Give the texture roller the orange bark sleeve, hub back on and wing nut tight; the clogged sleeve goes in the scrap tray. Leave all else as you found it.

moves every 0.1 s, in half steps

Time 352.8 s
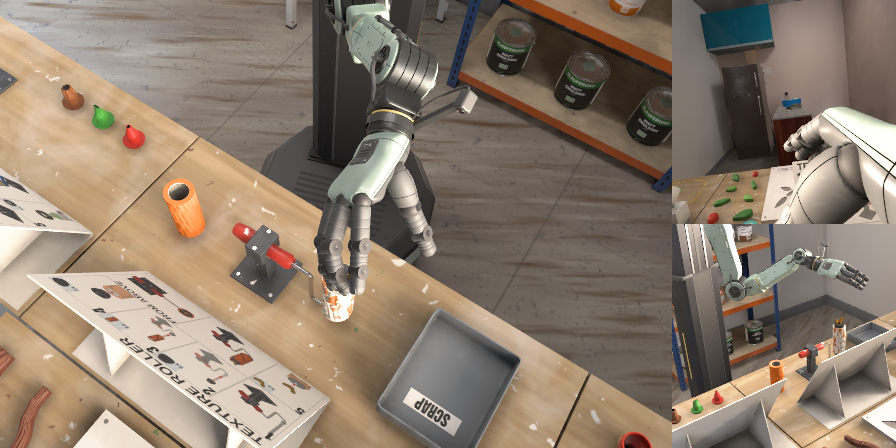C561 R522672333527560425425464445115t519487648i527625649m505626650r484626645e515690470

hold
Rm500498500
Ri497500500m500477498r500488501
Ri495500500m501448482r500451492
Ri493500499m502437455r502431465
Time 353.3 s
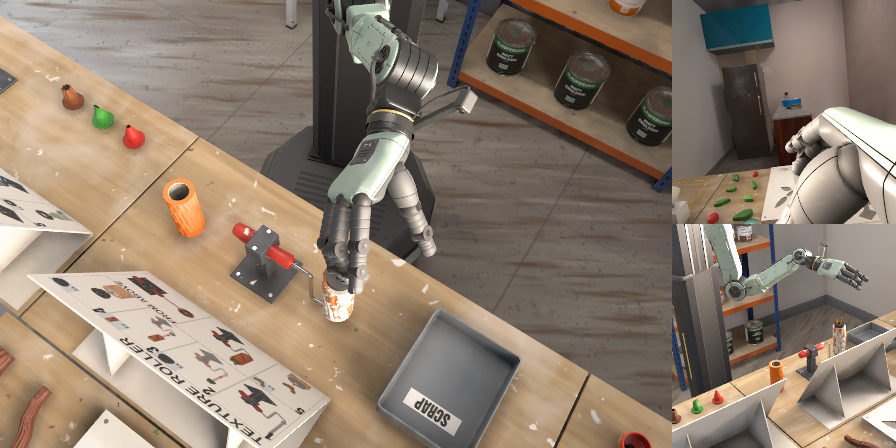C561 R522672333527560425425464445097t519487648i523624649m506583638r483589642e515690470

Rm502456451r503443438
Rm502482467r504475447
Rm501496487
Rm500499493r500500492
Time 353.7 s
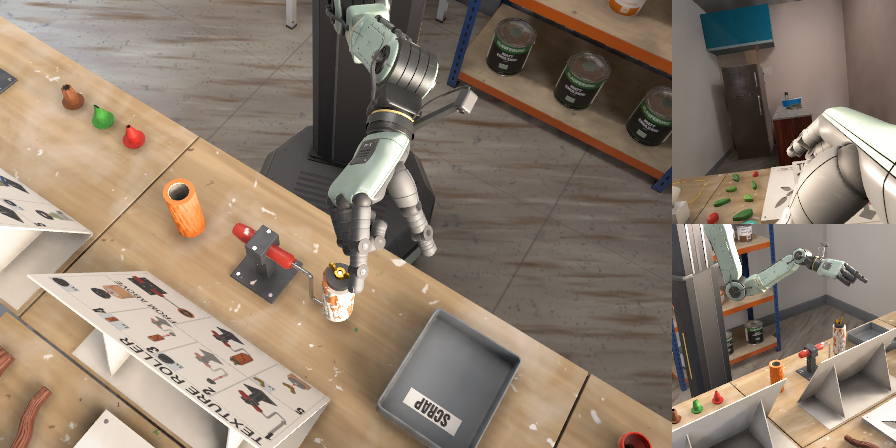C561 R522672333527560425425464445081t520487647i520621650m508552595r487548581e515690470

Ri500501500m500500494
R498502501503496503500t500503501i500497500m500500496
R496504501508492507500t500507501i500493500
R493504502514486510500t500510501i500491500
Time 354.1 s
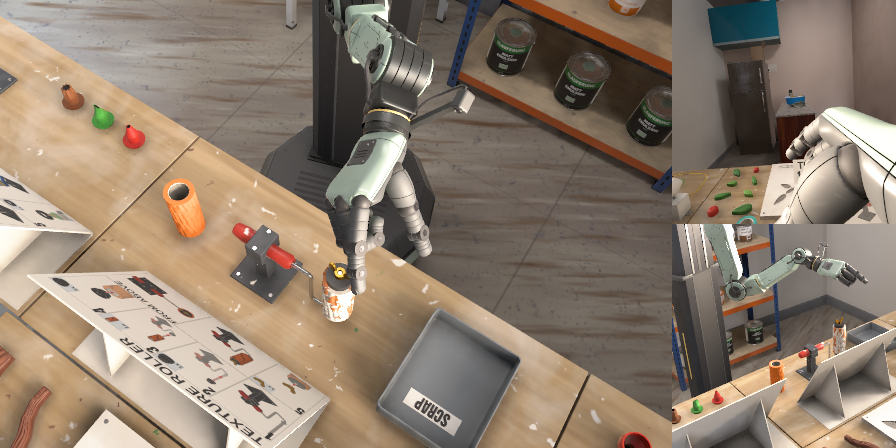C561 R522672333528565429428464440072t520493649i520615650m508552590r487548580e514690469

R491508503519482514500t500510500i500491500
R488508505523478515500t500510500i500491500
R488508505525478516500t500510500i500490500
R488510505524478518500t500511500i500495500
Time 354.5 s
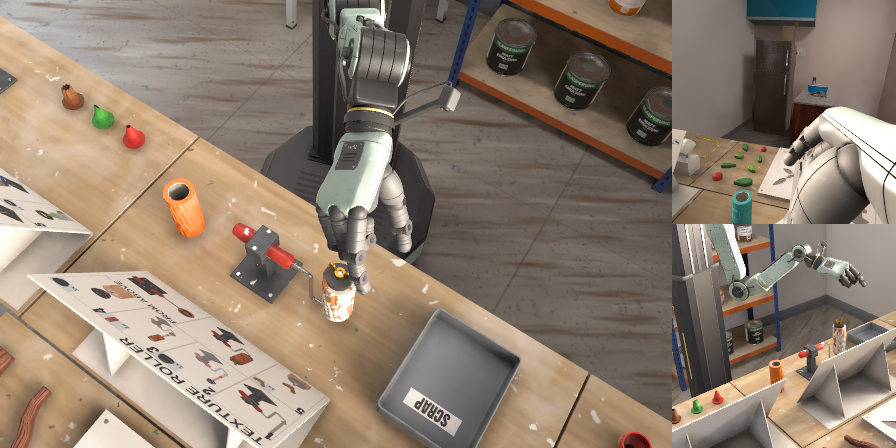C561 R519675335529579446444468424053t520506649i520602650m508552590r487548580e513689464

R489510503524478518500t500511500i500495500
R489510503524478518500t500503500i500495500
R491510503524476518500t500514499i501481498m500500497r500501497
R491510503523478515500t500501500i500499500m501500500r500501500
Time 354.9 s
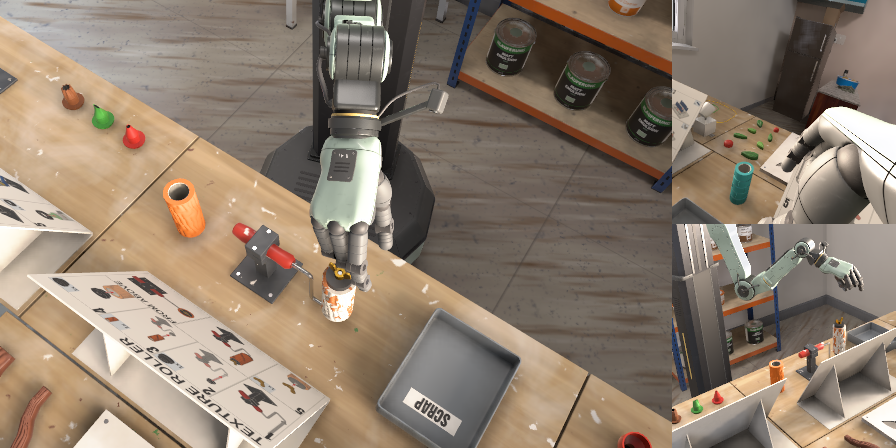C561 R517678336526590466462477410034t520518649i520589649m508552588r487549578e511686455

R491510503523478515500t500506500i500498500m500500501
R491512503524478518500t500496500i499508501r500499502
R491512503524478518500
R491512503525478516500
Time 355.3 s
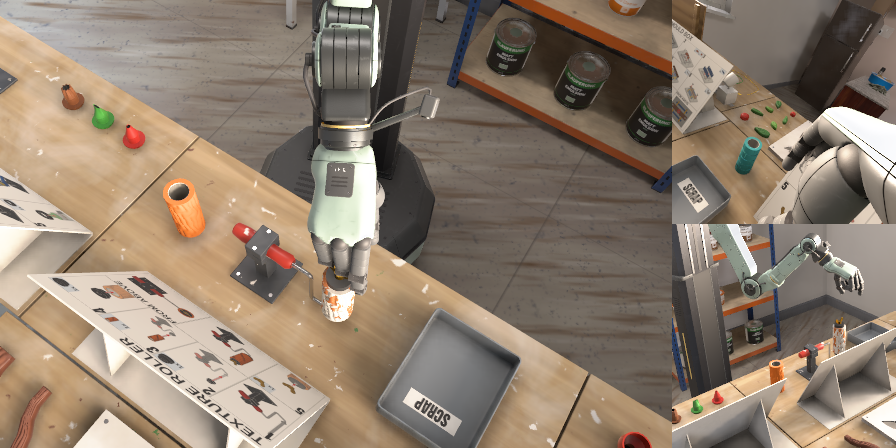C561 R515681338518598486481490402040t520516649i519597650m508552590r487548580e510683445

R493510504525478516500
R493510504524478518500
R493512504522478517500
R493514504519476514500
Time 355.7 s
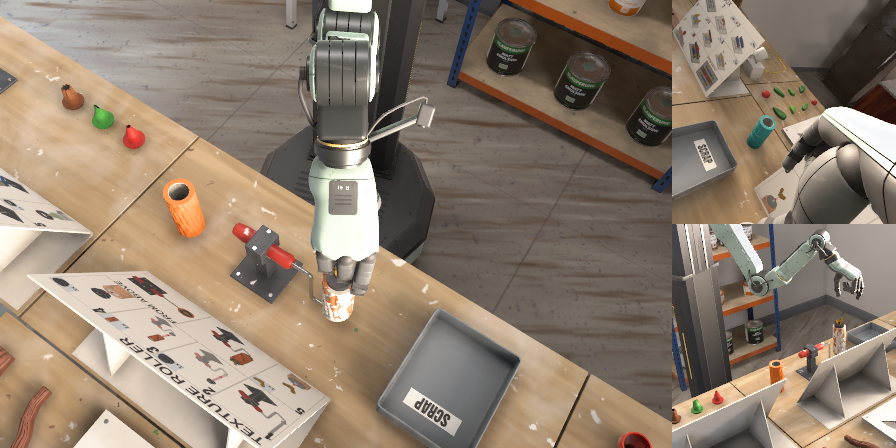C561 R512684340506600506498506400041t520515649i519597650m508552590r487548580e509678436

R490514505515476513500
R488514507505474506500
R488514511493472496500
R487516515486470492500
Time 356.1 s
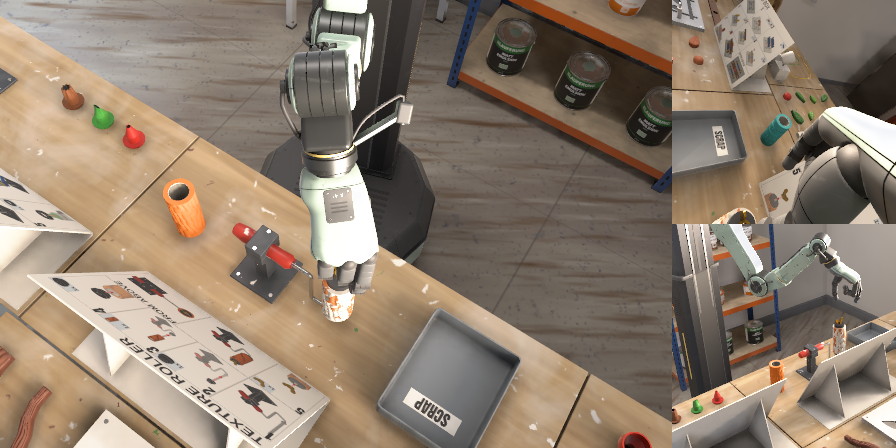C561 R510688342502600507519506402041t520515649i519597650m508552590r487548580e507678435

R485516514484470491500
R483516514484470489500
R484516512484468489500
R486518512484468489500
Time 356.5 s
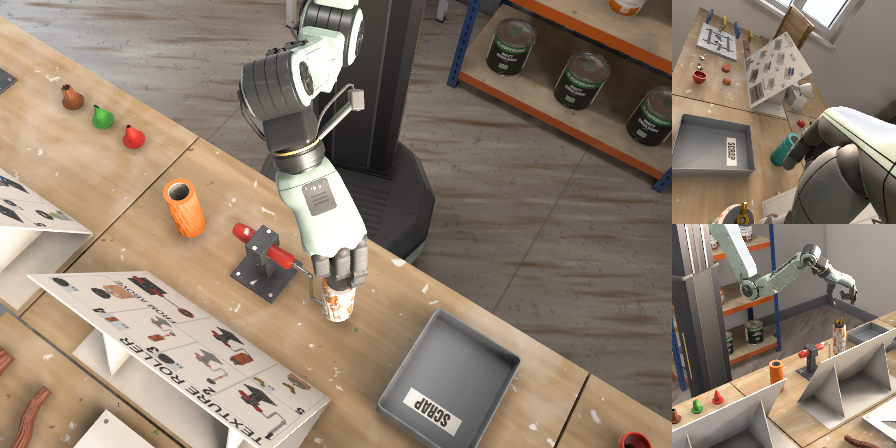C561 R507691344509600496543492410041t520515649i519597650m508552590r487548580e502681443

R486516511484470491500
R486518512484470491500
R486518511484470489500
R487520509486470490500
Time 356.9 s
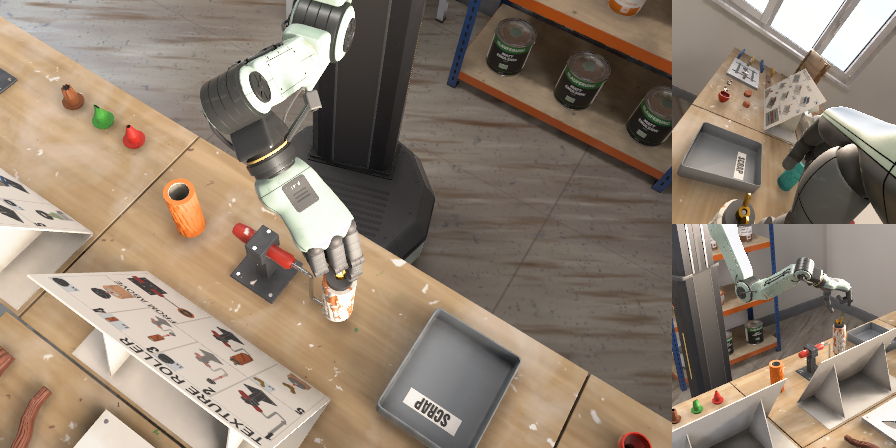C561 R504695347518597487561478424041t520515649i519597650m508552590r487548580e498682447

R487520509486470490500
R489520507484468489500
R489522507484468491500
R492520506486472492500
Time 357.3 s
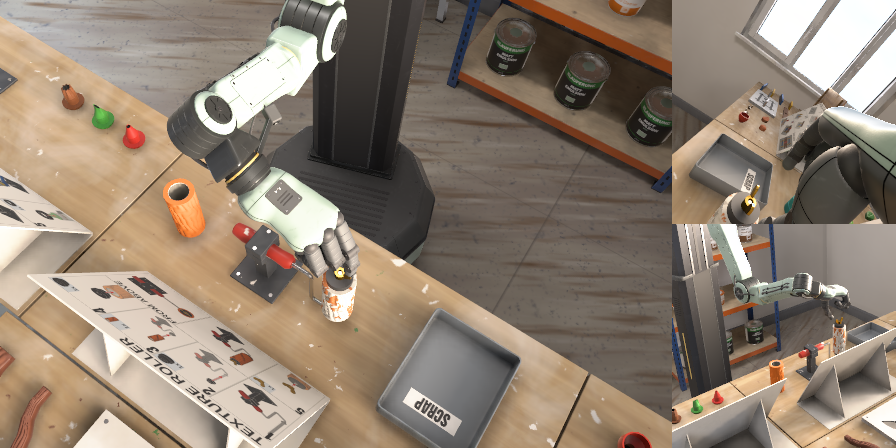C561 R502700348529594481575465444041t520515649i519597650m508552590r487548580e494682447

R495516503490478493500
R498512501493486496500
hold
hold
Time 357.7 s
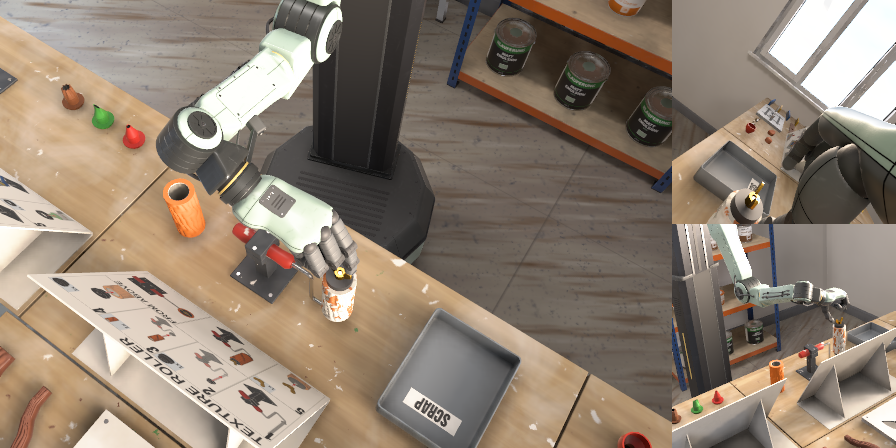C561 R502701348534592479579460453041t520515649i519597650m508552590r487548580e492681445

R500502500
R496512499
R492526498
R490544497
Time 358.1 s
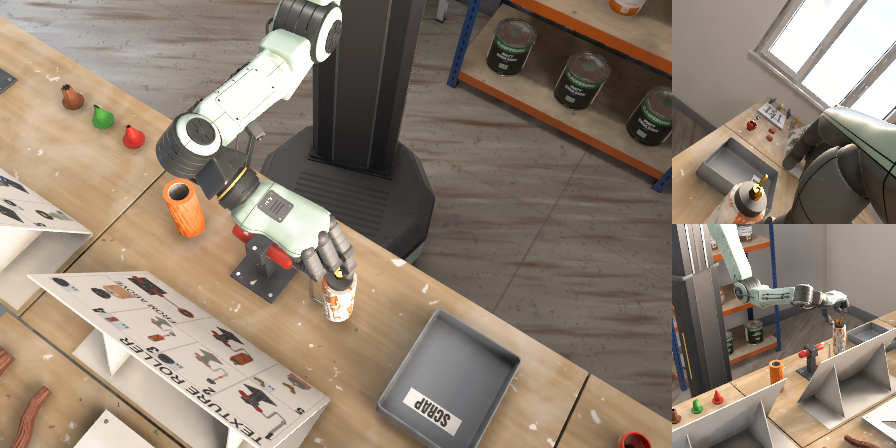C561 R501706348533592479579461453041t520515649i519597650m508552590r487548580e492681445

R490554497
R494546498
R498534499
R503518505
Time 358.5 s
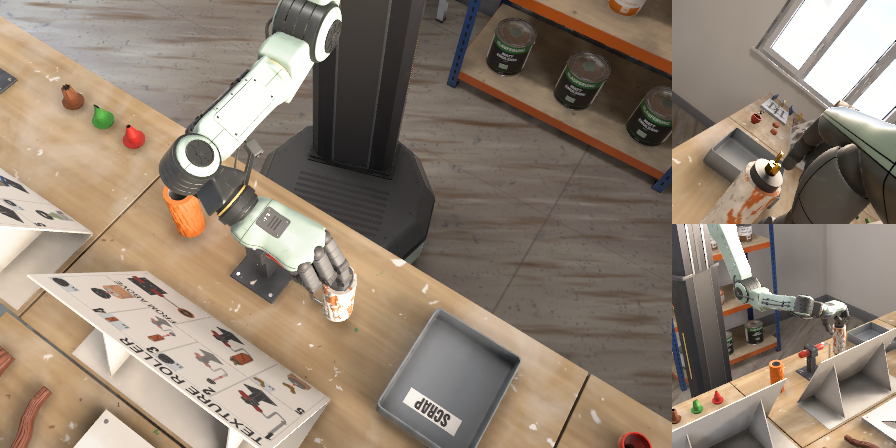C561 R500715348534592479579461453041t520515649i519597650m508552590r487548580e492681446

R507504512
R510500516
R510500516
R512500516
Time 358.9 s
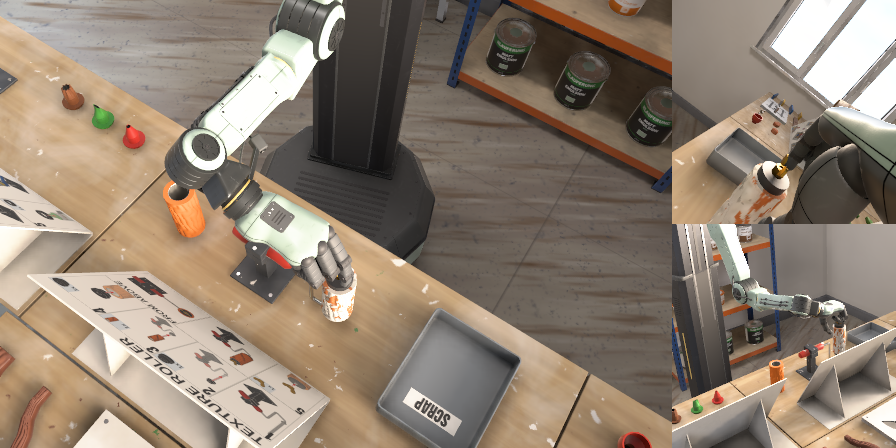C561 R501715350533592479578461451041t520515649i518598650m508552590r487548580e493682449

R515500521i502500500
R518500524
R520500529
R517498534500492500500i503497500
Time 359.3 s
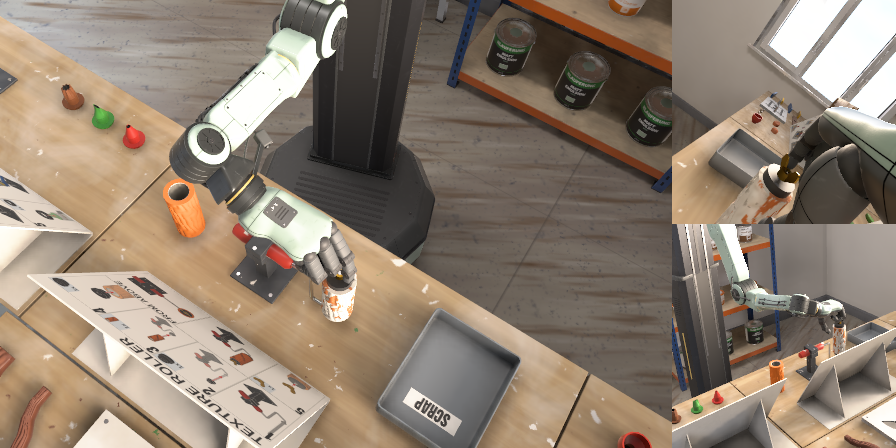C561 R503715353533592480578461451042t520515648i518600650m508552590r487548580e495684452

R506498535
R481498528i502497500
R464500523i501497500
R454500507
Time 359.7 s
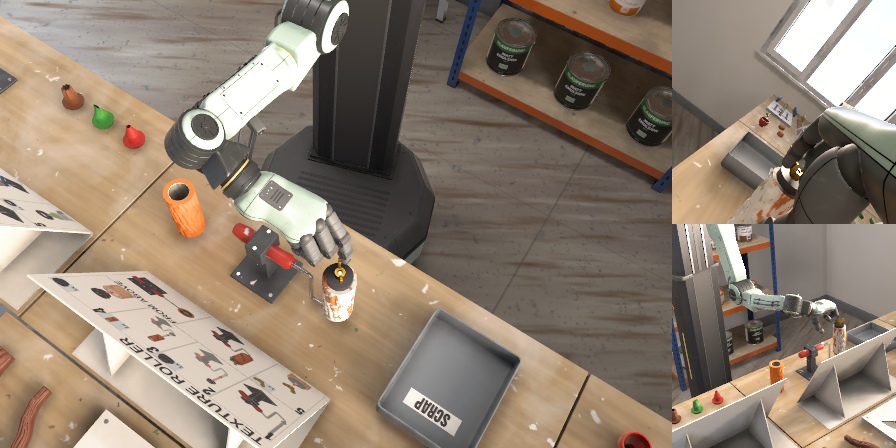C561 R499715359534592480579461453042t520515648i521599650m508552590r487548580e495685455

R452500492i500496499
R465498471
R484500456i499498500
R508500452
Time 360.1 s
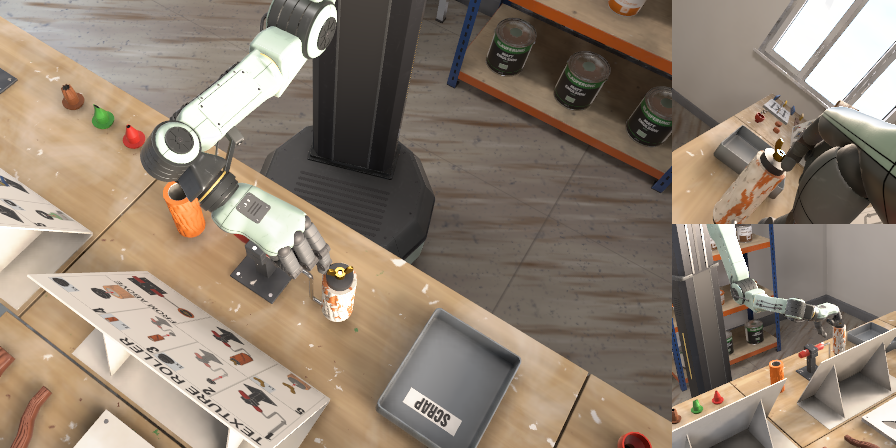C561 R493715352534592480579461453039t520515648i521593649m508552590r487548580e490681448

R529500461i498502500
R544500484i498503500
R550498509i498505500
R539498530i499506501
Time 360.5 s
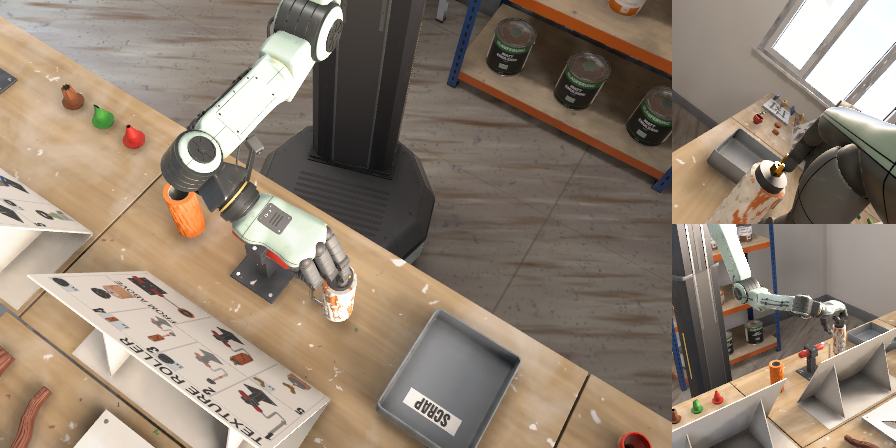C561 R501714350533592480579461453040t520515649i518596649m508552590r487548580e493681447

R520500546i501505501
R494502548
R471500541
R456500520i501497500
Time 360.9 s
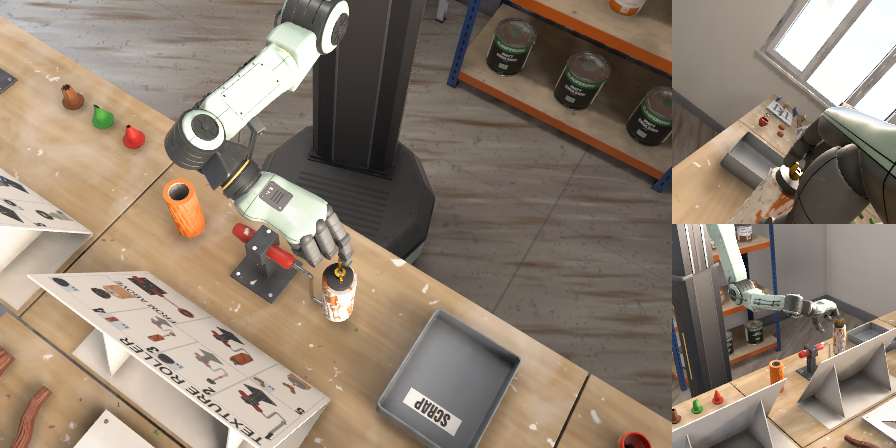C561 R499715359533592479579461453043t520515649i519602650m508552590r487548580e495685455

R452500494i501496500
R462500468i500495500
R480498454i500495500
R508498452
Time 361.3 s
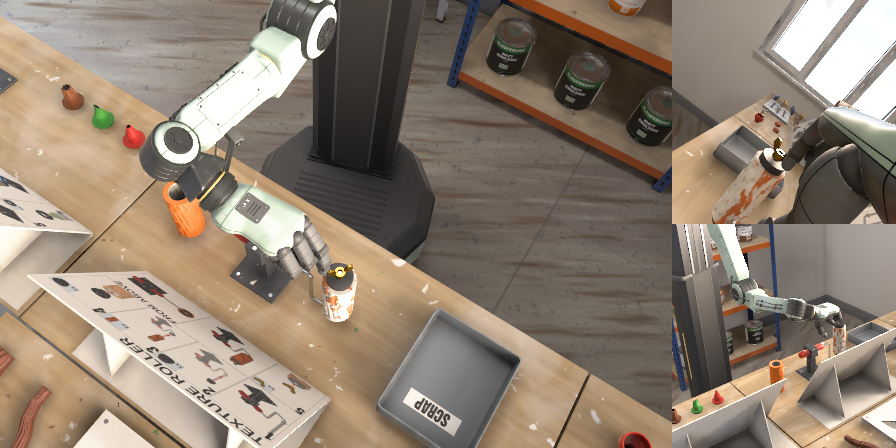C561 R493714352534592480579461453040t520515648i521595650m508552590r487548580e490681448

R530500463i499500499
R546500487
R550500509i499504500
R539500530i499506500
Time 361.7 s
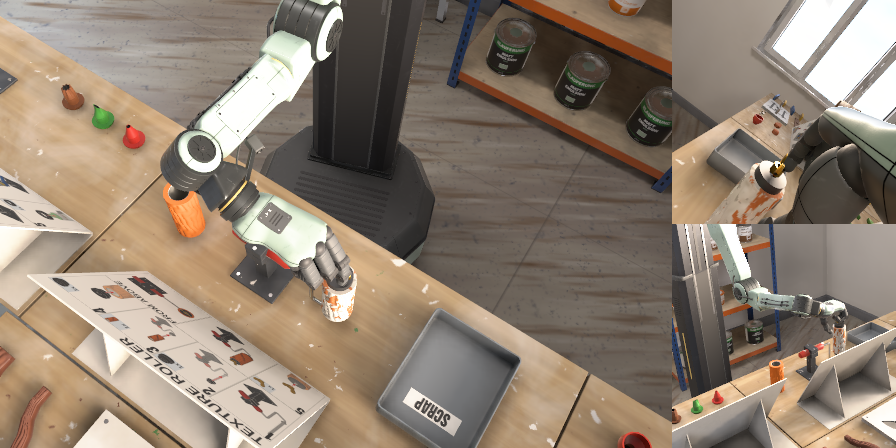C561 R500714349533592480579461453040t520515648i519594649m508552590r487548580e493681447

R520500546
R496500549i501502500
R473500542i502499501
R454500520i502497501
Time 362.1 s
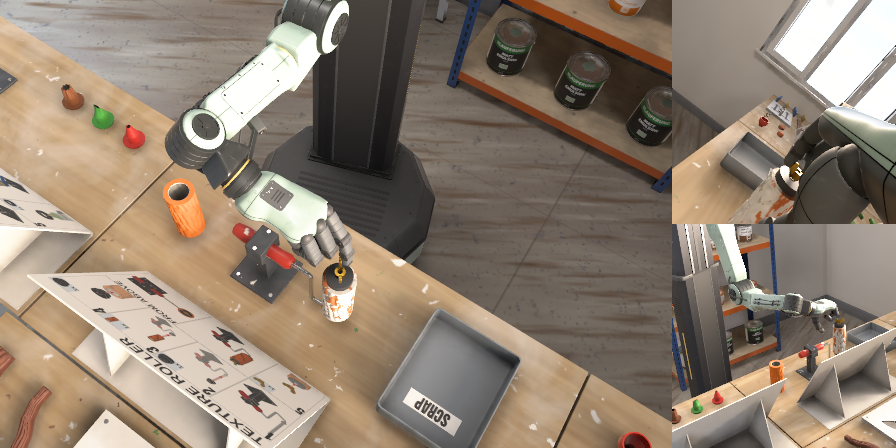C561 R499714359533592479579461453044t520515648i519603650m508552590r487548580e495685455

R450500493i501495500
R464500468i500494500
R482498455i499495500
R503498457
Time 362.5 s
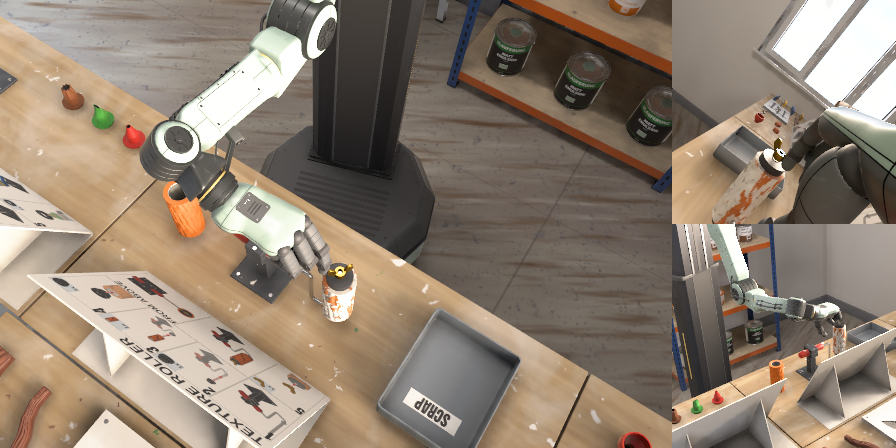C561 R493714353534592480579461453040t520515648i520596650m508552590r487548580e490681448

R516500467
R513500483i499502500
Ri499503500
Ri499504500
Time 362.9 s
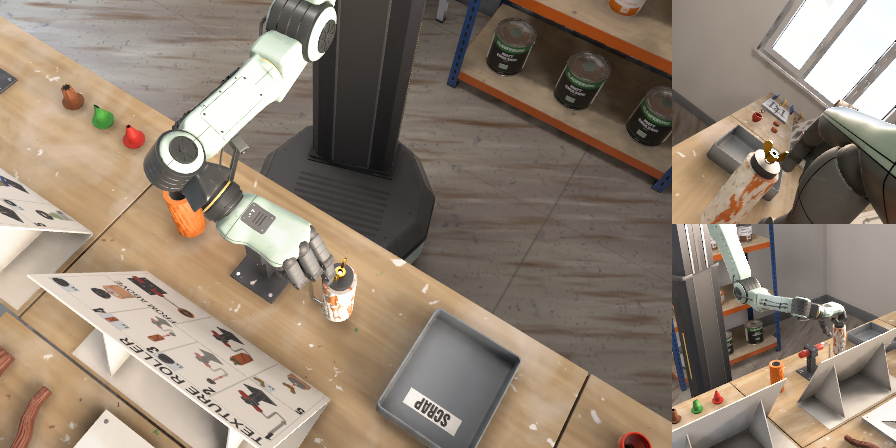C561 R495714349534592480579461453039t520515649i520594650m508552590r487548580e490680445

Ri499505500
R504500499
R518500497i500505500
R531500495i500505500
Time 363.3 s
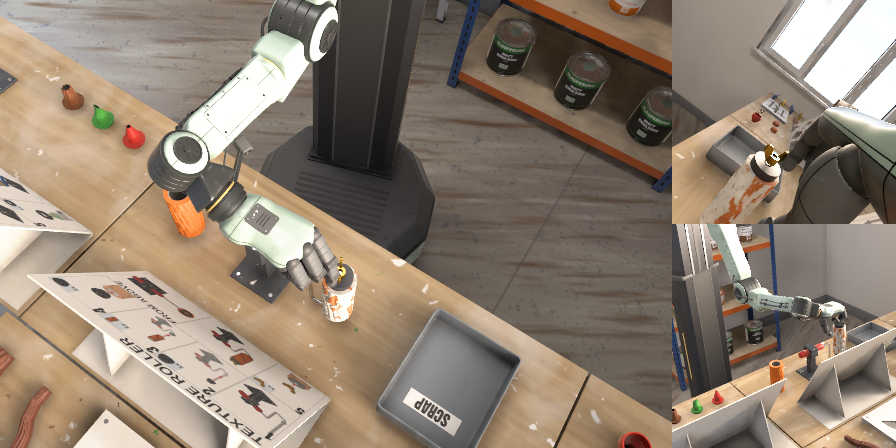C561 R497714348533592480579461453040t520515649i519596650m508552590r487548580e490680446

R539498508i500506500
R538498526
R523500540
R502500549
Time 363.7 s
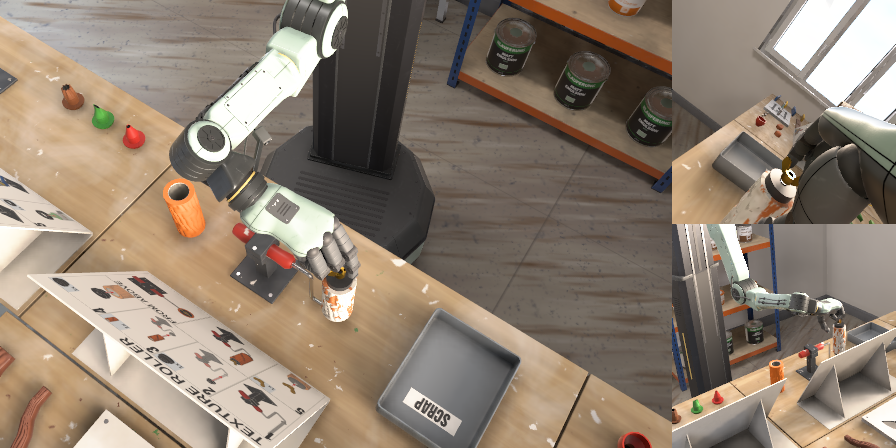C561 R503714354533592480579461453044t520515649i518603650m508552590r487548580e495683451

R477500541i501499500
R461500526i502496500
R454500501i501494500
R456500479i501494500
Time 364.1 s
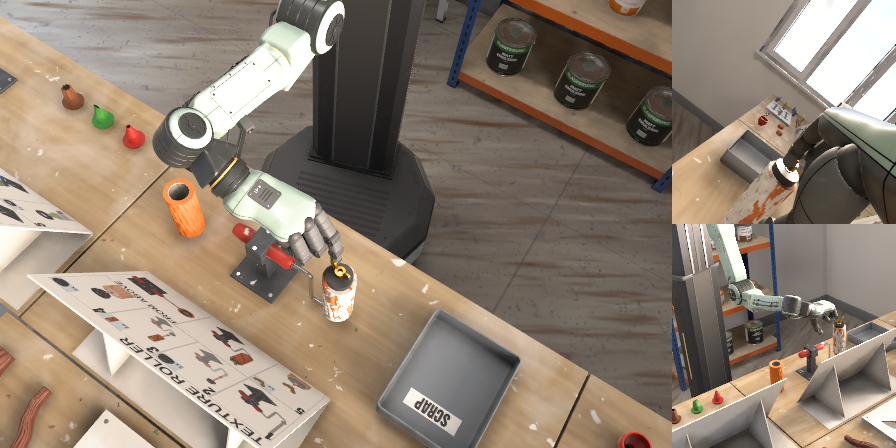C561 R495714358534592480579461453043t520515648i520601650m508552590r487548580e493684454

R472498460i500494500
R494498452i499496500
R519500458
R538500472
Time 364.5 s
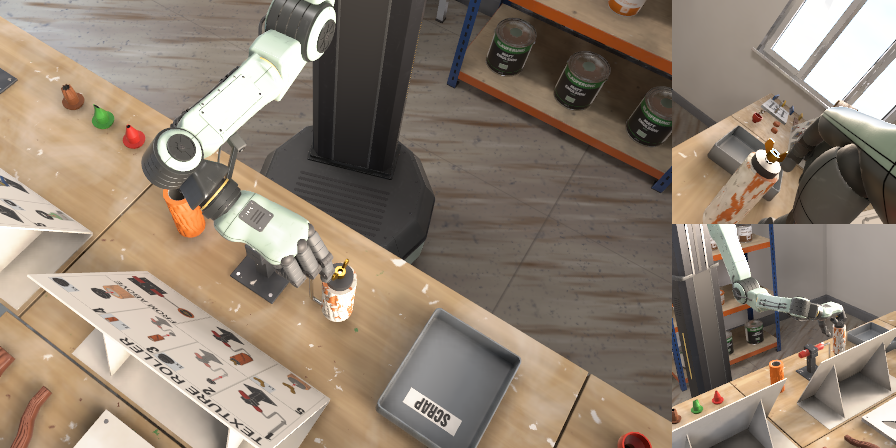C561 R495714349534592480579461453039t520515648i520593650m508552590r487548580e489680446

R547500495i499503500
R545500518i499504500
R531500536i500505500
R513500548i501503500
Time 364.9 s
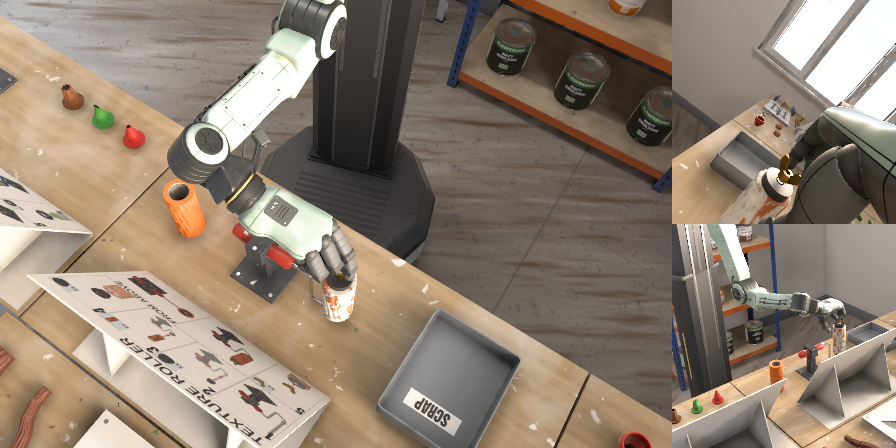C561 R503714353533592480579461452042t520515649i518600650m508552590r487548580e494683450

R488500547
R466500536
R455498511
R452500488i501496500
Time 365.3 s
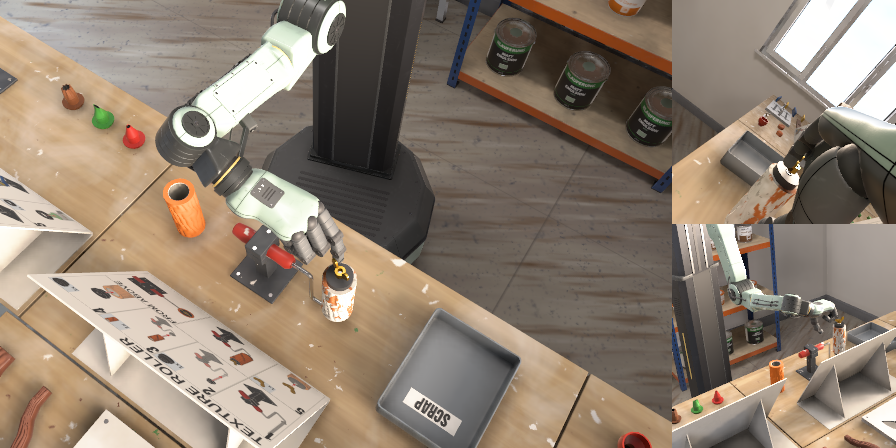C561 R496714358534592479579461453043t520515649i520601650m508552590r487548580e493684454

R466500467i501495500
R486500456
R511498455
R532498464i499501501
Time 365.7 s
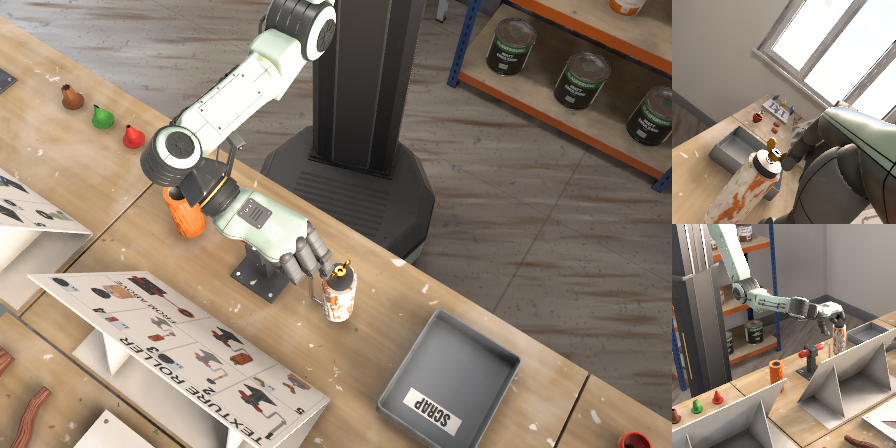C561 R494713350534592480579461453040t520515648i521594650m508552590r487548580e489680446

R544498486i498502501
R546500507i498504500
R536500525i499505500
R523500534i500505500
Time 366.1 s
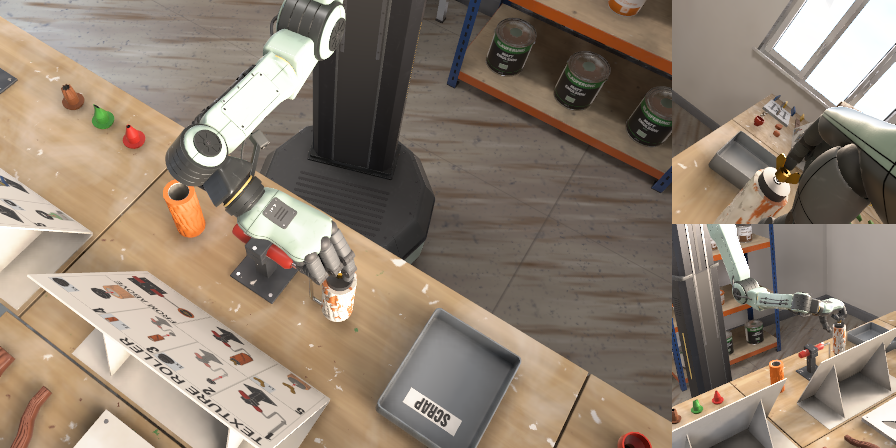C561 R503713352533592480579461453041t520515649i519598650m508552590r487548580e494682449

R507500531
R499502525i501500500
R495502517
R495500509
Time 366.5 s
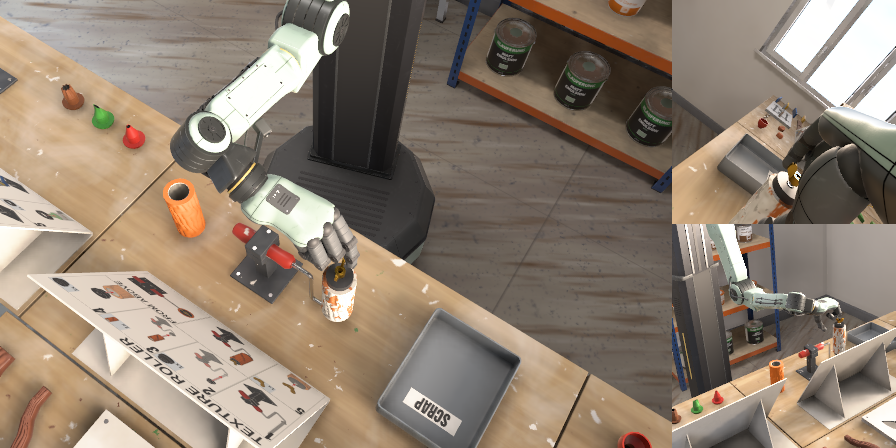C561 R503714357533592480579461453042t520515649i520598650m508552590r487548580e495684454

R497500503
R499500502
hold
hold
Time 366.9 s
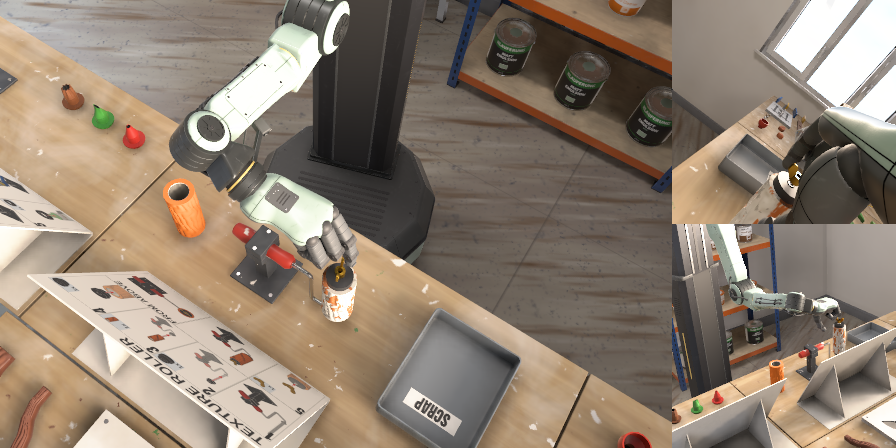C561 R502713357534592480579461453042t520515648i520598650m508552590r487548580e495685454

R501500498501500502500t500502500i500499500
R502498494t500505500i500496500
R505496491503498505500i500496500
R508494488504498507500t500504500i500495500
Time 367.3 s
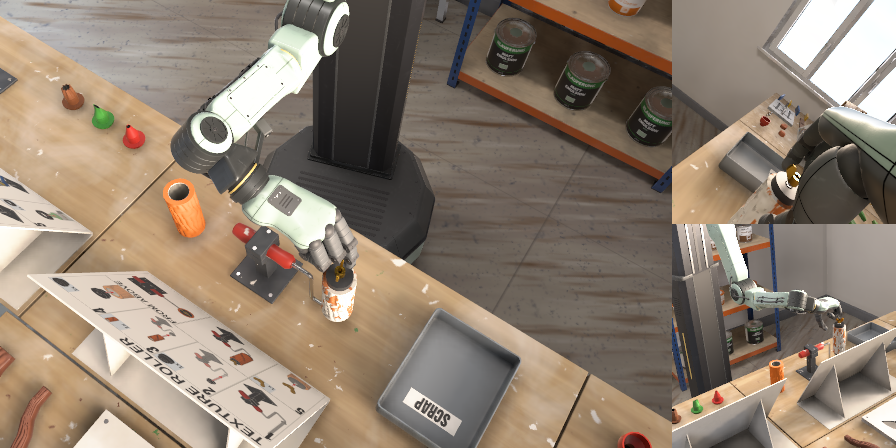C561 R503713356531593482581464453036t520519649i520595650m508552590r487548580e495684453

R509494484505498510500t500504500i500495500
R512494483507496511500i500494500
R510492480507496512500t500503500i500494499
R509492478507496512500t500503500i500494500
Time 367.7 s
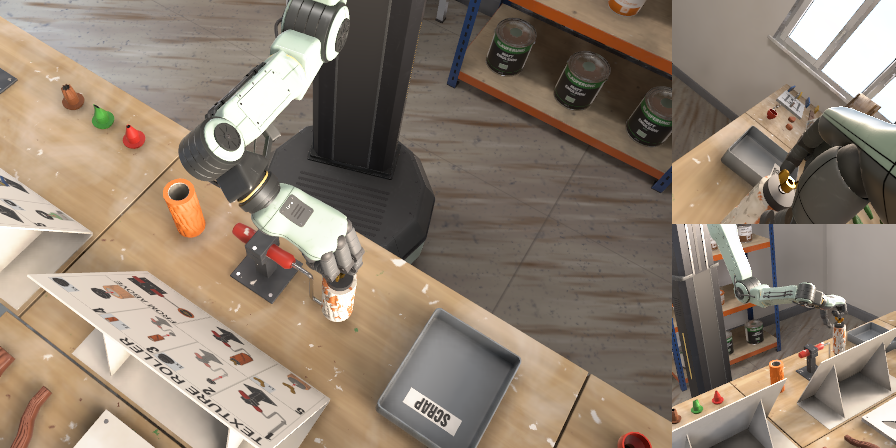C561 R505712352523597487584474453028t520523649i520588650m508552590r487548580e496682447

R507492477507496512500t500503500i500495500
R506492479505496512500t500504500i500496500
R506492481505496512500t500504500i500494500
R506492481507496512500t500504500
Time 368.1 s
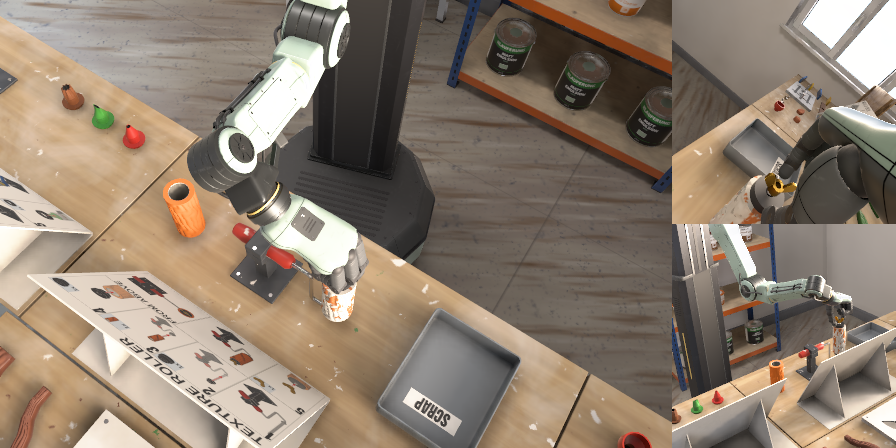C561 R506710347514599492588484455021t520527649i520581650m508552590r487548580e496679440

R503490482505496510500t500504500i501495500
R502492486504496507500t500504500i501494500
R499496489503498505500t500504500i501494500
R500498494501500504500t499504500i500494500
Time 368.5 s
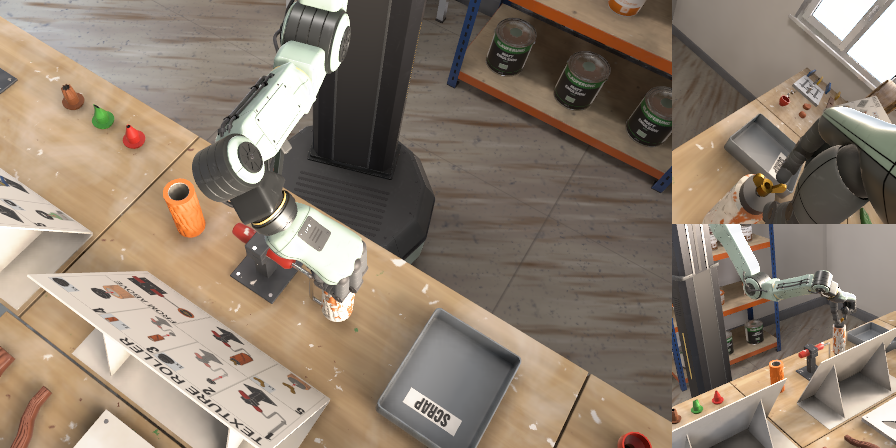C561 R506709344509600496590490457013t520532649i521575650m508552590r487548580e496676435

R501498496t499504500i500494500
Rt500505500i501494500
Rt500505500i501494500
Rt500505500i501494500
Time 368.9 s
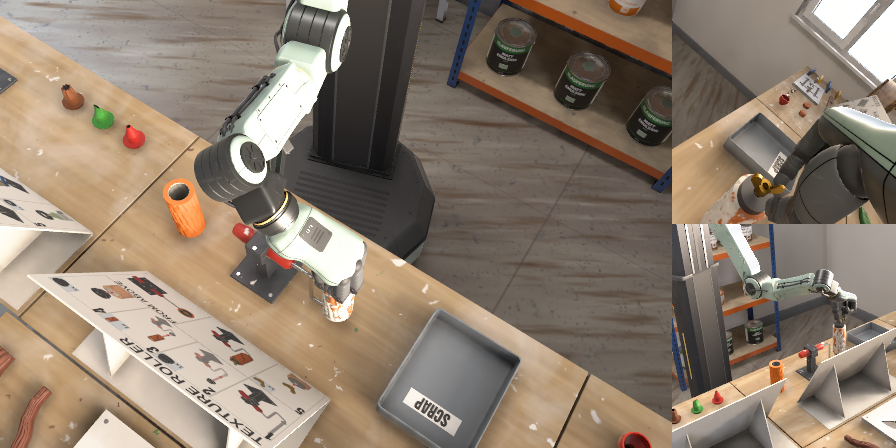C561 R506709344508600496590491457003t519538649i522567651m508552590r487548580e496676435

Rt500505500i500494500
Rt500505500
Rt500505500
Rt500501500
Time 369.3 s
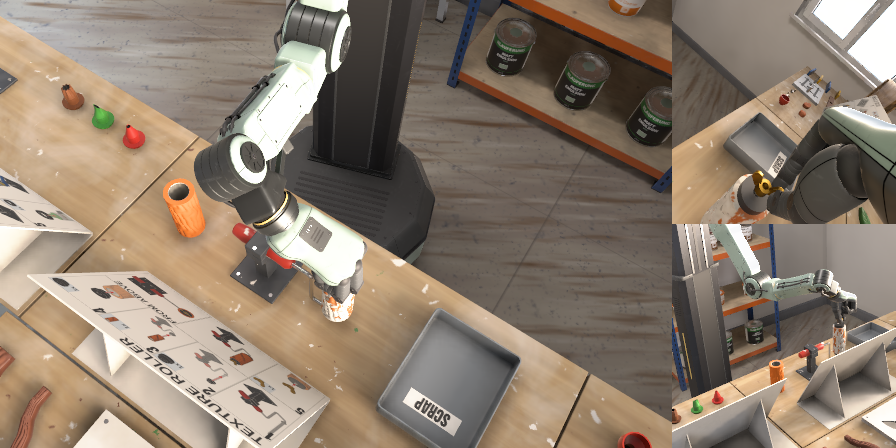C561 R506709344508600495590491457000t519543649i522564651m508552590r487548580e496676435

Rt500505498i501493498m500500499r500501499
Rt501510496i502487495m500499496r500500496
Rt502515495i503483494
Ri503485494m500500496r500500496
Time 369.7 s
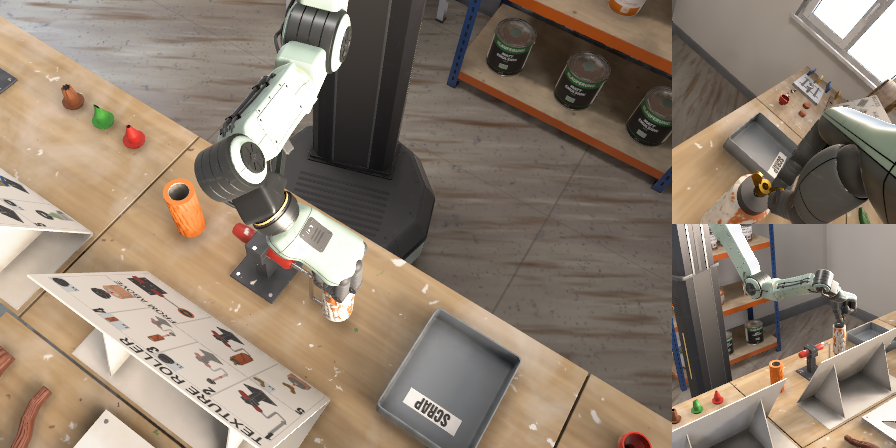C561 R506709344508600495590491457000t520544648i523562650m508552586r487548576e496676435

Rm500500496r500500496
R498498501m500500496
R498488501502500501500m500500496r500500497
R494476498m500500496r500501497
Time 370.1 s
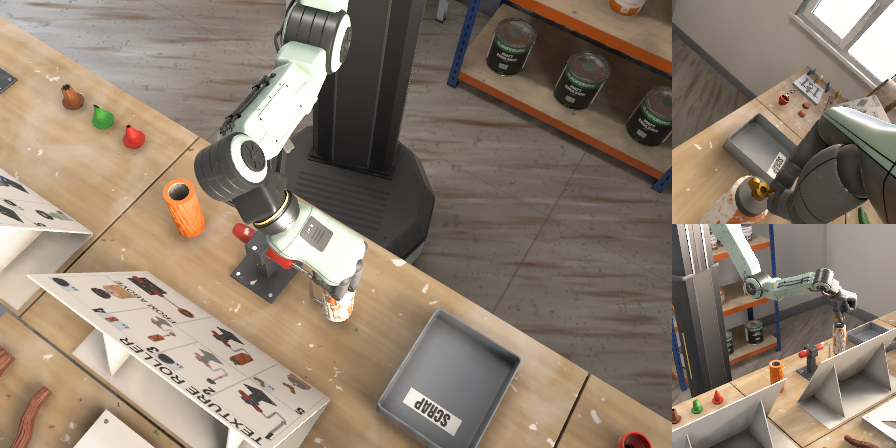C561 R506707344508600496590491456000t519542649i524559649m508552581r487548572e496676434

R485472481500504500500
R476478461500510500500i501490496m500501497r500501497
R470498447500512500500
R469524445500512500500t507517495i500492497m500501498r500501498
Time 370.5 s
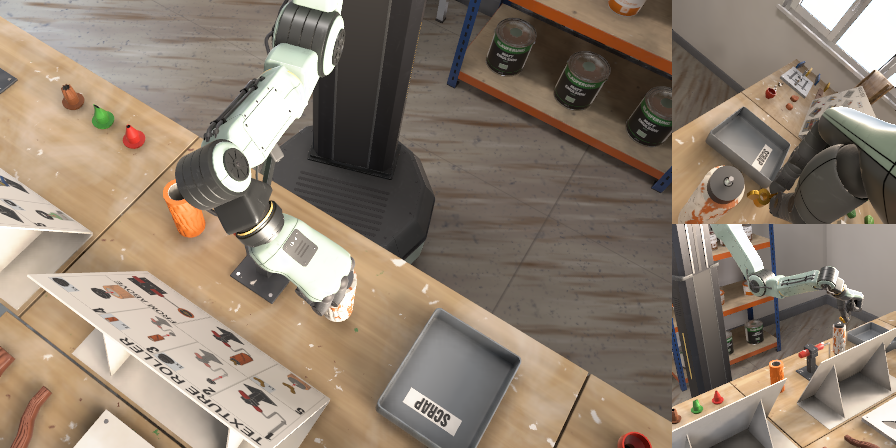C561 R500705335508600496586491450000t516542649i524557649m508553577r487550569e493671428

R474558455500514500500
R482582470498516499500t508517495i501492497m500501499r499502499
R488596484498518501500
R493600489498518501500
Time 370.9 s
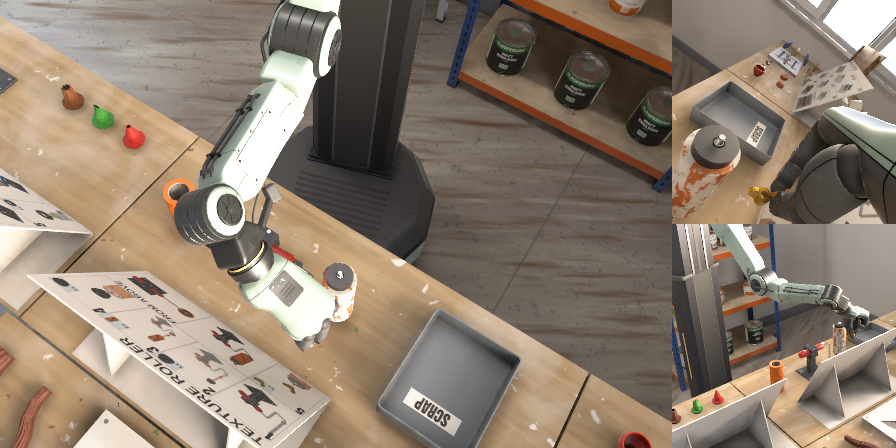C561 R497723328508600495580491440000t516542648i523558649m508554576r486552567e492669426

R497602495498516501500
R499602498498516501500
R500600500498516501500t509517495
R500592500498516501500
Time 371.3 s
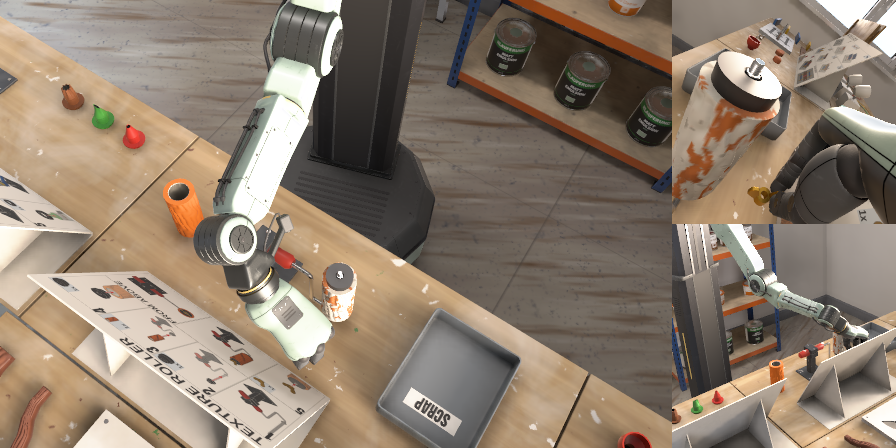C561 R496745328507600494572491431000t517542649i523558649m508554576r486552567e493670427

R500574500498512501500
R499554502
R501534502
R500520500
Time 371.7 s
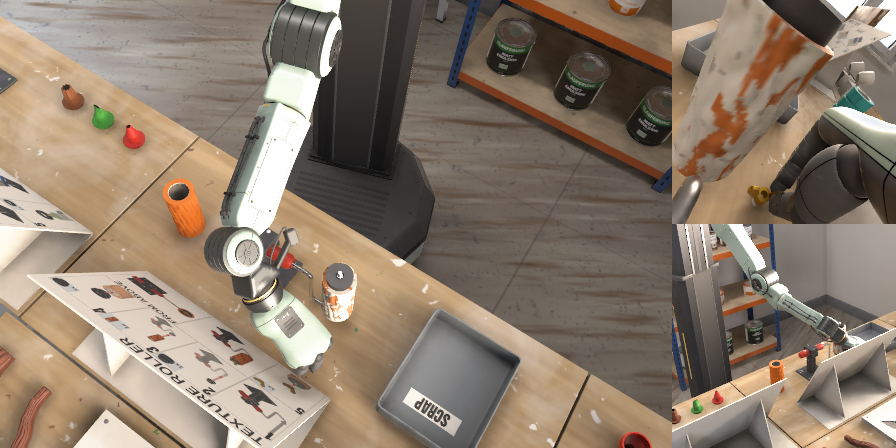C561 R496756328507600494569491429000t517542649i523558649m508554576r486552567e492669425

R500508500t510517495i501492497
hold
hold
R500502500
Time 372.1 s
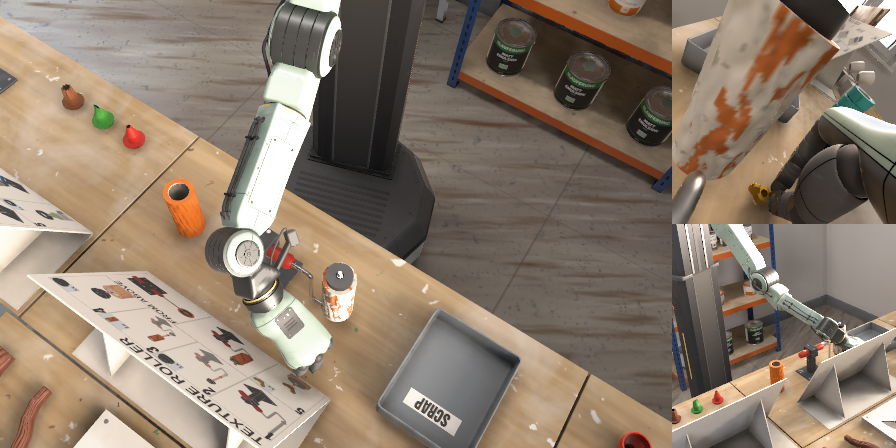C561 R496756328506600493569491429000t518542649i523559649m508554576r486552567e492668425

hold
hold
Rt507513496i501494498
R500498500t502504499i500498499
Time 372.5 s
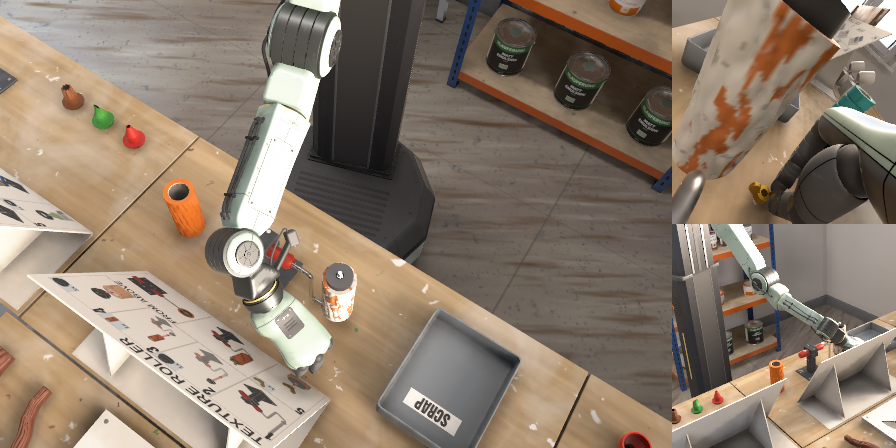C561 R496756328506600493569491429000t518542649i523559649m508554576r486552567e492668425

Rt500499500i500501500
hold
Rt501500500i500502501
Ri499503501
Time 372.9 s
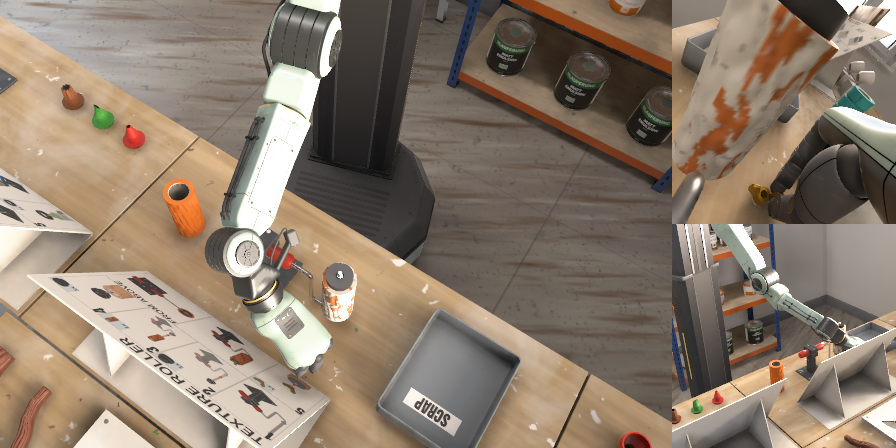C561 R496756328506600493569491429000t516539649i523559649m508554576r486552567e492668425

Rt502499500i499505502
R500498500t502495499i498512501m500499504r500499503
R500488500t502492499i498516500m500500507r501497507
R500476500t501490500i498516500m500499505r501497508
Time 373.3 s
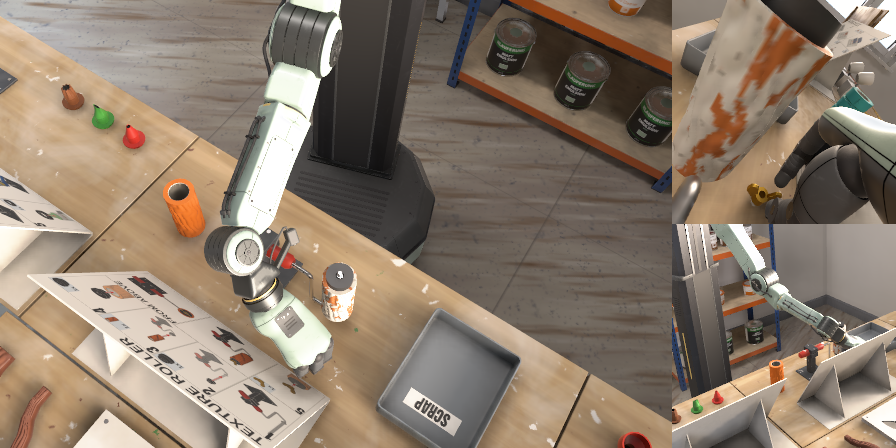C561 R496754328506600493569491429011t519533648i521573650m508553581r486549573e492669426

R502458501497498503500t501490500i499512500m500497506r500498507
R503442503496496507500t501490500i499510500m500499506r500500505
R503432505493494508500t500490500i499510500m500500506
R505426506491492510500t500489500i499511500m500500503r500500502
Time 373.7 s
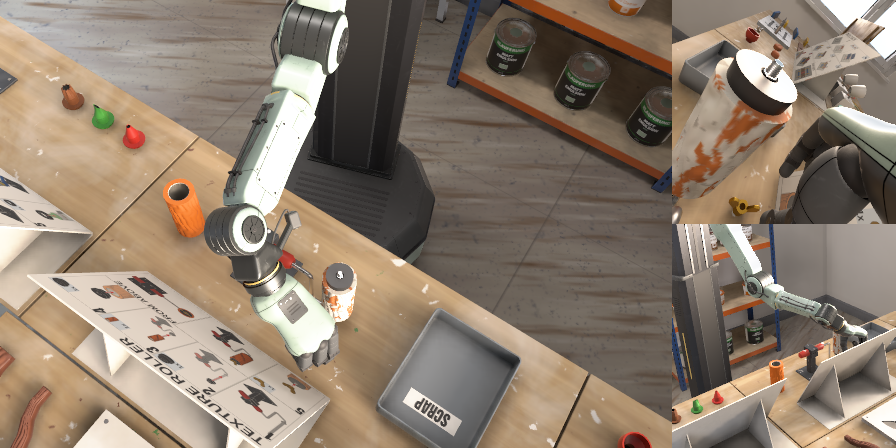C561 R496741328501599488572491431030t519520648i520587650m508552588r487549579e495674432

R506422508488490513500t500489500i499511500m500501502
R509414511488490513500i500508500
R511410518487490515500
R515412525487488515500t500500501
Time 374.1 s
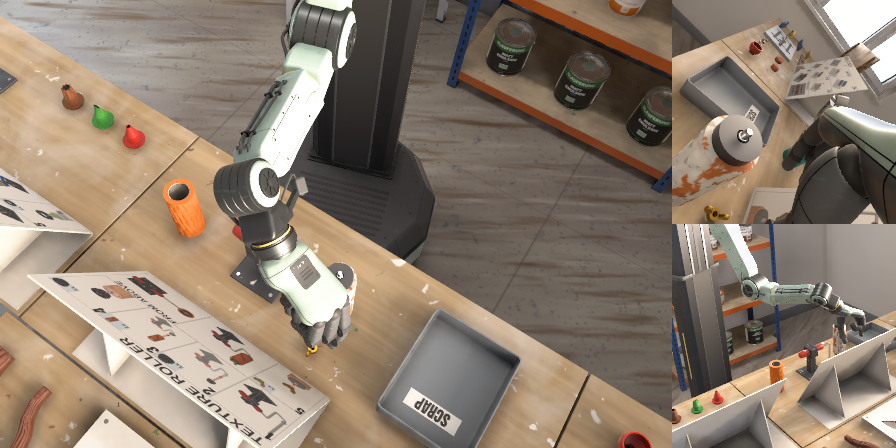C561 R498722331491597478578493438044t520511648i520596650m508553590r486548580e499679440

R522422538487488515500t500502501
R531438551487488515500t500503500
R538456562488490513500t500503500
R539476566488490511500
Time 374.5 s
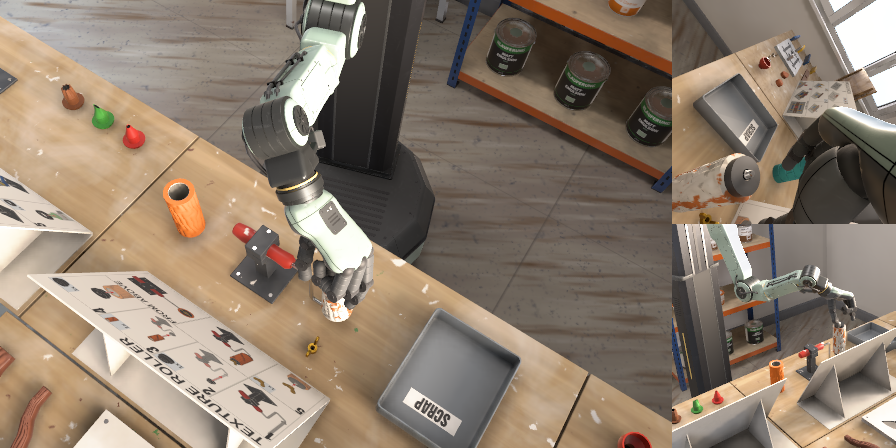C561 R504709342483593466583495445041t520515649i520597650m508553590r486548580e503684451

R531500555491492510500t500501500
R517526532496494507500
R509538513499496504500
R503534503
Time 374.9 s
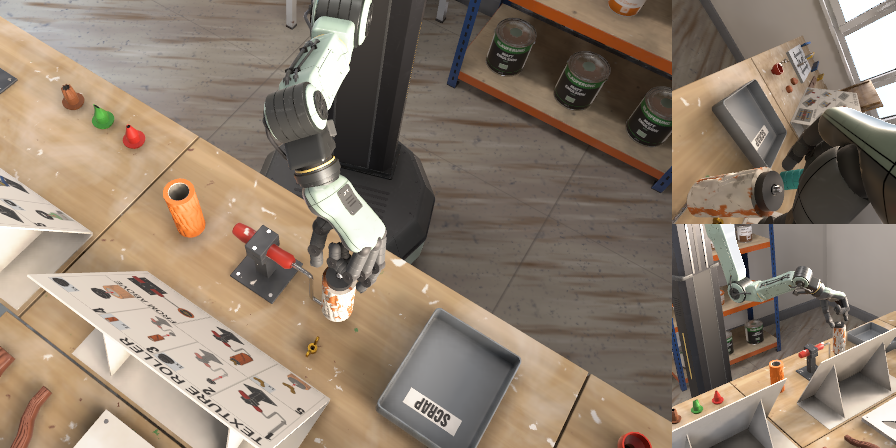C561 R508714349480590462586497448040t519515649i520597650m508553590r486548580e507688461

R500522500500500500500
R500508500
hold
hold
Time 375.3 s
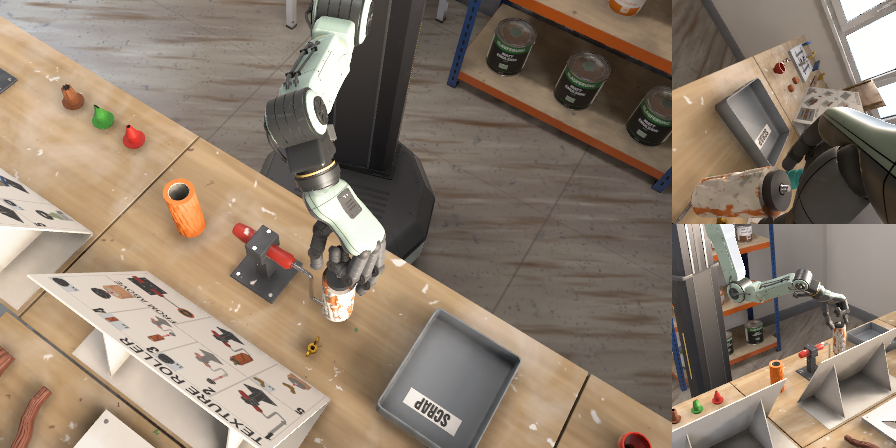C561 R508716349480590462586497448040t519515649i520597650m508553590r486548580e507688462

hold
Rt500503500i500497500
Rt500505500i500495500
Ri500495500
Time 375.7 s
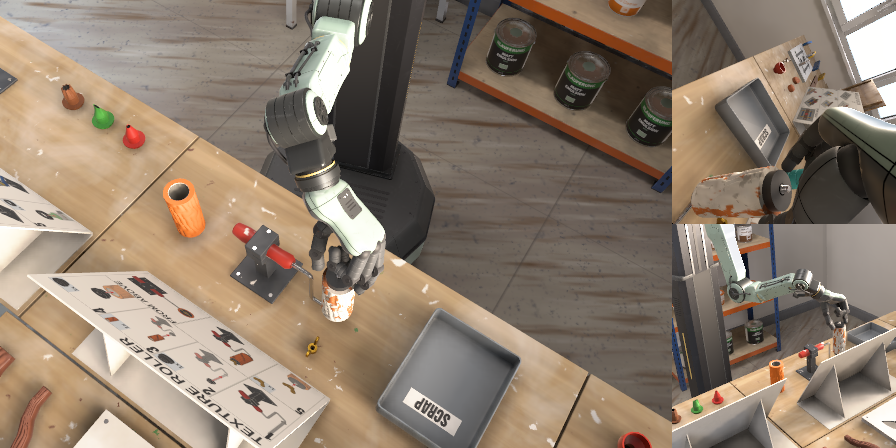C561 R508716349480590462586497448035t520519649i520593650m508553590r486548580e507688462

Rt500504500i500495500
Rt500504500i500494500
Rt500504500i500494500
Rt500504500i500494500
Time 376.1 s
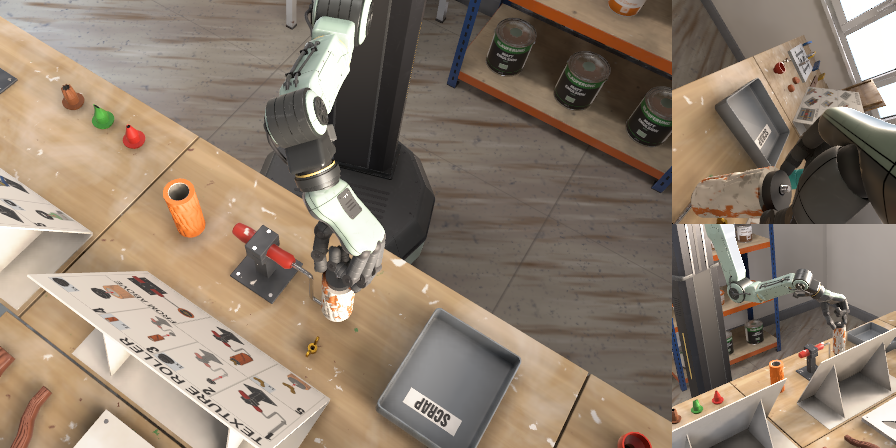C561 R508716349480590462586497448028t519523649i520587650m508553590r486548580e507688462

Rt500505500i500494500
Rt500501499i500497499
Rt501505499i501493498m500500499r500500499
Rt501511498i502487497m500499496r500500496
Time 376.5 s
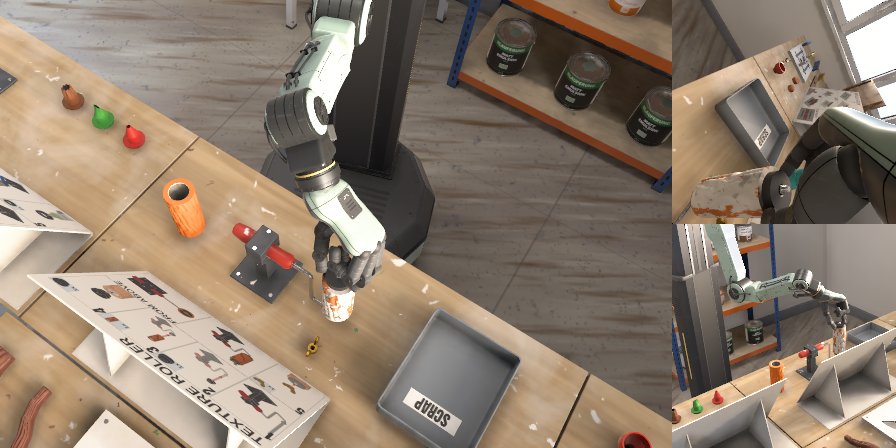C561 R508716348480590462586497448025t519525649i520585650m508553589r486548579e507688462

Rt501515497i502484496
R499496502m500500496r500500496
R499484502t501514497i502484496m500500496r500500497
R500462500i502484497m500500496r500500497
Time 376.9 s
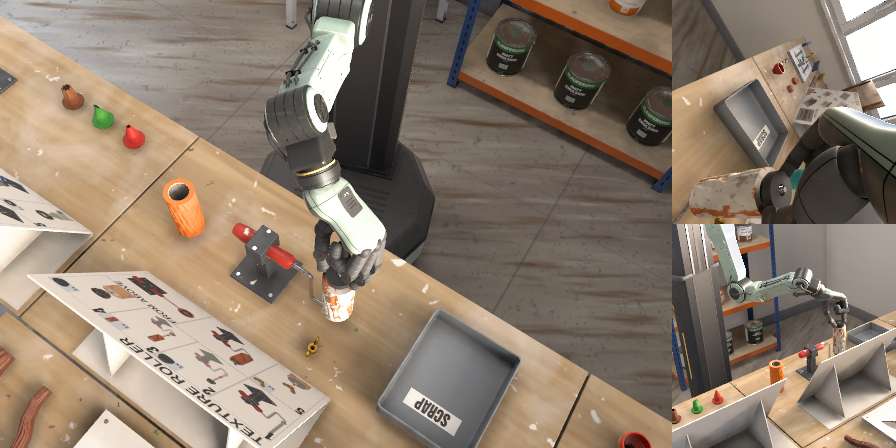C561 R508714348480590462586497448022t519527648i520584650m508552583r486548574e507688462

R500436500m500500496r500501497
R508430509m500500496r500501497
R523442520t501512498i502486497m500500496r500501497
R539472529t501514497i502485496m500500497r500501497
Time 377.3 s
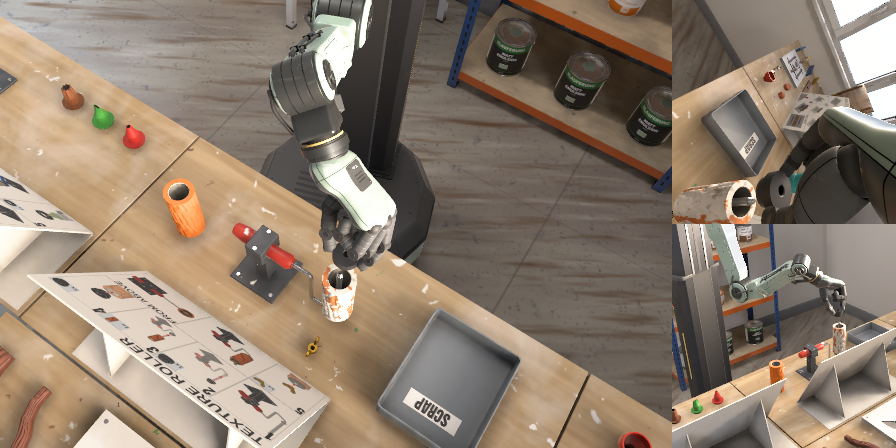C561 R511700351480590462586497448023t519526648i520583650m508552578r486550570e507687459

R549510538m500501498
R549544538t501512498i502487497m500501498r500501498
R535574529t501508499i501492499m500501498r500502499
R523592520t501506499i501494499m500501499
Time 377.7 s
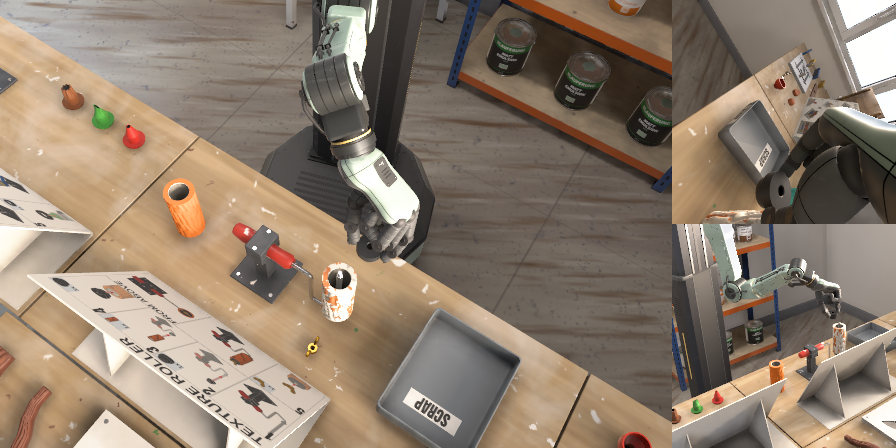C561 R520709358480590462585498448024t520526648i520583650m508553576r486551568e510690470

R514600510t500508499i501492499
R508600507t500510499i501490498
R507600506t500511498i501488497
R503600503t501513498i502487497
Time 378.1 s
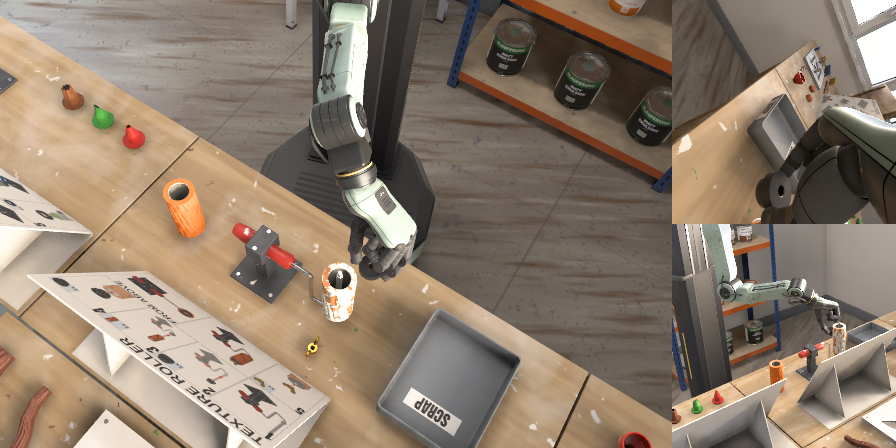C561 R522734360480591463586498448024t520526649i520583650m508554576r486552568e511691478

R502598501t501514497i502486497
R500590500t501515497i502485497
R498570501
R498548501
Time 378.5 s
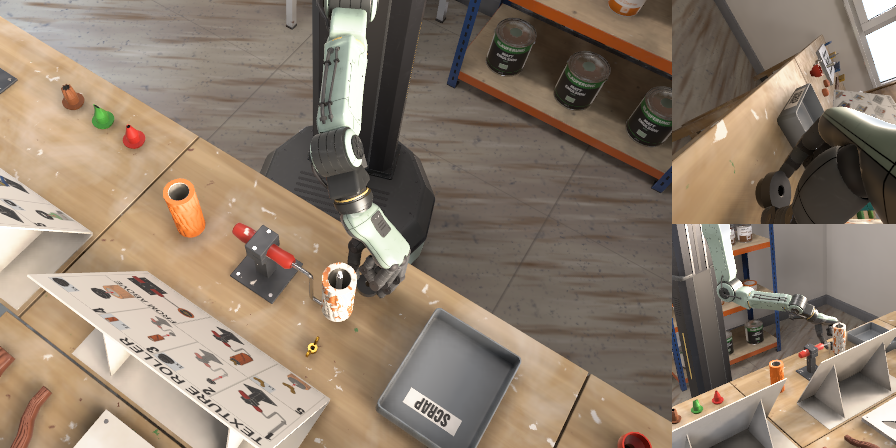C561 R522752360480591463586498448024t520526649i520583650m508554576r486552568e511691479

R500530500
R500516500t500512498i502487497
R500506500t500507499i501492498
Rt500506499i501494499
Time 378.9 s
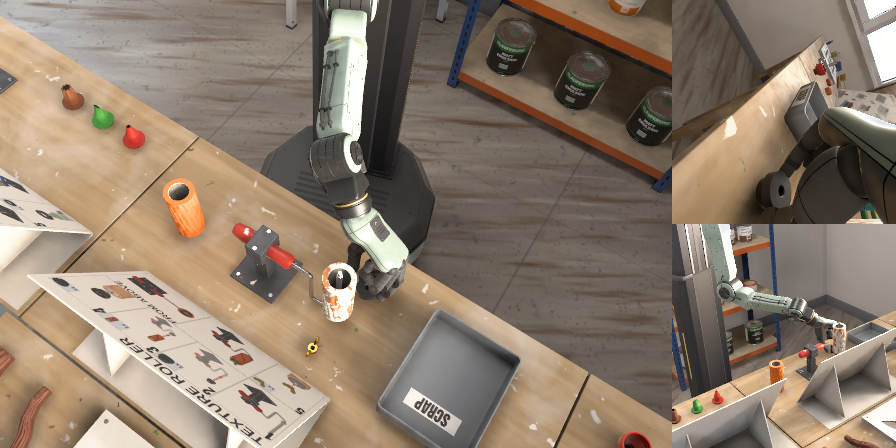C561 R522755360480590462586497448024t519526649i520584650m508554576r486552568e511691478

Rm500500501
Rr500499500
Rt500503499i500496499
R500500500t500501500i500499500m500500499r500501500
Rt500499500i500501500r500501500
hold
R500498500t500499500i500501500
Rt500499500i500501500
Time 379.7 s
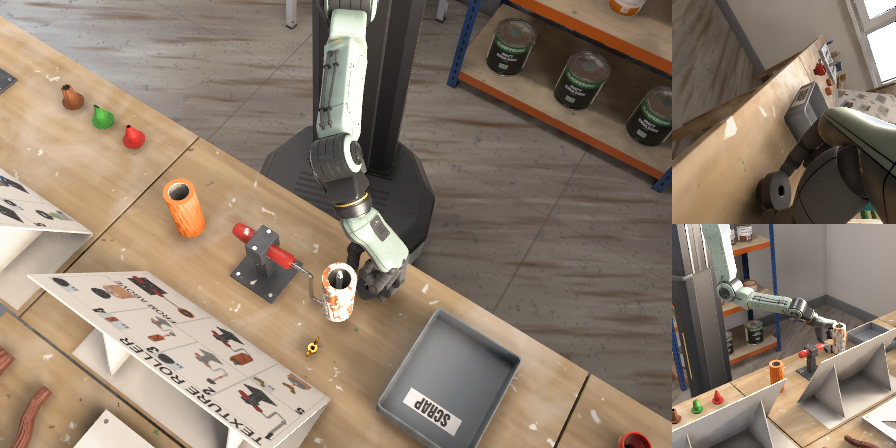C561 R522755360480590462586497448027t519524649i520586650m508554575r486552568e511691479

R501492498t500495500i500504500
R501480498t501493500i500508500m500499506r500498505
R500460500t501491500i500511500m500498509r500499506
R498432499t500490500i500511500m500499510r500499506
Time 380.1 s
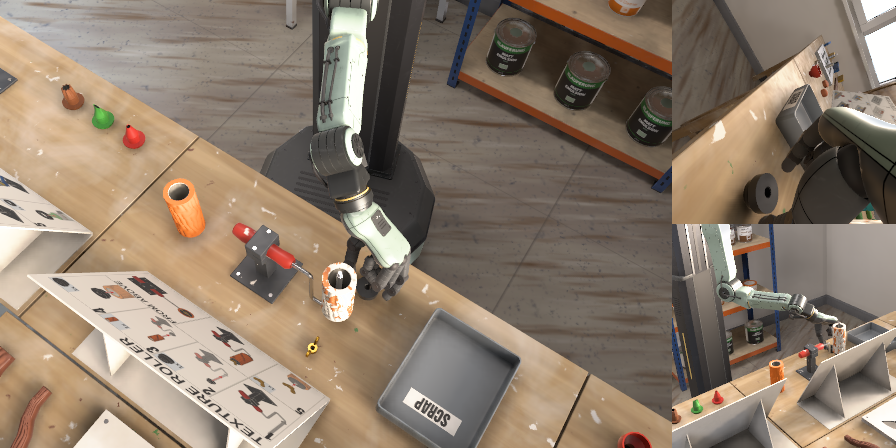C561 R523748360480590462586497448040t520515649i519596650m508552583r486551573e511691479

R496410499t500491500i500510500m500500507r500499506
R495400496m500500505r500498505
R492396493t500498500r500498504
R487394488
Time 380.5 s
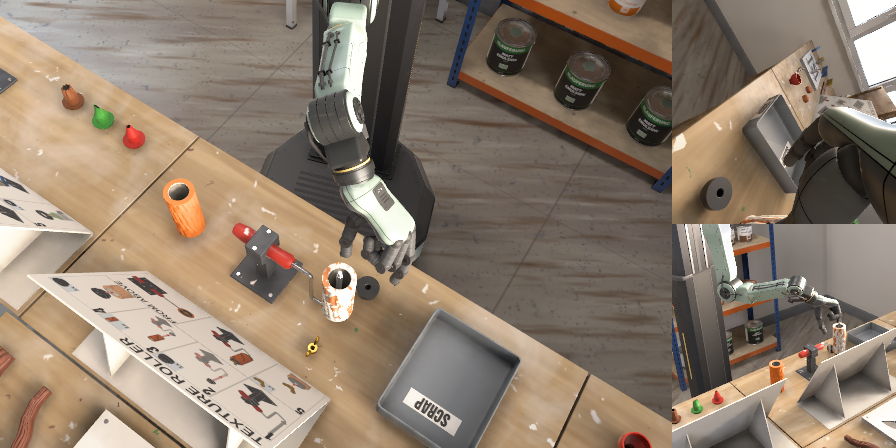C561 R521726359480590462586497449051t519508649i519604650m508552589r486548579e511691477

R477400480
R461412470
R451436460
R448472457
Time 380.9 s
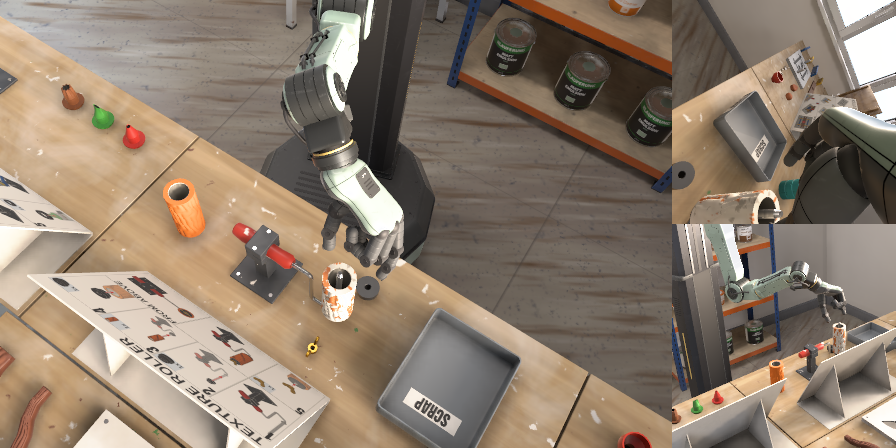C561 R512709352480590462586497448051t519509649i519604650m508552589r487548579e509689466

R457514464
R477552480
R491564495
R499552502
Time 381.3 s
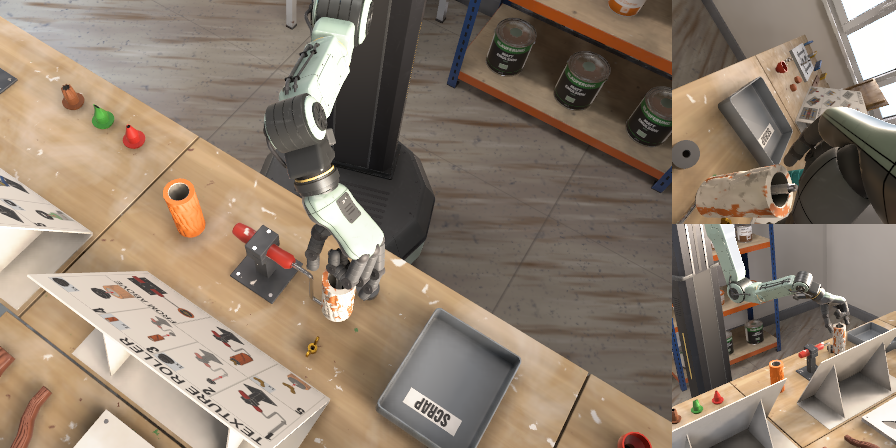C561 R508720349480591463586497448050t519509649i519604650m508552589r487548579e507688463

R502530501
R500514500
hold
R499510502m499500503
hold
Rt500504500i500498500
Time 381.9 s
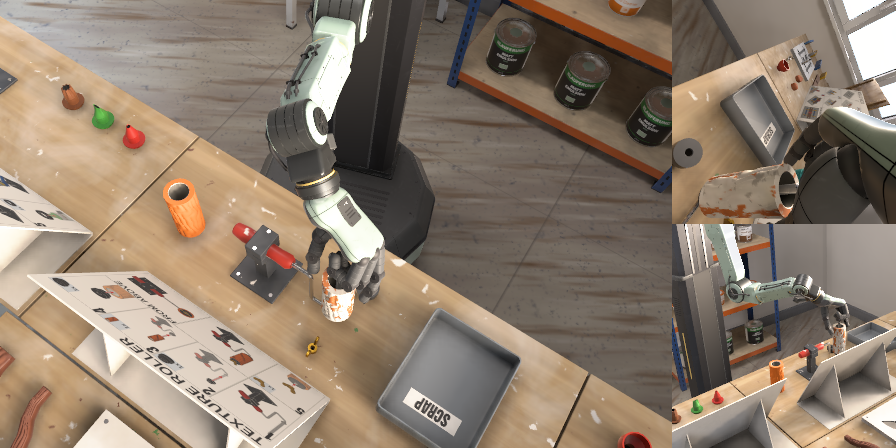C561 R508721348480590462586497448050t519509649i519604650m508552587r487548579e507688464

Rt500506500i500497500
Ri500497500m500500502
Rt500505500i500496500
Rt500504500i500496500
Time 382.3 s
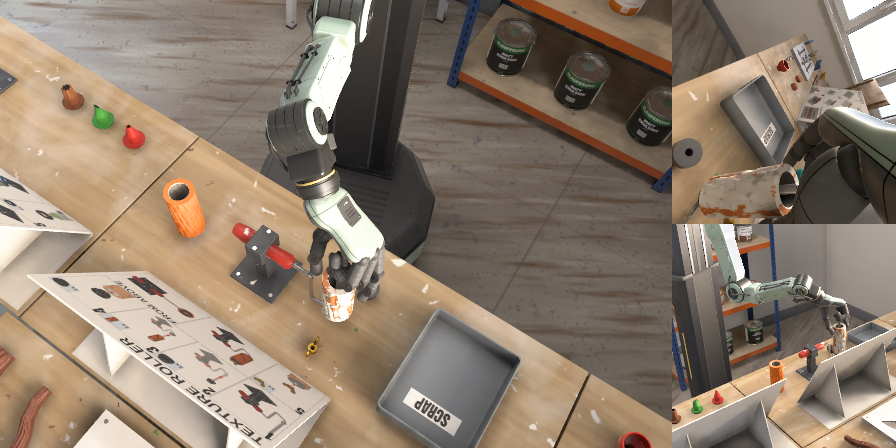C561 R508721348480590462586497448043t519515649i520600650m507552587r487548579e507688464

Rt500504500i500496500
Rt500504500i500496500
Rt500504500i500495500
Rt500503500i500495500
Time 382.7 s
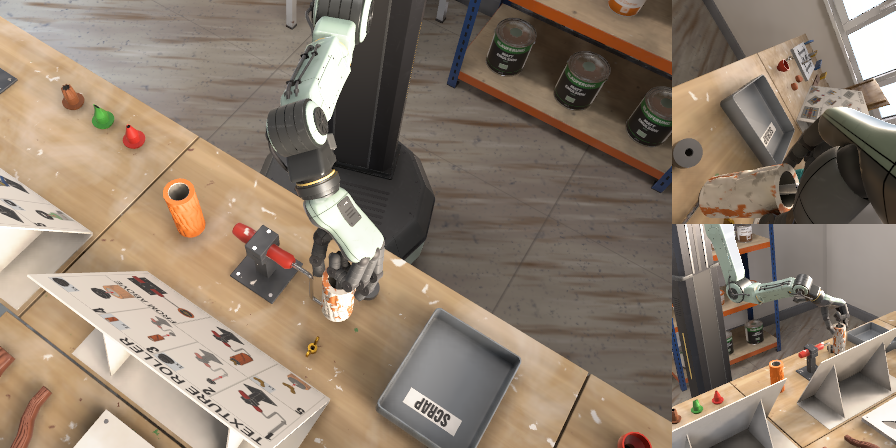C561 R508721348480590462586497448035t519519649i520594650m507552587r487548579e507688464

Rt500503500i500495500
Rt500499500i500499500
Rt501506499i501493499m500500501r500500499
Rt501513498i501487498m501500498r500500497
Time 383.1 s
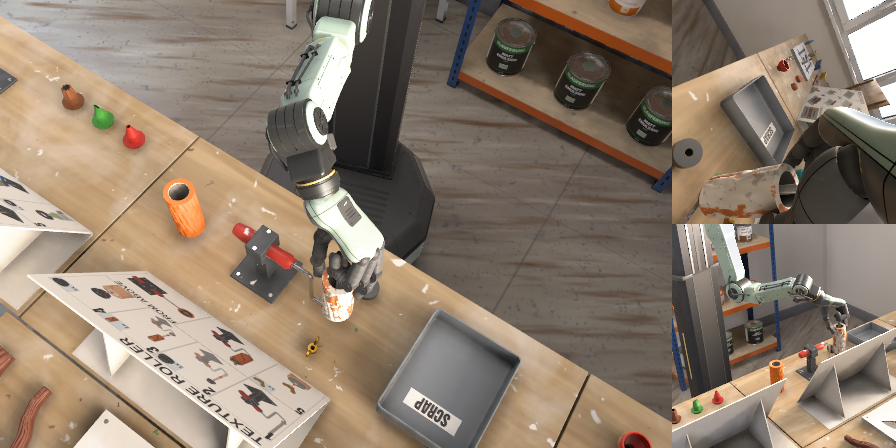C561 R508721348480590462586497448032t519521648i520591650m507552587r487548579e507688464

Rt501518497i502482497m501500496r500500496
R499502502r500500496
R499490502t502518497i502481497m500500496r500500497
R500466500m500500496r500500497
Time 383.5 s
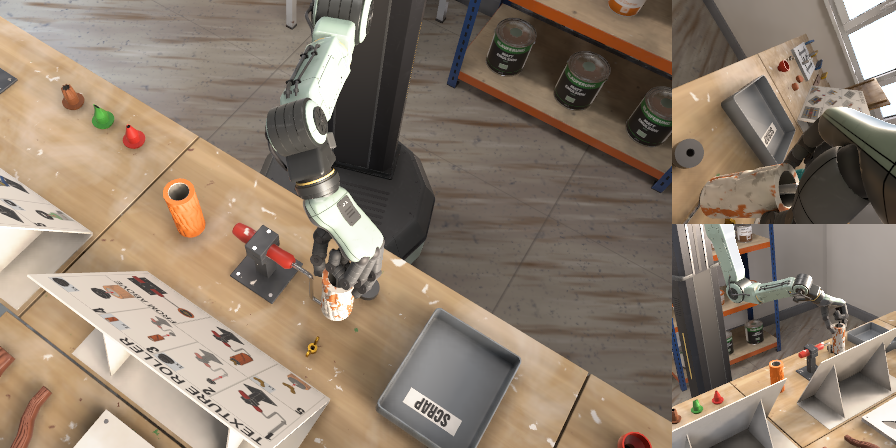C561 R508721349480591462586497448031t519521648i519590650m508552582r487548574e507689464

R501434498i502482497m500500496r500501497
R500412500
R500400500t501519497m500501497r500501497
R500398500
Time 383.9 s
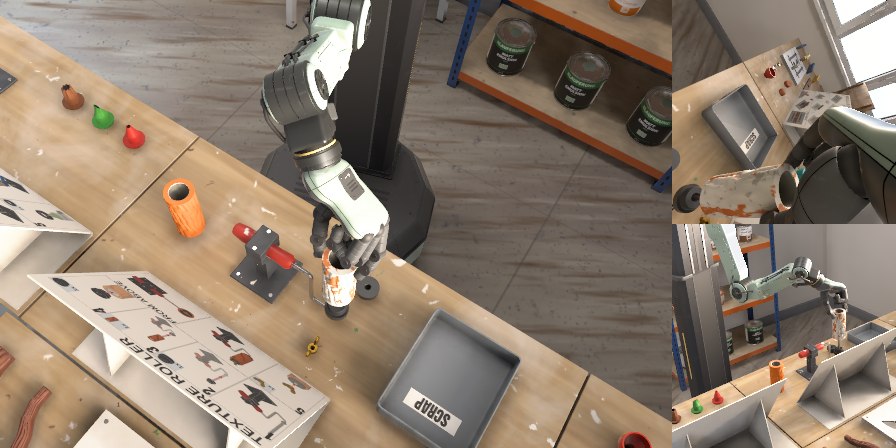C561 R508700349480590462586497448031t519521648i519590650m508553577r486550570e506687458

R500398500m500501498r500501497
R505410497
R512432493500498500500
R526464483500494500500r500501499
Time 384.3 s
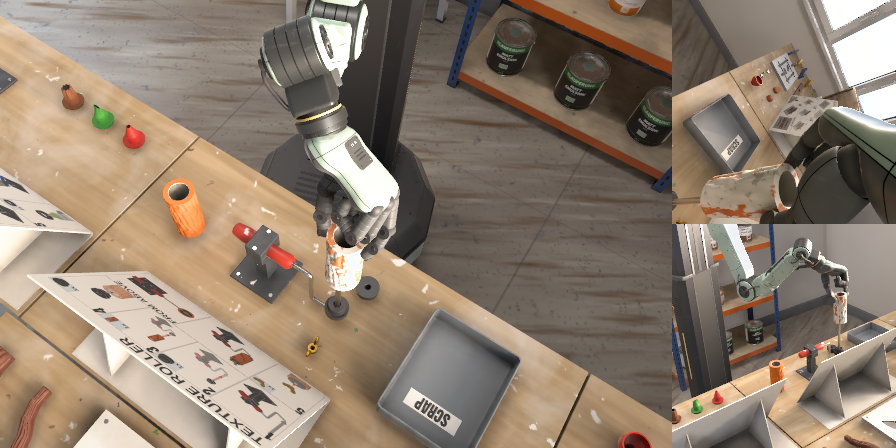C561 R510684347480590461586497450032t519521648i519590650m508554576r486550568e505684448

R548498466502492501500
R566524455502490501500
R573542453500490500500
R573550453499488498500
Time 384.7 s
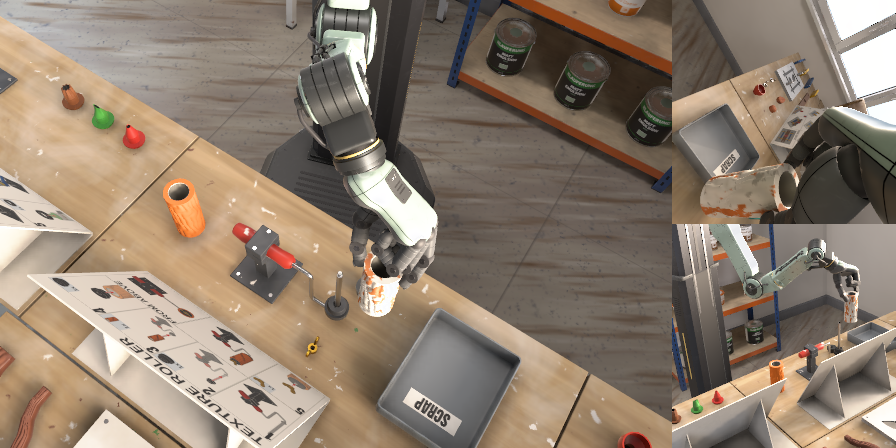C561 R524690338483591461590498456031t519521648i519590650m508554576r486551567e508681443

R572554455499488498500
R570556456498488499500
R568558454498488499500
R568560454498488499500
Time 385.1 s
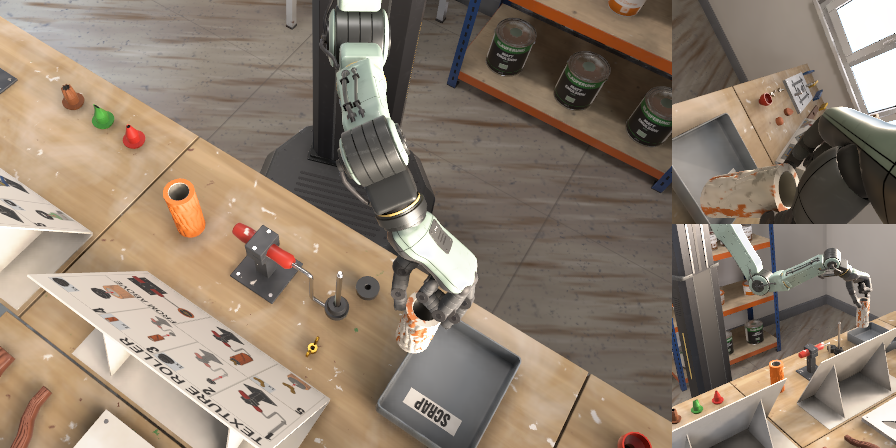C561 R540703327487591461593498464031t519521648i519590650m508554576r486551567e513679438

R570560456496488499500
R565560459496488499500
R557560463498490499500
R544562471499492498500
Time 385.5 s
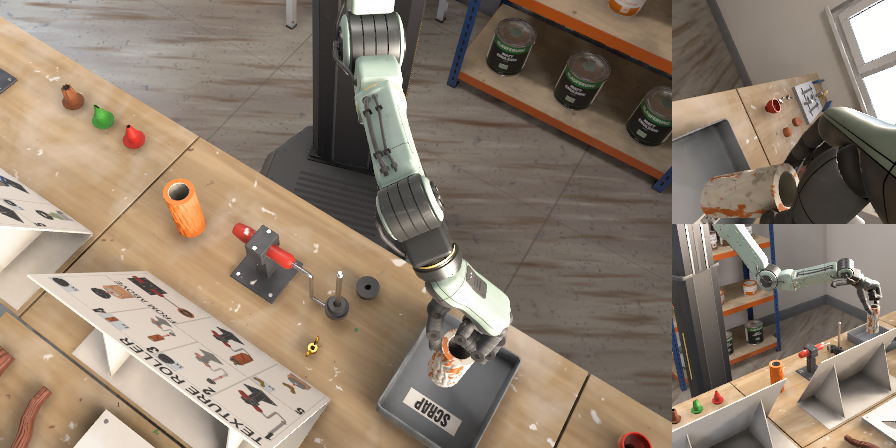C561 R553717318490591459596498472031t519521648i519590650m508554576r486551567e518675431

R524562484499494498500
R507558496
R499554502
R499546504t500519497i503482497
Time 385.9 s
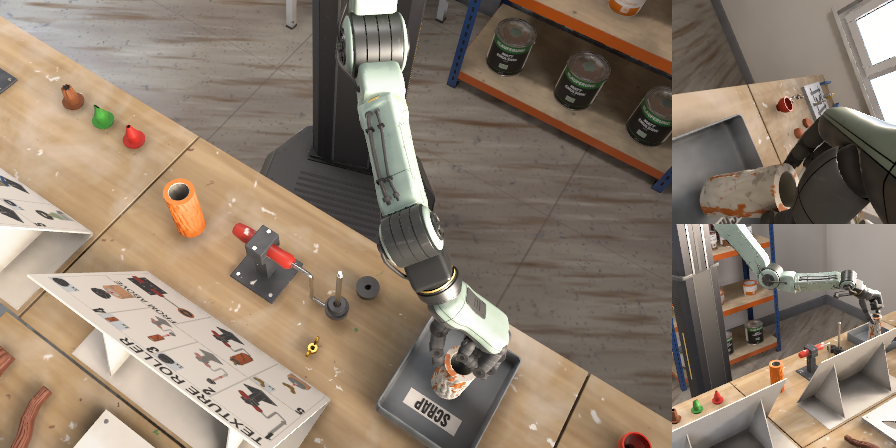C561 R556728317491591459597497474031t519521648i519590650m508554576r486551567e519673429

R499532502498500499500
R500518500
hold
hold
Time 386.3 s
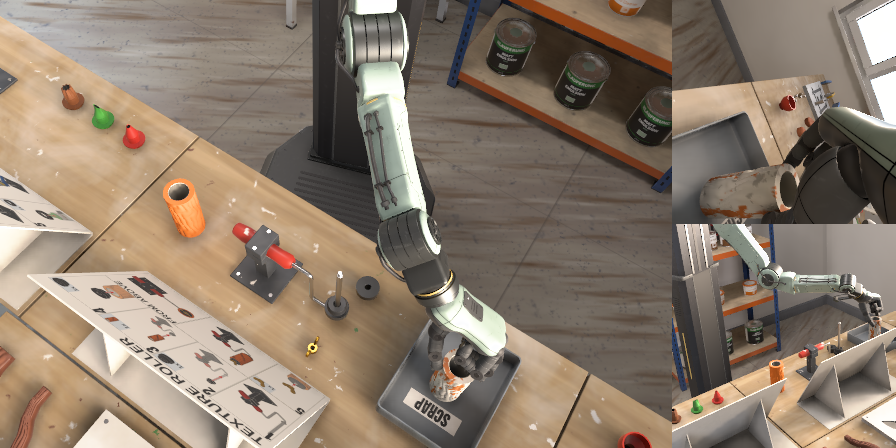C561 R556732317492590458596497474031t518522648i520590650m508554576r486551567e519673429

Rt501510499i501490499
Rt500501500i500499500
Rt500499500i500501500
hold
Ri500501500
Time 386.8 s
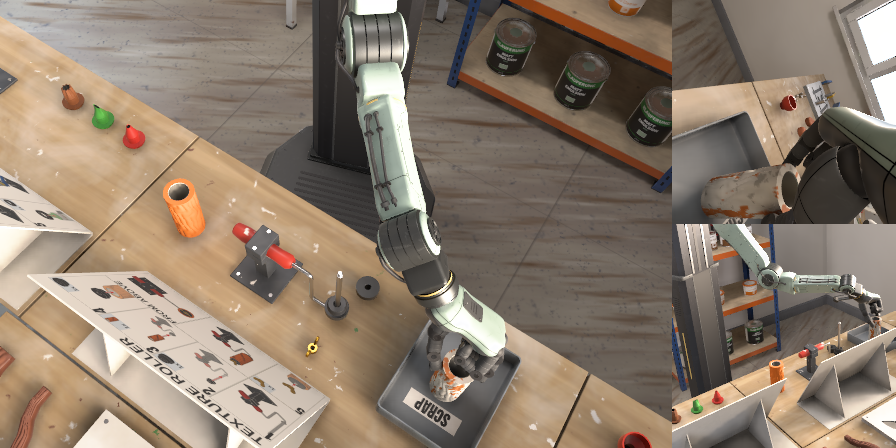C561 R556733317492590458597497474034t517520649i519592650m508554576r486551567e519674429

R498498499t500499500
R499486502t500496500i500504500
R499470502t501492500i500508500m500499506r500498505
R496452505t502491500i500510500m500498509r500497508
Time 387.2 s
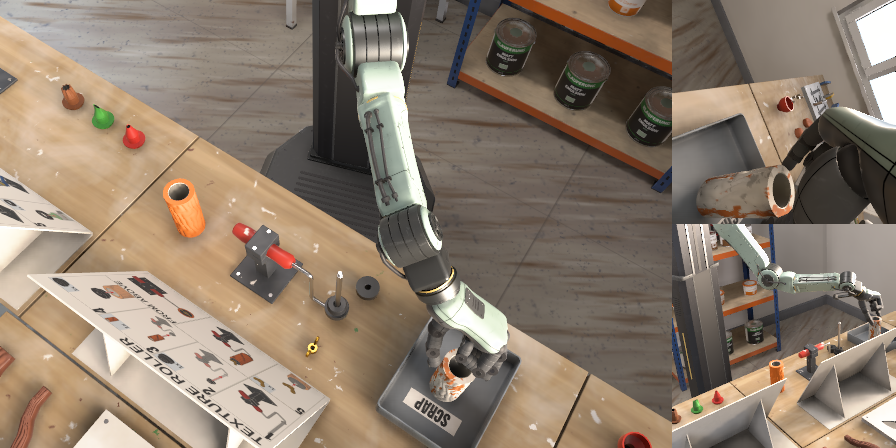C561 R555728317492590458597497474043t518514649i519599650m508553580r487550570e519674430

R488438513500502500500t502493500m500499509r500498509
R466446538500506500500m500500507r500499507
R444462562500508500500r500500504
R433478578502508501500r500500502
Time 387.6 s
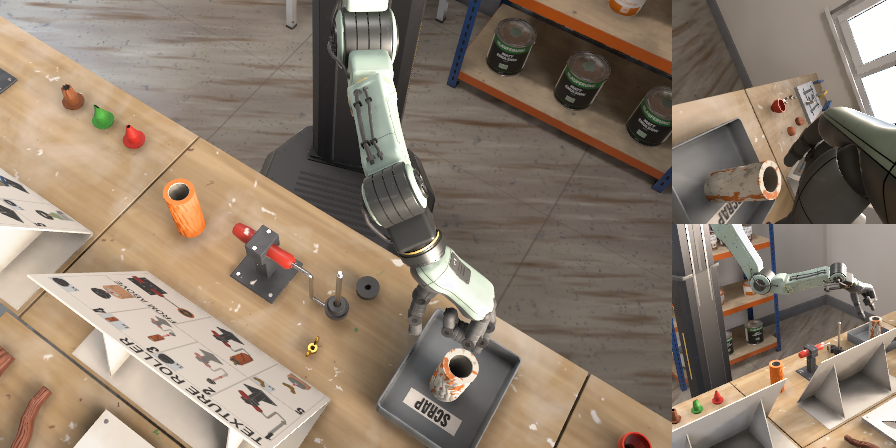C561 R546718327490590458595497470050t519509649i519603650m508552589r487548579e516679438

R428488581502508501500r500500501
R428498581502510501500m499500501
R428502581502510501500
R428504581502508501500
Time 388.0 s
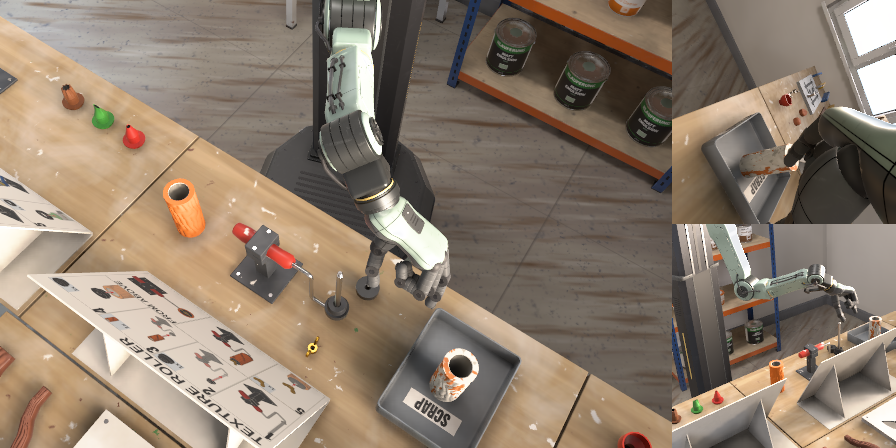C561 R530716345487590459593497464050t519509649i519603650m507552589r487548579e511687456

R426504580502508501500
R421504574502510501500
R418504571502510501500
R415504566502510501500
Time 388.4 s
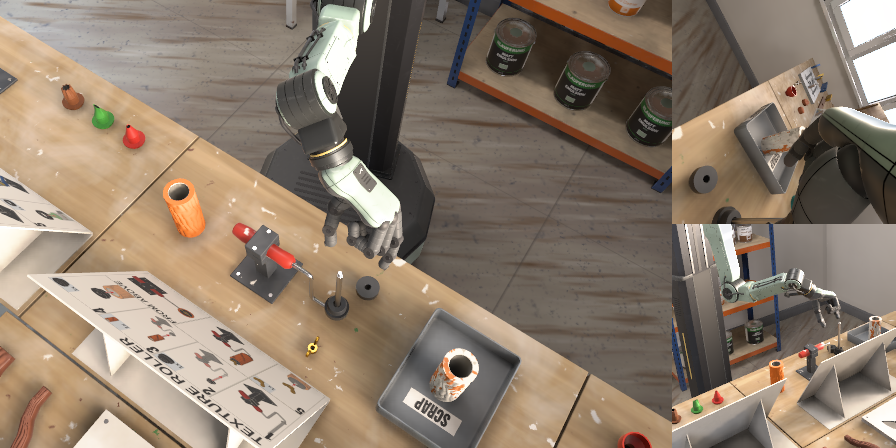C561 R513717362485590460590496457050t519509649i519603650m507552590r487548579e509690472

R414504564504508501500
R409504560504508501500
R406504555502510501500
R403504550501510502500
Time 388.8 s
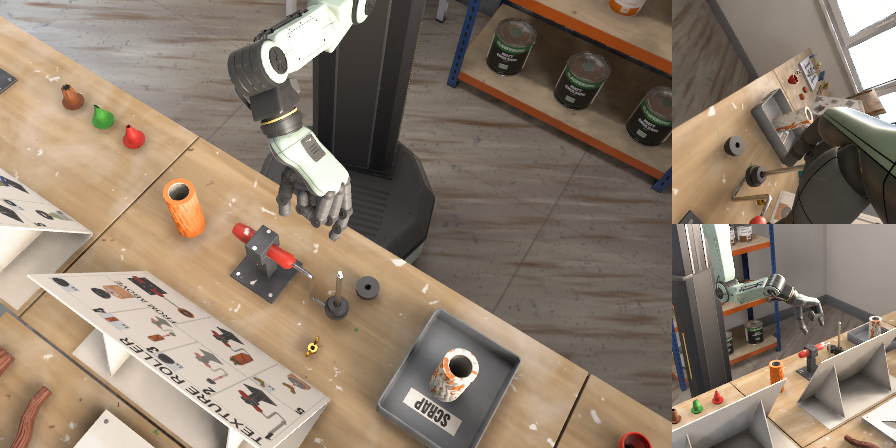C561 R493717375483591461587496452050t519509649i519603650m507552590r487548579e509691480

R401504545501510502500
R398504540502510501500
R397504538504510501500
R396506533504510501500
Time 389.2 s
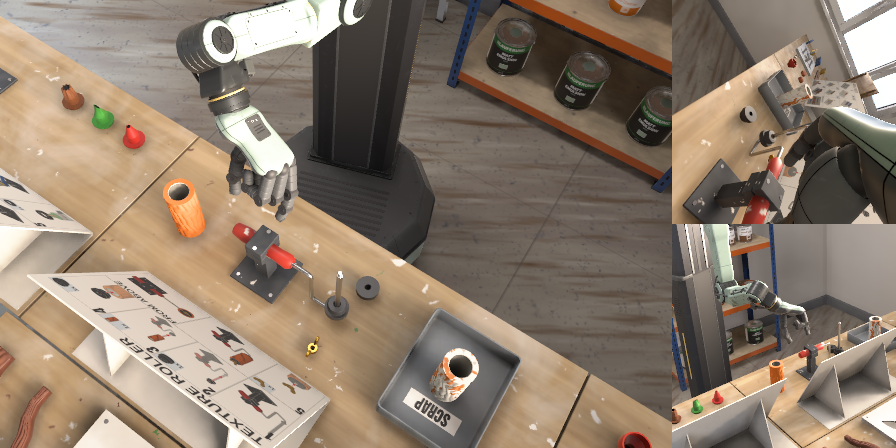C561 R473718383481591463584496446050t519509649i519603650m507552590r487548579e507691480

R395504531501510502500
R395506531501510502500
R397508532502508501500
R401512531504508501500
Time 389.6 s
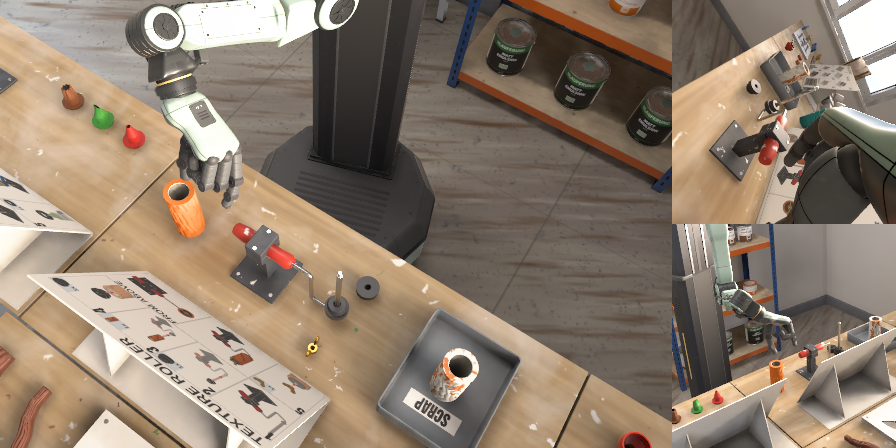C561 R447720391478591465580496441050t519509649i519603650m507552590r487548579e499690476

R410516527503508503500
R438518519501506502500
R466518511
R486510504502504501500
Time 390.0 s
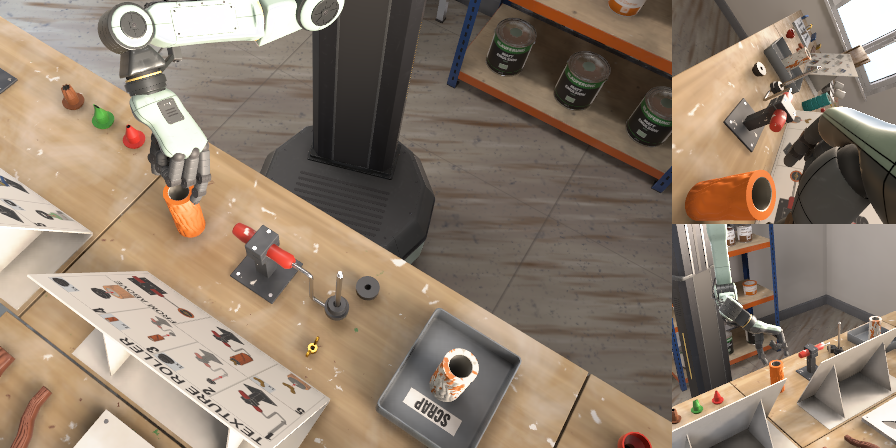C561 R436723395477591466578497438050t519509649i519603650m507552590r487548579e493689474

hold
hold
R501512498
R499522498
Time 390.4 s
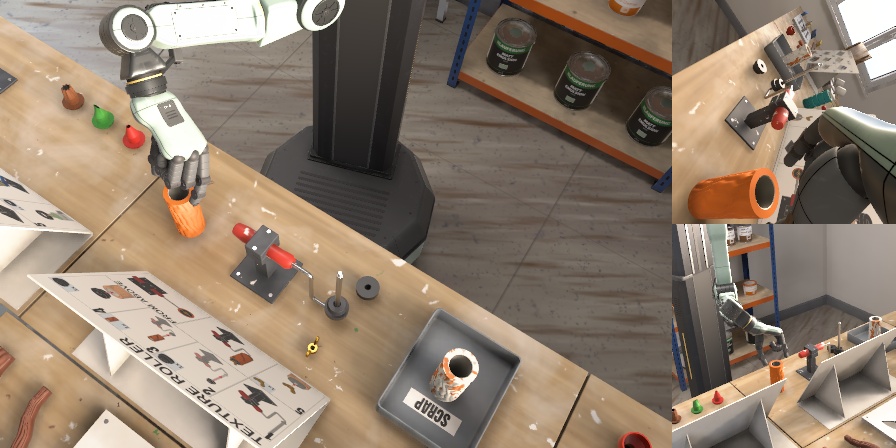C561 R436724394476591467577497437050t519509649i519603650m507552590r487548579e493689474

R500534500
R500542500
R500538500
R500524500
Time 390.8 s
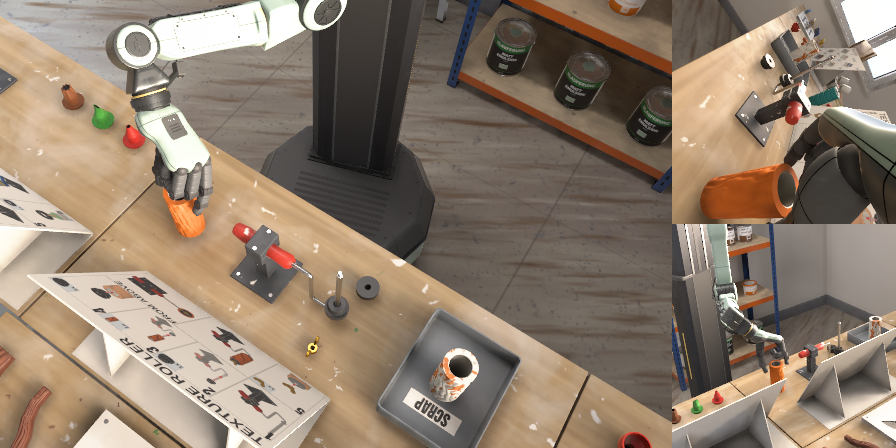C561 R436733394477591467577497437050t519509649i519603650m507552590r487548579e494689475

R499512502
hold
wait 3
Rt500502500i500499500
Rt500506500i500496500
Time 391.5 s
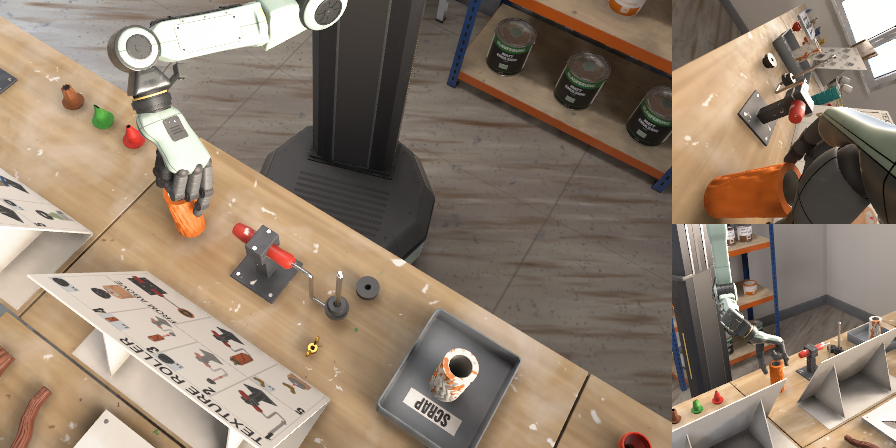C561 R435734395476591467577497437049t519510649i519603650m507552590r487548579e494689475

hold
Rt500505500i500496500
Rt500504500i500496500
Rt500504500i500496500
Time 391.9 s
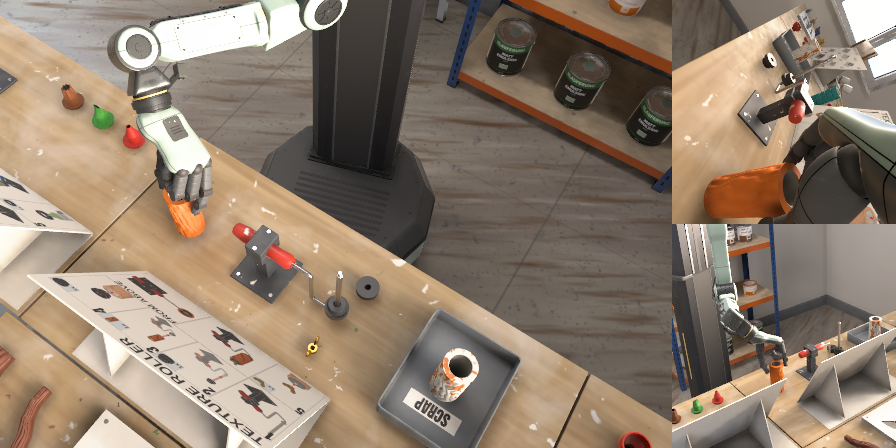C561 R435734395476591467577497437039t519516649i519597650m507552590r487548579e494689475

Rt500504500i500495500
Rt500504500i500495500
Rt500504500i500495500
Rt500503500i500494500
Rt500499500i500498500
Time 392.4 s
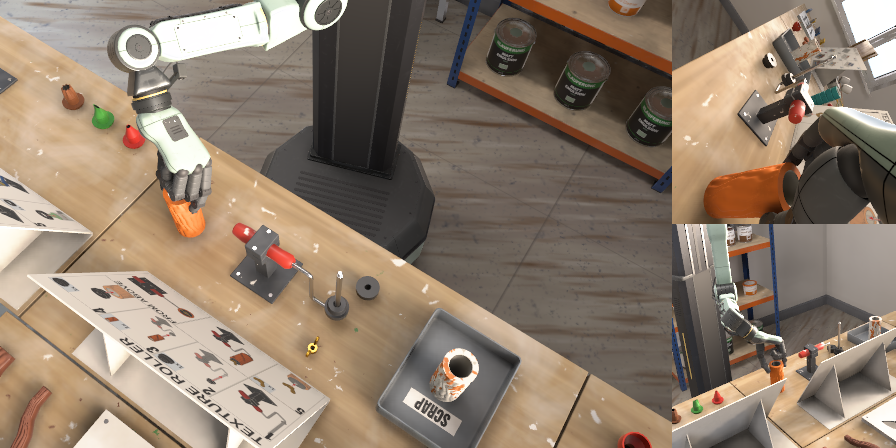C561 R435734395476591467577497437033t519520649i519592650m507552589r487548579e494689475

Rt501505499i501493499m500500499r500500499
Rt501512498i502488498m501500496r500500496
Rt501516498i502485498
R500498500i501486498m500500496r500500496
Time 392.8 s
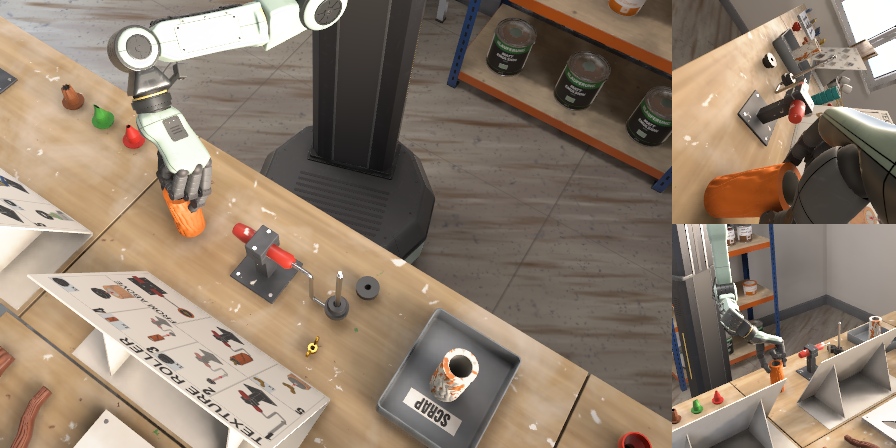C561 R435734395476591467577497437030t520522648i520590650m508552586r487548576e494689475

R500486500t500516498i501485498m500500496r500500497
R501468498500498500500m500500496r500500497
R503438497500494500500i502485497m500500496r500501497
R507414496500490500500m500500496r500501497
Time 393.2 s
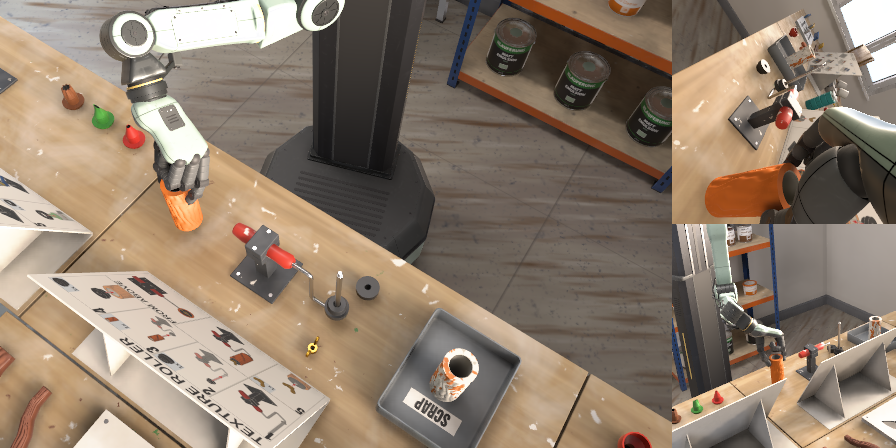C561 R436724394477591466579497439029t519523649i520589650m508552580r487549571e493689474

R517402491500488500500
R529400481500486500500m500501497r500501497
R544406471500484500500
R557414465501484498500
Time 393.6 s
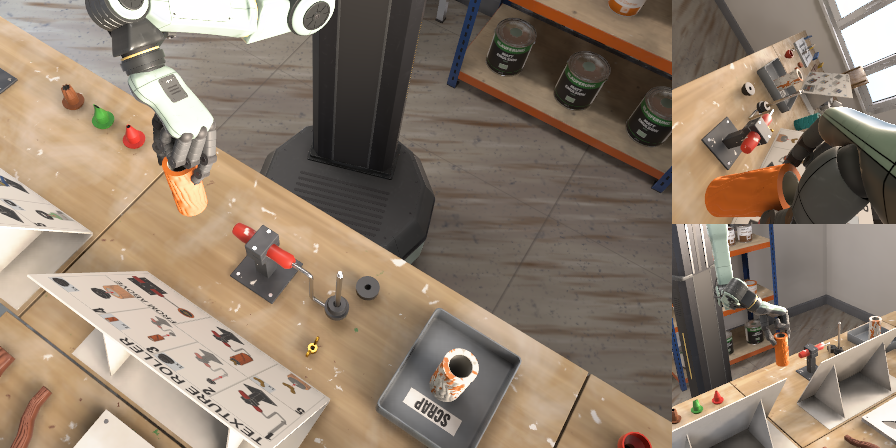C561 R444703389480591464585498448029t519523649i520588650m508553577r486550568e489687469

R568428456501486498500t501515498m500501499r500502499
R576440450499486498500
R585456448499486498500
R588466445501486498500
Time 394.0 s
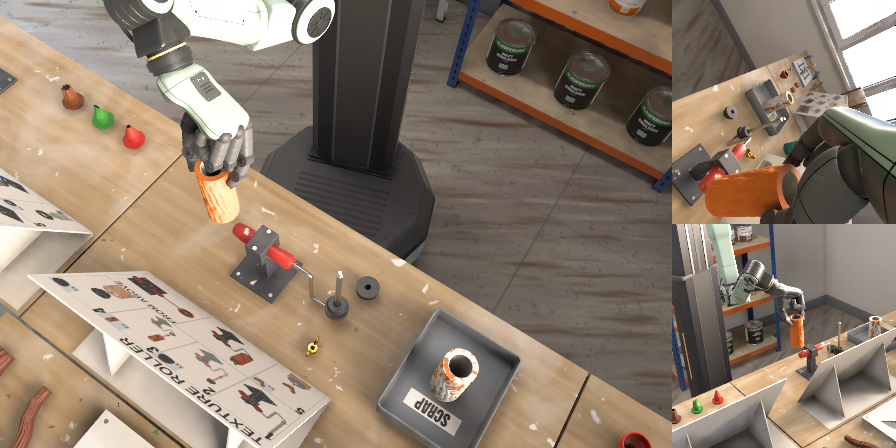C561 R461691378484591462590498457030t519523649i520588650m508554576r486552567e488685462

R590474444500484500500
R591480442498484499500
R591484442499486498500
R593484442499486498500
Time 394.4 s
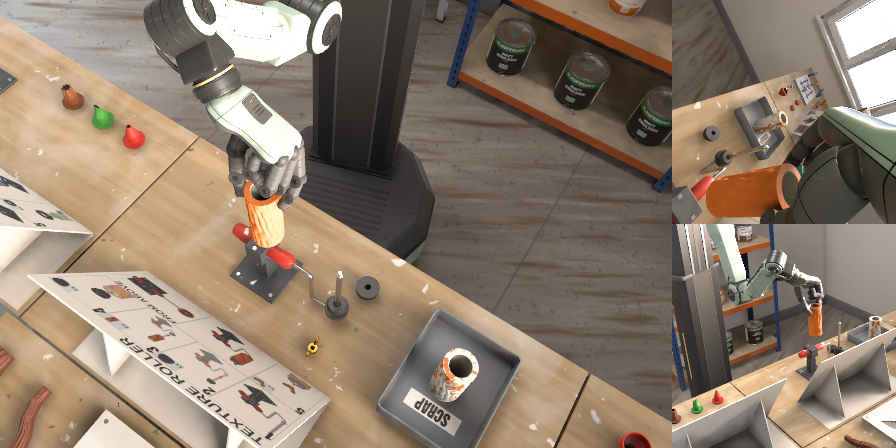C561 R478687367488591461594498466030t519523649i520588650m508554576r486552567e492684454

R593486442499486498500
R590484444499486498500
R585486446498486499500
R578486450498488499500
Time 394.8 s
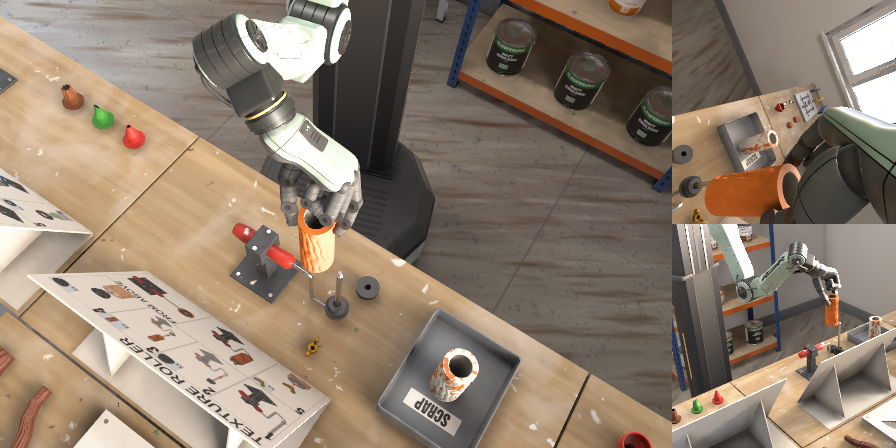C561 R501684353492591460597498477030t519523649i520588650m508554576r486552567e496681445

R557490463499490498500
R536492477t502515497i501487498
R516496490
R503498497498498499500
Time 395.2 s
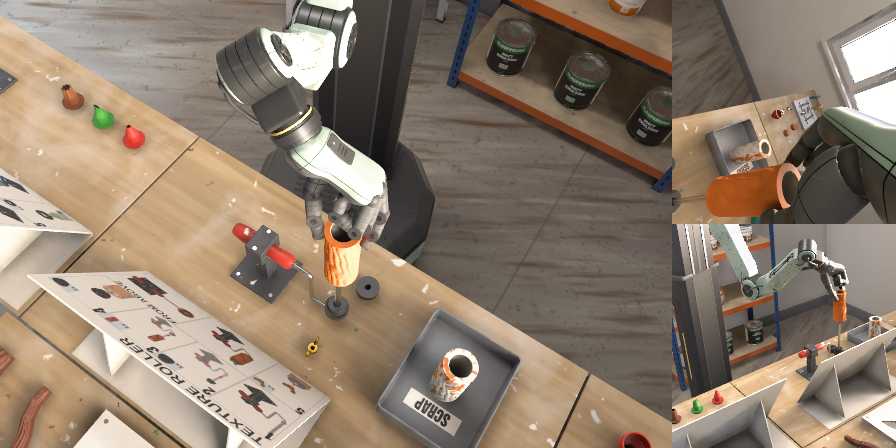C561 R508683349494591460598498480029t520523649i519589650m508554576r486552567e499679440

hold
hold
R500510500
R500524500
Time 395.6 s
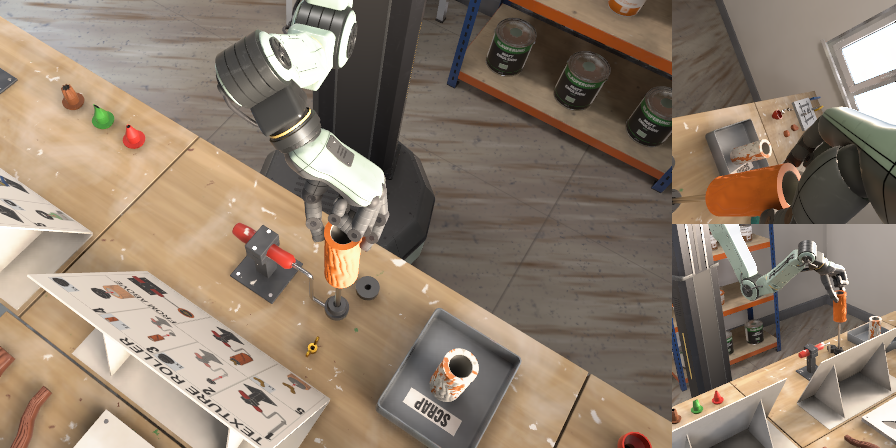C561 R508685348495591459598497481029t520523649i519589650m508554576r486552567e499679440

R500548500502500501500
R500568500504500501500
R500582500
R500590500
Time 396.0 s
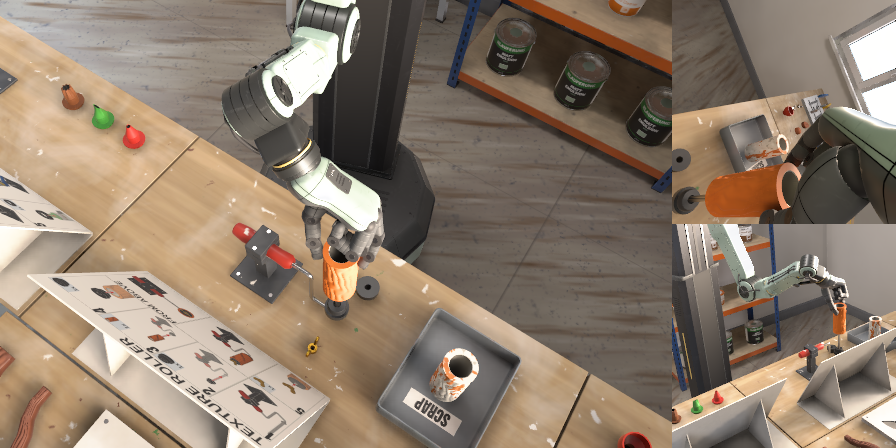C561 R507701348494592461598498481031t520522649i519590650m508554576r486552567e500682446

R499590502499500502500
R499582502
R502562501
R502542501
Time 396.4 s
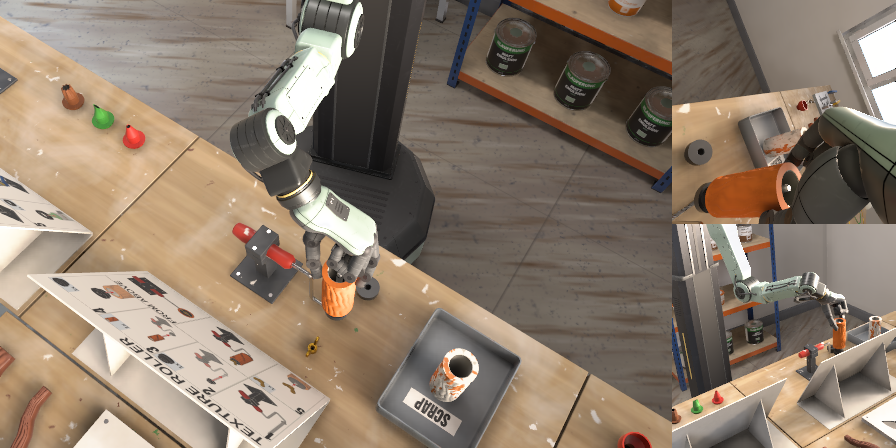C561 R507717348494592461598499481031t520522649i519590650m508554576r486552567e502684451

R500528500t500515497
R499522502
R499518502
R499514502
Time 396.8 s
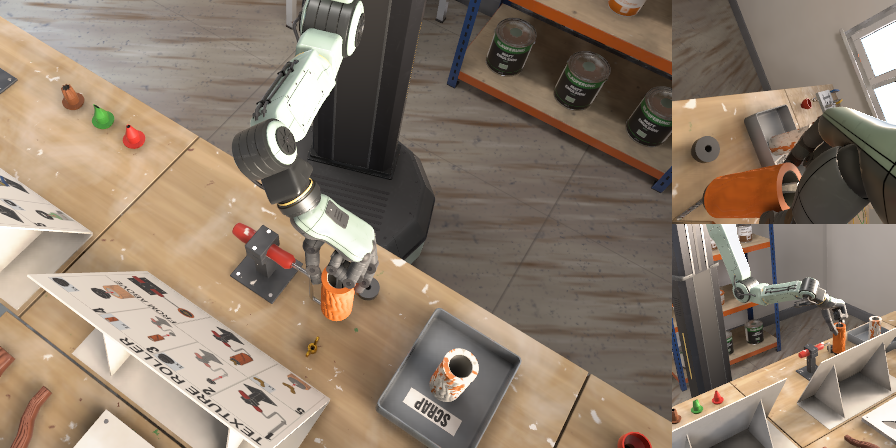C561 R507722348494592461598499481032t520521648i519590650m508554576r486552567e503685453

R500506500
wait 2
Rt500508499i501492499
Rt500501500i500499500
Rt500499500i500501500
hold
R500498500t500499500i500501500
R500496500i500501500
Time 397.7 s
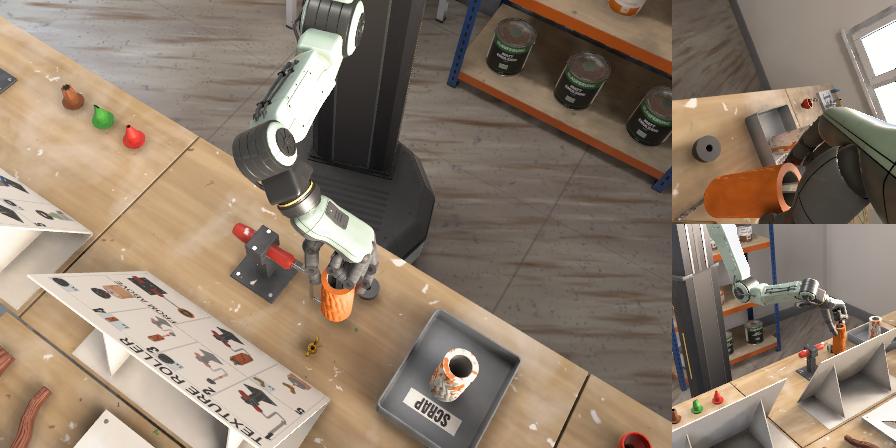C561 R507722348494592461598499481035t520519649i519592650m508554576r486552567e503685453

R500484500t500495500i500505500m500500501r500500501
R500470500t500495500i500506500m500499506r500498505
R501456504500502500500m500498509r500497508
R502454513500504500500t500499500i501501500m500499509r500497508
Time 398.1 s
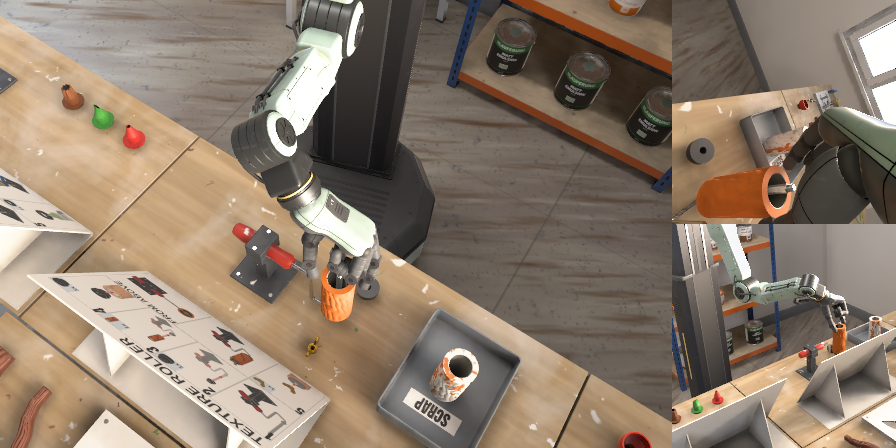C561 R507716349493592461598499480042t520514649i519598650m508552582r487550572e502685452

R504484537500510500500m500500506r500499506
R509520555500514500500m500500504r500500504
R529548555498516499500
R552564543498518499500
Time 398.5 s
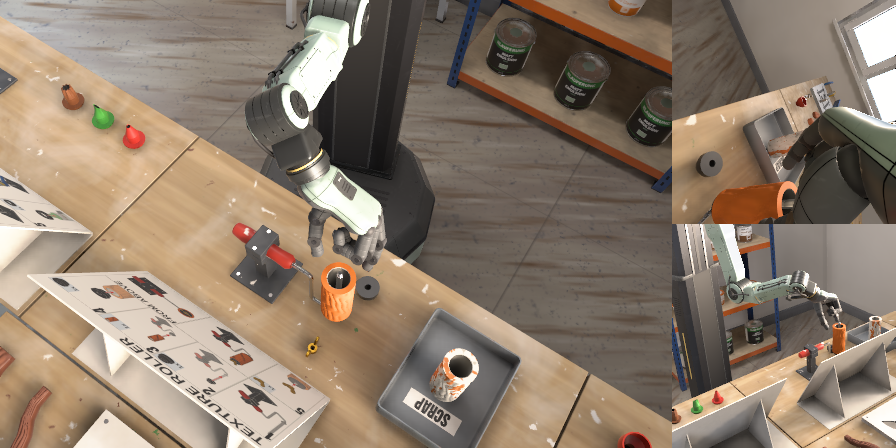C561 R510718358490592461596498471042t520514649i520598650m508552589r487549579e506689465

R558580522498520499500
R554590502498520499500
R537596496498520499500m500500501
R518592497496518499500
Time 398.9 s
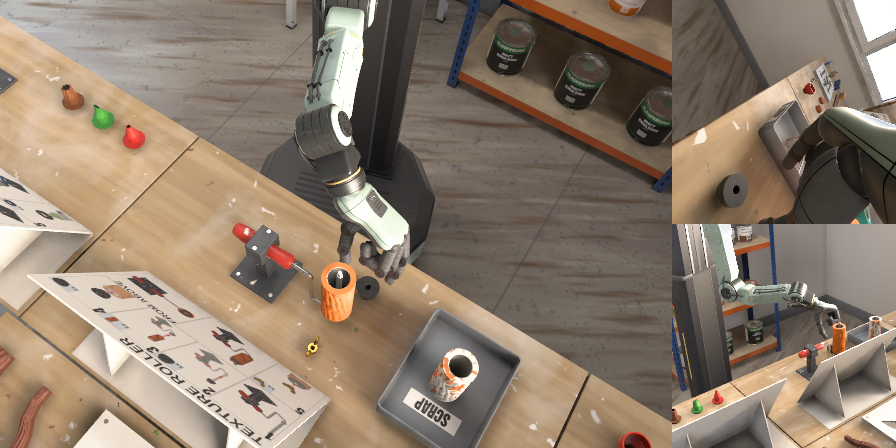C561 R521735361484591463591498458042t520514649i520598650m508552589r487549579e511691476

R506568500496512499500
R503542503498508499500
R500520500
hold
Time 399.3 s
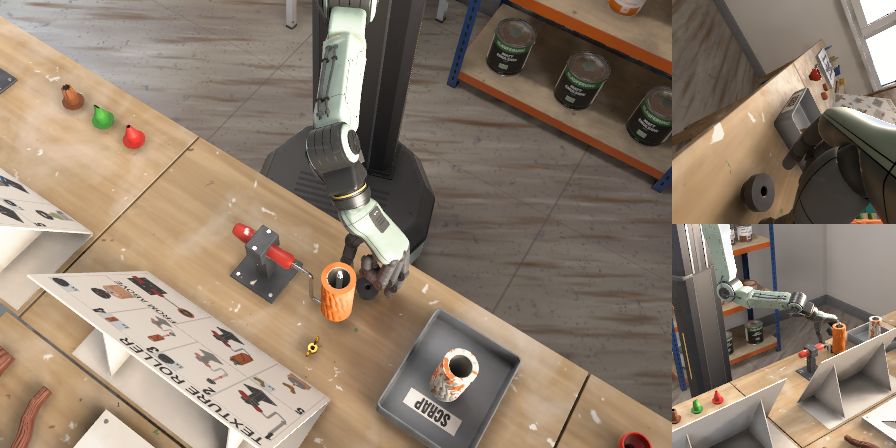C561 R522748361481591463587497450042t520514649i520598650m508552590r487549579e511691478

hold
R500500500
R500502500t500501500i500499500
R500514500t500504500i500496500m500500499
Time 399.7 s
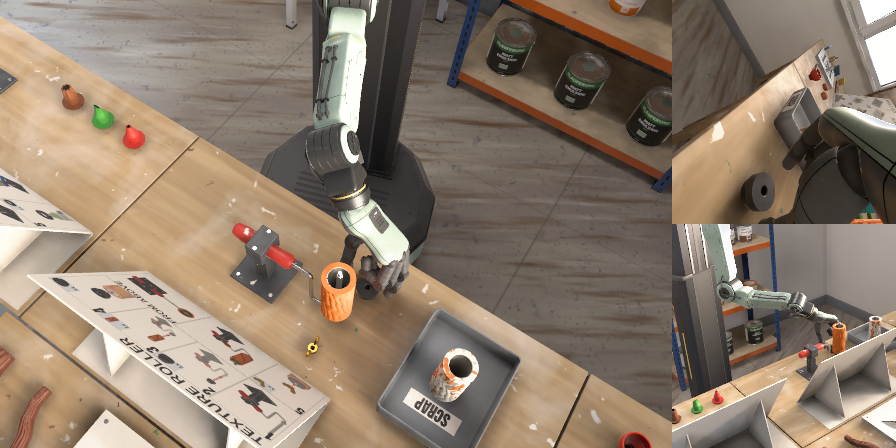C561 R522749361482591463587497450041t520515649i520597650m508552590r487549579e511691478

R500526500t500501500i500499500m500501500
R500530500
R501528498
R500518500
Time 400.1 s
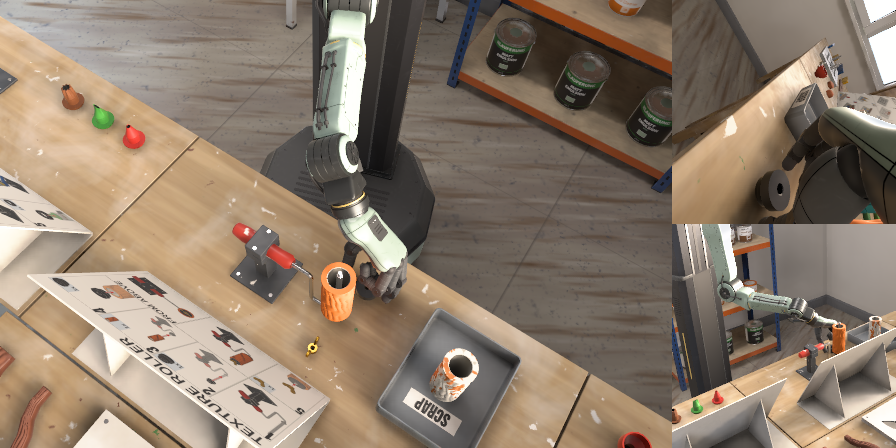C561 R522755360482591463587497450040t520516649i520596650m508553590r487549579e511691478

hold
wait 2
Rt500501500i500498500
Rt500505500i500495500
hold
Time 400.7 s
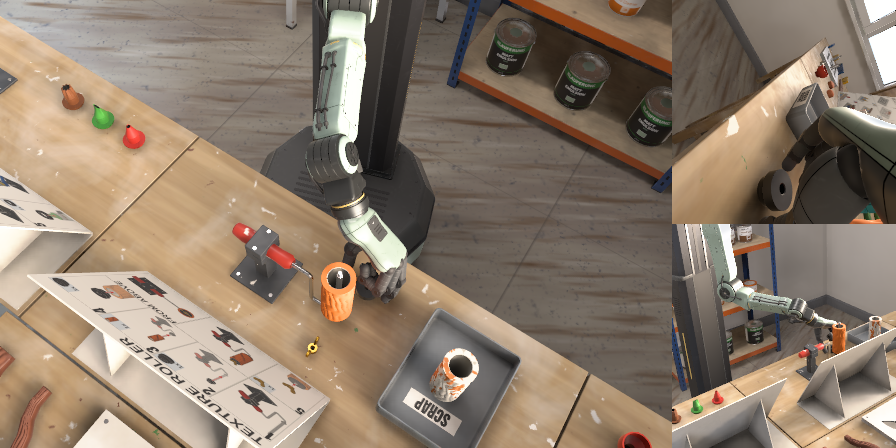C561 R522755361482591463587497450037t520517649i520594650m508553590r487549579e511691478

Rt500504500i500495500
Rt500504500i500495500
Ri500495500
Rt500504500i500495500
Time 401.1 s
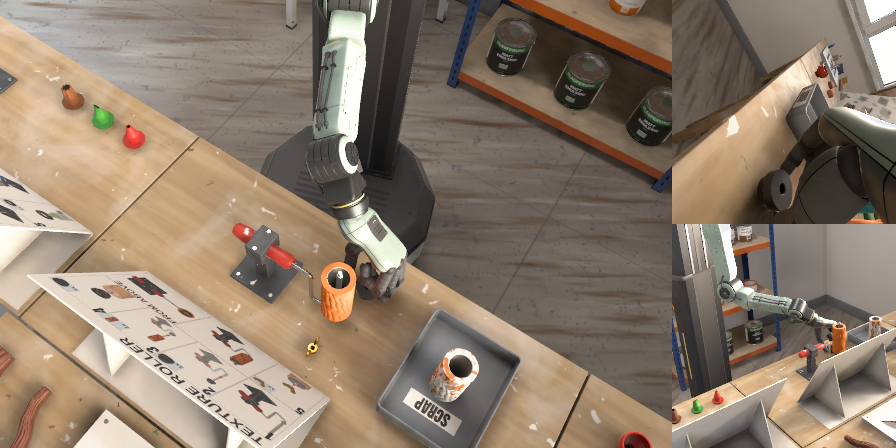C561 R522755361482591463587497450029t519523649i520588650m508553590r487549579e511691478

Rt500504500i500495500
Rt500504500i500495500
Rt500499500i500499500
Rt500505499i500494499m500500499
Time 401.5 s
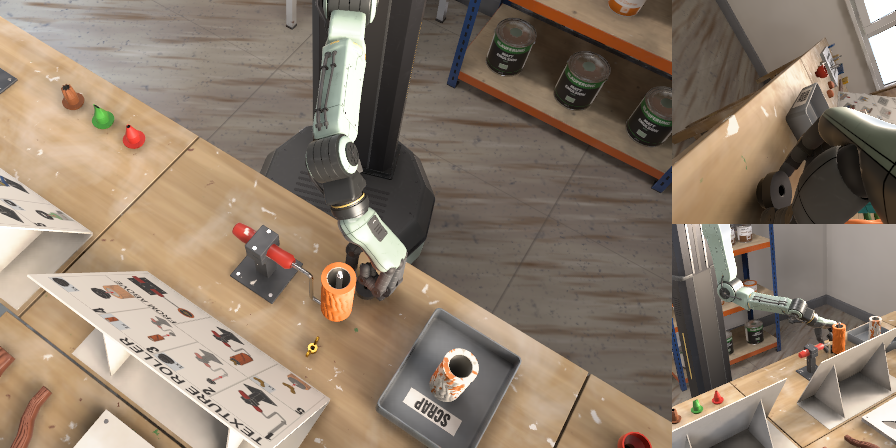C561 R522755361482591463587497450025t520525649i520585650m508553590r487549579e511691478

Rt501511498i502488497m500499496r500500496
R500498500t501516497i502485496
R500486500m500500496
R500468500t501516497i502486497m500500496r500500497
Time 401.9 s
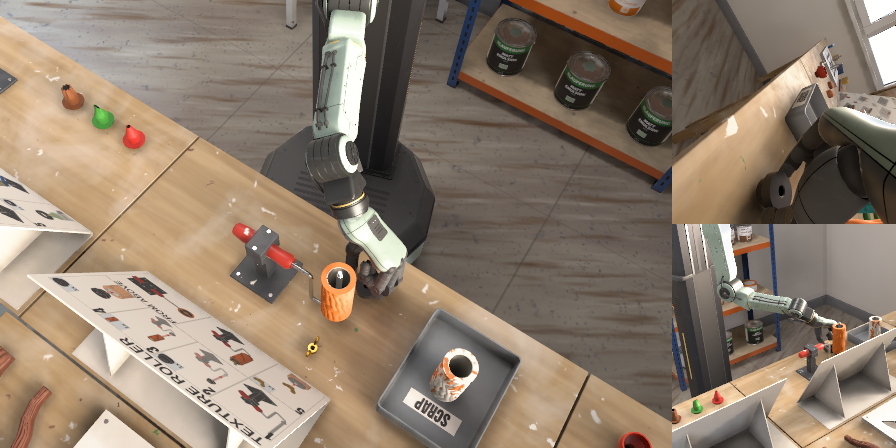C561 R522754361482591463587497450023t520526648i520582650m508552585r487549575e511691478

R500442500m500500496r500500497
R500418500m500500496r500500497
R500402500500502500500m500500496r500501497
R498394499
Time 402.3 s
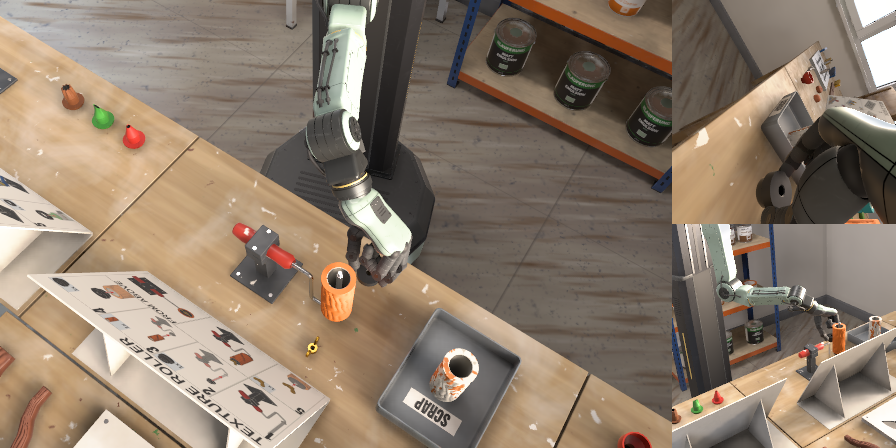C561 R522737361481591462586497450023t520526648i520583650m508552580r487549572e511691479

R494392498m500500497r500501497
R490394499
R483398501m500501498r500501498
R477406501502502501500
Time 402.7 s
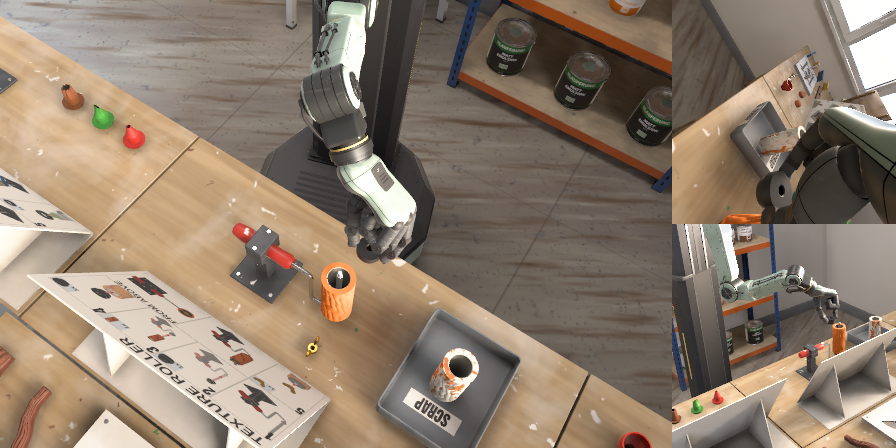C561 R520714361481591462586497450023t520526648i520583650m508553577r487550569e511690474

R463436499
R450470491
R455490463
R464498439
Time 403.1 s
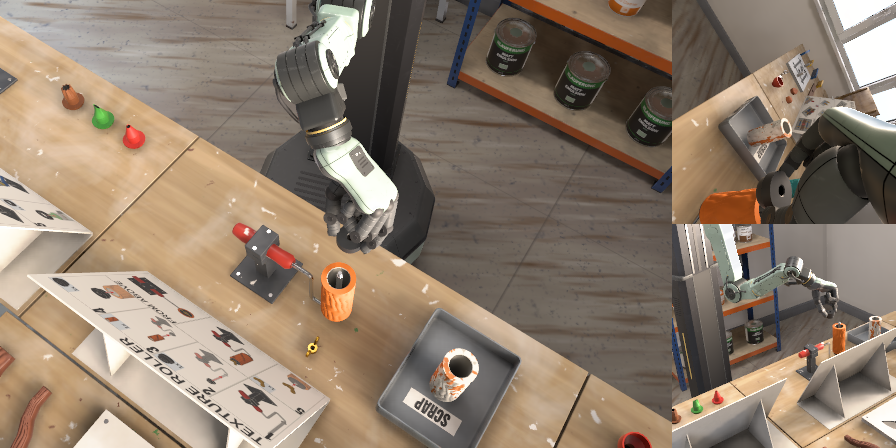C561 R511705358481591463586497449023t520526648i520583650m508553576r486551568e508689466

R480498442500502500500
R493498460
R499498483
hold
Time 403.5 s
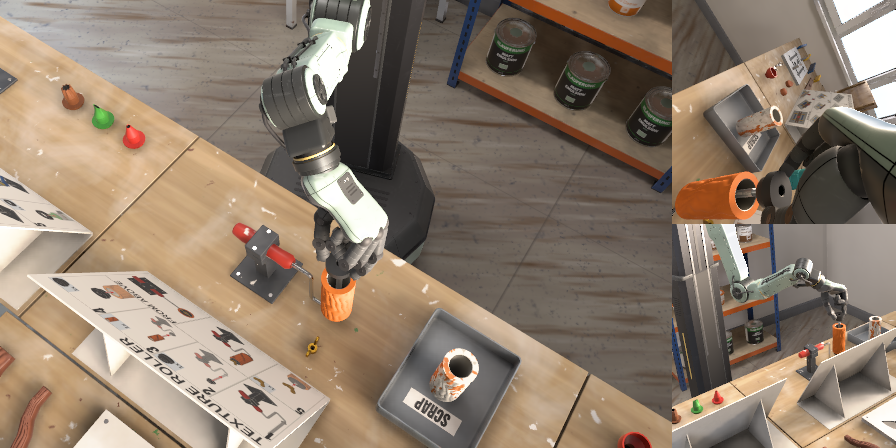C561 R508705348481591463586497448023t520526648i520583650m508553576r486551568e506687458

hold
hold
R501508496
R504512495
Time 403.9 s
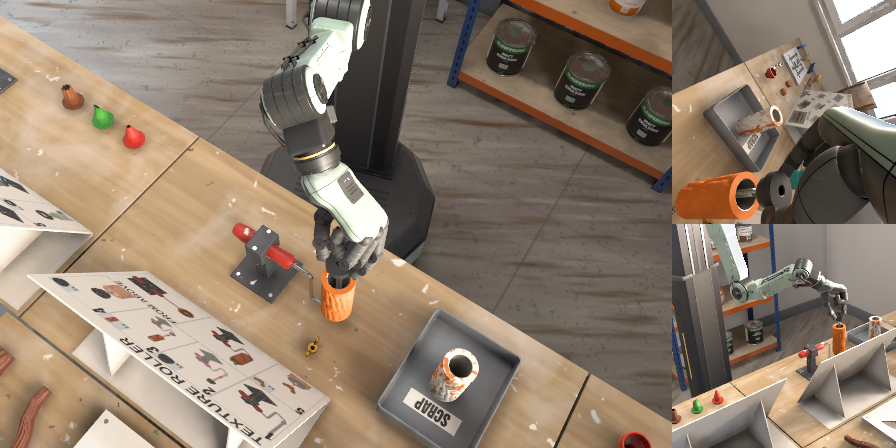C561 R508705348481591463586497448023t520526648i520583650m508553576r486551568e506687458

R503512497
R500512500
R499514502
R500514500
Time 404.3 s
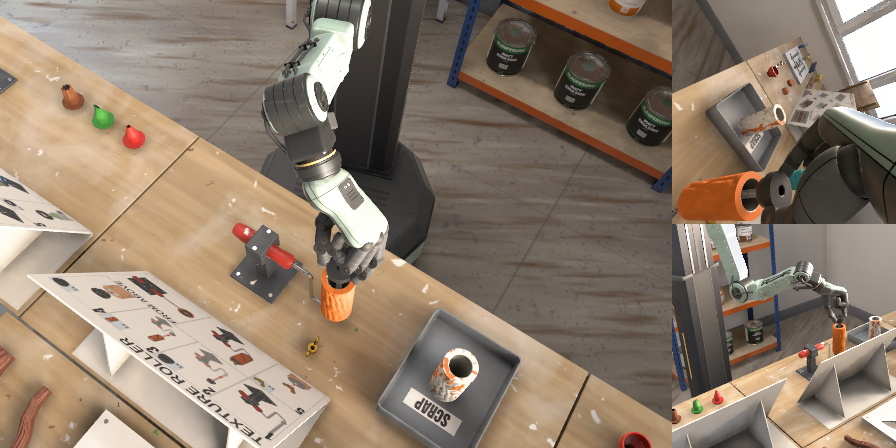C561 R508708348481591463586497448023t520526648i520583650m508553576r486551568e506687459

R500516500
R500518500
R500520500
R500520500
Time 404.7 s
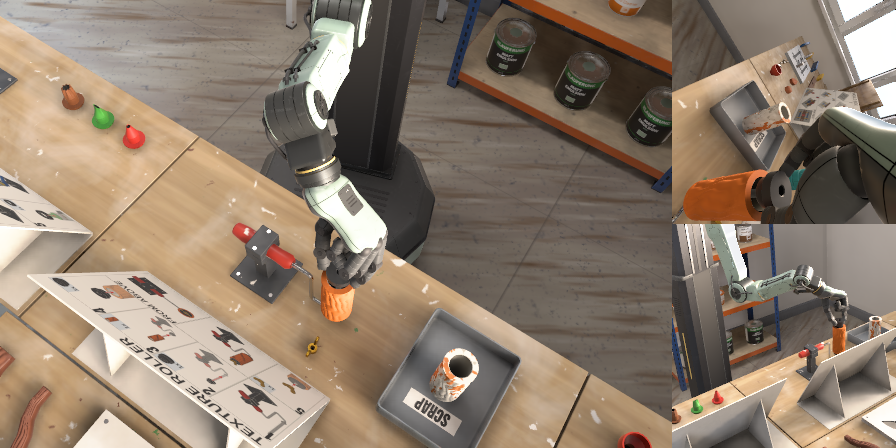C561 R508712348481591463586497448023t520526648i520583650m508553576r486551568e507688460

R500518500
R500516500
R500512500
R500508500
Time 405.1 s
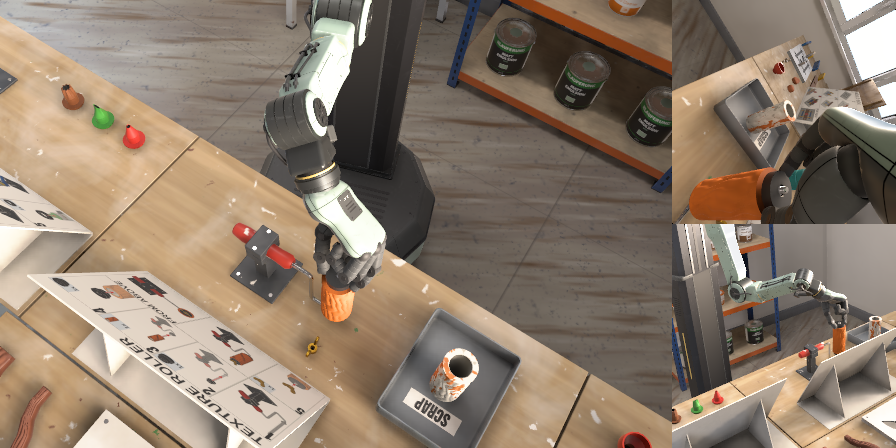C561 R508716348481591463585497448023t520526648i520583650m508553576r486551568e507688461

R500506500
hold
hold
Rt501508499i500492499
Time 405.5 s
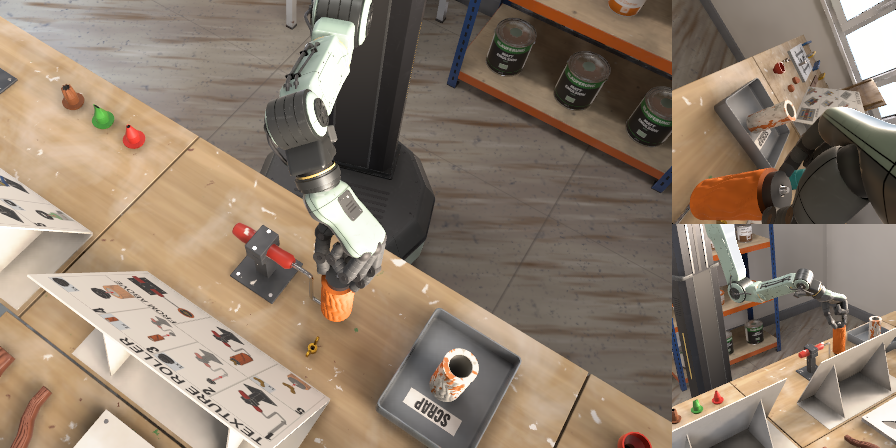C561 R508716348480591463585497448023t519526648i520583650m508553576r486551568e507688461

Rt501500500i500500501
R501502498t500499500i500501500
hold
Rt500499500i500501499
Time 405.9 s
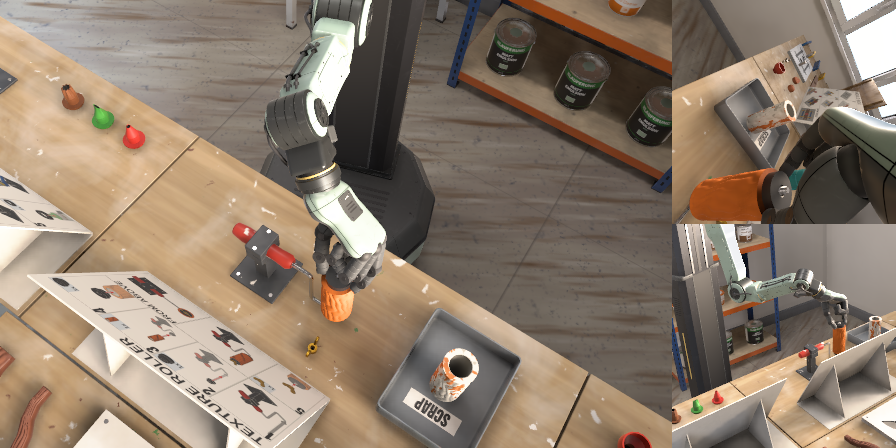C561 R508716348481591463586497448026t519525648i520585650m508553576r486551568e507688461

R500500500t500499500
R500488500t500495500i500505500m500500501r500500501
R499476498t501493500i500507500m500499506r500498505
R495468490501500498500t501495500m500498508r500499506
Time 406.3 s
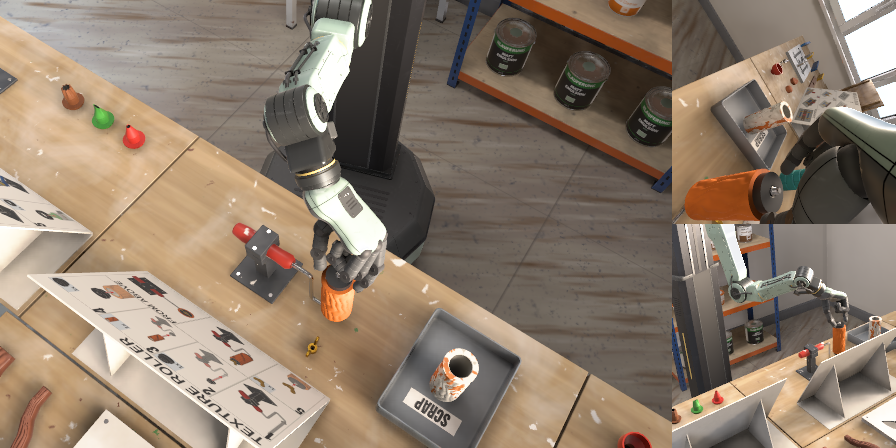C561 R508712347481591463586497448034t519519648i520591650m508552580r487549571e507688460

R487472481503500497500t501499500m500499508r500499507
R471498458506502493500m500500506r500499506
R457530441509504490500i499501500m500501505r500499505
R456554439510504488500
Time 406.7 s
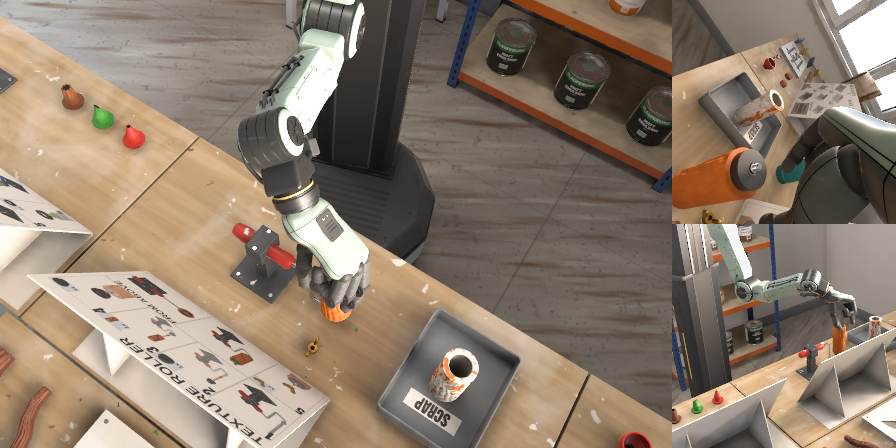C561 R501715338486594468584495447034t520519648i519593650m508552589r487548579e503684450

R462570447508502488500
R470580460507502490500
R479588473507504490500
R487590481507504490500
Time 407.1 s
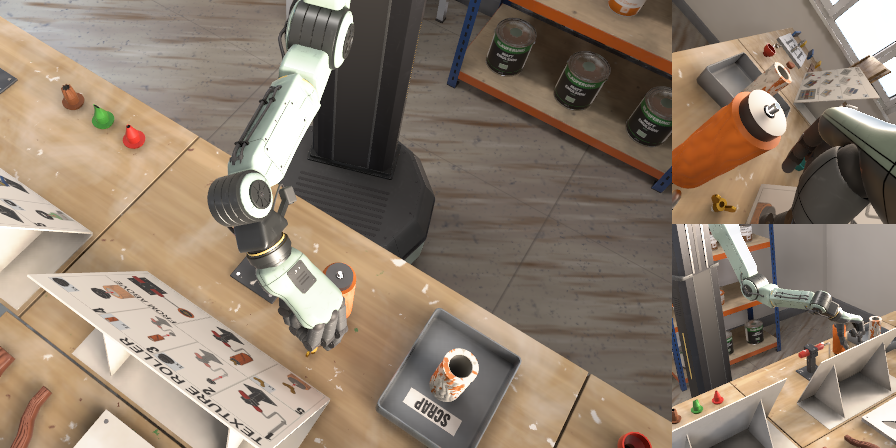C561 R496733330494597476583491444035t520519648i519593650m508552589r487548579e497679440

R491590489505502489500
R493576494505502491500
R498552499504502495500
R500528500501502498500
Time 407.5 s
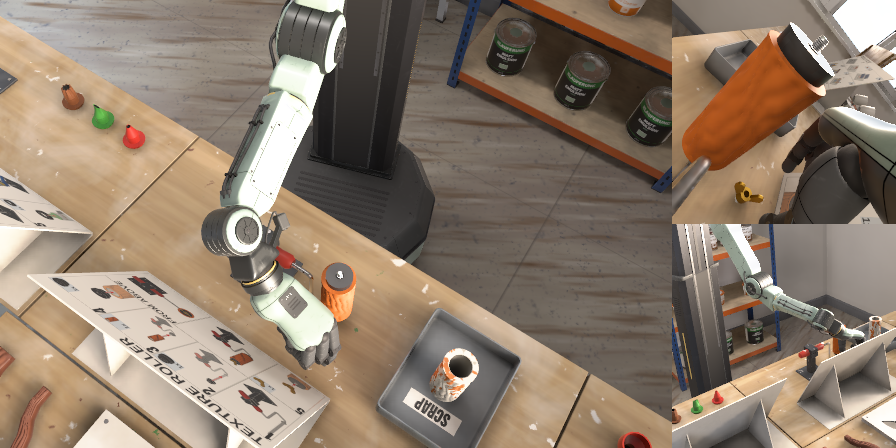C561 R495748329499598480581489443035t520519648i519593650m508552589r487548579e494675433

hold
hold
R500500500500500500500
hold
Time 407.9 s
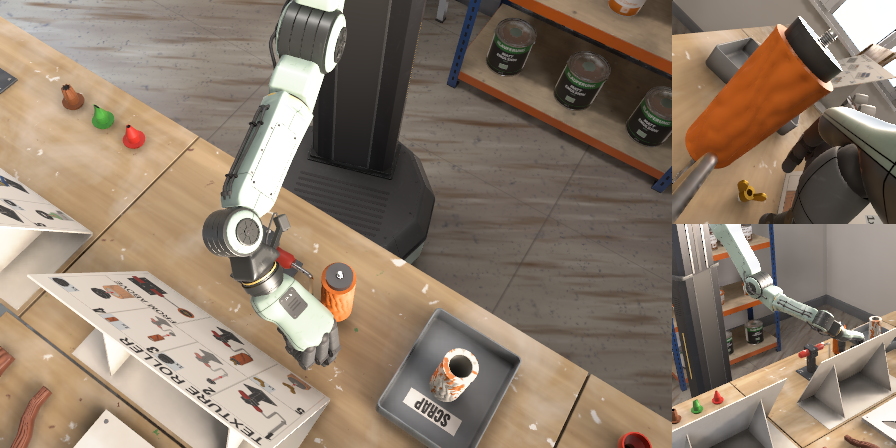C561 R495748329499598479581489443035t520519648i519593650m508552589r487548579e494674433

hold
R500504500507502496500t500503500i501497500
R499510498515504492500t500507500i501493500
R495516494518504489500t500510500i501490500
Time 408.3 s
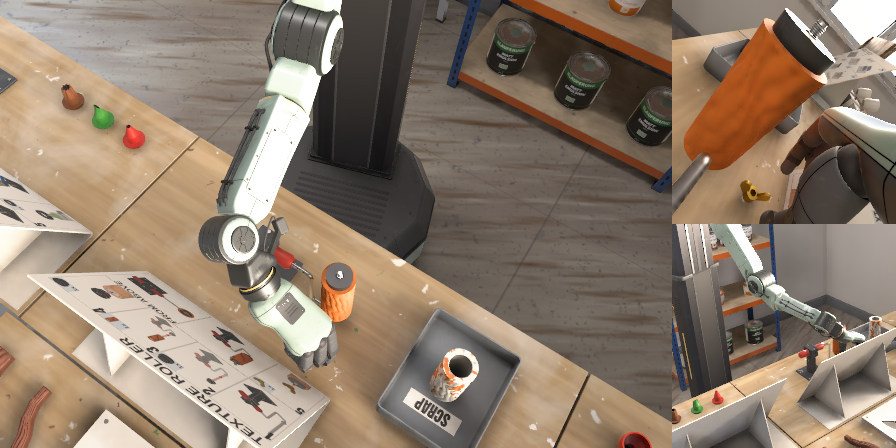C561 R495750329503599486580490440028t520524648i520588650m508552589r487548579e493672429

R495522494520506489500t500511500i501489500
R497524497514504494500t500510500i501491500
R500524500t500502500i500496500
R501518502500500500500t500502500i500497500
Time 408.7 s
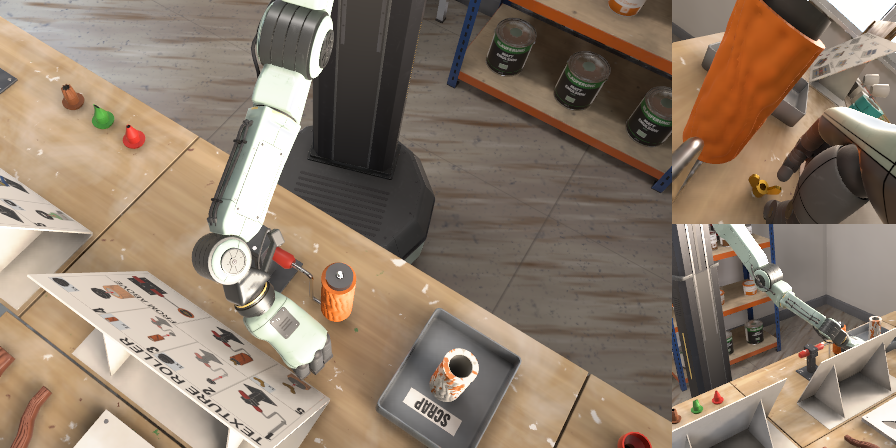C561 R495756329507600495578491438014t520533648i521578650m508552589r487548579e489663419

Rt500499500i500499500
Rt500505499i500495499m500500498r500500499
Rt500501500i500499500m499500500r500500501
Rt500501500i500499500r500500501
Rt500498501i500502501m500500501
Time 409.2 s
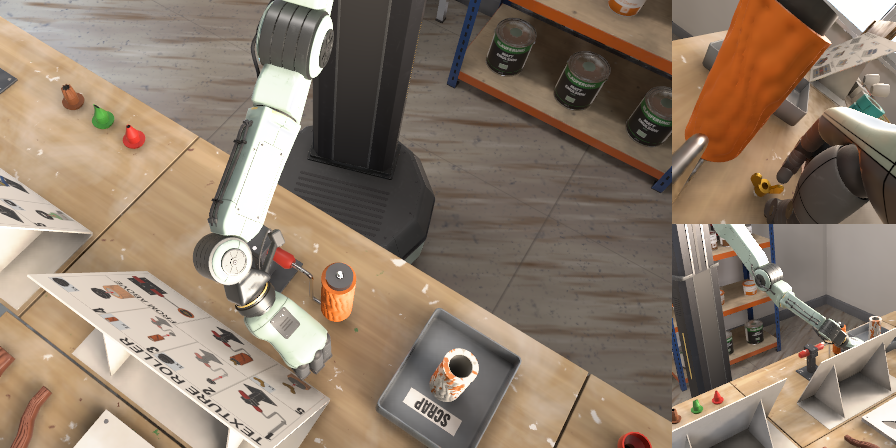C561 R495756329507600494578491438010t520535648i521576650m508552589r487548580e489662419

R500502500t500502500i500498500
R500504500t500505500i500496500
Ri500495500
Rt499504500i500496500
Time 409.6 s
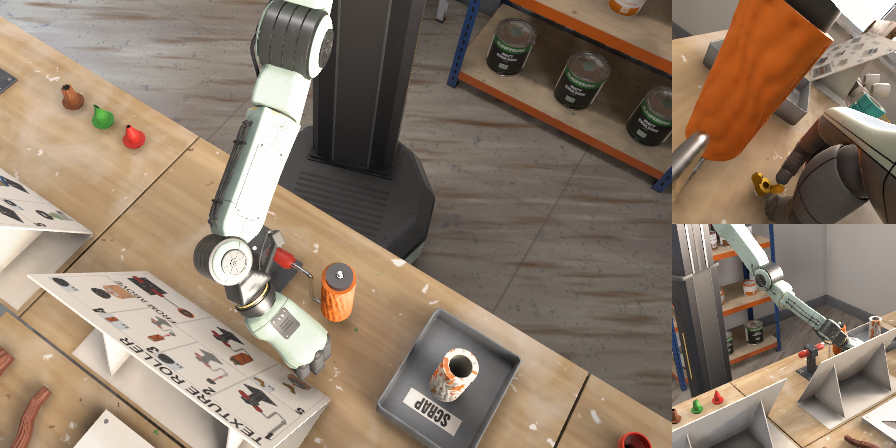C561 R495756329507600494578491438005t520538648i521573650m508552589r487548580e488662418

Rt500504500i501495500
Rt500504500i501495500
Rt500504500i501495500
Rt500504500i501495500
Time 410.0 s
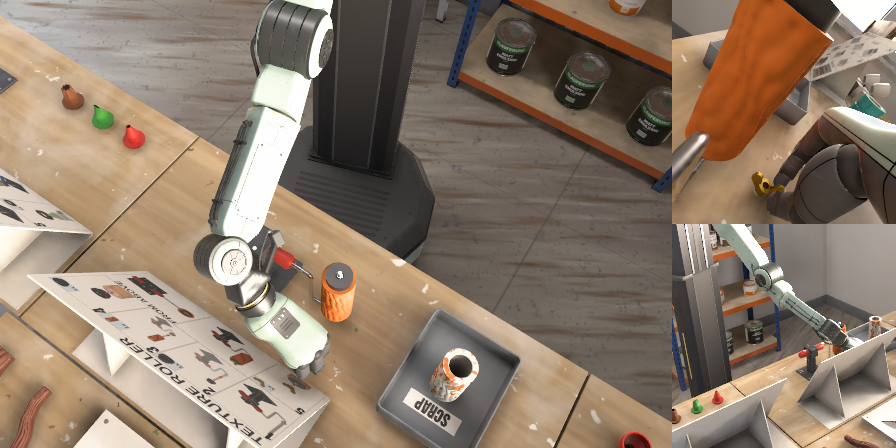C561 R495756329507600494578491438000t520543649i522567650m508552589r487548580e488662419

Rt500504500i500495500
Rt500504500i500498500
Rt500504499i500495498r500500499
R500500500t501509496i502489495m500500497r500500496
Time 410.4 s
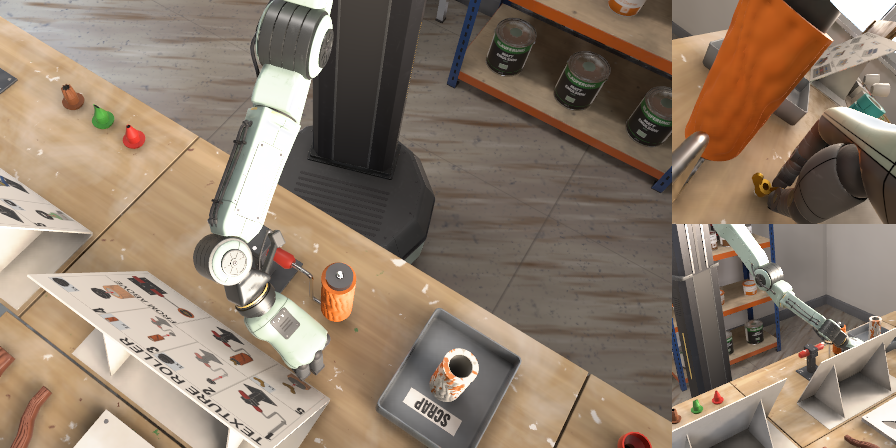C561 R495756329507600494578491438000t519544649i522563651m508552589r487548580e488662419

Rt502516494i503486494m500500496
Ri502487494m500500496r500500496
Ri502486494m500500496r500500497
R500490500m500500496r500500497
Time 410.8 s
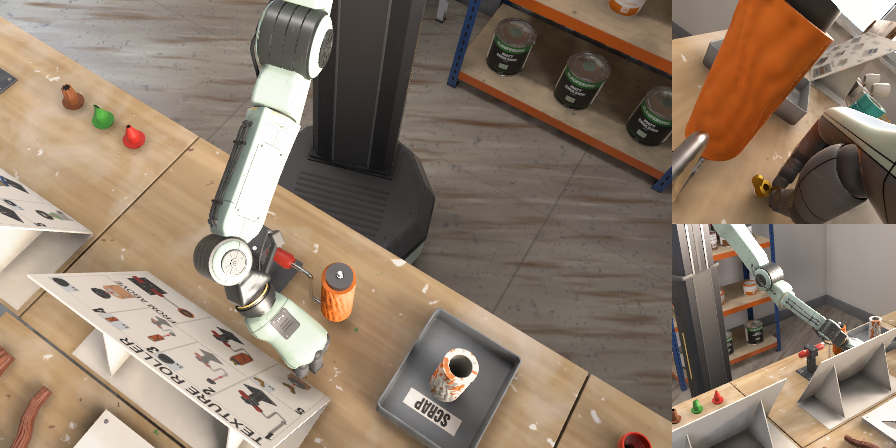C561 R495756329507600494578491438000t519546648i522563650m508553584r487548575e488662418

R500476500m500500496r500500497
R500458500m500500496r500501497
R502440501
R501426502m500500497r500501497
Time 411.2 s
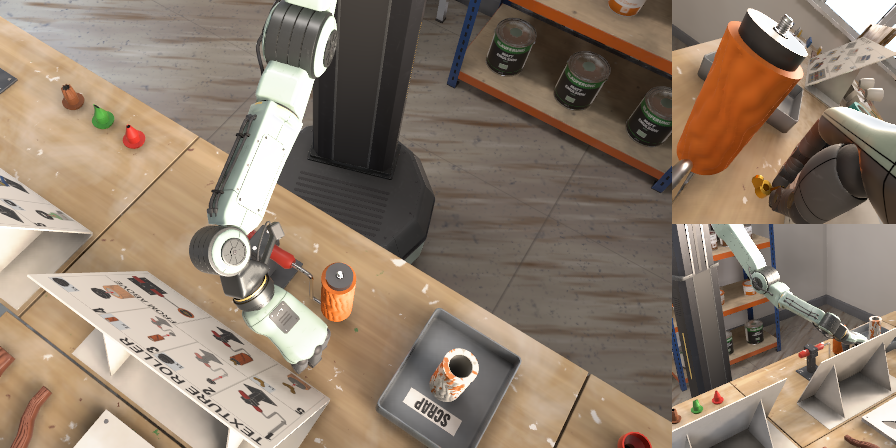C561 R494749328507600494578491438000t519546648i522563650m508553579r487549571e491668424

R501414502500498500500
R501404502m500501498r500501498
R505398506502498499500
R506396508m500501499r500502499
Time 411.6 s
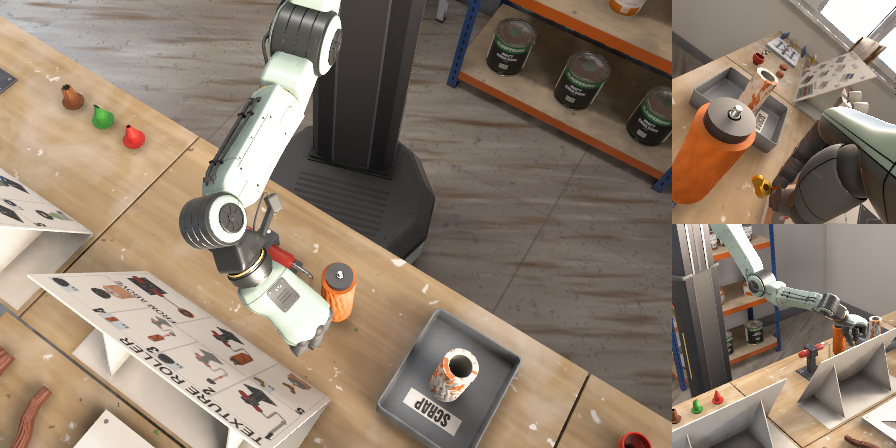C561 R495727329506600494578491439000t519546648i522563650m508554577r487550569e492671429

R511396514
R516402522501498498500
R526416537
R534436548502498499500
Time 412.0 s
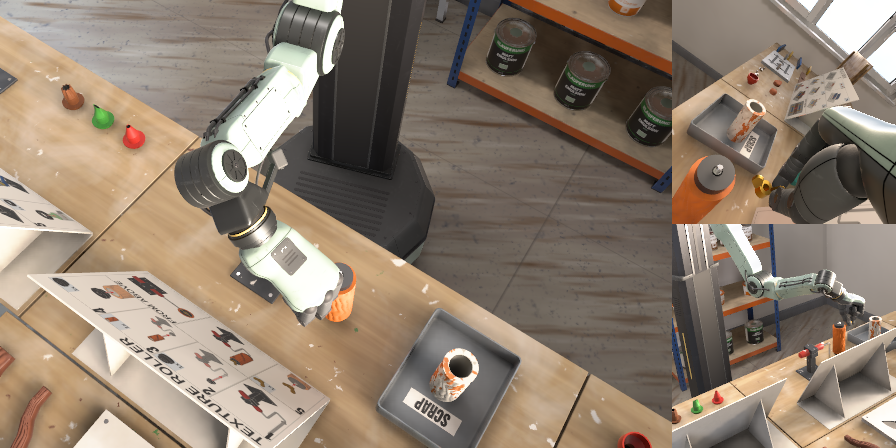C561 R497707333507600493579491439000t519546648i522563650m508554576r487552568e494673432

R536472553502496499500
R534506548
R520526529
R507526511
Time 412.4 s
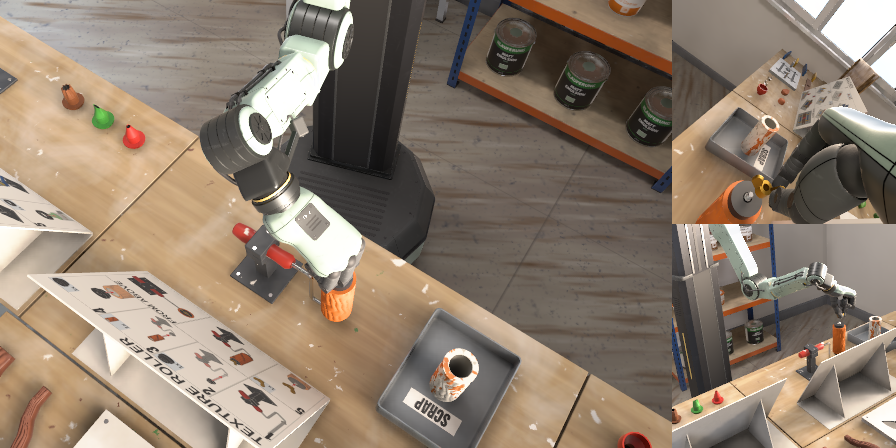C561 R505704344507600494579491440000t519546648i522563650m508554576r487552568e497678439

R501516502
R500506500
hold
hold
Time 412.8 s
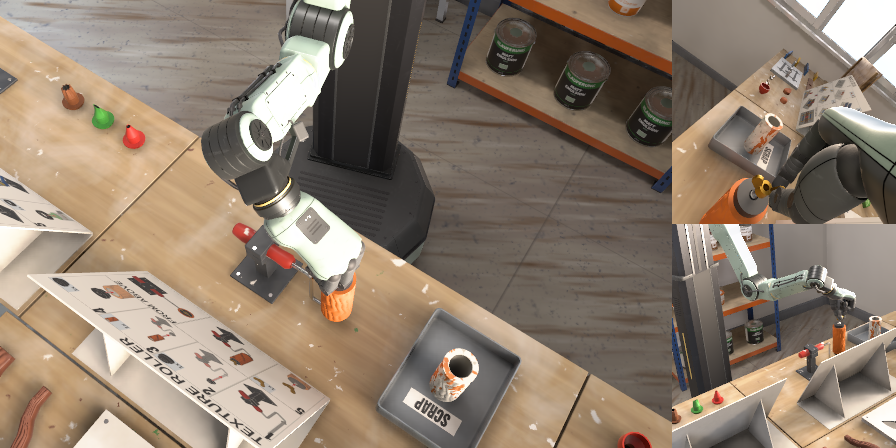C561 R505706344507600494580491440000t519546648i522563650m508554576r487552568e498679440

R502504499
R505510497
R504512499
R502510501
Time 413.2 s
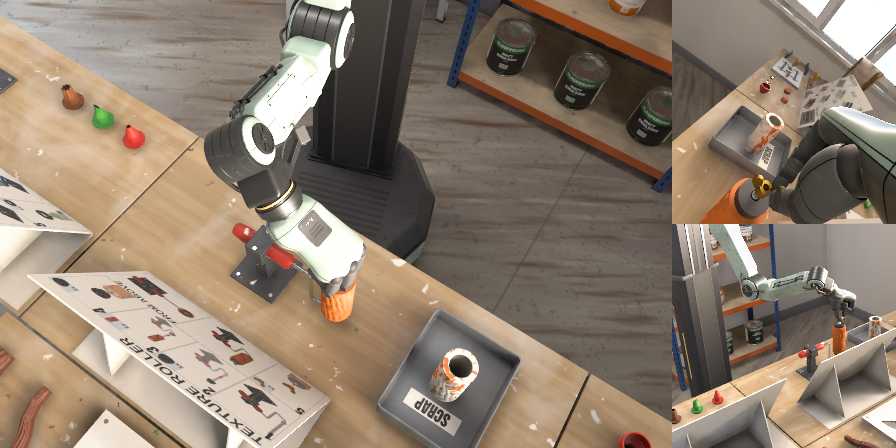C561 R506708344507600495580491440000t519546648i522563650m508554576r487552568e498679440

R500506500
R500504500500502500500
R498504501500514500500
R498502501500526500500
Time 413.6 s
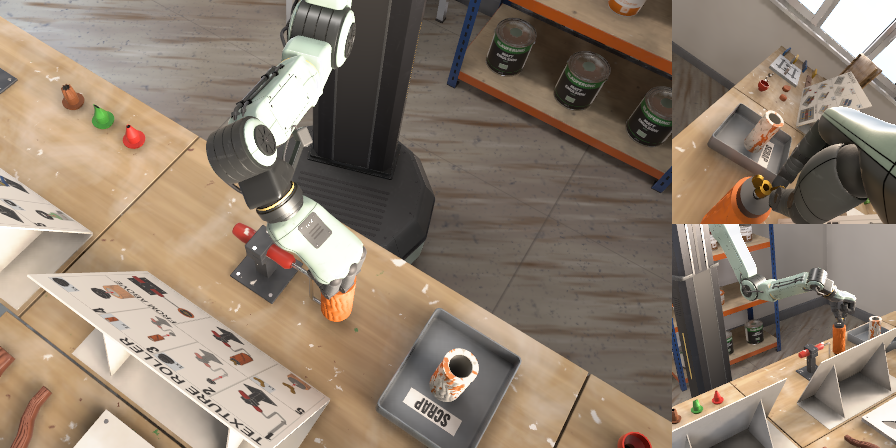C561 R506709344507600494577491437000t519546648i522563650m508554576r487552568e498680441

R497500503500532500500
R497500503500532500500t504515495
R497500503500520500500
hold
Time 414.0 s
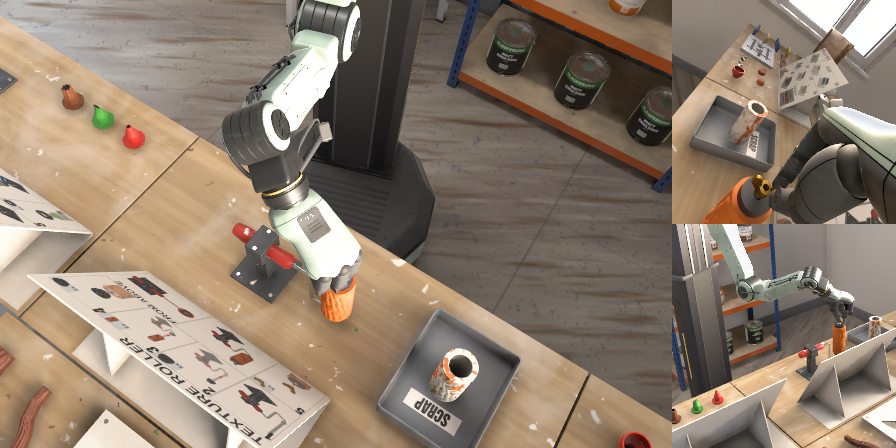C561 R505709345506600493562491422000t519546648i522563650m508554576r487552568e501683447

R500502500499502502500
hold
hold
R499500504500512500500t503511496i502489496
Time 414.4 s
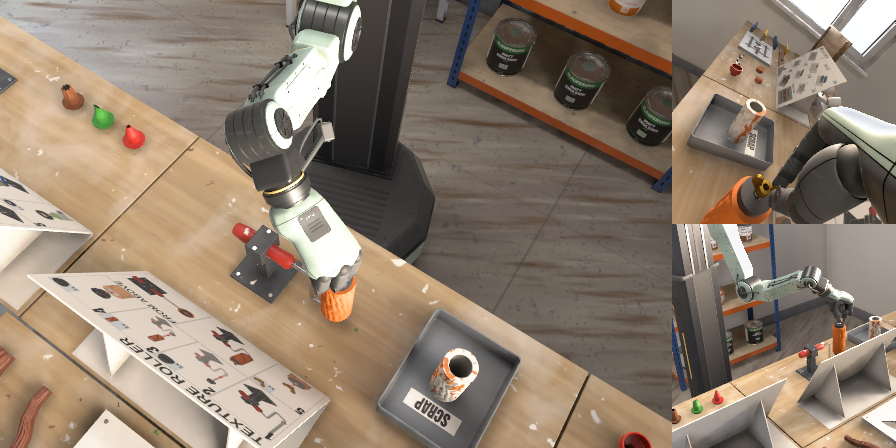C561 R505709345505600493561491421000t519546648i522563650m508554576r487552568e501683448

R496500507500526500500t501504499i501496499
R495502509500530500500t500499500i500500499
R497502511498530499500i500500499
R495504515491532495500t500498500
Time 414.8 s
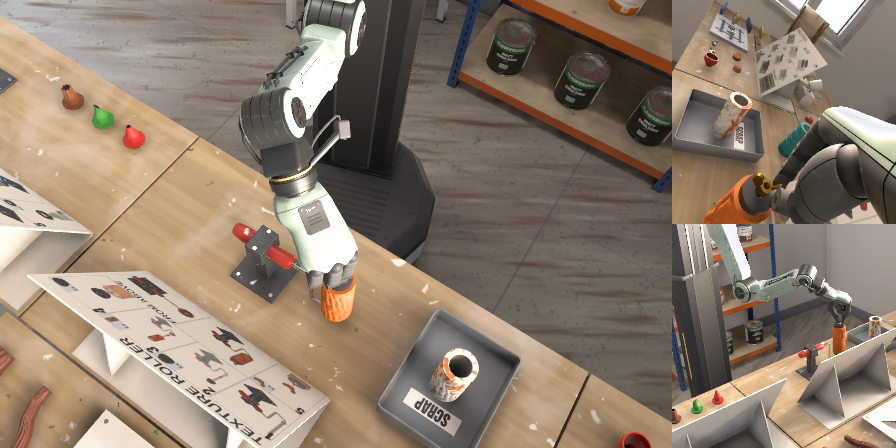C561 R504709346504600491543491410000t519546648i522567650m508554576r487552568e504686454

R495506515485532493500t500498500i500499499
R497506518481530494500t500496500i500500499
R501508519478530496500t500493500i499505499m500499503r500499503
R501510517480530496500t501490500i499509499m500498505r500499506
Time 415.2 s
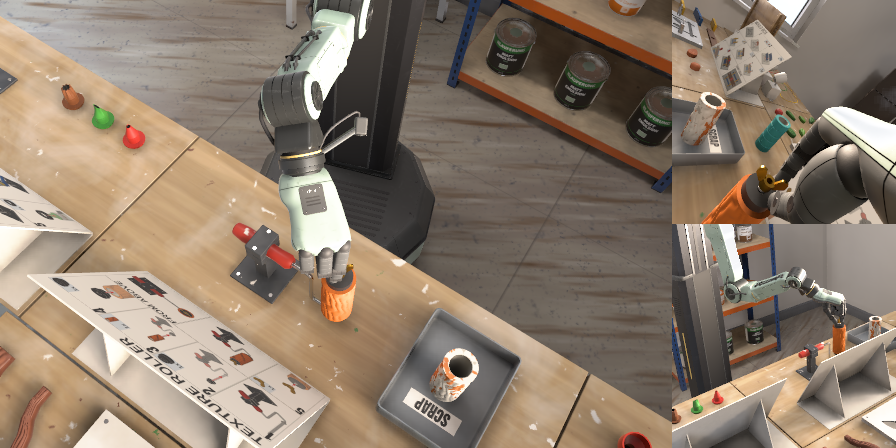C561 R504710349505597477520476405002t519541648i521572650m508554577r487552569e508690469

R504510516480530498500t500488501i498513499m500499509r500499506
R504508514479532500500t500488501i498515499r500499506
R505508512481532501500t500488501i499512500m500501505r500498505
R504506516489530501500t500489500i499508501m500500503r500498504
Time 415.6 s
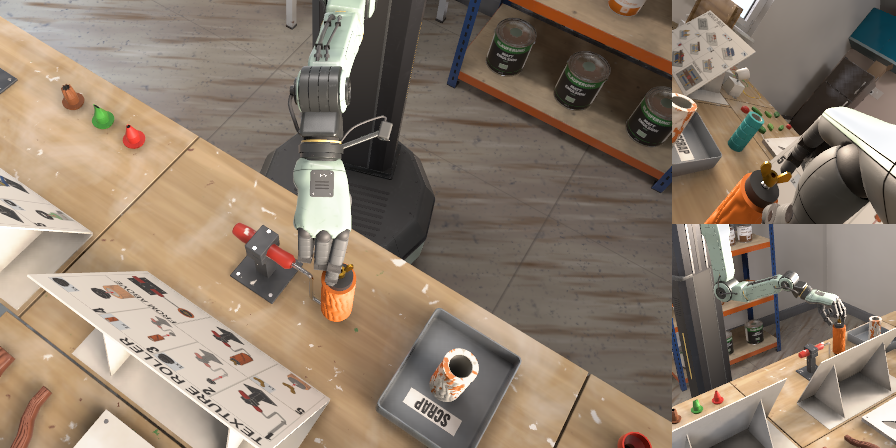C561 R504712351499593463497463407025t519527649i519589649m508553586r487550577e512691483

R502504520496530501500t500489500i500506501m500500503r500499503
R503502526498530499500t500490500i500507501
R508504536500530500500t500494500m500500502
R523504540501528502500t500498500i500501500
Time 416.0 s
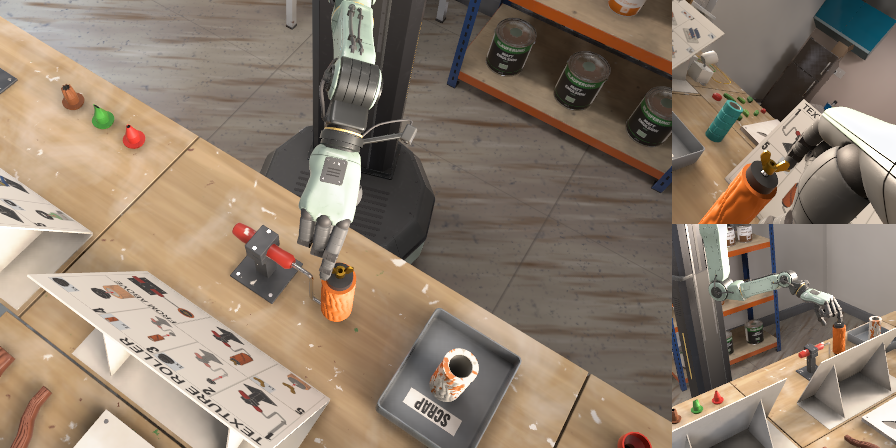C561 R505713357490592462476461411043t519514649i519600650m508553589r487549580e512691491

R540502539499524502500
R550504521500514500500i501497499
R551504498i501496499
R539504474i501496500
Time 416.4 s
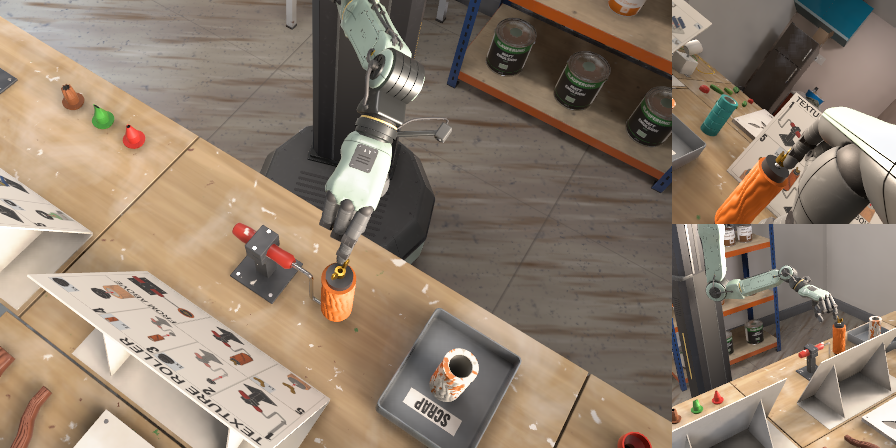C561 R514713362485592463465460415042t519514649i519598649m508552590r487549580e511691492

R523504459i501498500
R497502455
R474500463i501502500
R457500483
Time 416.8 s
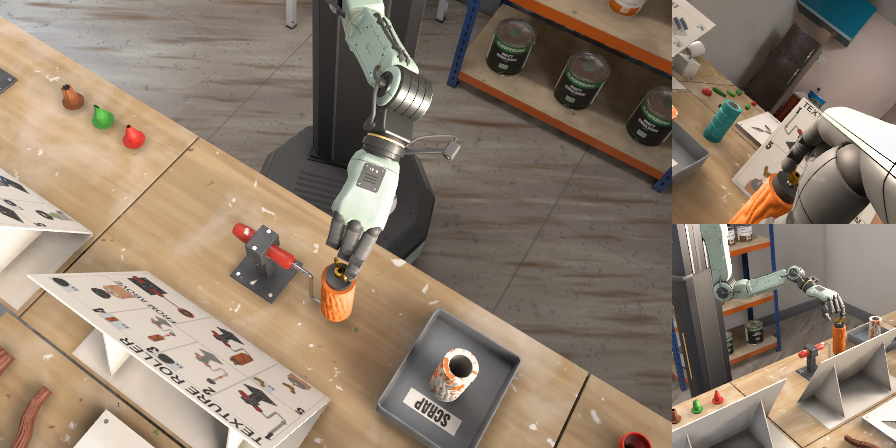C561 R514714354485592464466461414040t519514649i520593649m508552590r487549580e512691484

R451500504i500505501
R460500530i499505501
R478500546i499503500
R504502549i499500500
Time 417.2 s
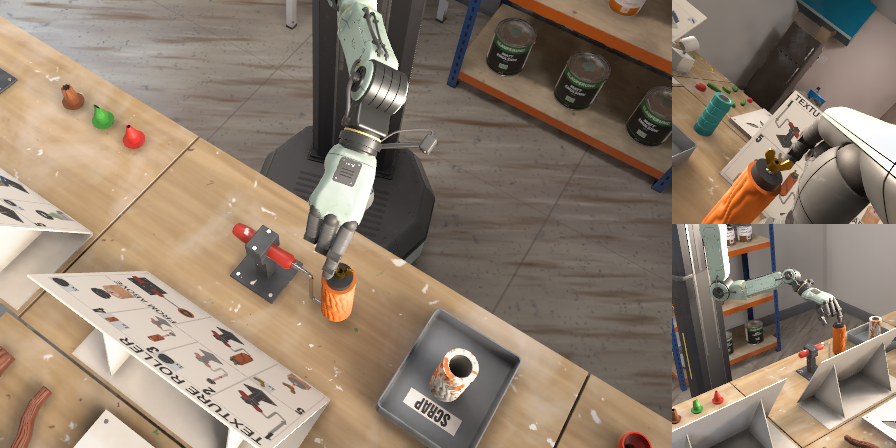C561 R507714357486592464466461414043t519514649i521600650m508552590r487549580e511691490

R529502542i499498500
R544500520i499496500
R548500494i500495500
R538502470i500496500
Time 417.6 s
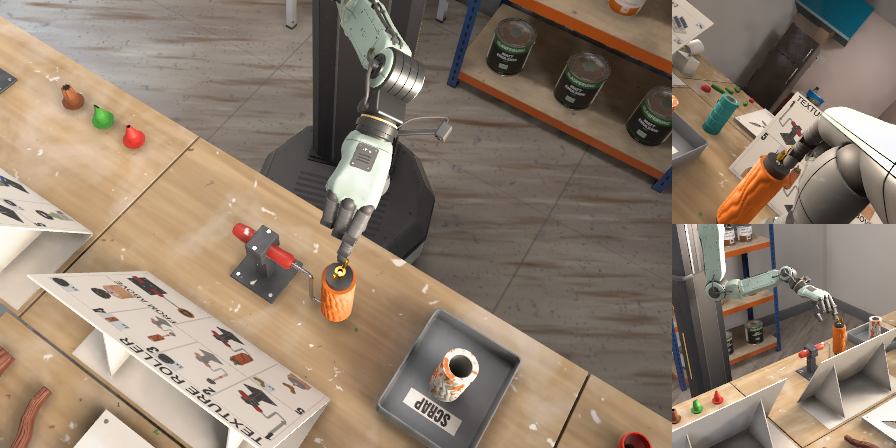C561 R514714363485592463466461415043t519514649i518599650m508552590r487549580e510691493

R520502454i501497500
R495500453
R472500462i501501500
R455500482i501504500
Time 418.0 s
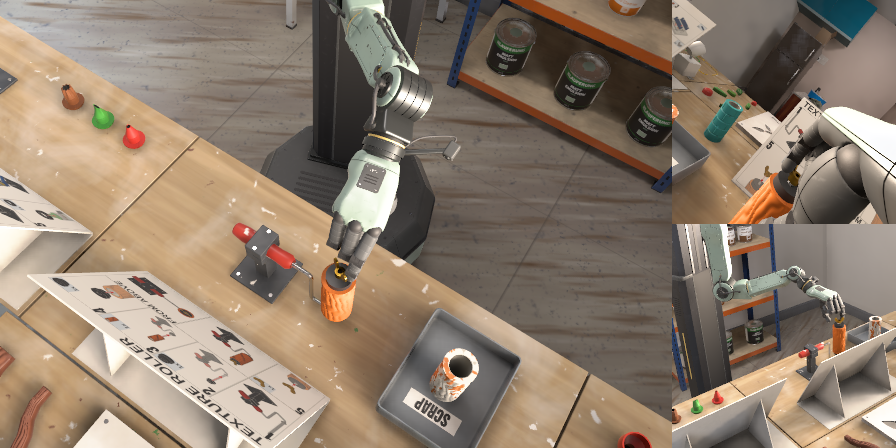C561 R514714354485592464466461414040t519514649i520593650m508552590r487549580e512691485

R451500504i500505500
R462500530i499505500
R478500546
R504500549
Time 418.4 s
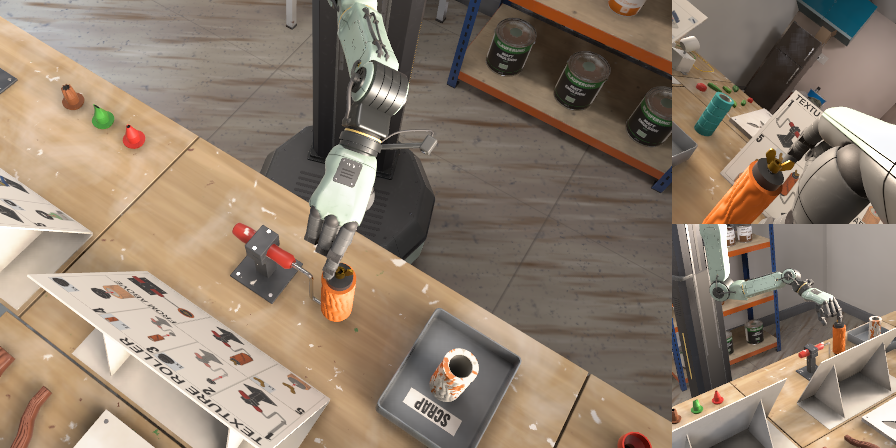C561 R506714358486592464466461414043t519514649i520601650m508552590r487549580e511691490

R527500542i499498500
R542502519i499496500
R550502494i500496500
R538502470i501496500
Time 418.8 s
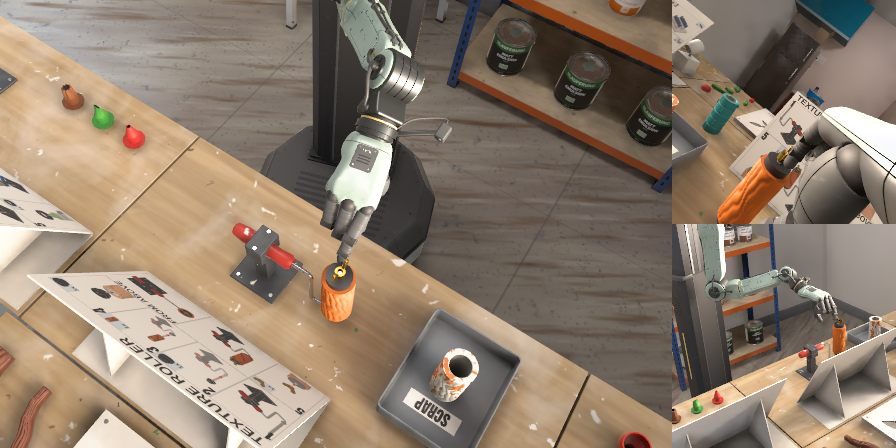C561 R514714363485592464466461415043t519514649i518599650m508552590r487549580e510691493

R520500456
R500500458
R487500467i501501500
R487500481i501503501
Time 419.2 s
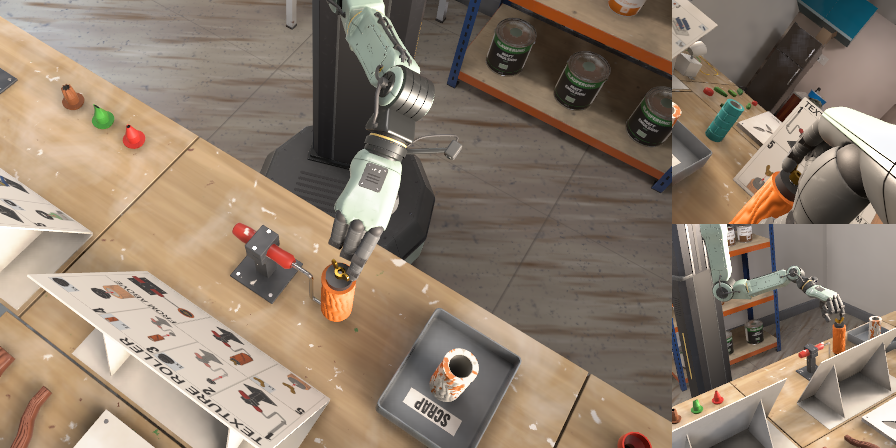C561 R516714354485592464466461414040t519514649i520594650m508552590r487549580e512691485

Ri500504501
Ri500505500
hold
R496500499i499504500
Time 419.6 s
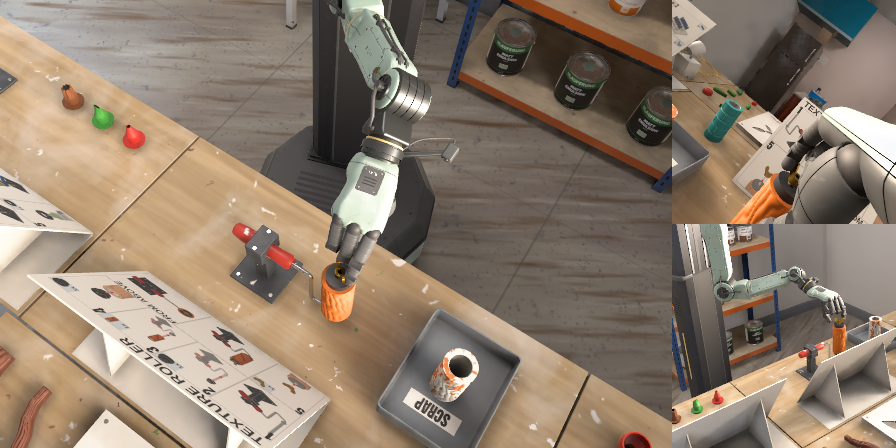C561 R515714354485592464466461414041t519514649i520596650m508552590r487549580e512691484

R483500495i499504500
R470500495
R460500507
R461500524
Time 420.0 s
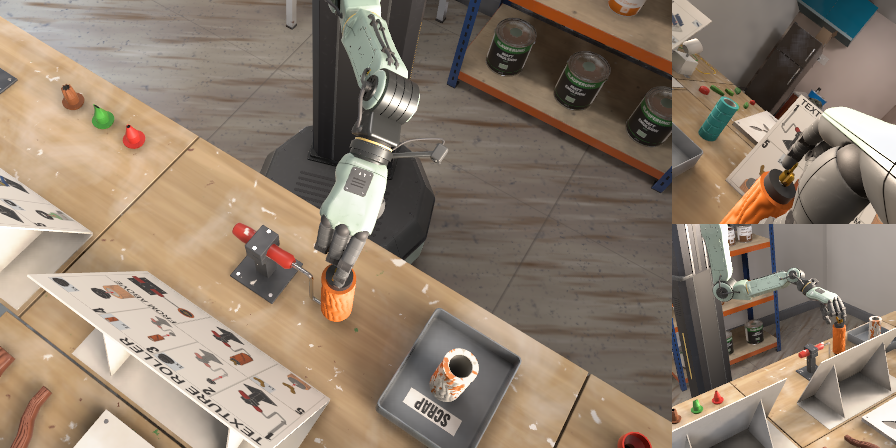C561 R509714353486592464466461414042t519514649i520599650m508552590r487549580e512691485

R476500539
R496500549
R519500541i498497500
R538502528i499495500
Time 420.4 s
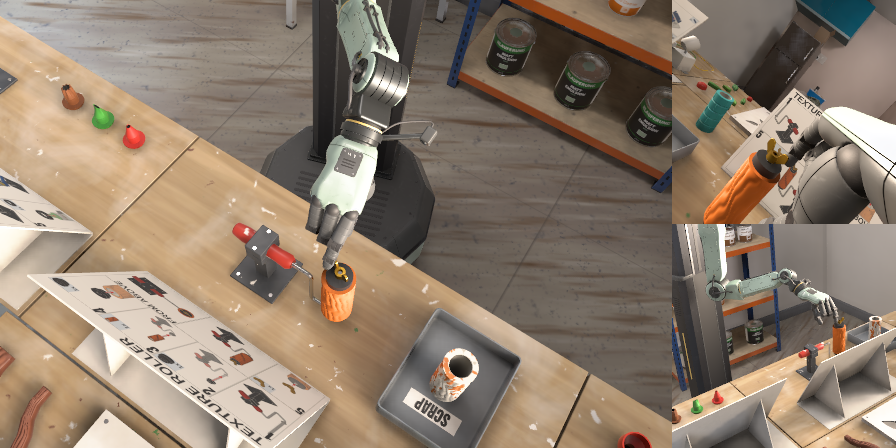C561 R508714362486592464466461414044t519514649i519602650m508552590r487549580e511691494

R545502503
R543502482i501495500
R530500463i501496500
R512500453i501498500
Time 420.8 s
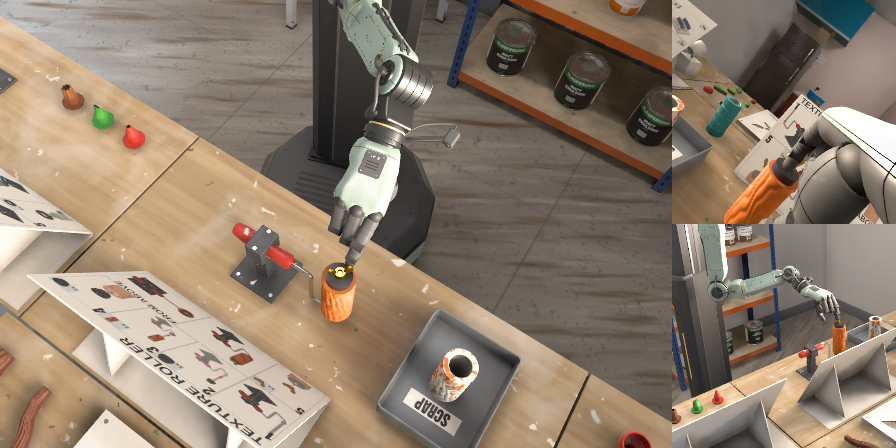C561 R516715360485592464466461415041t519514649i518595650m508552590r487549580e511691490

R488500457i501500500
R466500469i501502500
R453500490i501505500
R453500511i500506500
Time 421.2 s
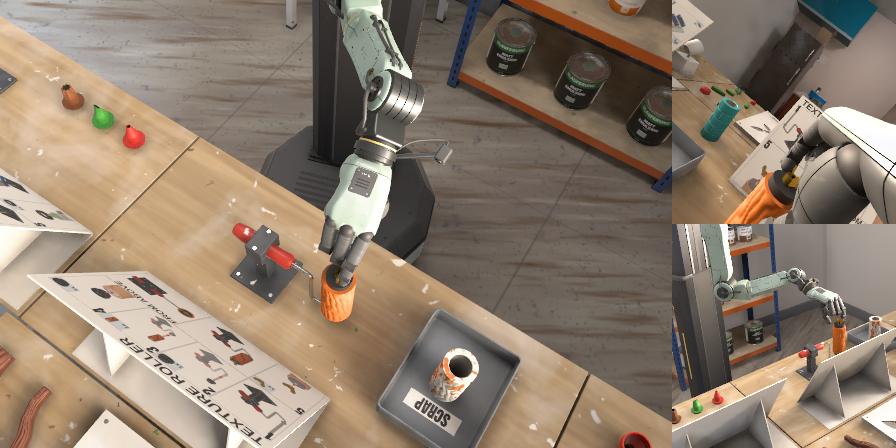C561 R512715353486592464466461414039t519514649i520593650m508552590r487549580e512691485

R466500531i499505500
R482500545
R506500548
R528500540i499497500
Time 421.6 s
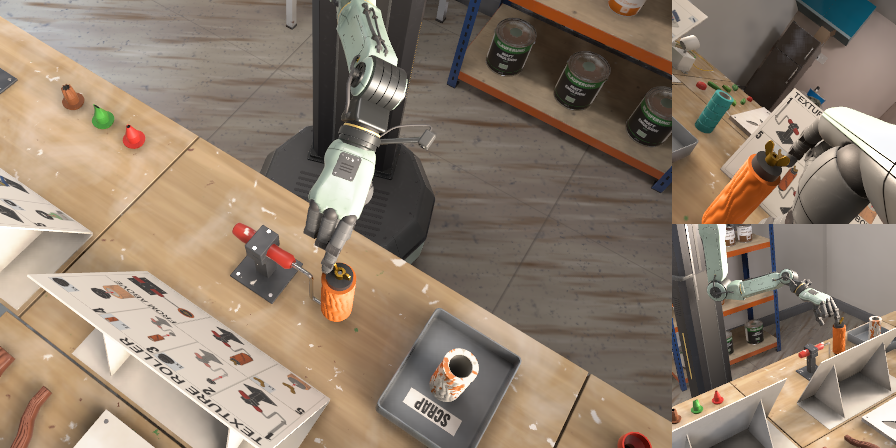C561 R506715360486592464466461414044t519515649i520602650m508552590r487549580e511691493

R542502519
R545502495i500496500
R538502472i501496500
R523500457
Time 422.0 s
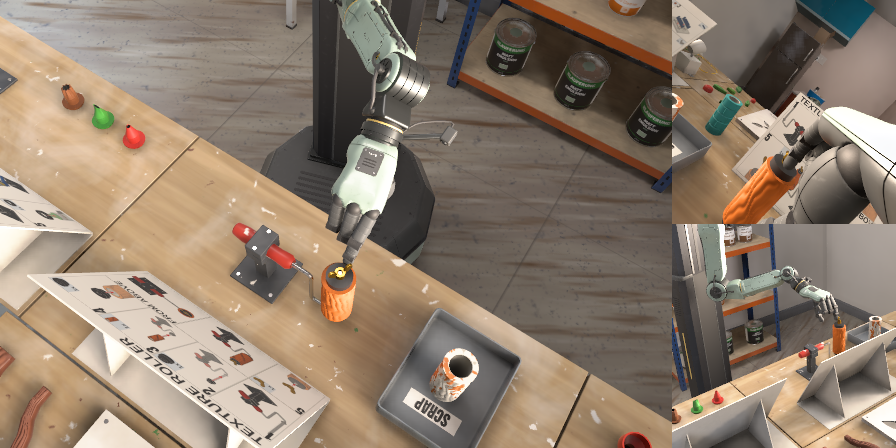C561 R516715361485592463466461415042t519514649i518597650m508552590r487549580e511691491

R503500457i501499501
R484500462
R475500472i500503501
R474500484i500505500
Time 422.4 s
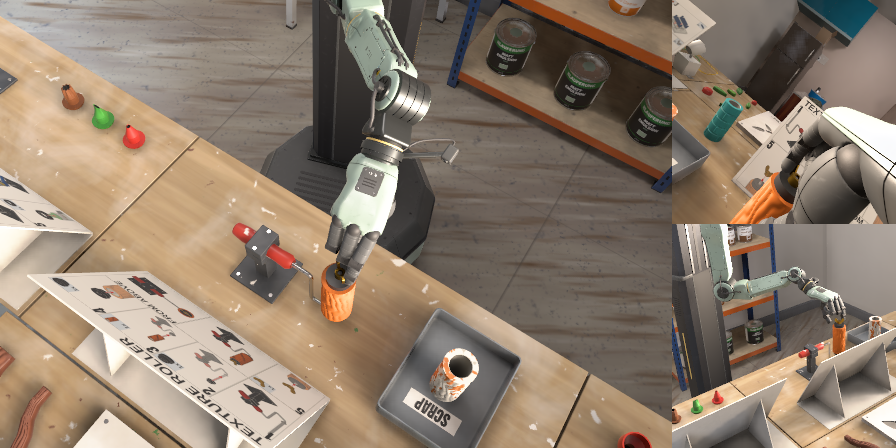C561 R514715353485592464466461414040t519514649i520594650m508552590r487549580e512691484

R476500495i500505500
R482500505
R483500509i499504500
R480500511i498504499
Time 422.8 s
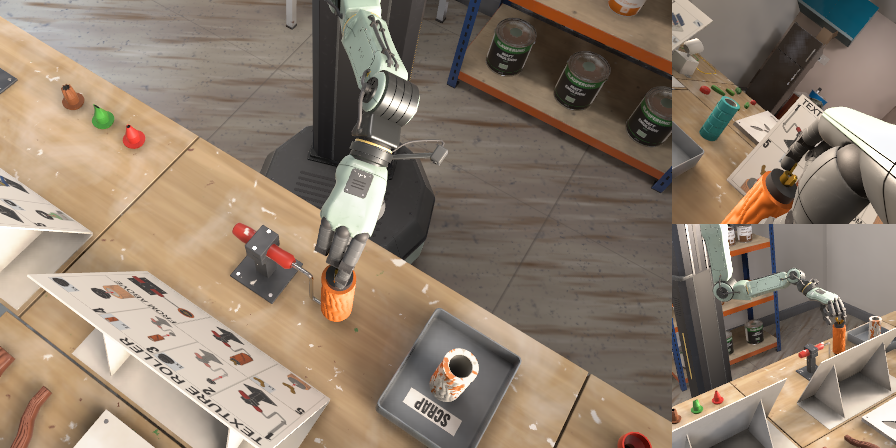C561 R511715353486592464467461414041t519515649i522597651m508552590r487549580e512691485

R478500510i497504499
R478500510
R476498511
R476498511500506500500
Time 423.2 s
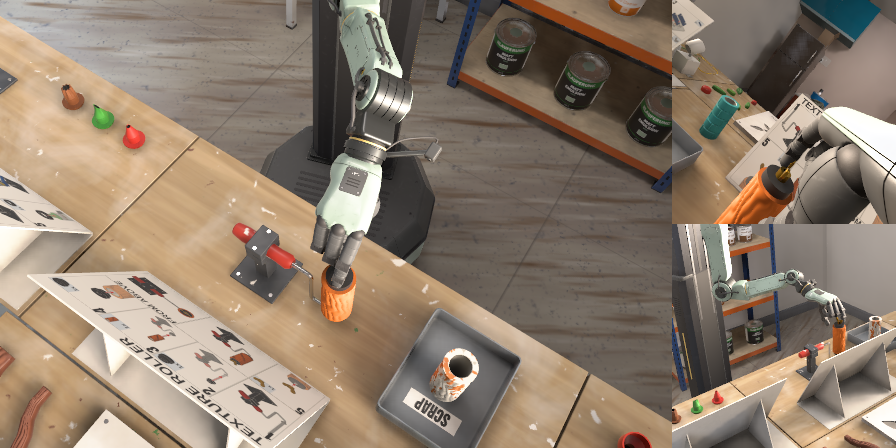C561 R509715354486592464468461414042t519515649i524598650m508552590r487549580e512691486

hold
Ri493502499
hold
Ri492501499
R481498509
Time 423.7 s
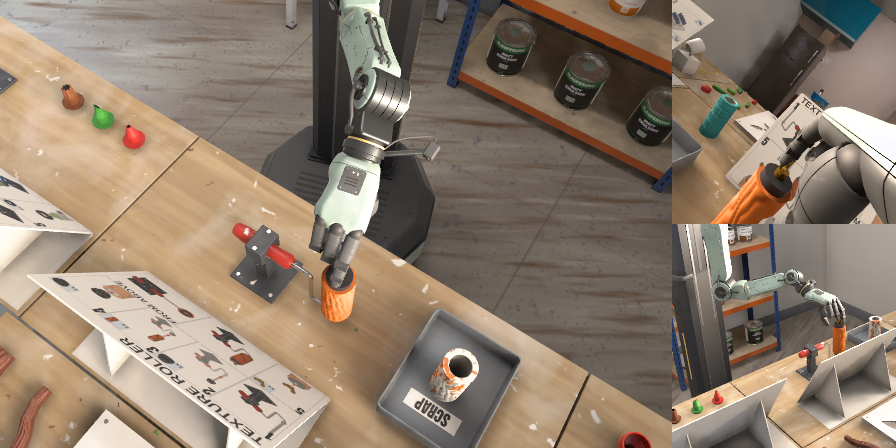C561 R509715354486592464468461413042t519514649i524599650m508552590r487549580e512691487

R478498510i491501499
R476498511i491500499
Ri490500499
hold
Ri489499499
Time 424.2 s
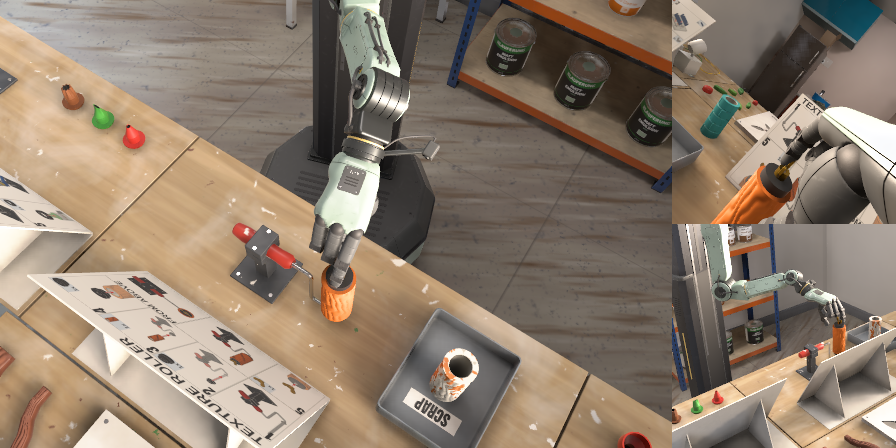C561 R509715354486592464469461413043t519514649i523599651m508552590r487549580e512691487

Ri489498498
Ri489498498
R481498507i488497498
R489498503i488497498
R494498500
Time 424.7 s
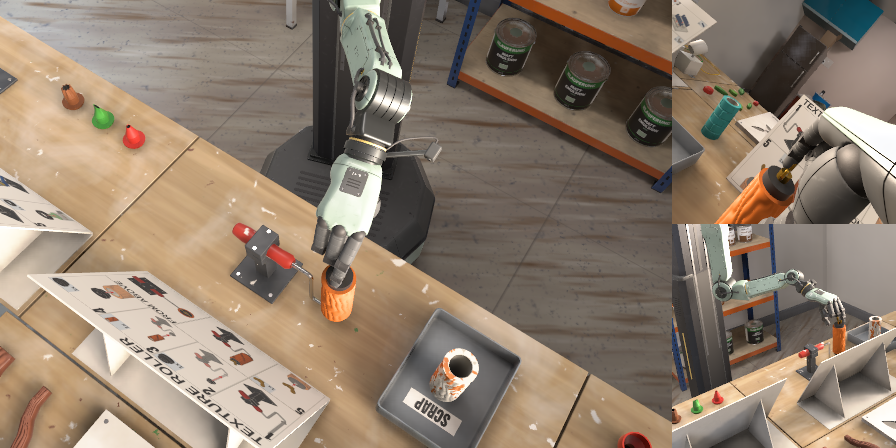C561 R510715353486592464469461413042t519514649i518597650m508552590r487549580e512691486

R496498499
R504498495
R508496494
R508486494
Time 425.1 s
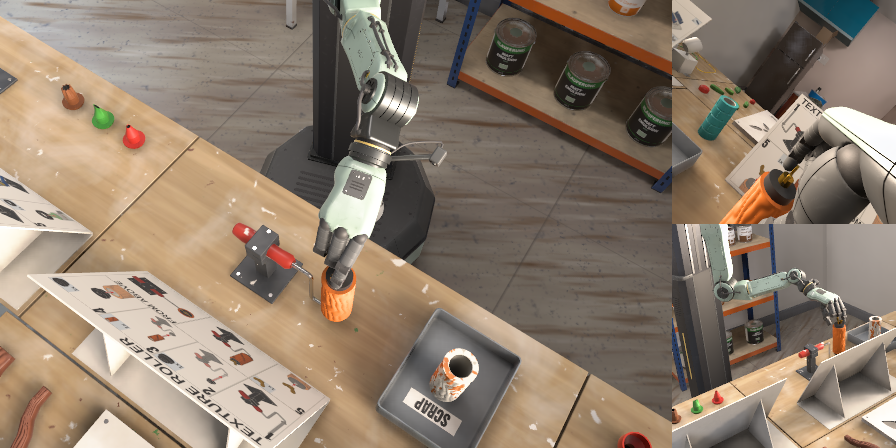C561 R510715352485592464466461414042t519514649i518597650m508552590r487549580e512691483

R507472498i496500500
R503452509i500501500
R502436521i501500500
R501424540
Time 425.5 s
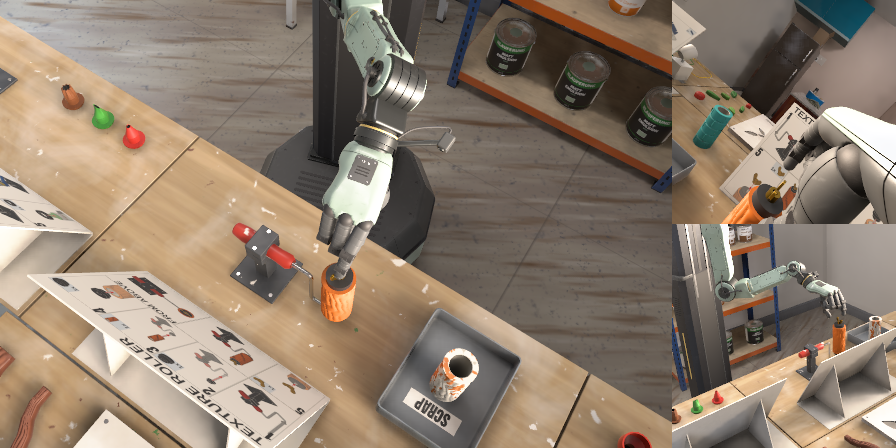C561 R511707353485592464465461415042t519514649i518598650m508552590r487549580e513691483

R502420557i501500500
R502422563i501500500
R501430559
R499452544
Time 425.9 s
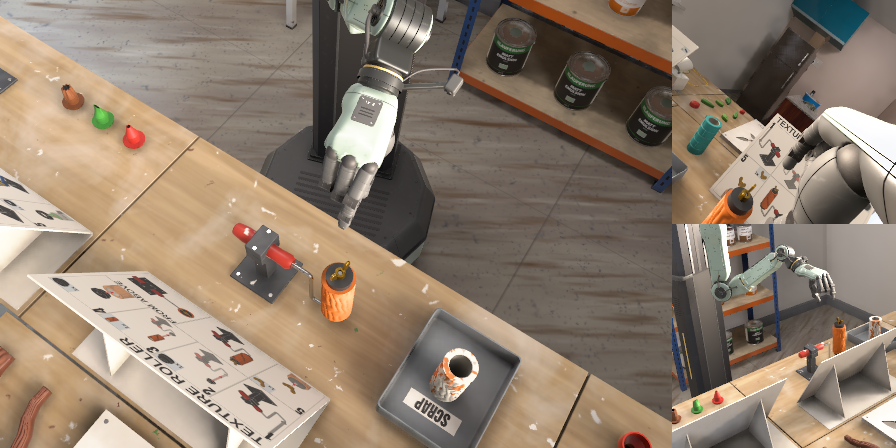C561 R512688367485592463465460415042t519514649i519598650m508552590r487549580e512691487

R500472527
R501486511
R501496502
hold
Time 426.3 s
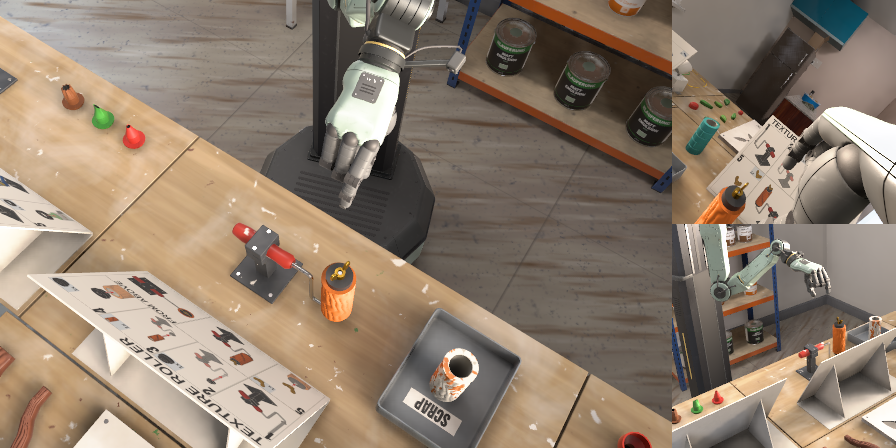C561 R512684370485592464466461415042t519514649i520598650m508552590r487549580e511691488

hold
hold
hold
hold
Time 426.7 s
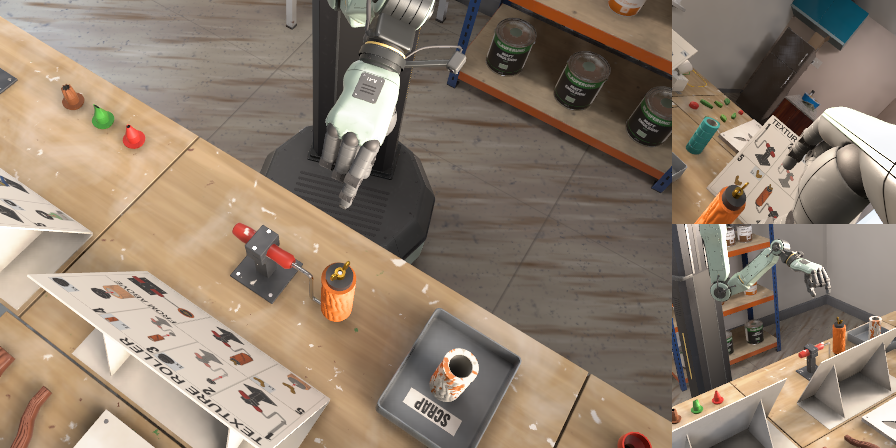C561 R512684370485592464466461415042t519514649i520598650m508552590r487549580e512691488

hold
hold
hold
hold
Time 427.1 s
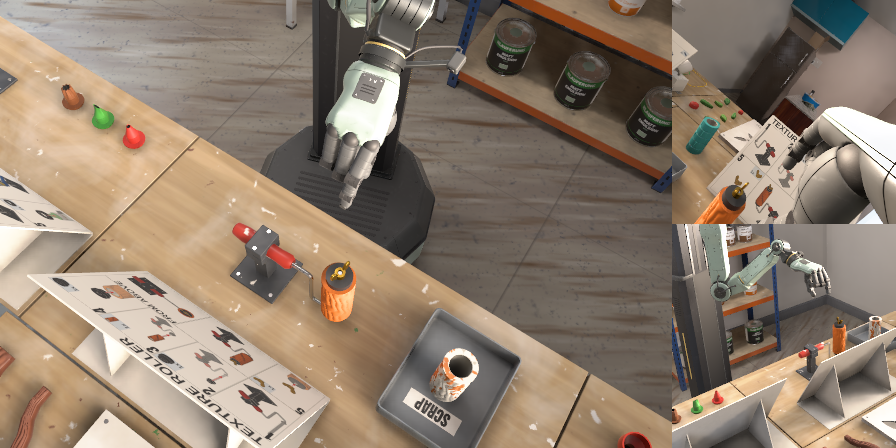C561 R512684370485592464466461415042t519514649i520598650m508552590r487549580e512691488

done
